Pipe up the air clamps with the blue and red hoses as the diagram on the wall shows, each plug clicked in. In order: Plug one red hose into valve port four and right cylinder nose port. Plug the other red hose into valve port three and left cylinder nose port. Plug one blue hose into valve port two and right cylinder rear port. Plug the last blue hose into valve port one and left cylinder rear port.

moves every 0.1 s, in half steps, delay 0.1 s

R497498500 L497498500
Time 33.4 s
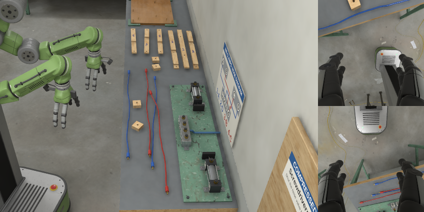C540 R411771557500600500525500597126t518426647i518574647m482574647r482426647e340732537 L433782637500600500475500403126t518574647i518426647m482426647r482574647e358738628

B503500502
B510501507
B521502515
B531503522
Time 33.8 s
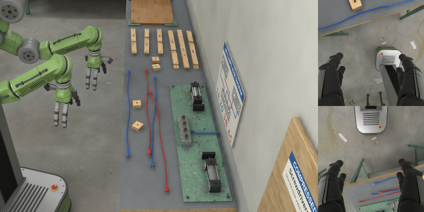C540 R414771559500600500523500597126t518426647i518574647m482574647r482426647e346732536 L434782639500600500477500403126t518574647i518426647m482426647r482574647e361737629

B540503528
B547504532
B553506538
B556508541
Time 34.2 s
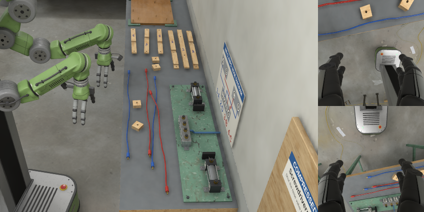C540 R435770565500600500515500599126t518426647i518574647m482574647r482426647e369732536 L448782647500600500486500401126t518574647i518426647m482426647r482574647e376737629

B557508541
B555505537
B551504534
R489496505 B545503531
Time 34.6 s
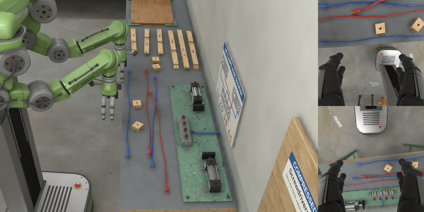C540 R463772574499600500503500600126t518426647i518574647m482574647r482426647e397732539 L466783657499600501497501400126t518574647i518426647m482426647r482574647e394737633

B538503527
B529503521
B519502514
B509501506
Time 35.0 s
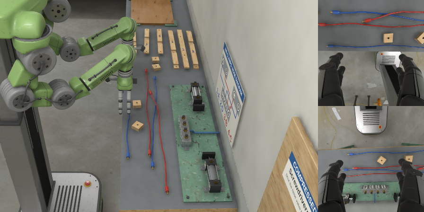C540 R474771583500600500496500600126t518426647i518574647m482574647r482426647e412732543 L472783666500600500504500400126t518574647i518426647m482426647r482574647e403737636

hold
hold
hold
hold
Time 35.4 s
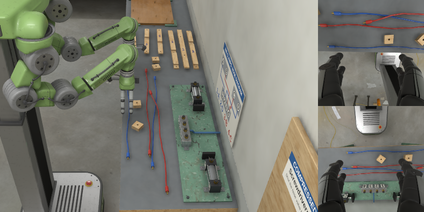C540 R474771583500600500496500600126t518426647i518574647m482574647r482426647e413732543 L472782665500600500504500400126t518574647i518426647m482426647r482574647e403737636

hold
hold
hold
hold
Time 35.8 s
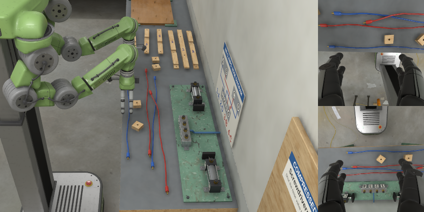C540 R475771583500600500496500600126t518426647i518574647m482574647r482426647e414732543 L473783666500600500504500400126t518574647i518426647m482426647r482574647e404737636

hold
hold
hold
hold
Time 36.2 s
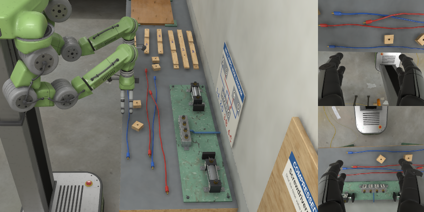C540 R475771583500600500496500600126t518426647i518574647m482574647r482426647e414732543 L472782666500600500504500400126t518574647i518426647m482426647r482574647e404737636

hold
hold
hold
hold
hold
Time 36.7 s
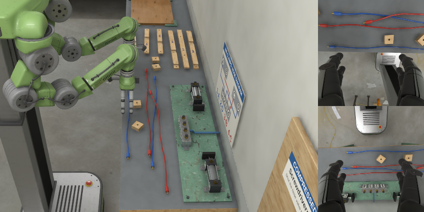C540 R475771583500600500496500600126t518426647i518574647m482574647r482426647e414732543 L473782666500600500504500400126t518574647i518426647m482426647r482574647e404737636

hold
hold
hold
hold
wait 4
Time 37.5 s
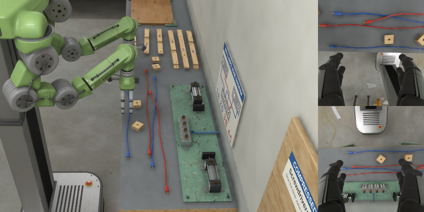C540 R475771583500600500496500600126t518426647i518574647m482574647r482426647e414732543 L473782666500600500504500400126t518574647i518426647m482426647r482574647e404737636

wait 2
R506498498495496494500t500502500i500499500m500499500r500501500 Lt500498500i500502500m500502500r500498500
R515498497489490488500t500507500i500493500m500493500r500507500e502508506 Lt500493500i500507500m500507500r500493500
R522496496480482480500t500512500i500488500m500488500r500512500e504512512 L499500498t500488500i500512500m500512500r500488500e500500500
R531496495473476473500t500511500i500489500m500489500r500511500 L500500500t500489500i500511500m500511500r500489500
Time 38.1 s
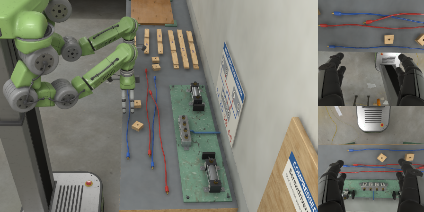C540 R478771582506600495492506599122t518431647i518569647m482569647r482431647e414733544 L473782666500600500504500400122t518569647i518431647m482431647r482569647e404738636

R538494495466472468500t500509499i500490499m500490499r500510499 L503498500t500491500i500511500m500511500r500489500
R541496492461470464500t500506500i500489500m500489500r500511500 L503500500t500494500i500511500m500511500r500489500
R541496492459468463500t500504500i500489500m500489500r500511500 L504502502t500496500i500511500m500511500r500489500
R541494492456468463500t500505500i500488500m500488500r500512500 L507502502t500495500i500511500m500511500r500489500
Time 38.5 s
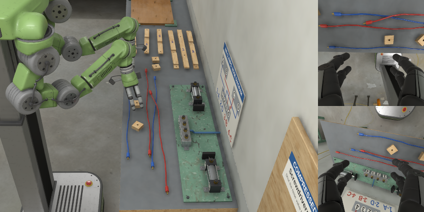C540 R487770581532591474476534591096t518443647i518555647m482555647r482445647e413736547 L473783666500600500504500400096t518557647i518445647m482445647r482555647e405737636

R541490492456470463500t500507500i500489497m500489497r500511497 L505502504501502502500t500493500i500511497m500511497r500489497
R540490493456470463500t500508500i500489492m500489492r500511492 L505504506502506503500t500492499i500511492m500511492r500489492
R540486493455468466500t500509500i500487486m500487486r500513486 L503504510505510504500t500491500i500512487m500512487r500488487
R541484495455468466500t500509497i500488487m500488487r500512487 L501506514505512504500t500491497i500512487m500512487r500488487
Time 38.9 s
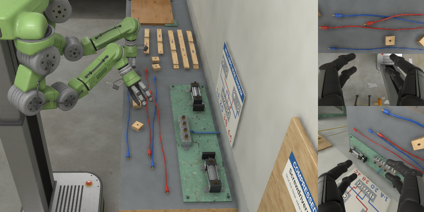C540 R497768579560568458471568568072t518451647i518539642m482539642r482461642e410741547 L475784668498600501501501400073t518549646i518460642m482460642r482540642e407738637

R542480497455468466500t500509493i500489492m500489492r500511492 L499504518506514505500t500491493i500511491m500511491r500489491
R540476498455468466500t500509490i500490497m500490497r500510497e484514482 L496504522509518509500t500491490i500510496m500510496r500490496
R542472499456466467500t500511487i500494499m500494499r500506499 L498504524510522510500t500489487i500509499m500509499r500491499
R544468500456466470500t500511490i500494499m500494499r500506499 L500506527510522510500t500490491i500505500m500505500r500495500
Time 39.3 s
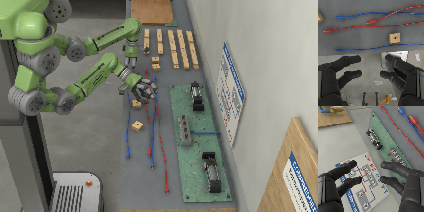C540 R507762579583536458478591535046t518464638i518526631m482526631r482474631e407744544 L475785672493600507489506401047t518536638i518474631m482474631r482526631e410739638

R546468499454466471500t500508494i500495499m500495499r500505499 L500506530510522510500t500492495i500505500m500505500r500495500
R547466500453464473500t500506499 L501504532510522510500t500494499
R546468501452464475500t500505500 L504504532510524510500t500494500
R543470501450464479500t500507500 L506504532513524511500t500494500
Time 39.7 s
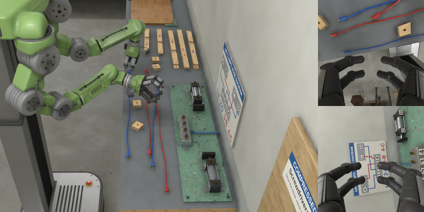C540 R518754580596507474493600498030t518474631i518520630m482520630r482479630e405747539 L475786679487598515472511405031t518526631i518480631m482480631r482520631e414741640

R542476499450464482500t500504499i500497499m500497499r500503499 L508504534513524511500t500496499i500503499m500503499r500497499
R540484501448464486500t500507497i500489495m500489495r500511495 L510502535511524509500t500494497i500509496m500509496r500491496
R538494502449464490500t500500499i500499500m500499500r500501500 L511502536510524510500t500500499i500502499m500502499r500498499
R536502501446466494500t500505499i500494498m500494498r500507498 L511504536511524512500t500499501i500498501m500498501r500502501
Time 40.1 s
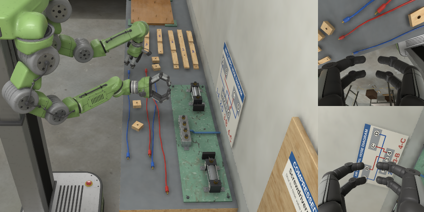C540 R527749582600490500509592462017t518482629i518514628m482514628r482485628e403748536 L477787687483595525455515412019t518519629i518485629m482485629r482515629e419743642

R533510498446466497500t500499502i500506503m500506503r500494503 L514504537513526511500i500495502m500495502r500505502
R530516498446466500500 L517504537513526511500
R529520496446466504500i500505502m500505502 L517502537511524509500e521516509
R528522494448466506500 L517502537510524510500e521516509
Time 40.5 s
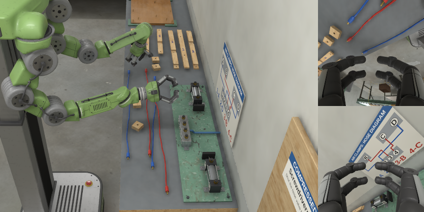C540 R534752584596495528523571433021t518481630i518518630m482518630r482482630e404746536 L481789696481591536438517423023t518519631i518481630m482481630r482519630e423746644

R525524494448464506500e530474503 L519502536510524510500
R522526494446464507500e537480503 L519502536513524511500e511506505
R517530490445466510500 L519502533511524509500e514504505
R512530486445466510500 L519500533511524509500
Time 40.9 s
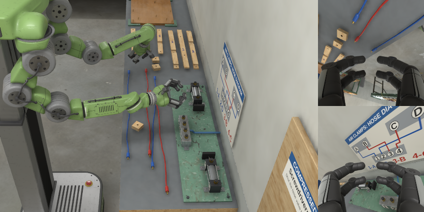C540 R539759584586514549539543419022t518481631i518519630m482519630r482480631e411742536 L485789704481587546424516437023t518519631i518481630m482481630r482519630e427747646

R505532484447466512500 L518502531510524510500
R500530480448466513500 L520500530510524510500
R495530476446466514500 L520500530511522509500
R490530473447466516500 L520500530511522509500
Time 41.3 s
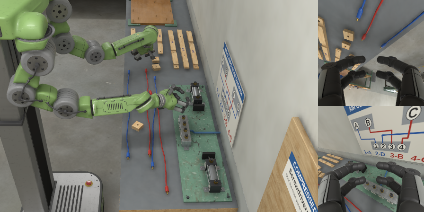C540 R540766581570542558557515419022t518481631i518519630m482519630r482480631e420737536 L490790711483582555413514452023t518519631i518481630m482481630r482519630e430748647

R483532470449466518500 L520502527510524510500
R478532469447468519500 L520502527510524510500
R475530469445470520500 L517500527511522509500
R470528470445472520500 L516500525511522509500
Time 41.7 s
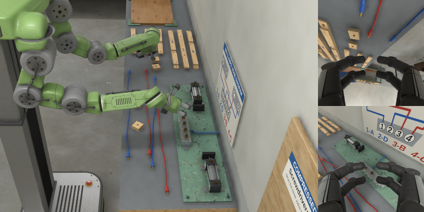C540 R536774574550570550575494434022t518481631i518519630m482519630r482480631e428731536 L494790718486576563406510468023t518519631i518481630m482481630r482519630e432748648

R466528470444474521500 L516502523510522510500
R460530472442476522500 L515500521509522509500
R460526472444478521500 L514500519509520509500
R458524473444480521500 L510504517508518507500
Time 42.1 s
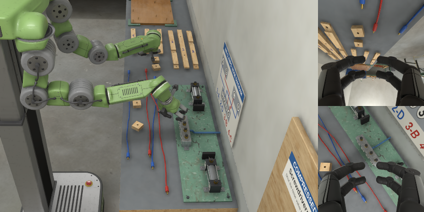C540 R529781567531592524587483454022t518481631i518519630m482519630r482480631e433726540 L498791723491571570401504483023t518519631i518481630m482481630r482519630e433749649

R456524473441482521500 L507506512506516505500
R455524476441484521500 L501508509506512505500
R454524477441484521500 L498508507505508504500
R454526477441484521500 L494510505503506500500
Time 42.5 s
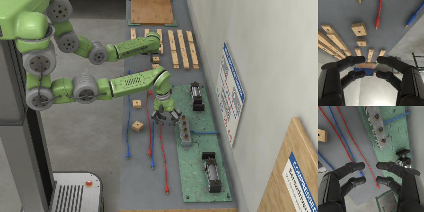C540 R520786561516598487595481473022t518481631i518519630m482519630r482480631e436724546 L500792726495568574400500494023t518519631i518481630m482481630r482519630e432750649

R452528478440482519500 L488512501
R452530478443482520500e508526539 L484514499e494502499
R452530478445484520500 L484512499
R456530477451486518500e505532531 L484510499e496500498
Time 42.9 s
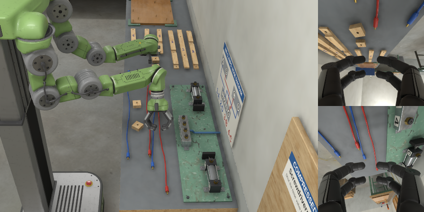C540 R510792555507585448599488493022t518481631i518519630m482519630r482480631e437728554 L498795727497567574400500496023t518519631i518481630m482481630r482519630e429751648

R463526480460488517500 L486508498
R471520484469490512500 L486506498
R480512490481494509500
R487508492491496504500 L494500499
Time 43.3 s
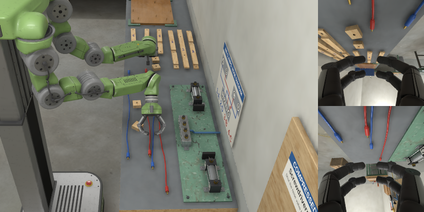C540 R503797551503569428600498503022t518481631i518519630m482519630r482480631e438732557 L495798727497567574400500496023t518519631i518481630m482481630r482519630e427752647

R492504496497498502500
L498498497
Re503514500 Le503508500
hold
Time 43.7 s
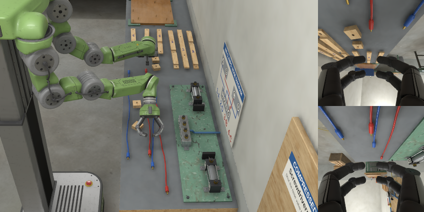C540 R502797551503567426600500504022t518481631i518519630m482519630r482480631e437733558 L495798727497567574400500496023t518519631i518481630m482481630r482519630e427752647

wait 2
R498498497
hold
L496496498
L495496496
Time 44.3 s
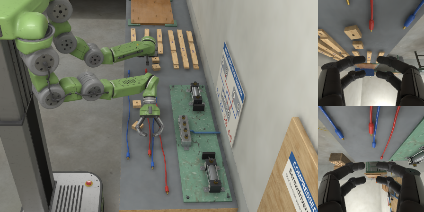C540 R502797550503567426600500504022t518481631i518519630m482519630r482480631e437733557 L495798727497567574400500496023t518519631i518481630m482481630r482519630e427753647

hold
hold
hold
R499504498e503512500 L499502498
R499516498e503524500 L499514498
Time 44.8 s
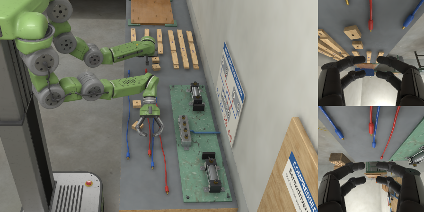C540 R502797550503567426600500504022t518481631i518519630m482519630r482480631e437734557 L495797727497567574400500496023t518519631i518481630m482481630r482519630e427753647

R498532497 L498530497e503530500
R499544498e503546500 L499542498e503542500
R499554498e504554502 L499554498e503550500
R499558498e504554502 L499556498e503550500
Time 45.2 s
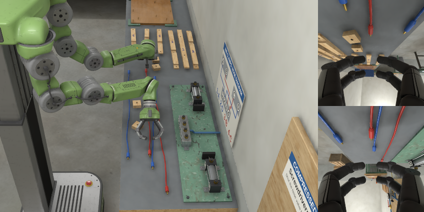C540 R502805550503567426600500504022t518481631i518519630m482519630r482480631e437743558 L495805727497567574400500496023t518519631i518481630m482481630r482519630e427762647

R499554498e504550502 L499552498e503548500
R496544498e501548502 L498542497e503546500
R496528498e500540500 L496528498e503540500
Le503522500
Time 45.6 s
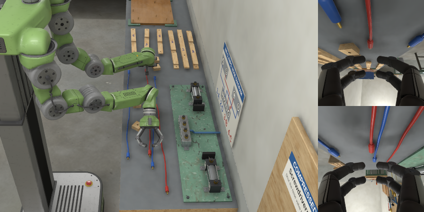C540 R502816550503567426600500504022t518481631i518519630m482519630r482480631e437753557 L495816727497567574400500496023t518519631i518481630m482481630r482519630e427772647

hold
hold
L499500498
hold
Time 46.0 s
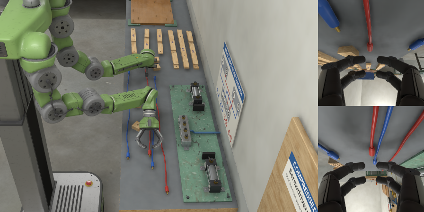C540 R502817550503567426600500504022t518481631i518519630m482519630r482480631e437753557 L495817727497567574400500496023t518519631i518481630m482481630r482519630e427772647

R499502498
R499508498
R502516499500502500500
R502524499
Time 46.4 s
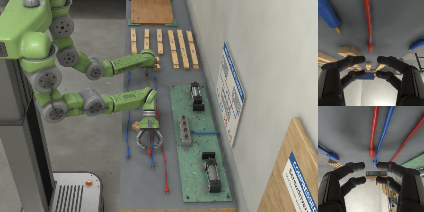C540 R502819550503567426600500504022t518481631i518519630m482519630r482480631e438754558 L495817727497567574400500496023t518519631i518481630m482481630r482519630e427772647

R502528499
R499524498
R496516498
R489508498
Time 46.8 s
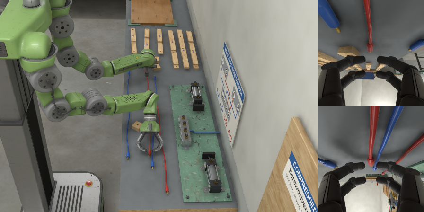C540 R503824551502567426600500503022t518481631i518519630m482519630r482480631e439755559 L495817727497567574400500496023t518519631i518481630m482481630r482519630e427772647

R479502498
R472498498
R470498497
R470500497
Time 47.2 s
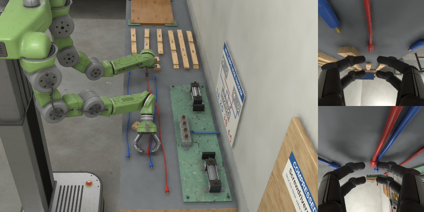C540 R498824551503567426600500504023t518481631i518519630m482519630r482480631e435756557 L495817727497567574400500496023t518519631i518481630m482481630r482519630e427772647

R472500496
R473500497
R473498497
R483488497
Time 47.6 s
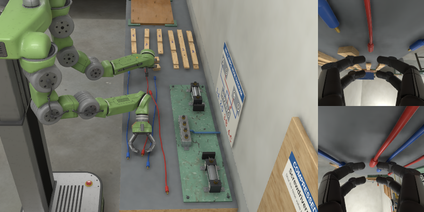C540 R492824550503567426600500504023t518481631i518519631m482519630r482480631e430756555 L495817727497567574400500496023t518519631i518481630m482481630r482519630e427772647

R494480499500502500500
R501480502500512500500
R501484502500522500500e533484515
R504490502500528500500e542490517 Le503500500
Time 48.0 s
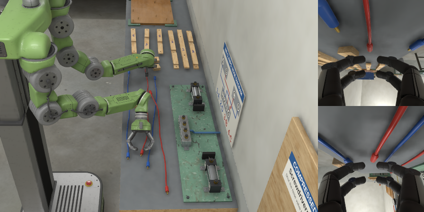C540 R492820551497567426600500496023t518481631i518519631m482519630r482480631e433754556 L495817727497567574400500496023t518519631i518481630m482481630r482519630e427773647

R505494504500528500500e543494515 Le503498500
R504498502500522500500
R501500502500512500500e521498509 Le501498502
R497500500500506500500
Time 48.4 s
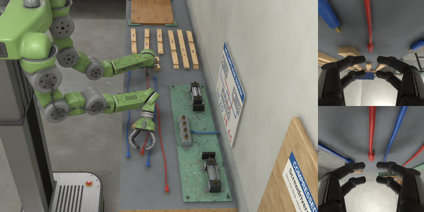C540 R493820552485567427598500480023t518481631i518519631m482519630r482480631e439753559 L495817727497567574400500496023t518519631i518481630m482481630r482519630e427772647

hold
hold
hold
hold
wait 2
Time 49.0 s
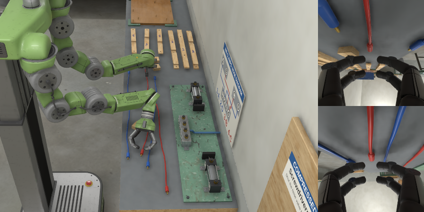C540 R493820552485567427598500479023t518481631i518519631m482519630r482480631e440753559 L495817727497567574400500496023t518519631i518481630m482481630r482519630e427772647

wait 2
R497500500500504500500 L500506500501500502500
R498504504500508500500 L504514502
R498508504 L504522502
R497510502502504499500 L501524502
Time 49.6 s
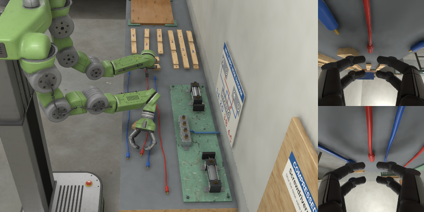C540 R492821552482567428597500476023t518481631i518519631m482519630r482480631e442752560 L496819727496567574400499496023t518519631i518481630m482481630r482519630e428772648

R497512500 L497528500500502500500
R499512498 L498526497
R498510497 L498518497
R497504500 L499508498
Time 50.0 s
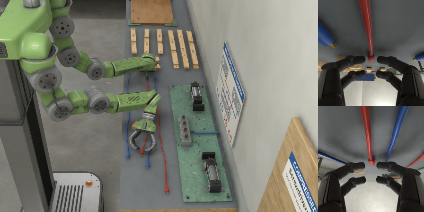C540 R492823553481567428597500475023t518481631i518519631m482519630r482480631e442753560 L496825728497567574400499496023t518519631i518481630m482481630r482519630e428773648

R490500500 L499502498
R481500501
R477500502
R480500503
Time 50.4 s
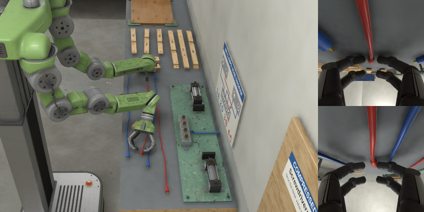C540 R490824553482567428597500475023t518481631i518519630m482519630r482480631e440753560 L496825728497567574400499496023t518519631i518481630m482481630r482519630e429773648

R490504500
R502508499 Li500500501
R506510498
R506508498
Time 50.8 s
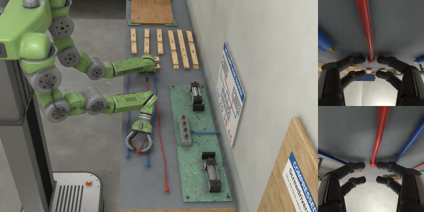C540 R489825553482567428597500475023t518481631i518519631m482519630r482480631e440754560 L496825728497567574400499497023t518520631i518481630m482481630r482519630e429773648

hold
Lt500500499
hold
hold
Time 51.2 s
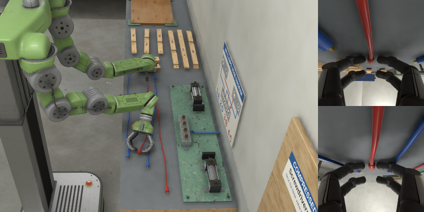C540 R489826553482567428597500475022t518480630i518519630m482519630r482480631e441754560 L496825728497567574400500497023t518520630i518481630m482481630r482519630e429773648

Rt500506500i500496500m500495500r500505500 Lt500495500i500505500m500505500r500495500
hold
Ri500495500m500495500r500505500 Lm500505500r500495500
Rt500503501i500496501m500495500r500505500 L496502498t500497500i500505500m500505500r500495500
Ri500496501m500495500r500505500 Lm500505500r500495500
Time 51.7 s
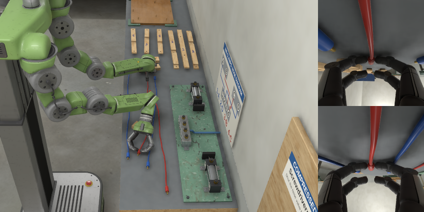C540 R490826553482567428597500475013t518486630i518515630m482514631r482486631e441754560 L496826728497567574400500496013t518515630i518485630m482486630r482514630e429773648

Rt500497500i500501500m500495500r500505500 Lt500502500i500500501m500505500r500495500
Rm500495500r500505500 Lm500505500r500495500
Rm500495500r500505500 Lm500505500r500495500
Rm500495500r500505500 Lm500505500r500495500
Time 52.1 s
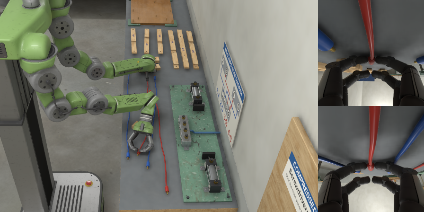C540 R490826553482567428597500475014t518485630i518515630m482508631r482492631e441754560 L496825728497567574400500496014t518516630i518486630m482492631r482508631e429773648

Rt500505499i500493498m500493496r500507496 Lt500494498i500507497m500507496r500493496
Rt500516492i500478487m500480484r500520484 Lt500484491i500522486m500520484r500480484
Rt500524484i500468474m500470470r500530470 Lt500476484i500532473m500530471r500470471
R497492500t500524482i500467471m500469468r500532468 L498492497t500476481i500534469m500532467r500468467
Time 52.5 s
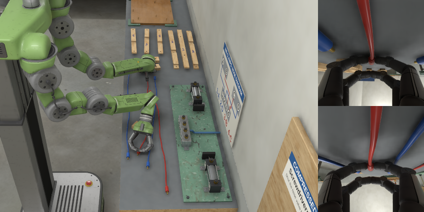C540 R489826553482567428597500475009t518487629i518513629m482505629r482494629e441754560 L496826728497567574400500496010t518513629i518488629m482495629r482505629e429773648

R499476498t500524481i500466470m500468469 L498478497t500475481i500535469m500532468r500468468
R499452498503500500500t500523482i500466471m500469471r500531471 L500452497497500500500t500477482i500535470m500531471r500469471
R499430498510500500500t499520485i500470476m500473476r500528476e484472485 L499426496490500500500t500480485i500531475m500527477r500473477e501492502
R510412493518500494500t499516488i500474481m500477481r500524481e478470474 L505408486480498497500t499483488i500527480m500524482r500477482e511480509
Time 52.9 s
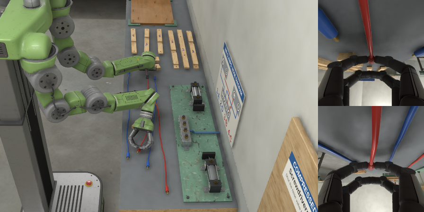C540 R490817554482570431597500475009t519489630i518514630m482504629r482494629e438750558 L496817727497569572400499497009t519512630i518488631m482495629r482505629e428772648

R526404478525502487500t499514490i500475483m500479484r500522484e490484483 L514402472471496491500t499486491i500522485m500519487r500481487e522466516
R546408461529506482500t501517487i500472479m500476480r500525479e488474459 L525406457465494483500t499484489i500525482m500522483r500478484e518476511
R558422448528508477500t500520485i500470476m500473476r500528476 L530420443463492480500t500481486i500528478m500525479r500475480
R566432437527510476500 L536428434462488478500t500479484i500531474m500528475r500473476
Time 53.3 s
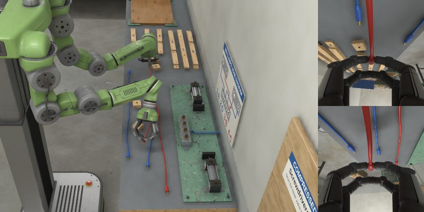C540 R499799547490584446596494472009t519488630i518513630m482504629r482494629e435745549 L501799719503584555401509492009t518513630i518488631m482495629r482505629e432767651

R568436433527512476500t499517488i500475482m500477482r500524481 L538432430464484477500t500477481i500533470m500530471r500470472
R567440432527514476500t500514491i500479487m500482487r500519487 L537440426465482479500t501475479i500535466m500532467r500468468
R568444433525514477500t501513491i500480487 L537444421466480480500
R566450437525516480500t501515490i500478485m500480485r500521485 L536448417466478480500
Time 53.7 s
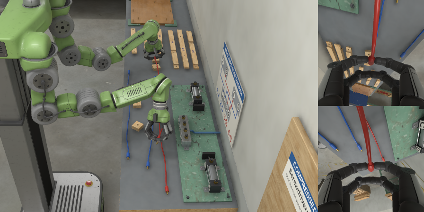C540 R514787534500593464590485460009t518488630i518513630m482504629r482494630e439742542 L509787703512593534405521477009t516512631i518487631m482495629r482505629e437759652

R566454442525520480500t500517488i500475481m500477482r500524481 L535454415465474483500i500536464
R564460446525522480500t500519485i500472477m500474477r500527477 L534460411467472485500
R564466451526524481500t500522483i500469474m500472474r500529473 L536464407467470485500
R564470459524524482500t500523481i500467470m500469470r500531470 L535470402468468486500
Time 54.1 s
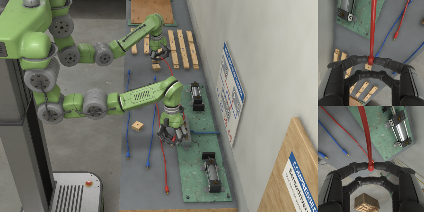C540 R528778523509598481580482443009t519488630i518513630m482504629r482495629e448737534 L517779684519597515415524454009t517511631i518487632m482495629r482505629e440751650

R563474464523526484500t499524480i500466468m500468468r500532467 L535476398471468487500
R560480471523528484500 L532480395473466490500t502478480i499536465m500531470r500469470
R558484478521528485500 L531484393474466492500i499536465
R555490484519526486500 L531488393474466492500t502477479i499537463m500532468r500468468
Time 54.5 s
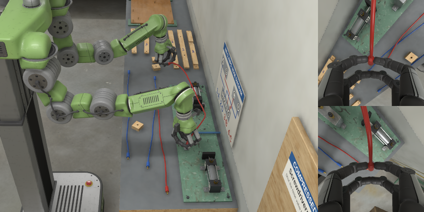C540 R542774517517598495566485426009t519489630i518513630m482504629r482494629e457731528 L525774662525597502431519430008t517511631i518487632m482495629r482505629e441746644

R555492490519528486500 L530492392477468492500i499537463
R552496494519528486500 L530494392480468493500i499537463
R550498501519528489500 L528498393480468493500
R547504503517526490500 L528500393480468493500
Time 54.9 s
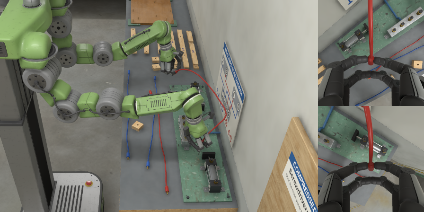C540 R554773515525597504548491413009t519489630i518513630m482504629r482494629e463727524 L532773639530595494451510414008t517511631i518487632m482495629r482505629e442744637

R547506507516526488500 L527502391481468494500
R543508511516526488500 L524504391484470495500
R537508513516526488500 L521508393484470495500
R527512513513526488500 L517510391485470493500i499537462
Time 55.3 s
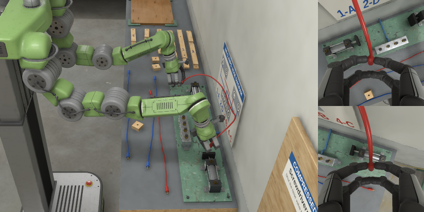C540 R564774517533594510530499405009t519489630i518513630m482504629r482494629e467725523 L538775616535593490472500404008t517511631i518487632m482495629r482505629e443744628

R518512511509524489500 L513512389490472493500
R511516515505522489500t500522481i500466470m500470471r500531470 L508514388497474492500i499537462
R503518520502522489500t500520484i500470475m500473476r500528476 L503518389500474493500i499537462
R501526532499520488500t500516487i501473480m500477481r500524481 L504526390502476489500i499537462
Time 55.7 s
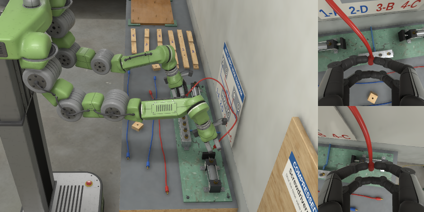C540 R568778519542590508514502401008t517489630i518514631m482504629r482494629e465730525 L541778592541591494492497400008t517511631i518487632m482495629r482505629e444743618

R501534546497518485500t501512491i501477484m500481486r500519486 L508536395504480485500i499537462
R506546555497514480500t502510493i500479486m500484489r500517489e470564534 L511548410504486478500i498537462e503506470
R510560557500508473500t501512492i500478485m500482487r500519487e481542519 L513562433502492472500i498537462e483546470
R509564543502502472500r500519486 L510568463500498470500i498537462
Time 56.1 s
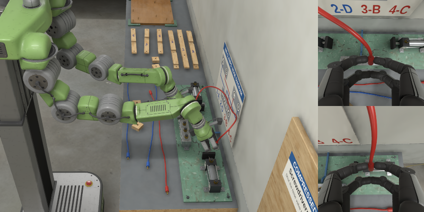C540 R570787529554584502504500400009t519488630i518513631m482504629r482495630e459740531 L544788573554584502503500400008t517511631i518487632m482495629r482505629e443747608

R505556521500500473500 L508562487500500473500i498537462
R502538506499500478500t500516489i500476482m500479483r500522483 L504544502502500479500i498537462
R500524503501500487500t500518487i500473479m500476480r500525479 L501530504501500487500i498537462
R498510501500500493500 L500512503500500493500t502478481i498536464m500531470r500470470
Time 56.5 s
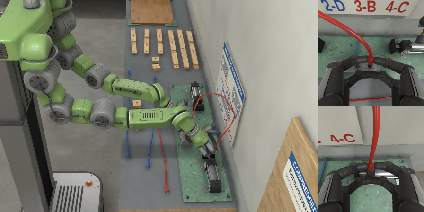C540 R572796532566575502504500400009t518488630i518513631m482504629r482495630e452748532 L546798571565576503504500400008t517511631i518487632m482495629r482505629e438756608

Rt500514490i500477484m500480485r500521484 Lt502481485i498533470m500528476r500473476
Rt500512492i500481487m500484488r500517488 Lt502485488i497529475m500524481r500477481
Lt502488491i497525481m500519486r500481486
Lt499489492i497521484m500517488r500483488
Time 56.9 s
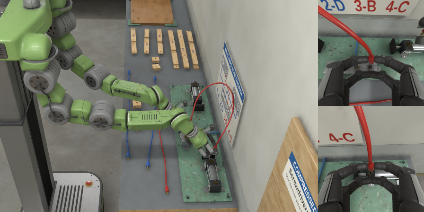C540 R572797532567574502504500400009t518488630i518513631m482504629r482495630e452749532 L546799571566575503504500400009t520513631i518488631m482495630r482505629e438757608

R497498502 Li497520485
Li497520485
R496498505 L498498504i497520485
R496496505 L499498506i497520485
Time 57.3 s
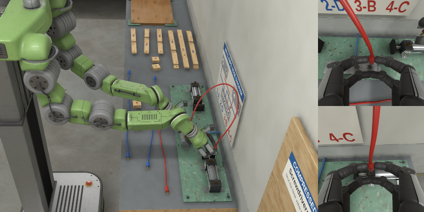C540 R571797532567574502504500400009t518488630i518513631m482504629r482495630e452749533 L546799571566575503504500400009t518513631i518488631m482495630r482505629e437757608

Li497520485
Li497520486
Lt500487492i497520486
R498500501 L497500502i497520486
R496512501501500494500 L494512502501500494500i497520486
R494526502502500489500 L491526504502500486500i497520486
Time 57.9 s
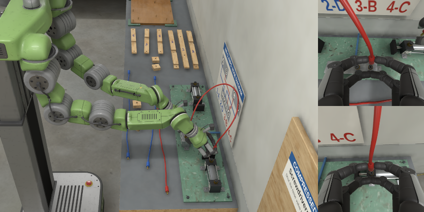C540 R572797532567574502504500400009t518488630i518513631m482504629r482495630e451750533 L546799572567575503504500400009t518513631i518488631m482495630r482505629e437758609

R491536501501500487500t501513491i500479485m500482486r500519486 L489536505503502483500i497520486
R493534500499500486500t501512493i500481487m500483488r500517488 L489536505502502486500t500486491i497522484m500519486r500482487
R494528502 L492530503501500492500t500487492i497520486m500517488r500484488
R497522502499500496500 L497524502i497520486
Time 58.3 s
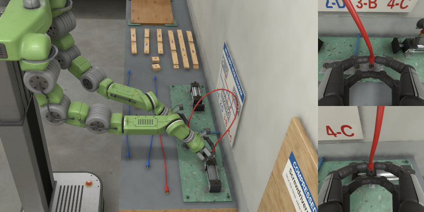C540 R571804532574568503504500400009t519488630i518513630m482504629r482495630e447756533 L545806572574568503503502400009t518513631i518488631m482495630r482505629e432763610

R500514503 L498516501500500497500i497520486
R498514501 L498514501i497520486
R498512501 L498512501i497520486
R496514501 L498512501i497520486
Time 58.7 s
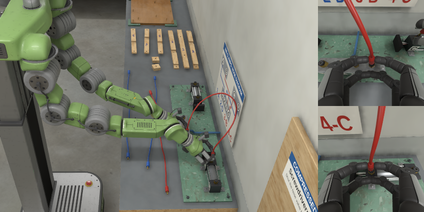C540 R571808532574567503504500400009t519488630i518513630m482504629r482495630e447757533 L545810572575566504503502400009t518513631i518488631m482495630r482505629e432764610

R496514501t499515491i500478485m500480485r500521485 L497510502i497520486
Rt499517488i500475481m500477481r500524481 Lt500485490i497523483m500520485r500480485
Rt499519486i500472477m500474477r500527477 Lt500482487i497526479m500524481r500477481
Rt500521483i500469473m500472473r500529473 Lt500480485i498529475m500526477r500474478
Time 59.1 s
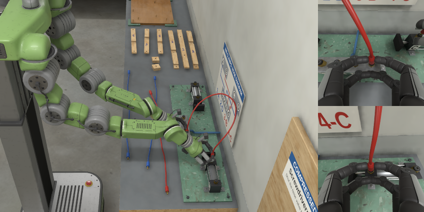C540 R571809532575567503503500400009t518488630i518513630m482504629r482495630e448757533 L545811572575566504503502400009t519513631i518488631m482495630r482505629e432764610

Rt501524481i500467470m500469470r500531469 Lt500478482i498532471m500529473r500472473
Rt501525480i500466468m500468468r500532467 L497502502t500476480i498534468m500531469r500469470
Lt499475479i498535466m500532467r500468468
Rt501523480i500465466 Lt498475481i498534468m500531469r500469470
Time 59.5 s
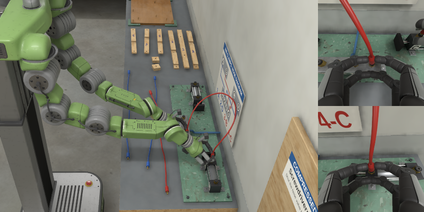C540 R571809532574567503504500400009t518489630i518514631m482504629r482495629e447757533 L545812572575566504503502400009t521513631i518488630m482495629r482505629e432764610

Lt498478484i498531474m500528475r500472475
Lt498482486i498528478m500524480r500476481
Lt498482485i498530474m500526478r500474478
Lt498480483i498531472m500528475r500473476
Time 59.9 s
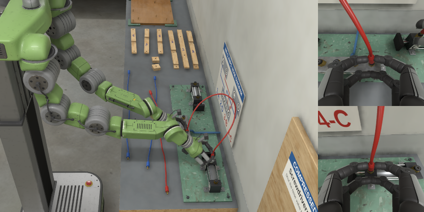C540 R571810532574567502504500400008t519489630i518513630m482504629r482495629e447757533 L545811572575566504503502400008t520512631i518488631m482495629r482505629e432764610

Lt499478481i498534468m500530471r500470472
R498502504501500502500 L500504503500500503500t500476479i499536464m500532467r500468468
R496508505501500504500 L500510503499500506500i499535464
R496514505500500507500 L498514504500500507500t502476478i499536464
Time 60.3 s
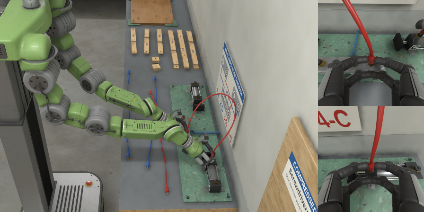C540 R571810532574567503503500400008t519489630i518514630m482504629r482495629e448757533 L545812572574567503503501400009t517512631i518488631m482495629r482505629e433764610

R496518505500500507500 L498518504500500507500i499536464
R495522504500500507500 L498522504501500509500i498536464
R495524504500498510500 L497526502501500509500i498536464
R494528505 L498526504500500507500i498536464
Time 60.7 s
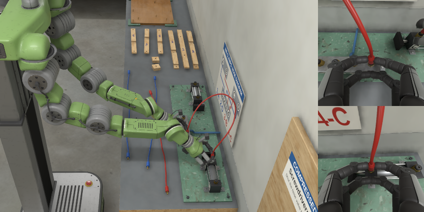C540 R571810532572570503503500400008t520489630i518514630m482504629r482495629e450755533 L544813572571570503503502400008t516512630i518487631m482495629r482505629e434763609

R494532505500500507500 L500524503i498536464
R495530504 L498526504t503477480i498536464
R494532505 L498530504i498536465
R494534505 L498532504i498536465
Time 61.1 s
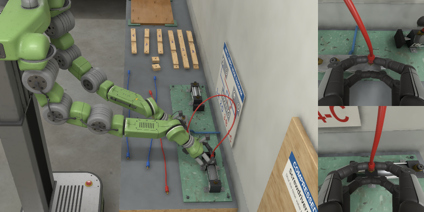C540 R571811532571571502504500400008t520489629i518514630m482504629r482495629e451755533 L544814572571570503503501400008t516511630i518487631m482495629r482505629e435763609

Ri500465469
R494528505 L498526504
R495518504 L498516504
R495512504 L498508504502500506500
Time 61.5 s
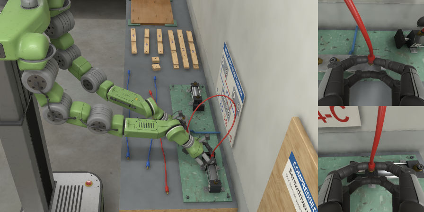C540 R570811532570571502504500400008t520489629i518514630m482504629r482495629e451755533 L544814572571570503504501400008t516512629i518487631m482495629r482505629e435763609

R495510504 L500508503
hold
hold
R495506504t499514490i500477485m500479484r500521484 L500506503t502483489i500524484m500521484r500479484
R495502504t500501499i500496499m500497499r500503499 L500502503t500499499i500503499m500503499r500497499
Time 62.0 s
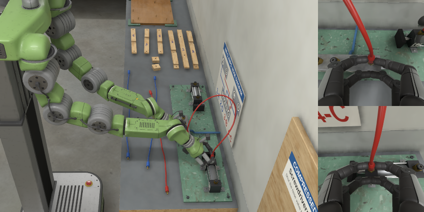C540 R570811532570572502504500400008t519489629i518514631m482504629r482495630e451755533 L544814572570571504504501400008t516512630i518488631m482495629r482505629e435763609

Rt500499500i500500501m500500501r500500501 Lt500501500i500500501m500500501r500500501
R494502502t500498500i500501500m500501500r500499500 L498502504t500501499i500499500m500499500r500501500
R484496502i500501500m500501499r500499499 L485496503t500502499i500498500m500499499r500501499
R468488501498498501500t500498500i500502500m500502499r500498499 L470488502501500502500t500502500i500497500m500498499r500502499
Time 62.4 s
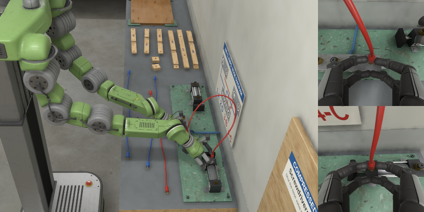C540 R569812532569573503504500400012t519487630i518515631m482506630r482492631e449755533 L544814572569572504504502400011t516514629i518487631m482493631r482507630e434763610

R450482499492492506500t500494500i500507499m500510499r500491499 L451484504504506509500t501505501i500493500m500492500r500509500
R437484499483484515500t500493500i500507499m500512500r500489500 L437486509510512517500t502505501i500493499m500490500r500511500
R432492495475478520500t499495501i500504500 L433496517518518524500i500496500
R437500491473474524500i500500501m500506501 L436504521521520529500t501501500i500500499m500495500
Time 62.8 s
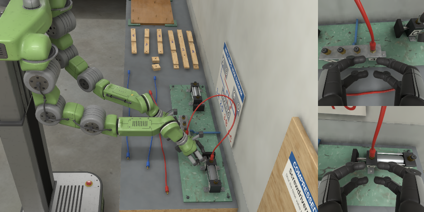C540 R557809532562578501514490401025t519480630i518522630m482517630r482483630e441756533 L532812574562579504495509401023t517519630i518480631m482484630r482516630e428763612

R442504488472474526500i500498501 L440506529521522532500r500502501
R442504485470474527500i500498499 L441504535521522532500t501499501i500501500
R441502484471472528500i500499499 L442502542522522534500
R441498481471472528500t500501500 L444500548522520534500
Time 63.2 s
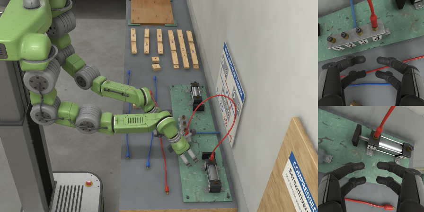C540 R544810528547588495536476410024t518480631i518520630m482519630r482481630e437755533 L519813581544590509476521405022t518519631i518481631m482482630r482518631e425762615

R444496477470474527500 L447498556521520532500
R447498474470474527500 L452498563522522531500
R452496475470474527500 L455498567524522532500
R456498473471472528500 L458498575522520534500
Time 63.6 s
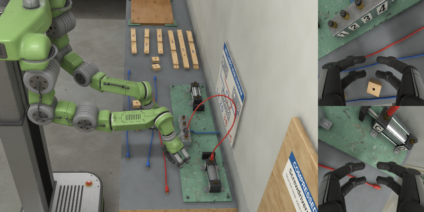C540 R533810523532593483558467425023t518481631i518520630m482519630r482481630e436753534 L508813593525595518457527414022t518518631i518481631m482482630r482518631e424759618

R460496472472472526500 L462496580522520534500
R462496471472474526500 L467496584521522532500
R464496471470474527500 L472496590522522531500
R469496471470474527500 L475494595524520532500
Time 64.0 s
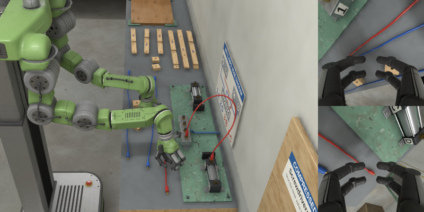C540 R525810516519593469577466446023t518481631i518520630m482519630r482481630e436752534 L501812611507595529438527427021t518518631i518481631m482482630r482518631e424757621

R475498469472474526500 L479494597524520532500
R479500468472474526500 L485496598522522531500
R482500469472474526500 L489496600522522531500
R485500469470474527500e507500502 L493494602522522531500e522508514
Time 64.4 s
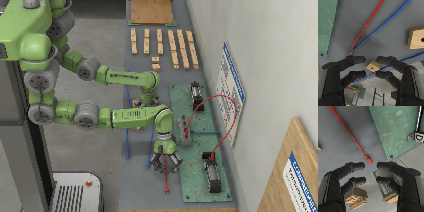C540 R520810509510588453591473469023t518481631i518520630m482519630r482481630e437753535 L497811632492589544422522442021t518518631i518481631m482482630r482518631e427756624

R492498471470474524500e508496504 L496494600522520531500e527512513
R496498471472474526500 L499494600522520531500
R499500471472474526500 L505494598522522531500
R503502473470474524500 L508498596521522529500
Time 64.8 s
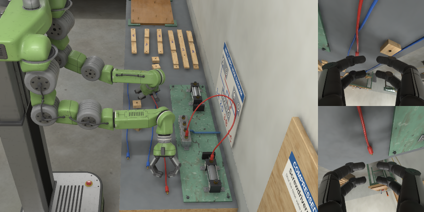C540 R519809502505577437599487492023t518481631i518520630m482519630r482481630e439752537 L496810653480578559410510457021t518518631i518481631m482482630r482518631e432758627

R506512481474476522500 L514506591519520526500
R509520486479480518500 L518516583517516520500
R508532494488488511500 L519526563511510512500
R505536504 L517534540
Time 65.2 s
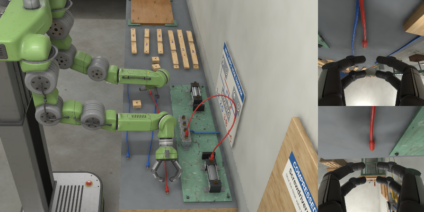C540 R521813499505568426600501507023t518481631i518520630m482519630r482481630e443755538 L500813670476568569405499468021t518518631i518481631m482482630r482518631e438761630

R501530504 L509528519
R498518501499500498500 L502518506
R497508500 L500508500
hold
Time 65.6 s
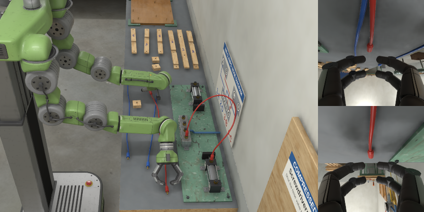C540 R522818499505567426600501507023t518481631i518520630m482519630r482481630e444756538 L501818673476567570405499468021t518518631i518481631m482482630r482518631e440762631

hold
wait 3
R499498498
hold
R499498498
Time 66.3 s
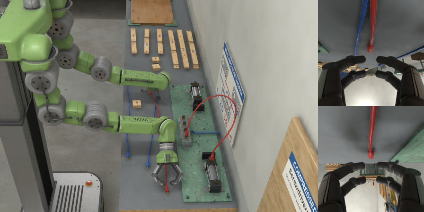C540 R522818499505567426600500507023t518481631i518520630m482519630r482481630e444756538 L501818673476568570405500468021t518518631i518481631m482482630r482518631e440762631

L499500498
hold
R497500500e506490501 Le507486500
R497506500 L497504500501500502500
R497514500 L497510500
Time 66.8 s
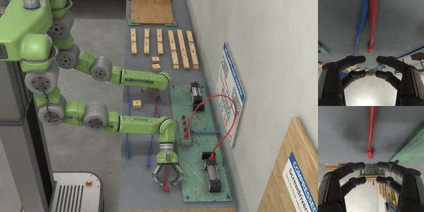C540 R522818499505567426600500507023t518481631i518520630m482519630r482481630e445754538 L502818673476567570405500468021t518518631i518481631m482482630r482518631e441760631

R496522501 L496518501
R498520501 L497516500502500499500
R498524501 L497518500
R498522501 L497516500
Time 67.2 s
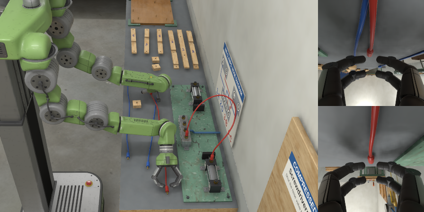C540 R522822499505567426600500507023t518481631i518520630m482519630r482481630e446756538 L501821673476566571405499468021t518518631i518481631m482482630r482518631e441761631

R497516500 L498512501
R498508501 L497506500
L489502498
R497502500 L482498496
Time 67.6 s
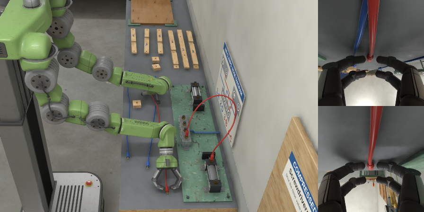C540 R522825499505567426600500507023t518481631i518519630m482519630r482481630e447756538 L501824673476567571405500468021t518518631i518481631m482482630r482518631e441761631

Ri500500501 L476498495
L479500495
Rt500499500 L490504497
L503508500
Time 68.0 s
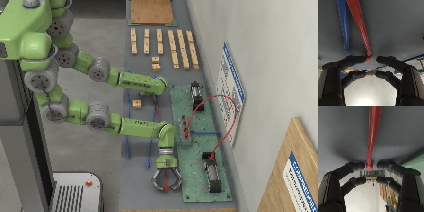C540 R522825499505567426600500507022t518481631i518519630m482519630r482481630e447756538 L497824672476567571405500468021t518518631i518481631m482482630r482518631e437763631

L506508501
L503506500
L500504500
Ri500501501
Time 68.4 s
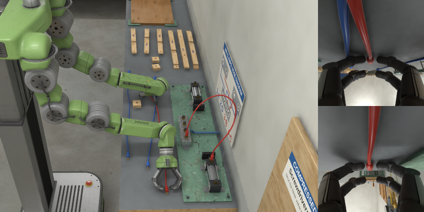C540 R522825499505567426600500507023t518480630i518519630m482519630r482481630e447756538 L498825672476566571405500468021t518519631i518482631m482482630r482518631e439762631

hold
hold
Lt500500499
Rt500501500i500501501
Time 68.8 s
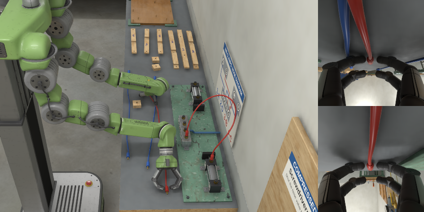C540 R522825499505567426600500507023t518480630i518519630m482519630r482481630e447756538 L498825672476567571405500468021t518519631i518482630m482482630r482518631e439762631

hold
hold
Lt500500501
hold
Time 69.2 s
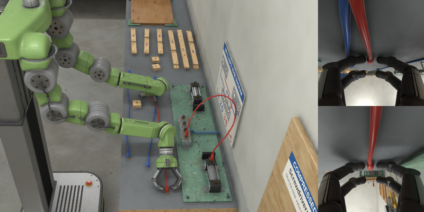C540 R522825499505567426600500507022t518481630i518519630m482519630r482481630e447756538 L498825672476567571405500468021t518519630i518482630m482482630r482518631e439762631

hold
Rt500501500i500499501m500499500r500501500 Lt500498501i500501501m500501500r500498500
Rt500505500i500495500m500495500r500505500 Lt500495501i500504501m500505501r500495500
Lt500495500m500505500
Ri500495500m500495500r500505500 Lt500496500i500505500m500505500r500495500
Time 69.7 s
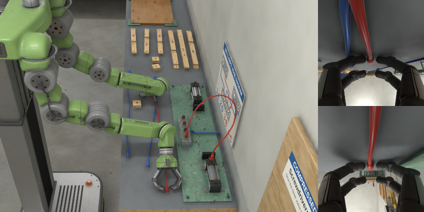C540 R522825499505567426600500507017t518484630i518517630m482517630r482483630e447756538 L499825672476567571405500468016t518515631i518483631m482484631r482516631e439762631

Rt500503500i500495500m500495500r500505500 Lt500497500i500505500m500505500r500495500
Rm500495500r500505500 Lt500502500i500501500m500505500r500495500
Rt500498500i500501500m500495500r500505500 Lm500505500r500495500
Rt500497500m500495500r500505500 Lm500505500r500495500
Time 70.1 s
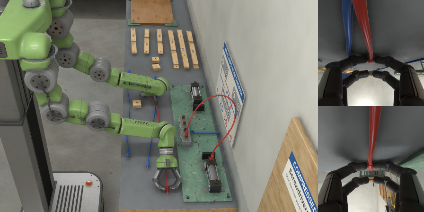C540 R522825499505567426600500507012t518486631i518514631m482511630r482489630e447756538 L499825672476567571405500468013t518514631i518485631m482490631r482510631e439762631

Rm500495500r500505500 Lm500505500r500495500
Rm500495500r500505500 Lt500492496i500512494m500511493r500489493
Rt500509496i500488494m500489493r500511493 Lt500482489i500525482m500523480r500477480
Rt500519489i500475483m500477480r500523480 Lt500475481i500533470m500531467r500469466
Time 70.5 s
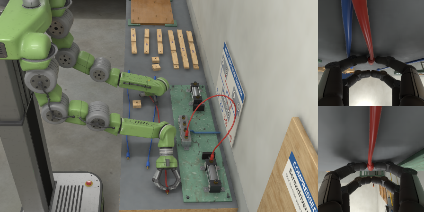C540 R522826499505567426600500507014t518484630i518515630m482507631r482494631e447756538 L499826672476567571405500468010t518513629i518487629m482494630r482506630e439763631

Rt500524483i500469474m500470470r500530470 Li500533470
R498486501t500519488i500473480m500474477r500526477 L497488500t500475481i500535469m500532469r500468468
R498470501503500500500t500520485i500469476m500472475r500527475 L499472498t500476481
R498444501507500500500t500518487i500471478m500475479r500525479 L502444499494500499500t500478483i500534472m500529473r500470473
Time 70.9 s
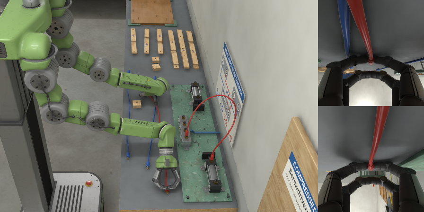C540 R522824499505567426600501507009t519488630i518513630m482505629r482495629e446756538 L498824672476567571405500468009t518511630i518486630m482495629r482505629e438762631

R497420502513500501500t500514490i500476483m500479484r500521484 L500422497488500497500t500481486i500530476m500526478r500474478
R500406507522502496500t499513491i500478485m500481486r500519486 L511408502480498490500t501485489i500527481m500522484r500478483
R503404510532504489500t499516489i500475482m500478482r500522483 L525404507475496483500i500528479m500523482r500477482
R508414514537508483500t500518487i500472478m500475478r500525479 L539412513472494478500t501482486i500530475m500526478r500474478
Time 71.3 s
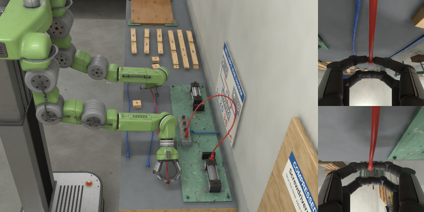C540 R522808501506576435600498507009t518488630i518513630m482505629r482495629e441750536 L501808672480575563405501468009t518512630i518487631m482495629r482505629e436757633

R510424517537510480500t501520484i500469474m500472474r500527475 L547424517472492476500t500483488i500527479m500523482r500477481
R513434521537514480500t500522482i500467470m500470471r500530471 L550434521474490474500t500486490i500523483m500520485r500480485
R510440520536516479500t499524481i500466469m500469469r500531469 L550440521477488475500t500488493i500520487m500516489r500483489
R509442523536520479500 L550442521477486475500
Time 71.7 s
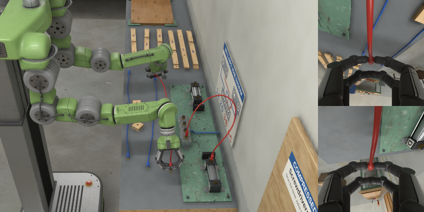C540 R525793505514589457598482496008t520488630i518512630m482505629r482495629e438744533 L511793675491588546409511461009t519512630i518487631m482495629r482505629e442749638

R505450524534522482500e500482490 L549446519475484476500t500488492r500483488
R507454527534524482500t497521481m500469470r500530470 L546452516476482478500
R508458529533526484500t497520482i500466469m500470471r500530471 L548458512477482479500
R508462534532528486500t497518484i501468473m500472475r500527475 L549462509476480480500
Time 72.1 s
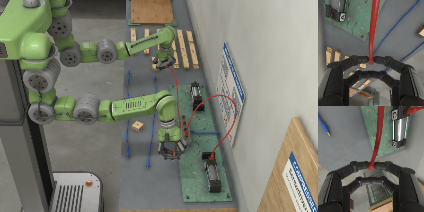C540 R527783511522595477593472475008t521489630i518513630m482505629r482495629e438739531 L522783678501595530417518448009t519512630i518487631m482495629r482505630e448740644

R507468537531530488500t497515488i501472479m500476481r500524481 L547466507476478480500t500487492i500521486m500518488r500482487
R507474540529532489500t498512491i501477484m500480485r500519486 L547470500479476481500t500484489i500525482m500521484r500478483
R506476545527534490500t498510493i501481487m500484489r500515489 L548474497480474483500t499482487i500528478m500524480r500475479e530474520
R505480548527534490500i501482488 L547478493478474484500t499479484i500531474m500527476r500472475
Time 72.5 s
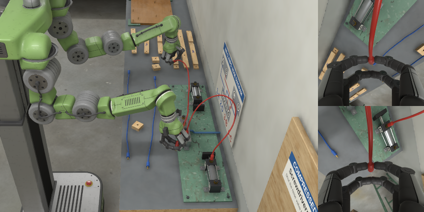C540 R529777520527596492581473449009t518488630i518512630m482505629r482495629e437735531 L533776679510598515429518432009t519512630i518487631m482495629r482505630e455732649

R506484552526536491500 L546482489478474484500t499477482i500533470m500529472r500470471
R506488555524536492500 L545486484481472484500t501475479i500535466m500532468r500468467
R506490560522538494500 L546490481482472486500t502476480
R506496562522538494500 L547494476481472484500t502477482i500534469r500468468
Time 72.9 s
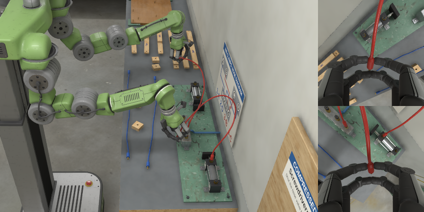C540 R531774532532595501563479425009t517487630i518512630m482505629r482495629e436735533 L544774676519598503446513417007t517511629i518488629m482495629r482505629e460727652

R505498565521538495500 L546498471481470484500i500535469
R505502568521538495500 L546502469481470487500
R506504572521540495500 L545502467482470486500
R504508576519540496500 L540506463482468486500
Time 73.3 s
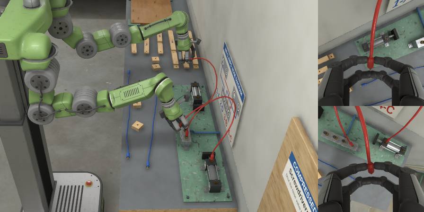C540 R533774546537593505538490408009t517487630i518512630m482505629r482495629e435736537 L555774670528596495467505406007t518510629i518487630m482495629r482505629e463725652

R503512582516540495500t501512493i501481487m500483488r500516488 L532512459484468485500
R500518589510542493500r500517488 L523516454488468484500t500480484i500533472m500529472r500470472
R498524593506542491500t501511494i501482488m500484489r500516489 L511524447495468484500t500483488i500530478m500526478r500474478
R508534593499538486500t501512493i500481487m500483488 L508534440500472483500t500486491i500525483m500522483r500478483
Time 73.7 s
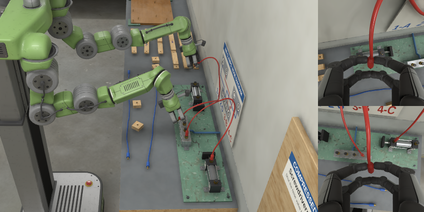C540 R534777564541591502509498400009t518487630i518512630m482505629r482495629e435737544 L562777661540592494490498401007t518511629i518487630m482495629r482505629e461731647

R524548591497530480500r500517488 L509544431503478480500t500488492i500523485m500519486r500480485
R539560573498518474500t500515490i500477483m500479484r500520484 L512554439505486476500t500484489i500526481m500523482r500477481
R545566549499508471500t500518488i500474479m500476480r500524480 L514562455504494472500t500481486i500529477m500526478r500474477
R536564523502502472500t500520486i500471475m500473476r500526476 L511560475503500473500t501479484i500531473m500528474r500471473
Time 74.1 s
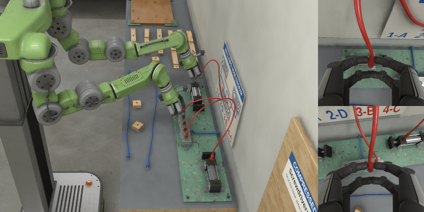C540 R541788581554584492489497401009t519487630i518512630m482505629r482495629e438742553 L565787649553585502504500400008t518512630i518488630m482495629r482505629e454744639

R525556507501498474500t500521484i500469472m500471473r500529473 L507550490501500474500t501477482i500534469m500530470r500469469
R510540497501498482500t499523483i500467469m500469469r500531469 L500534497501500482500m500531469
R502522496502498489500 L497520500500500490500t499480486i500532474m500529474r500471473
R499508496501500494500t498520486i501469474m500471473r500529473 L497508500501500494500t499483490i500528479m500525479r500474479
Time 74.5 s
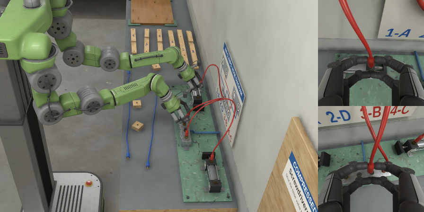C540 R546798584565575493489500401007t519489629i518512629m482505629r482495629e436749553 L567796647566575503504500400008t520511629i518488630m482495629r482505629e449752638

R499504496500500497500t500517488i501473479m500475478r500525479 Lt499486492i500524484m500521484r500479484
Rt501514492i501477484m500479484r500521484 Lt500489494i500519488m500516489r500483488
R499498498t501510495i501482489m500483489r500516489 L499496498
Ri501483489m500484489
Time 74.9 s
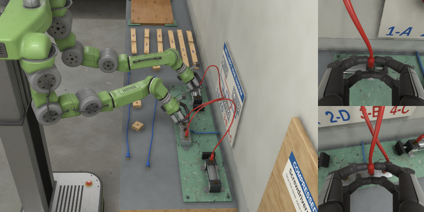C540 R546799583567574493489500401008t519488630i518512629m482505629r482495629e435750552 L567797647567575503504500400008t519512631i518488630m482495629r482505630e448753638

hold
Rt500512492i501483489
R498498497 L498496497
hold
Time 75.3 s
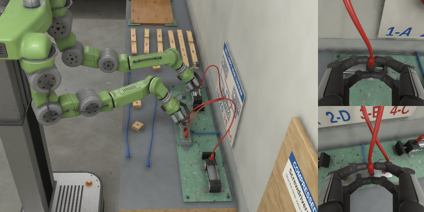C540 R546799583567574493489500401008t518487631i518512629m482505629r482495629e435750552 L567797647567575503504500400009t519512631i518488630m482495629r482505630e448753638

Lt500488491
hold
hold
hold
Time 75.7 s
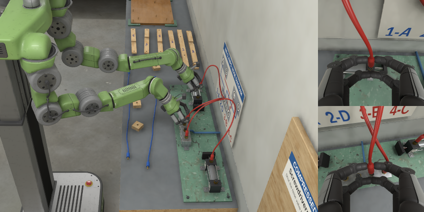C540 R546799583567574493489500401008t518488630i518512629m482505629r482495629e435750552 L567797647567575503504500400009t519512630i518488630m482495629r482505630e448753637

hold
hold
hold
hold
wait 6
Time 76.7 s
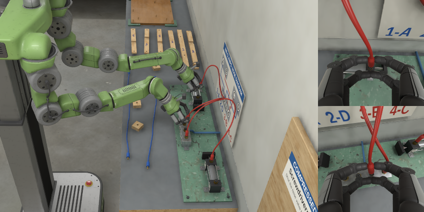C540 R546799583567574493489500401008t518488630i518512630m482505629r482495629e435750552 L567797647567575503504500400009t519512630i518488630m482495629r482505630e448753637

hold
hold
hold
hold
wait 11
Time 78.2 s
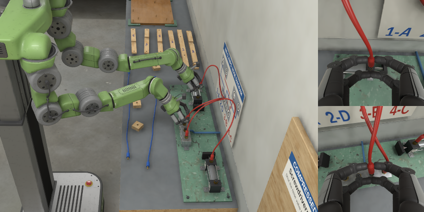C540 R546799583567574493489500401008t518488630i518512630m482505629r482495629e435750552 L567797647567575503504500400009t519512630i518488630m482495629r482505630e448753637

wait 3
Lt499488492i501519488
Li501519488
Rt501512492i500483490 Li501519488
Li501519488
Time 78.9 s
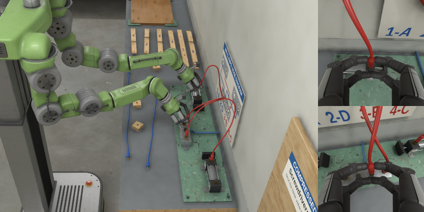C540 R546799583567574493489500401008t518488630i518512630m482505629r482495629e435750552 L567797647567575503504500400009t518512630i518488630m482495629r482505630e448753637

Li501519488
Li501519488
Li501519488
Li501519488
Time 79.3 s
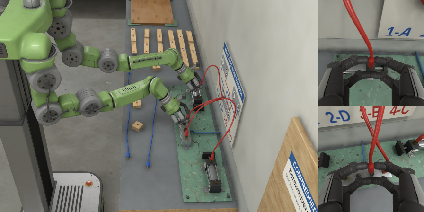C540 R546799583567574493489500401008t519488630i518512630m482505629r482495629e435750552 L567797647567575503504500400009t518512630i518488630m482495629r482505630e448753637

hold
hold
hold
hold
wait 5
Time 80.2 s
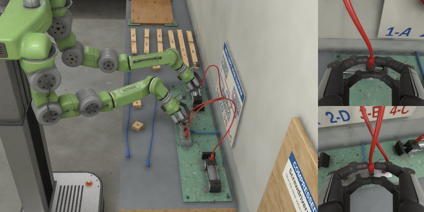C540 R546799583567574493489500401008t519488630i518513630m482505629r482495629e435750552 L567797647567575503504500400009t518512630i518488630m482495629r482505630e448753637

hold
hold
hold
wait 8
Rt499511493i501482489
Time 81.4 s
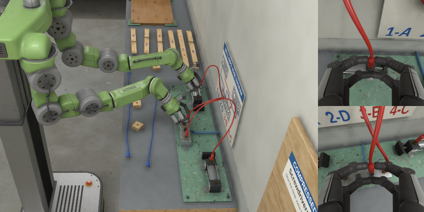C540 R546799583567574493489500401008t519488630i518513630m482505629r482495629e435750552 L567797647567575503504500400009t518512630i518488630m482495629r482505630e448753637

hold
hold
hold
hold
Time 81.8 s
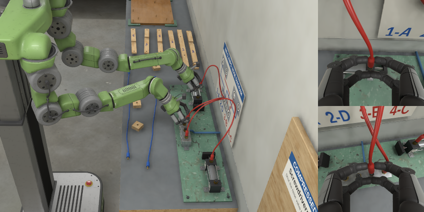C540 R546799583567574493489500401008t518488630i518513630m482505629r482495629e435750552 L567797647567575503504500400009t518512630i518488630m482495629r482505630e448753637

hold
hold
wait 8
Ri501482488
R499502498499500496500 L497502500499502496500
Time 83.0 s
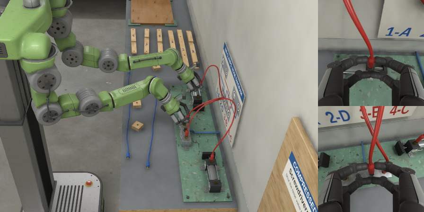C540 R546799583567574493489500401008t518488630i518513630m482505629r482495629e435750552 L567797647567575503504500400009t518512630i518488630m482495629r482505630e448753637

R499514498499500486500 L499512498498502484500
R498524497500500476500 L499522498497500475500
R498528497499500471500t500513492i500479487m500481487r500518487 L497526500499500471500t501487491i500520487m500518487r500482487
R496526498499500468500 L497526500498500470500
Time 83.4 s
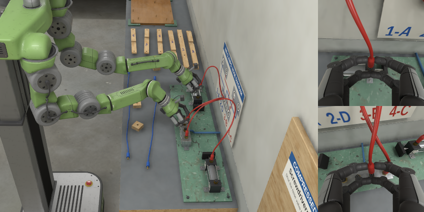C540 R546802583575566492489501401008t518488630i518513630m482505629r482495629e431755551 L568800647575566502504498400009t518512630i518488630m482495629r482505630e442759637

R496528498500500470500t500516489i500476483m500478483r500522483 L497526500498500470500t500484489i500524483m500521483r500478483
R497528500500500476500t500519487i500472479m500474479r500525479 L496524501498500474500t499482487i500527480m500524480r500475479
R497524500499500486500t501516490i500475483m500477483r500522483 L496522501t499484489i500524483m500521483r500478483
R497516500t501512493i500480488m500482488r500518488 L497518500501500494500t500487491i500520487m500518487r500481486
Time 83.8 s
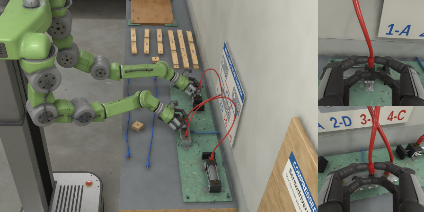C540 R547808583586551492489502401008t518489629i518513630m482505629r482495629e427762550 L567805647586551501503496400008t518512630i518488630m482495629r482505629e437766637

R497514500r500517488 L499514498t501488492i500519488m500516488r500483488
R497514500 L496514498
R496516498 L499512498
R498512497 L499510498
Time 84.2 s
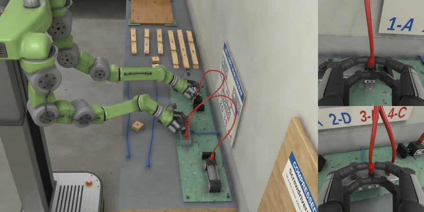C540 R546811583586550492489503401008t519489630i518513631m482505630r482495629e427764550 L567809647587550501503497400009t519512630i518488630m482495629r482505630e437766637

Rt500513492i500479486m500481487r500519487 L496508498
Rt499516489i500475482m500478483r500522483 Lt499486490i500522485m500520485r500480485
Rt499513491i500478485m500481486r500519486 Lt499483488i500525482m500523482r500477481
R499502498t500516490i501475483m500478483r500522483 Lt500481486i500528478m500526478r500474477
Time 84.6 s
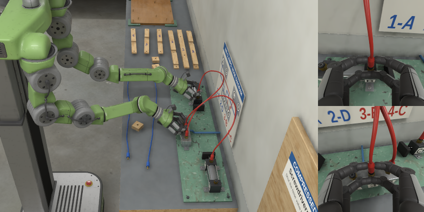C540 R546812583586550492489503401008t518489630i518513630m482505630r482495629e427764550 L567809647587549501503497400008t518512630i518488630m482495629r482505630e437767637

Rt501518488i501472479m500475479r500525479 Lt501479484i500531474m500528474r500471473
Rt501520485i500469475m500472475r500528475 Lt501477482i500533471m500531470r500469470
Rt500522482i500467471m500469471r500530471 Lt500476481i500535469m500532468r500468468
Rt499524481i500465468m500467467r500532468 Lt499477482
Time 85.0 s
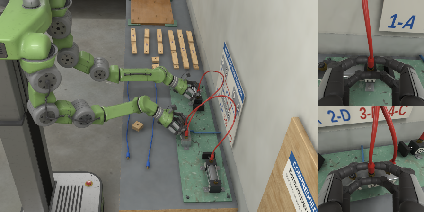C540 R546812583586550492489502401008t519489629i518513630m482505629r482495629e427764550 L567810647587550501503497400008t519511629i518487630m482495629r482505629e437767637

hold
Ri501465468
Ri501465469r500533467
hold
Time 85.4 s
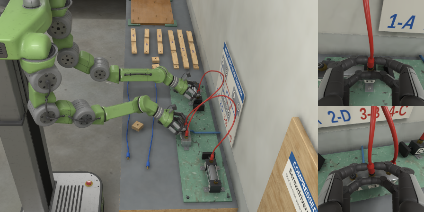C540 R547812583586550492489503401007t517488630i518512630m482505629r482495629e427764550 L568810647587550501503497400008t517511630i518488630m482495629r482505629e437767637

R495504496501502504500 L496502501501498504500
R493508498502508516500 L494508499499498513500
R492514499502512526500 L492512499500500520500
R490518500501512529500 L492516499499500523500
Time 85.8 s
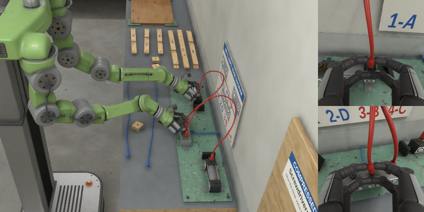C540 R547812583583555490486503401007t517488630i518512630m482505630r482495629e430761552 L568810647584554501504497400008t517511630i518488630m482495629r482505629e439765637

R489520498503504528500 L492520499499500523500
R486524495502492526500 L489522498501500522500
R486526495502480523500 L489524498500500520500
R488530494500476517500 L489524498
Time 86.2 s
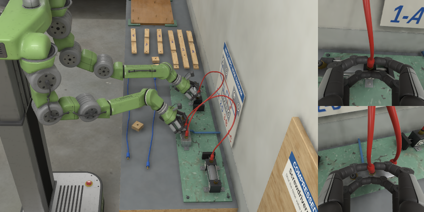C540 R546813583573568491486503401006t517489629i518511629m482505630r482495629e434756552 L567811647576564501504497400007t517511629i518488630m482495629r482505629e444761638

R487534492499480508500 L489528498501500509500
R486538495499494506500 L489534498
R488542497499504506500 L489536498
R488542497499508508500
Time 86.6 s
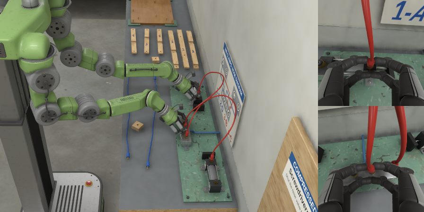C540 R546813584571570496492503400006t517489629i518511629m482505630r482495629e435756552 L567812647575566502505497400007t517511629i518488629m482495629r482505629e445760638

R486536495500506507500 L487530499
R485524496 L487520499
R485516496 L487512499
hold
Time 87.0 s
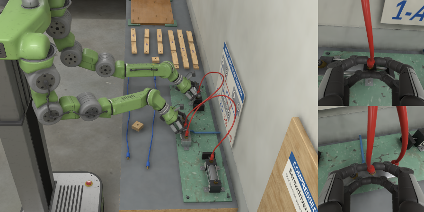C540 R546813584570571493488503401005t517490629i518510628m482505630r482495629e435756552 L567812647574567501504497400007t517511629i518488629m482495629r482505629e445760638

L489512498
R485516496
hold
R485514496t501515490i500477485m500477482r500523482
R485508496t500503499i500495499m500495498r500505498
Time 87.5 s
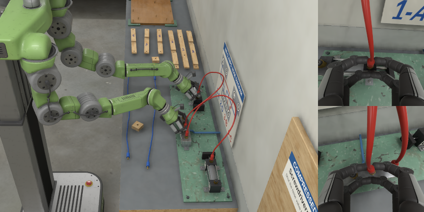C540 R546813584570571494488503401005t517489629i518510629m482505630r482495629e435756552 L567812647574567501505497400007t517511629i518488629m482495629r482505629e444760638

R485502496t500499500i500499500m500500501r500500501
Rt500499500i500500499m500501500r500499500
R489500498t500499500i500500498m500501499r500499499
R484488499t500499499i500501499m500502499r500498499
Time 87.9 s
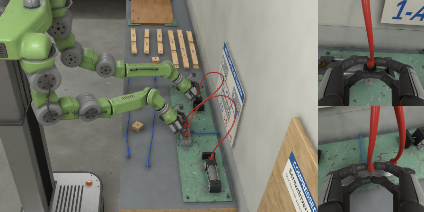C540 R545813583569572494489502401011t517486631i518513630m482507631r482493631e434756552 L567812647574567501505497400007t517511629i518488629m482495629r482505629e444760638

R483478500t500498499i500501498m500502499r500498499
R488480501500500500500
R494494499t500498500i500504500m500504500r500496500
Rt501497500i500504501m500509500r500491500
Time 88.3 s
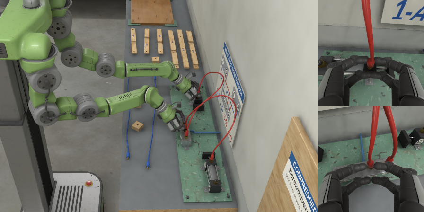C540 R542810583569572494489502401015t517484630i518514628m482509630r482491630e432755551 L567812647574567501505497400007t517511629i518488629m482495629r482505629e445760638

Ri500504502m500509501r500491501
hold
Rt501500500
hold
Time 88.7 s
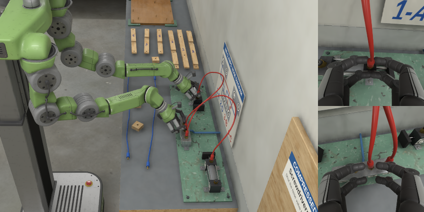C540 R543811583569573494489502401021t518481630i518518630m482518631r482482631e432755551 L567812647574567501505497400007t517511629i518488629m482495629r482505629e445760638

R500500500
L489512498
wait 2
R503500500
R509500499
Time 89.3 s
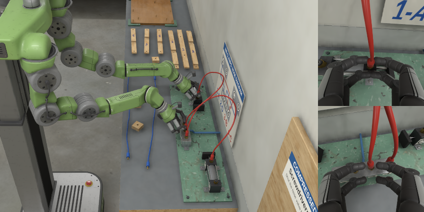C540 R543811583569573494489502401020t518482630i518518630m482518631r482482631e432755551 L567811647574567501505497400007t517511629i518488629m482495629r482505629e445760638

hold
R502498499
hold
hold
Rt500504500i500498500m500497500r500503500
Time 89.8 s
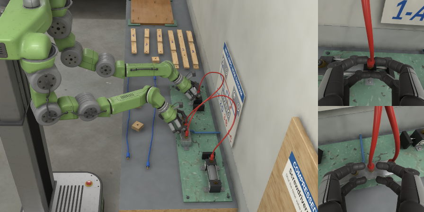C540 R544811583569573494489502401020t518482630i518518630m482518631r482482631e433755552 L567811647574567501505497400007t517511629i518488629m482495629r482505629e444760638

Rt500506500i500495500m500495500r500505500
Rm500495500r500505500
Rt500504500i500495500m500495500r500505500
Rt500498500i500498500m500495500r500505500
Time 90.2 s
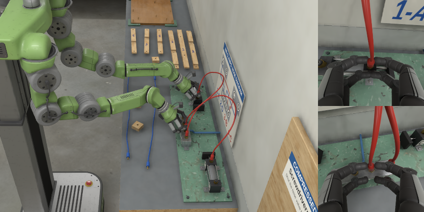C540 R544811583569573494489502401011t518487631i518514631m482513631r482487631e433755552 L567811647574567501505497400007t517511629i518488629m482495629r482505629e444760638

Ri500501500m500495500r500505500
Ri500501500m500495500r500505500
Rm500495500r500505500
Rt500502500i500498499m500498499r500501499
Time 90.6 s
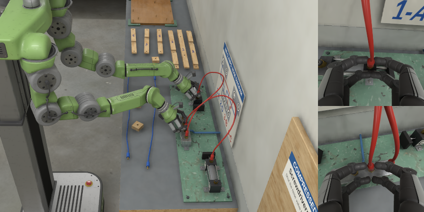C540 R544811583569573494489502401014t518485630i518515631m482507631r482493631e433755552 L567811647574567501505497400007t517511629i518488629m482495629r482505629e444760638

Rt500505498i500493497m500495496r500505497
Rt500508497i500489495m500491494r500508494
Rt500507496i500489494m500491494r500510494
Rt500507497i500489495m500491495
R498502501
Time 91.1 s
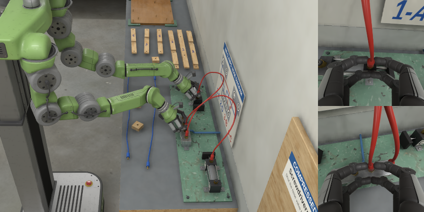C540 R544811583569573494489502401009t518487630i518513630m482506629r482494629e433755552 L567811647574567501505497400007t517511629i518488629m482495629r482505629e444760638

R497506500
R497510500i500488494
R497512500
hold
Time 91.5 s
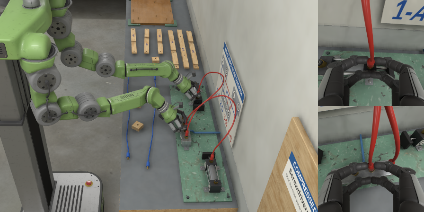C540 R545811583569572494489502401009t518488630i518513630m482506629r482494629e433755552 L567811647574567501505497400007t517511629i518488629m482495629r482505629e445760638

hold
R496516498500506503500t500512492i500479487m500482488r500518488
R494522499499512506500t500520485i500469475m500472476r500528476
R494524499500512507500t500524481i500465468m500468468r500532468
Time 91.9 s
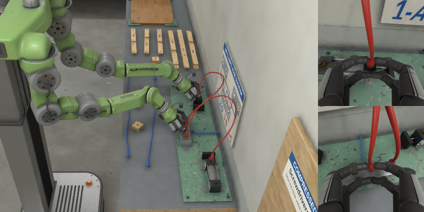C540 R545812583569572492486503401009t518488630i518513630m482506630r482494630e435755553 L567811647574567501505497400007t517511629i518488629m482495629r482505629e445760638

R494524499500508507500t500524481i500464467m500468467r500532467
R493528498500496507500t500524481i500463467m500468468r500532468
R492534496500484507500t500524480
R492538493498476507500
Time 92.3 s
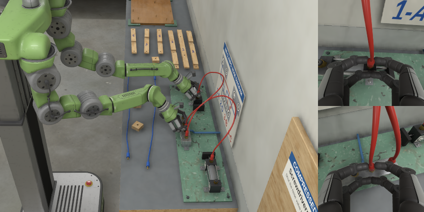C540 R545812584567574491484503401009t518489629i518514630m482505629r482495629e435755553 L567811647574567501505497400007t517511629i518488630m482495629r482505629e445760638

R492540493498476507500
R494544495500492507500
R494548499500506507500
R494548499500510507500
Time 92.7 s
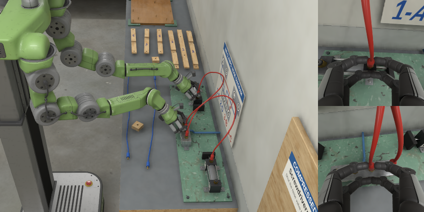C540 R544812583568574497494502400009t519489629i518514630m482505629r482495629e435755551 L567811647574567501505497400007t517511630i518488630m482495629r482505629e445759638

R493544498500508507500
R493530498e508494504 Le492508499
R495514496
R495512496
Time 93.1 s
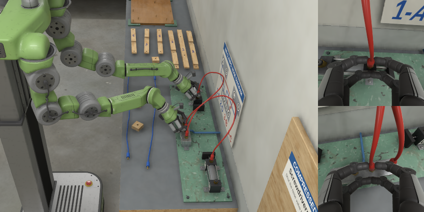C540 R544812584567574494489502401009t519490629i518515630m482505629r482495629e435754552 L567811647574568501505497400007t517511629i518488630m482495629r482505629e445760638

hold
hold
R496508498t499513491i500477486m500480486r500519486 L490508500500502503500t501487492i500521487m500519486r500481486
R496506498t500500499i500499500m500499500r500501500 L490502500t500500499i500501500m500501500r500499500
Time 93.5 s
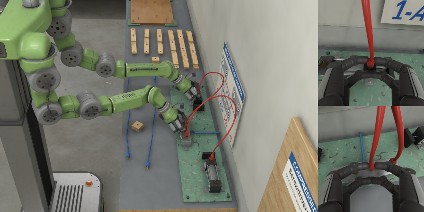C540 R544812584566575494489502401009t519490629i518514631m482505629r482495629e435753552 L567811647574567501504497400007t517511629i518488630m482495629r482505629e445760638

R496506498t500499500i500500501m500501500r500499500 Lt500501500m500499500r500501500
R493506498t500498500i500501500 L492502499t500501499i500499500r500501500
R482500499t500498500i500502500m500501499r500499499 L480496497t500501499m500499499r500501499
R468492501498500501500t500498499i500502499m500502499r500498499 L466490498501500502500t500502500i500499499m500498499r500502499
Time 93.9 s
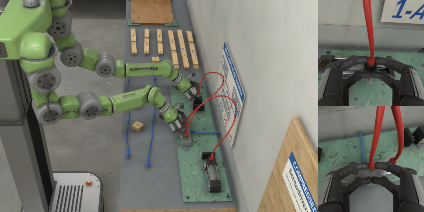C540 R544813584565576494489502401012t519487630i518515631m482507630r482493630e434754552 L566812647573568501504497400012t518514630i518486631m482493630r482507630e443761638

R450484499493492508500t500493500i500508500m500510500r500490500 L450484499508506507500t500508500i500494499m500490500r500509500
R439484498487484517500t500495501i500506500m500510501r500490501 L438486503516514515500t501507501i500494500m500489501r500511501
R435492495480478524500t499497501i500503500m500509501r500491501 L435494505523522521500t501504500m500490501r500510501
R437498491477474526500i500498500 L438504510526526526500t501499501
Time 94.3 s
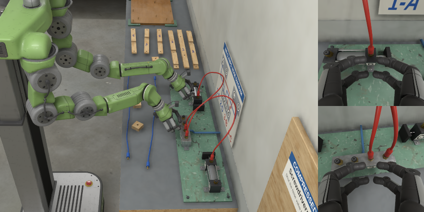C540 R533810583560580494497495400024t519481630i518521631m482515630r482485630e428752550 L555810647568574501497505400024t518521630i518481630m482484630r482516630e435762637

R441502486476472528500 L440508516527526530500t500498500
R443502482474472529500 L439506522528526529500t500499500
R445498478474472529500e496494498 L439502525528526529500
R444496474475472530500t500500501e496500498 L438502528528526529500
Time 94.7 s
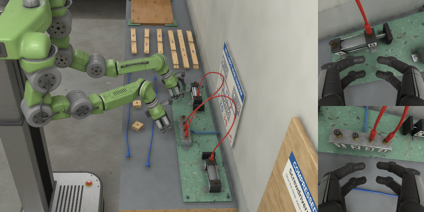C540 R520811580545589489519478404022t518481630i518519631m482518631r482482630e425750549 L542812651552585506476521405023t518519630i518480630m482481630r482519631e432761637

R447496472477472529500e499506498 L442498532527526530500
R449498468475472530500e500502500 L443498537527526530500e505494504
R454498464474472529500e503500500 L446498542528526529500
R457494462474472529500e503504500 L449498545528526529500
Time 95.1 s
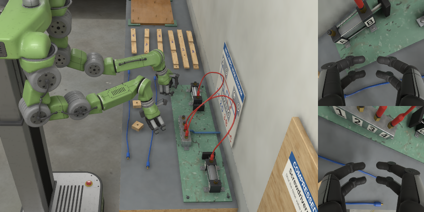C540 R509810574529594481543469415022t518481631i518519631m482518631r482482630e424750548 L529812658536592514453531417023t518519630i518480630m482481630r482519631e430760638

R462494458474472529500 L452498550528526529500
R465496456475472530500 L454498553530526530500
R469496454477472529500 L457496553528526529500
R473498453476474528500 L461496555528526529500
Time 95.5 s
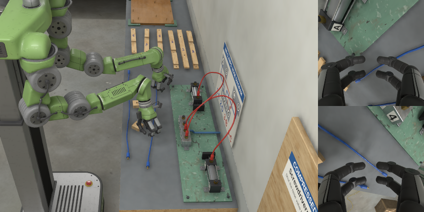C540 R501809565515594469566467432021t518481631i518519631m482518631r482482630e424750547 L519812670521594528432534435023t518519630i518480630m482481630r482519631e430760639

R476498450474474529500 L465496558528526529500
R481498450474472529500 L469496560528526529500
R486500451476472528500 L475496560528524529500
R491500450476472528500 L478498561528524529500
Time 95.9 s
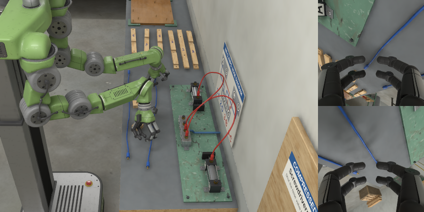C540 R497809555504589454584472454021t518481631i518519631m482518631r482482630e426749548 L512811683509590544415529457023t518519630i518480630m482481630r482519631e431760640

R495500449476472528500 L481498559527526527500
R498500450476472528500 L485496558527526527500
R501502450474474526500 L490494557527526527500
R506502451474474526500 L496496555529526526500
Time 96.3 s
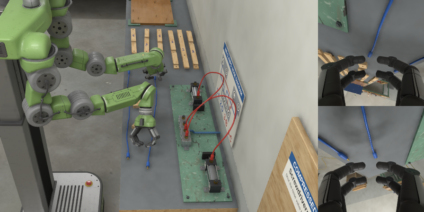C540 R496809544498580439596484476021t518481631i518519631m482518631r482482630e429751548 L508810696500580560404516479023t518519630i518480630m482481630r482519631e433761641

R511508455476474525500 L500502552528524524500
R513518461481476521500 L503512548524522522500
R514534472488484514500 L505526534515514514500
R511542485495492506500 L504538519508506507500
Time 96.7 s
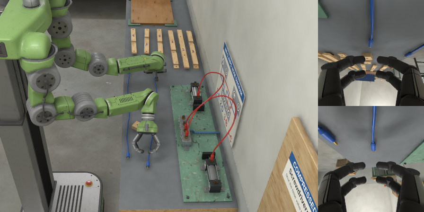C540 R499811535497569427600499495021t518481631i518519631m482518631r482482630e432754549 L508812707498569573400501497023t518519630i518480630m482481630r482519631e435763643

R505534494498498501500 L503532508
R500520497 L500520503
R499508498
L496500498
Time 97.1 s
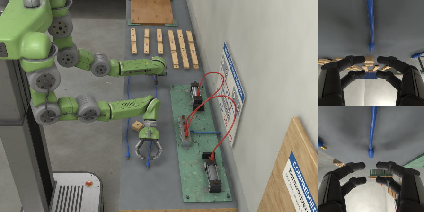C540 R500818533497567426600501497021t518481631i518519631m482518631r482482630e434756549 L509818709498567574400499498023t518519630i518480630m482481630r482519631e436764643

L498498497
hold
hold
hold
hold
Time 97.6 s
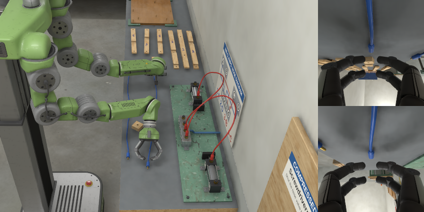C540 R501818534497567426600500497021t518481631i518519631m482518631r482482630e434756549 L509818709498567574400499498023t518519630i518480630m482481630r482519631e436764643

L499500498
hold
hold
hold
R499510498 L499508498
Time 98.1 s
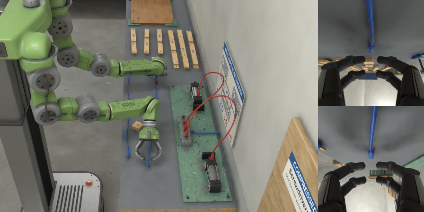C540 R500818534497567426600500497021t518481631i518519631m482518631r482482630e434756549 L509818709498567574400499498023t518519630i518480630m482481630r482519631e437764643

R499522498 L497522500502502499500
R499532498 L496530498
R499534498 L498532497
R499524498 L499524498
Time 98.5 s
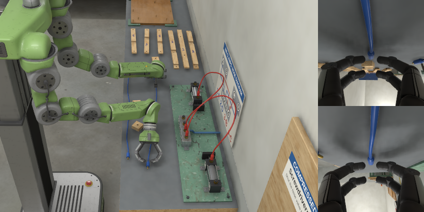C540 R501824533497567426600500496021t518481631i518519631m482518631r482482630e435757550 L509824709499567575400500499023t518519630i518480630m482481630r482519631e437765643

R499514498500500500500 L499514498
hold
Li500500501
hold
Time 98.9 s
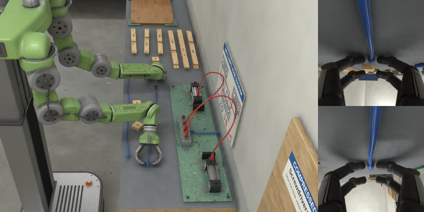C540 R501825533497567426600500496021t518481631i518519631m482518631r482482630e436758550 L509825709499567574400500499023t518519630i518481630m482481630r482519631e437765643

Lt500500501
Rt500503500i500497500m500497500r500502500 Lt500498501i500502501m500502500r500497500
Rt500505500i500495500m500495500r500505500 Lt500495500i500505500m500505500r500495500
Li500505500r500495500
R497502500t500504500i500495500m500495500r500505500 Lt500496500i500505500m500505500r500495500
Ri500495500m500495500r500505500 Li500505500m500505500r500495500
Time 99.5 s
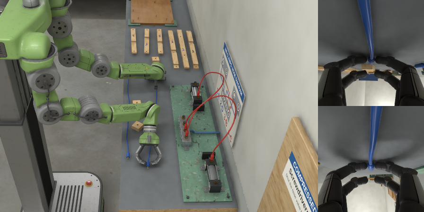C540 R501825533497567426600500496013t518486631i518515630m482514631r482486630e436758550 L510825709499567574400500499014t518515630i518485630m482485630r482514631e437765643

Rt500498500i500501500m500495500r500505500 Lt500498500m500505500r500495500
Ri500501500m500495500r500505500 Lt500502500i500499500m500505500r500495500
Rm500495500r500505500 Lm500505500r500495500
Rm500495500r500505500 Lm500505500r500495500
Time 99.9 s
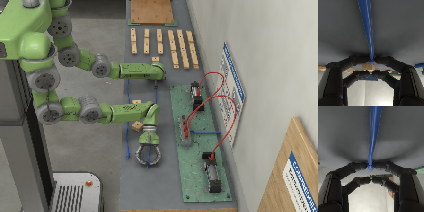C540 R501826533497567426600500496013t518485630i518514630m482508631r482492630e436758550 L510826709499567574400500499013t518515630i518486630m482491630r482509631e437765643

Rt500505498i500493497m500494496r500506496 Lm500505500r500495500
Rt500515492i500479487m500481485r500519485 Lt500495498i500507497m500506496r500493495
Rt500523484i500469474m500471471r500529472 Lt500485492i500521487m500520484r500480483
Rt500524481i500467470m500469468r500530469 Lt500477484i500531474m500529470r500470469
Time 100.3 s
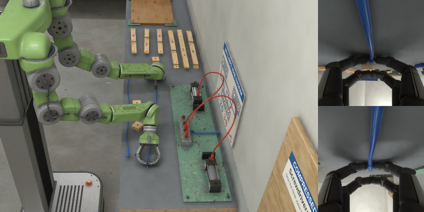C540 R501826533497567426600500496010t518487630i518513629m482505629r482495628e436758550 L509826709499567574400500499010t518513629i518487629m482494630r482505630e437765643

Rt501525481i500465470m500468469r500531470 Lt500477482i500533471m500531468r500469467
R499498498 L497498500t500476481i500534470m500532469r500468468
R499486498i500465468 L497486500t500476482i500535470
R499468498t502522480i500464466 L499466498498500501500i500535469
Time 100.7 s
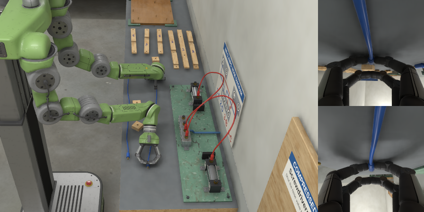C540 R501825534497567426600500497008t516490630i518514631m482505629r482494629e435758550 L509825709499567574400500499009t518512630i518487630m482495629r482505629e437765643

R500440500506500501500t503519484i500466470m500471474r500529474 L500436497493500500500t500479484i500533473m500529474r500470473
R500418497514500499500t502516488i500470476m500475479r500525480 L500416493486498498500t501482487i500530477m500526480r500474479
R513404488525502494500t502513491i500474481m500479484r500521485 L505402484475498493500t502483487i500529477m500525480
R528404474532504486500i499474480r500522484 L513402471466496490500t502480485i500531474m500528476r500472475
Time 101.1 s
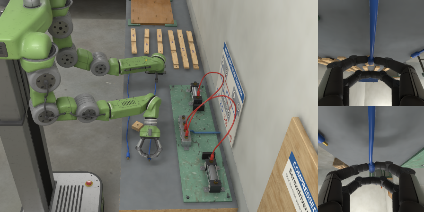C540 R502810533498575433600499497008t517489630i518514631m482505629r482494629e432753547 L510810707500574567400502499009t518512630i518487631m482495629r482505630e435761644

R544412458536508481500t502516488i499471477m500476480r500525481 L520410456462492485500t500477482i500533470m500530472r500469471
R552424450536512479500t500514490i499476482m500480484r500521485 L526420447461490481500t498475480i500535468m500532468r500467467
R555432443534514478500t500512493i499481488m500484489r500517489 L528430440462486478500t498475479
R554438441534516478500i499482488 L527434438463484480500i500535467
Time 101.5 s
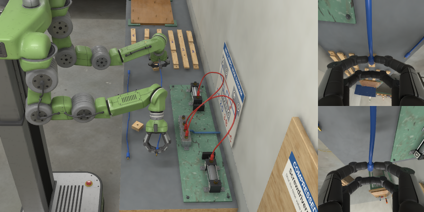C540 R513793524506589455598486487009t518487630i518512630m482505629r482495629e433747540 L515794696507589545401513490008t520511631i518487631m482495629r482505630e438752645

R552442442535518480500m500484488 L525440435463480483500i500536466
R550446444533522481500t500514491i499480486m500482486r500518487 L523444434463478483500
R550452446531524482500t499512492i499482487m500484488r500517488 L524452431464476484500
R552458450530526483500t499514491i499480486m500482486r500518487 L525456430465474486500
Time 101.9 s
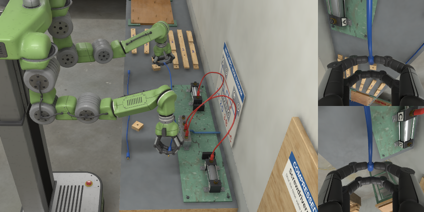C540 R525782513514596476592479468009t519487630i518512630m482505630r482495629e441740532 L521783682514596524407521471008t520511631i518487631m482495629r482505630e441743646

R550464454530528483500t500516489i500476482m500479483r500522483 L526464427465472489500
R548468457529530486500t501519487i500473479m500476479r500525480 L525468425467470489500
R549474462528532487500t501521484i500470475m500473475r500527476 L522474422469468491500
R550476466526532488500t499523482i500468471m500471471r500530472 L522476418469466491500
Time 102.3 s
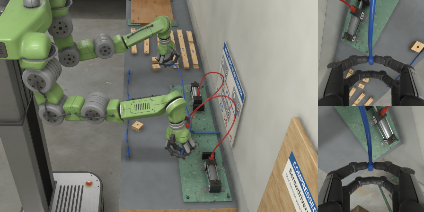C540 R536776504520598493580480444009t520488630i518512630m482505629r482495629e450732524 L527776666519598505417519447008t520511631i518487631m482495629r482505630e443736645

R546482471526534488500t498524479i500466467m500468467r500532468 L523482416471466491500
R547488476525536490500m500468468e535484470 L522488415473466493500
R546492479523536491500t500524480i500466468e536494474 L522492412474464494500
R547496483523536491500e532492476 L523496409475464493500t499478480i501534468m500531470r500469469
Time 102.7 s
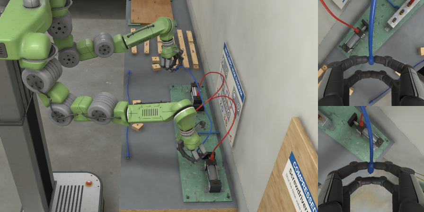C540 R547773499526596505562487422007t520490629i518513630m482505629r482495629e458728517 L532774647525596491435510425008t520511631i518487631m482495629r482505630e443734640

R545500487523536491500e529494479 L523500406475464493500t499481483i501531474m500528476r500472475e501500484
R545504490521538492500 L522504405476464495500t499484486i501527479m500524481r500476480
R539508492519538491500 L518508403478462494500t500487490i501522484m500519486r500480485
R534510495517540490500 L516512399480462493500t501487491i501522485m500519487r500481486
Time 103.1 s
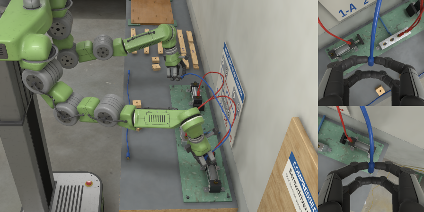C540 R557774496533594512538498407007t520490630i518513630m482505629r482495629e463726513 L538774627532593483458498409009t517512630i518487631m482495629r482504630e442734634

R522516496513538491500 L512518395484464492500i501522485
R514522499506536488500 L508524393493464490500t501484489i501525481m500522483r500478482
R517536513500534483500t499521483i500466469m500470470r500530471 L506538396499468486500t500482486i501528478m500525479r500475478
R527548527496528478500t499518486i500469474m500473475r500527476 L509550407503474480500t499479484i501530474m500528475r500472474
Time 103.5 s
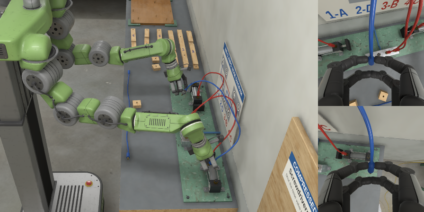C540 R562779496544590507512502401007t520490630i518513630m482505629r482495629e461731515 L541780604542590488482495402009t519512630i518487631m482495630r482504630e439739625

R540558535498518474500t499514490i500473480m500477481r500523482 L512562435503484473500t499477481i501533470m500530471r500470470
R546566533499508471500t499517487i501471476m500474477r500526478 L515570462502494469500t500476479i501535466m500532467r500468466
R535562521499502471500t499520484i501469472m500472473r500528474 L511568487500498470500t502476481
R521552512500500476500t499522482i501467468m500469469r500531470 L507554500501500474500t503476483i501534470r500468467
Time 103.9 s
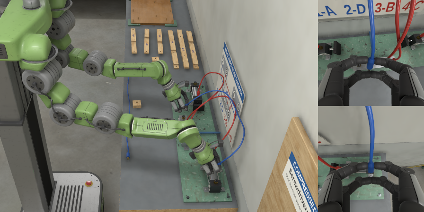C540 R572792502560580503503501400008t519489630i518513630m482505629r482495629e459743519 L545794594560580493490499401007t517512629i518488628m482495629r482505630e433749621

R508532504499498481500t500523481i501466466m500468467r500532468 L501536504501500482500i501534472
R501516502499498488500i501466468m500468468 L498518504t499478485i501532474m500531470r500469469
R498506501t502522484i500467471m500470470r500530471 L497508502499502496500t498480486i501530479m500529474r500471473
Rt501518487i500470476m500473476r500527476 Lt498482488i501526483m500525479r500475478
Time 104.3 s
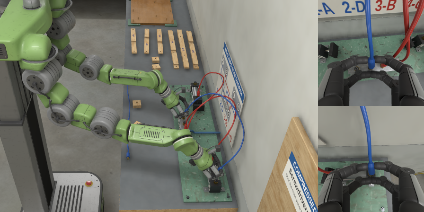C540 R573797502567574503504500400007t518489630i518513630m482505629r482495629e456748519 L545799594566575493489500401007t518512630i518488628m482495629r482505630e430754622

Rt500515490i500474480m500477481r500523482 Lt500486490i501521488m500521485r500479484
Rt500511493i501478485m500481486r500519487 Lt501488491i501518490m500517488r500483487
Rt500510494i501481487m500484488r500516489 Li501518490
hold
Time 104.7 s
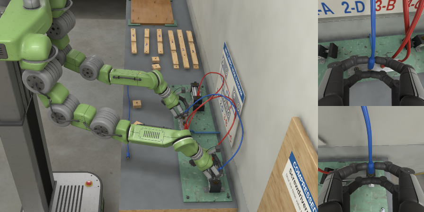C540 R573797502567574503504500400008t518488630i518512630m482505630r482495629e456748519 L546799594566575493489500401008t519513631i518489629m482495630r482505630e430754622

R495496504 L498498504
L496498505
hold
R498496504 Li501517490
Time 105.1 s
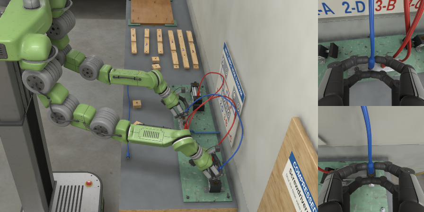C540 R573797502567574503504500400008t518488630i518512630m482505630r482495629e456748519 L545799595566575493489500401008t519513631i518489629m482495630r482505630e430754622

hold
hold
Lt499487490i501517491
R498504501500500493500 L500504503500498493500
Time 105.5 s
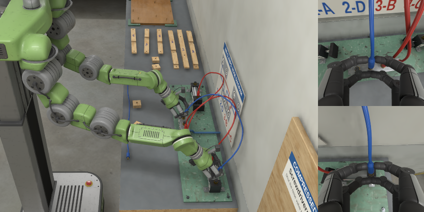C540 R573797502567574503504500400008t518488630i518512630m482505630r482495629e456748520 L545799595566575493489500401008t519513631i518488629m482495630r482505630e430754622

R498516501502500479500 L502514503496498481500
R497526502502500469500t501513492i500479485m500482486r500518487 L501524502494500472500t500485489i501519489m500519486r500481485
R497526502501500464500 L500526503495500469500i501519489
R497524502500500463500t500515490i500476482m500479483r500521484 L498526501494500468500t501483487i501522486m500522483r500478482
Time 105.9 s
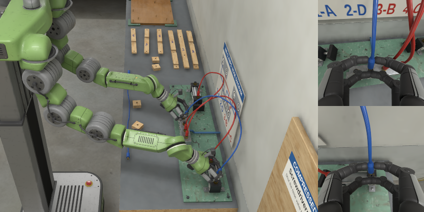C540 R574801503579561504505501400008t519488630i518512630m482505630r482495629e449757520 L546803595578562491490499401008t518512630i518488629m482495630r482505630e424760624

R496528501501500464500t500518487i500473478m500476479r500524479 L498526501494500468500t501481485i501526482m500525479r500475478
R494528499502502472500t500520485i500471475m500473475r500527476 L497526502496500474500t500479482i501529479m500528475r500472474
R497522500501502484500t500522483i500468471m500470471r500529472 L497520502t499479483i501528480r500472475
R498516501t499521484m500471472 L497518502t499482486i501525484m500525480r500475479
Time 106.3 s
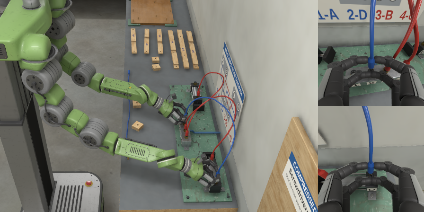C540 R574806502590544504504501400008t519488630i518512630m482505629r482495629e444765521 L547808595587548489489498401007t520511629i518488629m482495629r482505630e419766625

R498512501t499518487i500472477m500474477r500526478 L498514501t498486490i501522488m500521485r500479484
R497512502t500515491i500476483m500478483r500522484 L498512501t498489491i501518490m500517488r500483487
R497512502t501511494i500481487m500483488r500517488 L498512501t499488491i501518490
R497514502t501512493i500480486m500482487r500518487 L498512501t500485489i501521487m500521485r500479484
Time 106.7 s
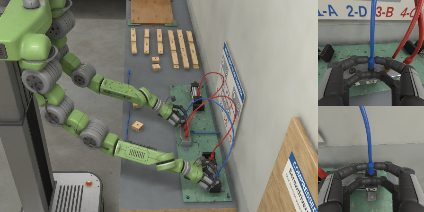C540 R574808502590543504504501400008t518488630i518512630m482505630r482495629e444765521 L546810595587547489489498401008t518512629i518488630m482495629r482505630e419767625

Rt500515490i500476482m500479483r500521483 L500510503t500483487i501525483m500524481r500476480
Rt500517488i500473479m500476479r500524480 Lt500481486i501528479m500526477r500473477
Rt500520486i500470475m500473475r500527476 Lt501479484i501531476m500529474r500471473
Rt500521484i500468472m500471472r500529472 Lt502476482i501533473m500531470r500468469
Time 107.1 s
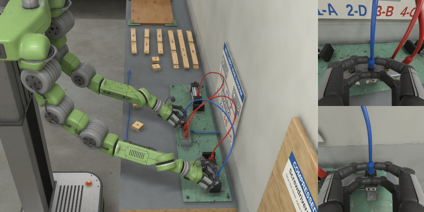C540 R574808502590543504504501400008t519489629i518512630m482505629r482495629e445765521 L546811595587547489489498401008t517512629i518489629m482495629r482505629e420767625

Rt499523482i500466468m500468467r500532468 Lt502475480i501533471m500532468r500468467
Lt502477480i501534470
Rm500468468 Li501535469
Rt498521483i501465467
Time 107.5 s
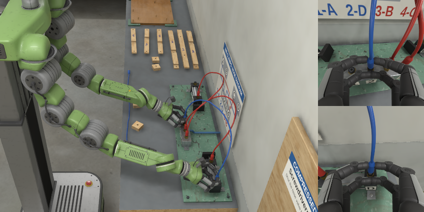C540 R574809502590544504504501400007t520490629i518513630m482505629r482495629e445765521 L546811595587547489489498401007t517510629i518487630m482495629r482505629e419767625

hold
hold
hold
hold
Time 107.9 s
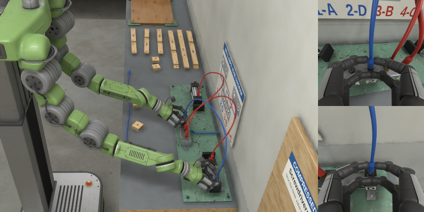C540 R574809502590544504504501400007t520490629i518513630m482505629r482495629e445765521 L546811595587547489489498401007t517510629i518487630m482495629r482505629e419767625

hold
hold
Ri501465467
Ri501465466
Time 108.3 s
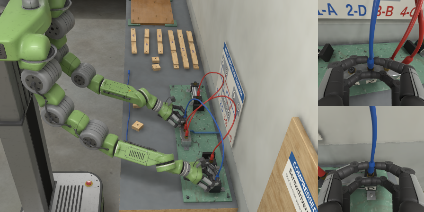C540 R574809502590544504504501400007t520490629i518513630m482505629r482495629e445765521 L546811595587547489489498401007t517510629i518487630m482495629r482505629e419767625

Ri501465466
Ri501465466
Ri502465466
R498504507500498507500i502465466 L500508503502500506500
R497506510500498517500i502465466e510488500 L498508504503500515500
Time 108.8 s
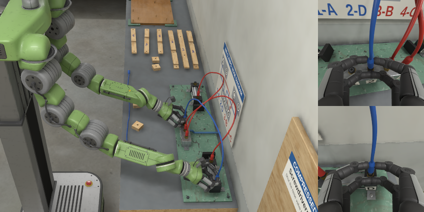C540 R573809502589545504504501400007t520490629i518514630m482505629r482495629e445765521 L546811595587549489489498401007t517510629i518487630m482495629r482505629e420767625

R495508511499500523500i502465466 L497510502503500520500t502478482i500535468
R493508510498500524500i502464466 L495510504503500520500
R491508509499500526500i502464466 L492512503503500520500
R491510509499500526500i502464466 L492508506504500522500
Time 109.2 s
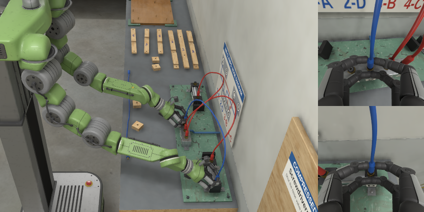C540 R573810502581558503504500400007t520491629i518514631m482505629r482495629e448761520 L546811594580560490489498401007t516510629i518488630m482495629r482505629e423763624

R490510507500500524500i502464465 L489508505504500522500
R490510507500500524500t498520484i502464465 L489508505504500522500
R491512509500500520500i502464465 L489510505502500516500
R491512509i502464464
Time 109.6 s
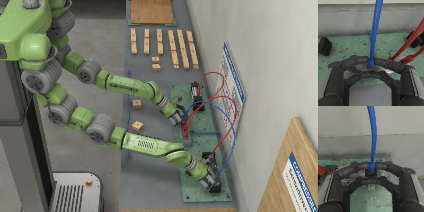C540 R573810502573569502503500400007t520491629i518514630m482505629r482495629e453756520 L546811594572569491490498401007t516511629i518488630m482495629r482505629e427760623

Rt498520484i502464465
Ri503464465
Ri503464464 L492510506
Ri503464464 Lt503477480i499535468
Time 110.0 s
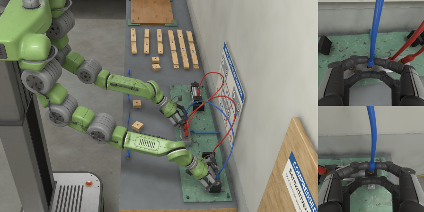C540 R572810502572569502504500400007t521491629i518514631m482505629r482495629e453755520 L545811594571569491490498401007t516511629i518488630m482495629r482505629e427760623

Ri503464464 Li499535468
R491514509502500506500i503464464 L494512505501500504500i498535468
R490520510502500513500i503464464 L492516506502500506500i498534469
R487524512501498519500i503464464 L489522505500500507500t502478481i498534469
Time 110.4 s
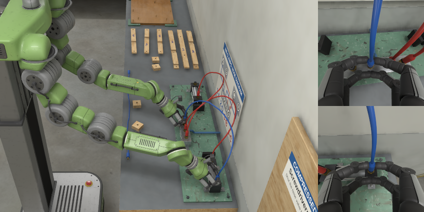C540 R572810502570571502503500400007t521491629i518514631m482505629r482495629e454754520 L545812595571570492490498401007t517511629i518488629m482495629r482505629e428759623

R488528511500498520500i503464464 L491526504501500509500i498534469
R488532511501500519500t497519485i503464464 L489530505i498534469
R490530510502500516500i503464463 L489534505t502478482i498534470
R490534510i503463463 L488536507502502506500
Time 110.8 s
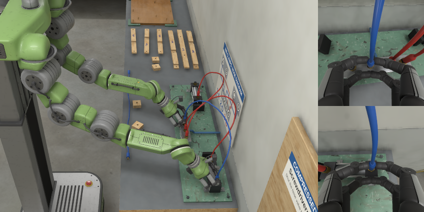C540 R571811502564577502503500400007t521492628i518515631m482505629r482495629e457751520 L546812594570571492490498401006t517510628i518488629m482495629r482505629e429759622

R489538508t497520482i500463467 L488540507
R490538507 L488538507
R490538507501498509500
R490532507 L485528506
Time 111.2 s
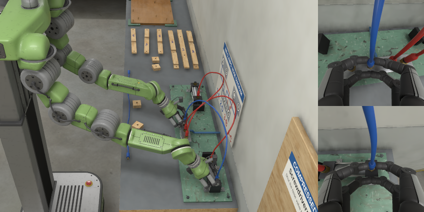C540 R571812502564577502504499400008t520490628i518515630m482505629r482495629e458750519 L546813594570571491489498401006t517510628i518488629m482495629r482505629e429759622

R491518509 L485518506
R491510509 L488510507502500506500
L488508507
R491510509
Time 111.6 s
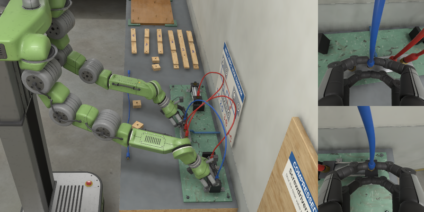C540 R571812502562579502504500400009t520490628i518514630m482505629r482495629e458750520 L546813594568573491489498401006t517510629i518489629m482495629r482505629e429759622

hold
hold
hold
hold
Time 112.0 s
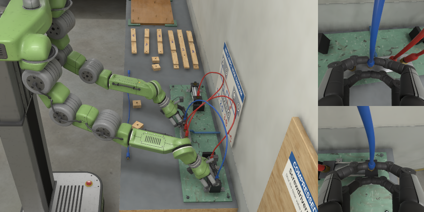C540 R571812502562579502504500400009t520490628i518515630m482505629r482495629e458750520 L546813594568573491489498401006t517510629i518489629m482495629r482505629e429759622

hold
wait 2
R491506509t498521485i500467474m500471473r500529474 L486506505t502478484i500530476m500529474r500471473
R491504509t499509495i500483492m500486491r500514491 L486502505t501491494i500515492m500515491r500485491
R491504509t500499500i500499500m500499500r500501500 L489502505t500500499i500501500m500501500r500499500
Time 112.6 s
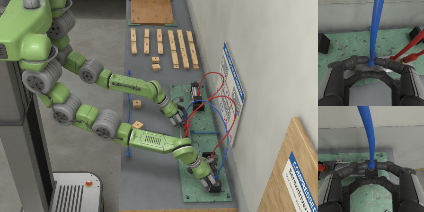C540 R571812503562579502504500400008t520491628i518515631m482505629r482495629e458750520 L545813594568573492489499401006t516510630i518488630m482495629r482505630e429759622

R490504507t499488505i500494497m500497499r500503499 L489504505t500501499i500501499m500499500r500501500
R479500505t498484507i500484491m500487492r500513492 L478500506t500501499i500500499
R466492505500500503500t498491505i500478487m500481487r500518487 L464494509501500502500t501500498i500499499m500499499r500501499
R448484506493494508500t499505497i500499499m500509500r500492500 L447486512508506507500t501502498i500497498m500496499r500504499
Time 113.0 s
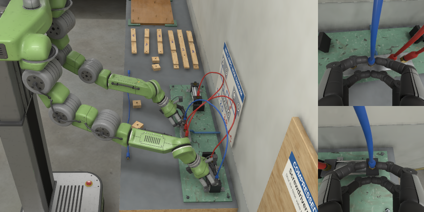C540 R569812503561579503504500400020t519478634i518514631m482505630r482495630e455752520 L543813595567574492489499401011t516514630i518487630m482493630r482507630e425759623

R434478504485484513500t500504496i500511503m500514501r500486501 L436482517515512514500t501506500i500491500m500490500r500511500
R426484497479478518500t500501497m500514501 L431492521520518520500t501505502i500493501m500490501
R428492493475474523500 L433500524525522524500i500497501r500508501
R429496490474474526500i500504500 L436504527527524527500i500501500
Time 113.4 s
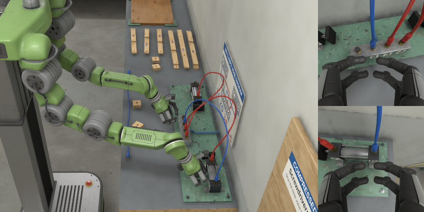C540 R555809503553585500516490402020t518481631i518517631m482517631r482483631e446753522 L529811599559581494479508402023t518519630i518480630m482484630r482516630e418757625

R430494489474474526500i500501500 L438502533527524527500i500502500
R429492490473472524500e475506510 L435498540527524527500m500499500
R427488491473472524500e475508510 L433494544529526526500e485494506
R426488490472472526500 L436490549529524526500e489504505
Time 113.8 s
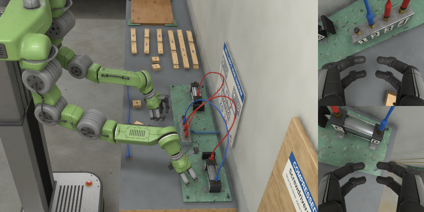C540 R540808500538592492538477410023t518480631i518519631m482519631r482481631e440754524 L516811606542591503460521411021t518519631i518482630m482482631r482518631e414754627

R426488490473474527500 L439492552527524527500e491506504
R430486489473474527500 L444490556527524527500e494506505
R431486491473472527500 L446490559527524527500e494506505
R433488492472472526500 L446490562529524526500e494506505
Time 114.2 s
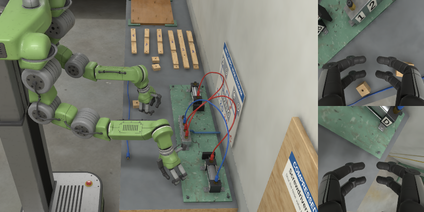C540 R525806498524595480559469425023t518480631i518519631m482519631r482481631e434755527 L503809617527595515441529425021t518519631i518482630m482482631r482518631e411756628

R434486491473474524500 L448488565529524526500e494506505
R435488493473474524500 L453488569529524526500e498504504
R438488493472474526500 L457486571530524528500
R444490494473474527500 L460486571529524526500
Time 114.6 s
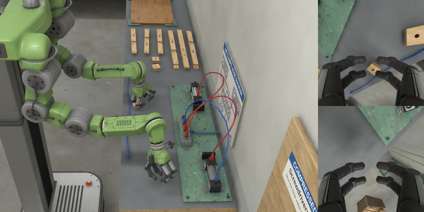C540 R512803496514593466577468445023t518480631i518519631m482519631r482481631e427756530 L492807631514594530424530443021t518519631i518482630m482482631r482518631e409757629

R448490496474474526500 L464486573529524526500
R450490496473472524500 L469488572529522526500
R453492497473472524500 L473486572529522526500
R459492498473474524500 L476488569529524526500
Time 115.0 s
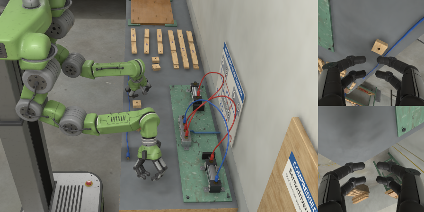C540 R501801495506587450591475468023t518480631i518519631m482519631r482481631e420758532 L485804647504588547410524462021t518519631i518482630m482482631r482518631e407757630

R463494497473474524500 L481488569529524526500
R469494498473474524500 L485488568529524526500
R472496498473474524500 L491488566528524524500
R475504503475476523500 L496494562526522523500
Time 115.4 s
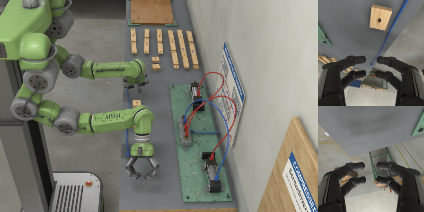C540 R494800494503576435599488490023t518480631i518519631m482519631r482481631e415760534 L482801662498577564402511483021t518519631i518482630m482482631r482518631e407759631

R477514509477478519500 L498504556523518521500
R480528517487486512500 L499520540514512512500
R484538519494494505500 L499530523508506504500
R491530514 L500528510
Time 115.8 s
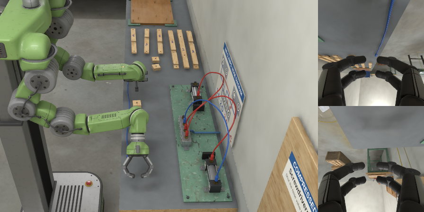C540 R489804496503567426600500504023t518480631i518519631m482519631r482481631e410763535 L482803672496568573400500495021t518519631i518482630m482482631r482518631e407762632

R495518506 L500518503
R498508501 L497508500
L497502500
hold
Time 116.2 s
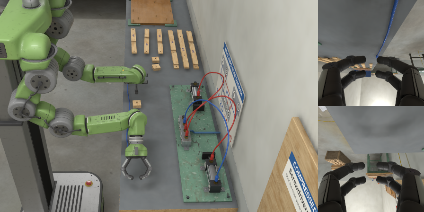C540 R489807497504567426600500505023t518480631i518519631m482519631r482481631e410764535 L482807673497567574400500495021t518519631i518482630m482482631r482518631e407763632

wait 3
L499500498
R499500498
L499500498
hold
hold
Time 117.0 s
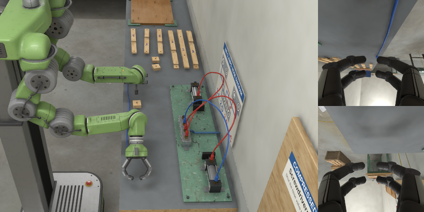C540 R489807497504567426600500505023t518480631i518519631m482519631r482481631e410764535 L482807673497567574400500495021t518519631i518482630m482482631r482518631e407763632

B500501500
B499507500
B496519500
R498496504500500500500 B493532500
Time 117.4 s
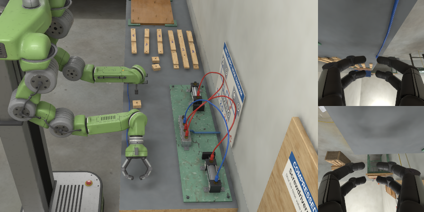C540 R488808499504567426600500505023t518480631i518519631m482519631r482481631e409764538 L481807675497566575400500495021t518519631i518482630m482482631r482518631e406763635

B491544500
B490553501
B489558501
B489559500
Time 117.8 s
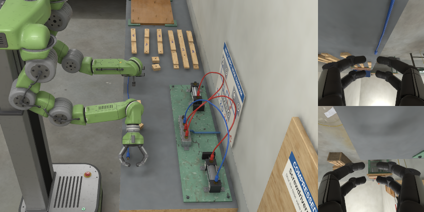C540 R483807522504567426600500505023t518480631i518519631m482519631r482481631e404764559 L476807697497567574400500495021t518519631i518482630m482482631r482518631e401763656

B489556500
B490550500
B492542500
R498502494 L498496494 B494531500
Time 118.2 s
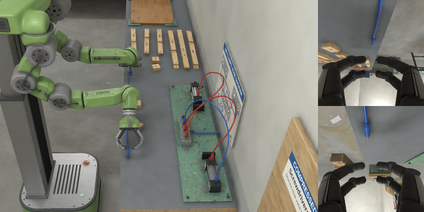C540 R478807543504567426600500505023t518480631i518519631m482519631r482481631e399764580 L471807719497567574400500495021t518519631i518482630m482482631r482518631e396763677

B497517500
hold
hold
hold
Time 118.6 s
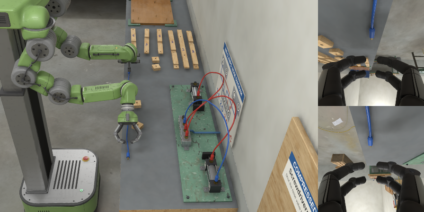C540 R477807547504567426600500505023t518480631i518519631m482519631r482481631e399764585 L470807723497567574400500495021t518519631i518482630m482482631r482518631e395763681

hold
hold
hold
hold
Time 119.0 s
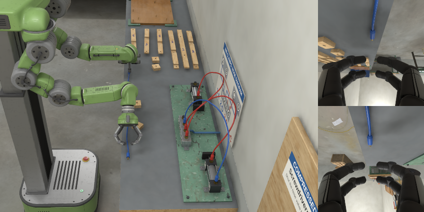C540 R477807547504567426600500505023t518480631i518519631m482519631r482481631e398764585 L470807723497567574400500495021t518519631i518482630m482482631r482518631e395763681

hold
hold
R499514498 L498514497i500499500m500499500r500501500
R499530498 L496530498
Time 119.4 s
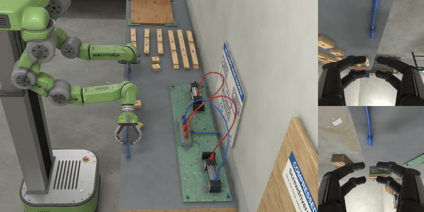C540 R478808547504567426600500505023t518480631i518519631m482519631r482481631e399764585 L470808723497567574400500495021t518519631i518482630m482481631r482518631e395763681

R498542501 L496542501
R498544501 L497546500
R498534501 L497536500
R497520500 L497520500500500500500
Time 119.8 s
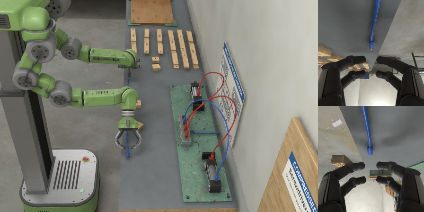C540 R478817547503567426600500505023t518480631i518519631m482519631r482481631e399766585 L470817723496567574400500495022t518519631i518481630m482481631r482519631e396765681

R497508500 L497508500
hold
hold
R498506501 L497506500
R498516501 L497516500
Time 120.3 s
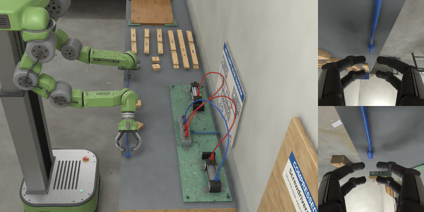C540 R478818547504567426600500505023t518480631i518519631m482519631r482481631e399766585 L470818723496567574400500495022t518519631i518481630m482481631r482519631e396766681

R497522500 L497522500500502500500
R497524500 L499524498
R497524500 L497526500
R497524500 L497524500
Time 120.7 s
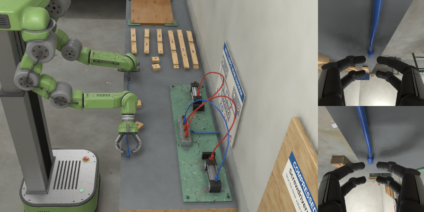C540 R477823547504567426600500505023t518480631i518519631m482519631r482481631e400767585 L469823722497567574400500496022t518519631i518481630m482481631r482519631e396767681

R498516501 L497518500
R498508501 L500510500
Li500499501
hold
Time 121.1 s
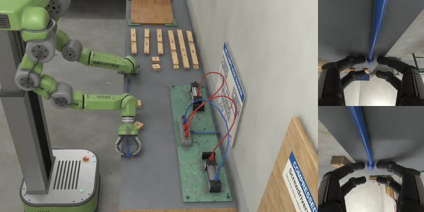C540 R477825547504567426600499505023t518481631i518519631m482519631r482481631e400768585 L469825722497567575400500496022t518519630i518481630m482481631r482519631e396767681

Lt501500501
hold
Li500498502
L499506498
L499504498
Lt500501501
hold
Rt501500500
Li500498501
Rt500503500i500497500m500497500r500503500 Lt500498501i500502501m500503500r500497500
Rt500505501i500495500m500495500r500505500 Lt500496500i500505500m500505500r500495500
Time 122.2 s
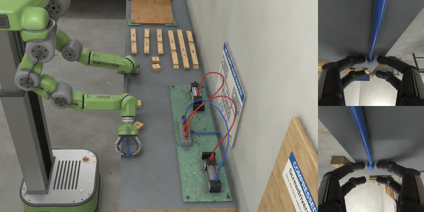C540 R477825547504567426600500505022t519481630i518519630m482519631r482481631e400768585 L469825722497567574400500496022t519519630i518481631m482481631r482519631e396767681

Rm500495500r500505500 Lr500495500
Ri500495501m500495500r500505500 Lt500496500i500505500m500505500r500495500
Rt500503500i500495500m500495500r500505500 Li500505500m500505500r500495500
Ri500495500m500495500r500505500 Lt500497500i500505500m500505500r500495500
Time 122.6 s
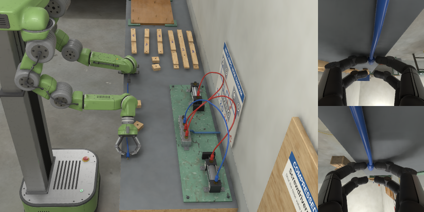C540 R477825547504567426600500505013t519485631i518514631m482513631r482487631e400768585 L469825722497567574400500496013t519515630i518486630m482487631r482513631e396767681

Rt500498500i500500499m500494500r500505500 Lt500502500i500499500m500505500r500495500
Rm500494500r500505500 Li500499500m500505500r500495500
Ri500501500m500494500r500505500 Lm500505500r500495500
Rt500505499i500493497m500493496r500507496 Lt500496499i500506497m500506496r500494496
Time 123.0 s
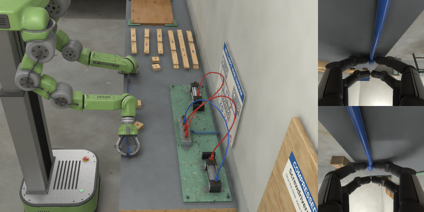C540 R478826547504567426600500505013t519484630i518514630m482507631r482493631e400768585 L470826722497567574400500496013t519516629i518487630m482493631r482507631e396767681

Rt500515492i500478487m500480484r500520484 Lt500485493i500520488m500519485r500481485
Rt500523484i500468474m500471470r500529470 Lt500477485i500531475m500529472r500471471
R498502501t500524481i500467469m500469467r500531468 L498500501t500476482i500533470m500531468r500469468
R500488500t500525481i500465468m500468468r500532469 L500486500t500476482i500535469m500531470r500468469
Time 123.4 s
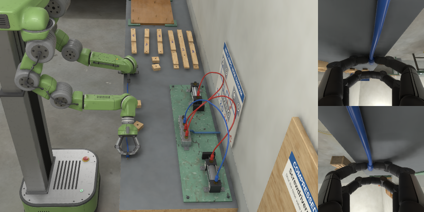C540 R477826547504567426600500505009t518487629i518512630m482505629r482494628e400768585 L469826722497567574400500496010t519513629i518487629m482495628r482505629e396767681

R500470500501500502500i500464467 L500468500497500500500
R500440500507500502500t500523482i500465468m500469470r500531471 L500440497493500500500t501479484i500532473m500529475r500471474
R501418502514502499500t500520485i500468474m500472476r500528477 L503420498487500499500t502483487i500529476m500525480r500475479
R512406503525502494500t499517488i500472479m500476481r500524482 L522406499476498495500t502487490i500525481m500521485r500479484
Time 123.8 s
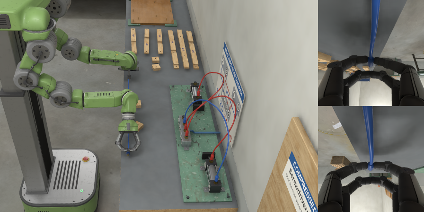C540 R478815547503571430600500505008t520488630i518512631m482505629r482495629e399765585 L470815722497571571400500496009t518511630i518487631m482495629r482505629e395764682

R526406506532504489500t498516489i500474482m500478483r500522484 L543406501467496489500t501486490i500526481m500521484
R538414505535508484500t499519487i500471478m500475479r500525480 L562414504464492481500t499483488i500528478m500524480r500476480
R546426506536510479500t501522484i500469474m500472475r500528476 L571428505466490478500i500527479
R548434505535514477500t501518487i500472478m500476480r500524480 L576436506466488478500t500486491i500523484m500520486r500480485
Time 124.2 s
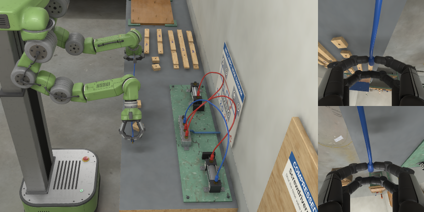C540 R485798549510585449599488499009t518488630i518512631m482505630r482495629e404758583 L482798722504586552401510490009t518513630i518488630m482495629r482505629e404757684

R546440506535516477500t500515490i500476483m500480485r500520485 L575440505466486478500t500489493i500519488m500516489r500484489
R545444507535520480500t499513492i500479487m500483488r500517489e544476485 L572444504467482479500t500486491i500523484m500520486r500480485
R543450508533522481500i500479486e547480483 L571448503469480481500t499483489i500526481m500523482r500477482
R544452510531524482500r500517488e545476484 L574452500469478481500t500481486i500529476m500526478r500474477e538472515
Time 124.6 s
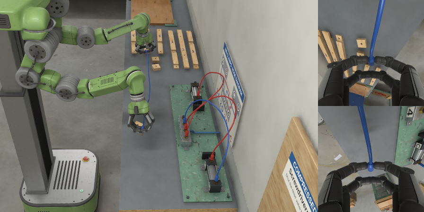C540 R496786551518594469595476480009t518487631i518512631m482505630r482495629e412753580 L498786722512594531406521474009t518513630i518488630m482495629r482505629e418748689

R545460514533526484500 L574460496470476482500t500479484i500531473m500528474r500472474
R543464518531528485500e541480485 L573464491471474484500t500477482i500534469m500531471r500470470
R543466521529530486500t500514490i500477484m500481486r500519486e536480489 L572466490472472486500t499476480i500535467m500532468r500469468e534478512
R542472524528530487500r500519487 L569472487472472486500
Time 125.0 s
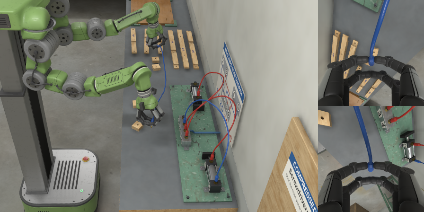C540 R506779556523596486586473456009t518487631i518512631m482505630r482495629e421748577 L515779720519597514415524452008t520512630i518488631m482495629r482505629e430740694

R542474527528532487500 L570474484472470488500m500531469
R541480532525534490500t500517488i500474481m500478482r500522483 L569478479475468489500
R541484537525536490500t500519485i500471477m500475478r500525479e517490500 L570484474477466489500e546454509
R539488541523536491500t500521483i500468473m500472475r500528475e522486504 L569488469477466489500e526474501
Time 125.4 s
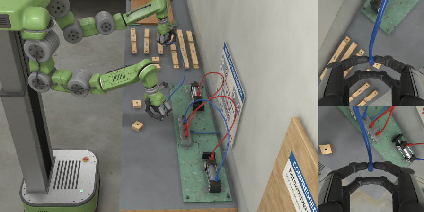C540 R515774563529596498569477432009t518488631i518512631m482505630r482495629e426743577 L530774716524597501431518430008t520511630i518487631m482495629r482505629e441731697

R539492543522536494500t500523481i500466469m500470471r500530472 L567492466477466489500
R539496546522538494500t500525479i500464465m500468467r500532468 L566498462477464492500
R539498551521538492500t500525478 L568498458480464493500e547478493
R539502553520538493500 L569502455480464493500e545482487
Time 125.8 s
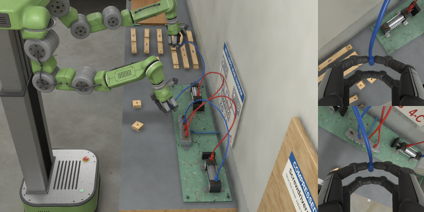C540 R524774573534594504547487413008t518488631i518513631m482505629r482495629e430740578 L545773708531595493452509413008t520511630i518487631m482495629r482505629e451725697

R537504555518538494500i500463464 L565506453481464491500
R532504558518540494500t501522482i500466469m500470472r500529473 L558508448484462492500
R524512564517540493500t500520483i500467472m500472475r500528475 L546514444484462492500
R513518569510542490500t501519484i500467472r500528476 L530518436490462490500
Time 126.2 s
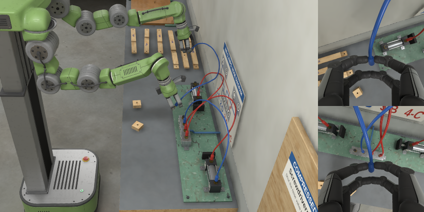C540 R532775585539592506519498402008t516489630i518513632m482505630r482495629e433740583 L558775698537592490478498403008t520511630i518487630m482495629r482505629e458721693

R507526574503542488500t503515488i500471477m500476481r500524481 L517526431496462488500
R515538578498536484500t502513491i499476483m500481486r500519487 L510540426503466483500
R529552578496528478500i499477484 L512550425506472478500t498480483i501533470m500529473r500471472
R540562562498516474500t499517489i499474481m500478483r500522483 L512560439506484474500t498478481i501535466m500531469r500468468
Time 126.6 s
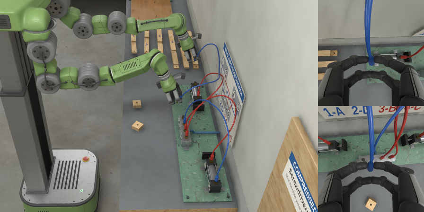C540 R536783601549587494492498400008t519487631i518512631m482505630r482495629e432746591 L562782683548587500502499400008t520511630i518487631m482495629r482505629e455730683

R545568541499506471500t500519486i499471476m500475478r500525479 L514564458503494470500i501535466
R535562521500502473500t500521483i499468472m500472474r500528475 L509560481503500473500i501535466
R520550507501500474500t500523481i500466469m500470471r500530472 L504548495501502477500i501535466
R509534499501498482500t499525479i500464465m500468467r500532468 L500530500500502483500t497479482i501534468m500530471r500470470
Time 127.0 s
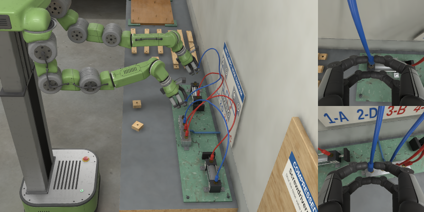C540 R545796607563577492489500401008t520487631i518512631m482505630r482495629e430754594 L566795678563577503504500400008t521511630i518487630m482495629r482505629e448744679

R500520497500498490500 L497516500500500490500t497481485i501532472m500528475r500472474
Rt498524480i500466468m500469469r500531470 Lt497484488i501528478m500524480r500476480
R499502498t498521484i500469474m500472475r500528476 L497502500502500499500t497488492i502524483m500520486r500480485
Rt499517487i500472479m500476481r500524481 Lt498491494i502521486m500516489r500484489
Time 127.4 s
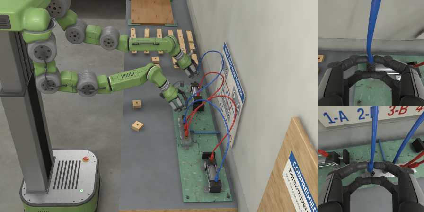C540 R545799607567574493489500401008t519488631i518512631m482505630r482495629e428756593 L566797678567574503504500400009t518513630i518488631m482495629r482505629e447746679

Rt500514490i500477484m500480486r500519486 L497500500i502520486
Rt501512492i500479486m500482488r500517489 Lt501488493i502519487
Rr500517488 Li502519487r500484488
Li502519487
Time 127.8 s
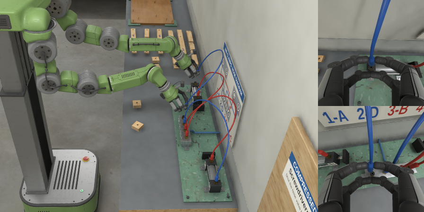C540 R545799607567574493489500401008t519487631i518512631m482505630r482495630e428756593 L566797678567574503504500400009t519513630i518488631m482495629r482505630e446747679

Li502519487
Li502519487
Li502519487
Li502519487
R496504498498500494500 L497504500499500496500i502519487
R494518495494500482500 L494518499501500487500i502519487
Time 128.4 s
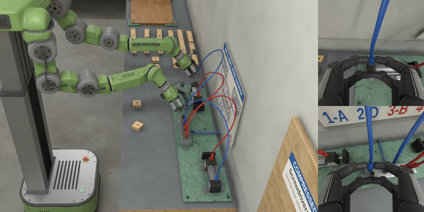C540 R545799607567574493489500401008t519487631i518512631m482505630r482495630e427757593 L566797678567574503504500400009t519513630i518488631m482495629r482505630e446747679

R491534494490500473500 L491530501503500480500i502519487
R489538495488500469500t499516489i500477483m500479484r500520485 L490534500505500476500t500487492i502520486m500517488r500482487
R492534499490500473500t499518487i500473479m500476481r500524481 L492530499505500479500i502520486
R494528499495500484500t499520484i500470475m500473476r500526477 L494526499503500488500t499484489i502524482m500521484r500479483
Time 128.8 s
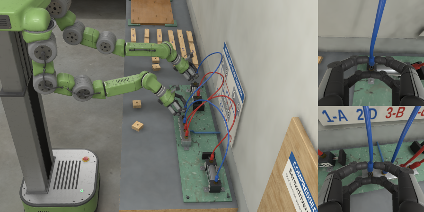C540 R544805606579560488489495401008t519487631i518512631m482505630r482495630e419765592 L565803678576565505504502400009t519513630i518488630m482495629r482505630e440756679

R497520500t500521484i500470474r500527476 L497520500t499487491i502521485m500518487r500482486
R500514500t501517487i500474479m500477481r500523481 L500514500t500488493i502519487m500516489r500484488
R500512500t501514491i500478485m500481486r500518487 L498512501i502519487
R497514500t500513492i500480486m500482488r500517488 L497512500i502519487
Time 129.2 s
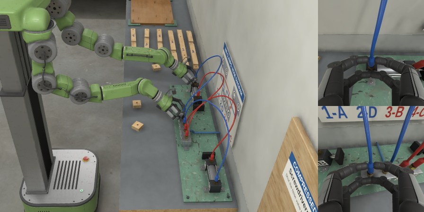C540 R545810606582556487489495401008t519487631i518511631m482505630r482495630e419767592 L565808678578562505504503400009t518513630i518488631m482495629r482505630e439757679

R496512501 L497512500i502519487
R494510499t500516489i500477483m500479484r500520485 Li502519487
Rt500518487i500473479m500476480r500524481 Lt500486491i502522484m500519486r500481485
R499508498498500501500t499520484i500470475m500473476r500526477 Lt500483488i502525480m500523482r500477481
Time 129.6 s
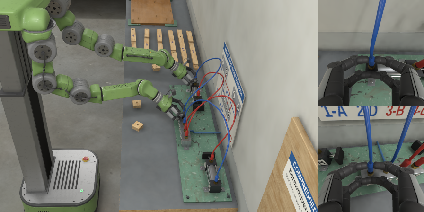C540 R544811606582556488489495401008t519487631i518512631m482505630r482495630e419767592 L565809678579561505504503400009t519513630i518488630m482495629r482505630e440757679

R497508500t499522482i500468471m500471472r500529473 Lt500481486i502528476m500526478r500474477
Rt500525479i500465467m500468468r500531469 Lt499479484i501531473m500528474r500472474
Ri500465465m500468466r500532467 Lt499477481i501533469m500530470r500469469
Lt499475481i501534468m500531469r500468468
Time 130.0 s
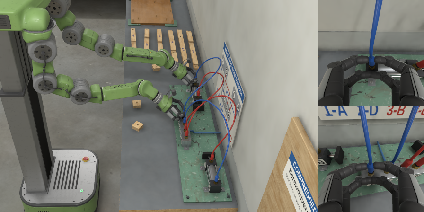C540 R545811606582556487489494401008t517487631i518512631m482505630r482495629e419767593 L565809678579562505504503400010t518514630i518489630m482495629r482505629e440757679

Rt502525478i500464465 Li501534468
Lt502474481i501534468
hold
hold
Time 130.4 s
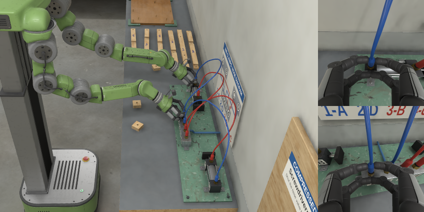C540 R545811606582556488489495401008t517488631i518512631m482505630r482495629e419767593 L565809677579562505504503400010t517514631i518488631m482495629r482505629e440757679

hold
Lt501475479i501535466
hold
R494508495500500507500 L495504504501500504500
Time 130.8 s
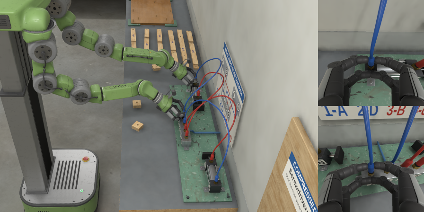C540 R545811606582556488489495401008t517488631i518512631m482505630r482495629e419767593 L565809677579562505504502400009t517513631i518488631m482495629r482505629e440757679

R494512495502500516500 L494510505500500510500
R491518494501500519500 L492514506499500513500
R491522494501500519500 L491520504501500514500
R490524493501500519500 L491522504501500514500
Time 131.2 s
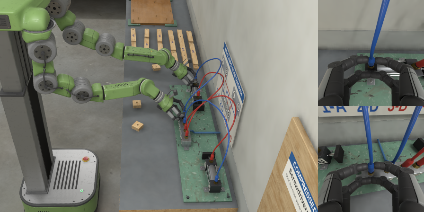C540 R545812606578562489490495401008t517488631i518512631m482505630r482495629e422765593 L565810677575566504504502400010t517514631i518488631m482495629r482505629e442755679

R488528494501502522500 L492522503499500513500
R489530495500502517500 L491522504500500510500
R489530495500500510500 L491526504
R489532495 L491530504502500506500
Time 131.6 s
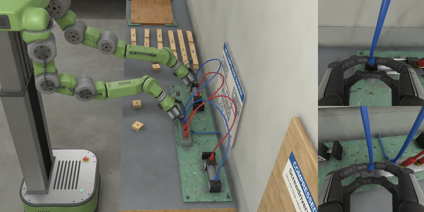C540 R544813606572569489489496401008t517488631i518512631m482505630r482495629e425763593 L565811677572570504504501400010t517514631i518488631m482495629r482505629e444753679

R489536495 L490534503
hold
hold
R489528495 L491526504
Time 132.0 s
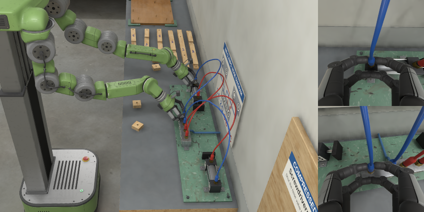C540 R544813606572568490489496401008t517488631i518512631m482505630r482495629e425763593 L565811677572570504504502400010t517514630i518488630m482495629r482505629e445752679

R489516495 L491514504i500535468
R489512495 L491510504
hold
hold
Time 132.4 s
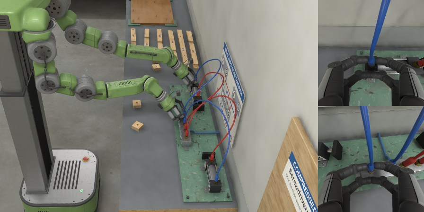C540 R544813606571569490490496401008t517488631i518512631m482505630r482495629e425763593 L565811678571571504504502400010t517514630i518488631m482495629r482505629e444753679

R489508495t501518487i500473480m500476480r500524481 L491506504t501482488i500526481m500524481r500476481
R489504495t500505497i500492496m500493496r500507496 L491502504t500495498i500508497m500507497r500493497
R490502497t500499500i500500501m500500501r500500501 L492502503t500501500i500500501m500500501r500500501
R489504498t500499499i500501500m500501500r500499500 L491502501t500502500i500499500m500499500r500501500
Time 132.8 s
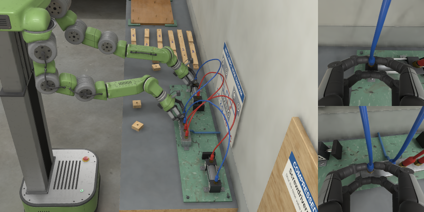C540 R544813606571570490490496401010t517486631i518512632m482506631r482494630e424762593 L565811678570571504504502400011t517515631i518488631m482494630r482506631e444753679

R483504500500500503500t500499499i500502499m500501499r500499499 L483502500t500502500i500498500m500499499r500501499
R472500503t500499499i500502499m500501499r500498499 L472500498t500502501i500497500m500498499r500502499
R455494506t501495500i500506500m500508500r500492500e489500498 L453494497t500503501i500496500m500497499r500502499e456544500
R437492509t501495500i500507500m500511500r500489500e448506493 L435490495t501505500i500494499m500492500r500508500e438550500
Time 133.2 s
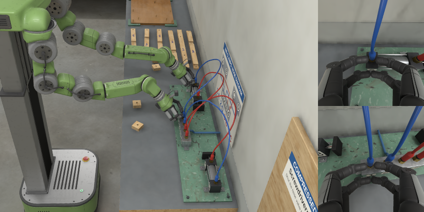C540 R538813606569571489490495401015t517484631i518515631m482509630r482491630e420763592 L559811678570572504504502400017t517518632i518485631m482492630r482508630e438757679

R418484513t501497500i500504500e430514489 L418484496m500489500r500511500e424546501
R406478514r500495500 L408476495t501502499m500491501r500510501
R415472512t501501500 L412472495t501500499
R429470512 L428470493t501498499
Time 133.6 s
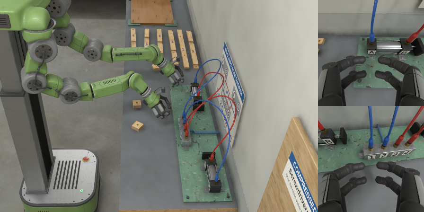C540 R521809609570571490490495401022t518481631i518519631m482518630r482482630e404765589 L541807677570571504504503400025t518521631i518481630m482482630r482518631e420766680

R447474509i500499499 L446472494
R462478505 L460478497
R475482503 L476484498
R484488502 L486490498
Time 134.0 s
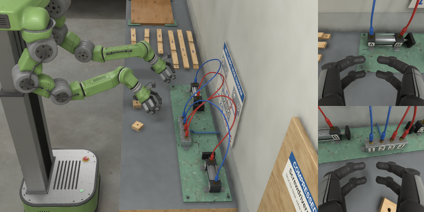C540 R512804610570571490490495401021t519482631i518519630m482518630r482482630e397764587 L532802676570571504504502400023t519519630i518481630m482481630r482519631e412767680

L493494500
hold
hold
hold
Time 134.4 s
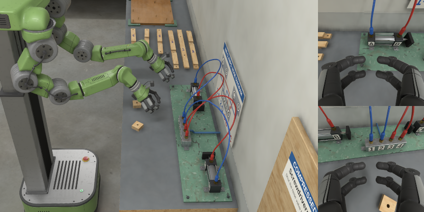C540 R511803610570571489490495401021t519482631i518519630m482518630r482482630e396764587 L532801676570572504504502400023t519519630i518481630m482481630r482519631e412767680

hold
hold
L497498500
hold
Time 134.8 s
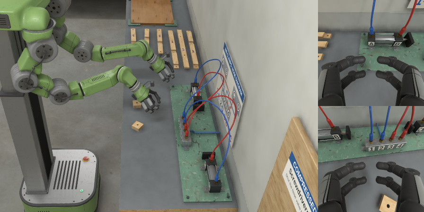C540 R511803610570571489490495401021t519482631i518519630m482518630r482482630e396764587 L532801676570572504504502400023t519519630i518481630m482481630r482519631e412767680

hold
hold
hold
hold
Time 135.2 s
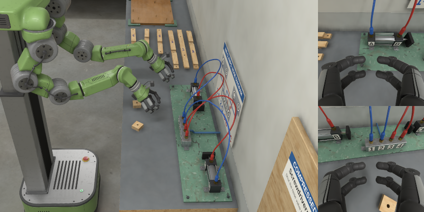C540 R511803610570571489490495401021t519482631i518519630m482518630r482482630e396764587 L532801676570572504504502400023t519519630i518481630m482481630r482519631e412767680

done
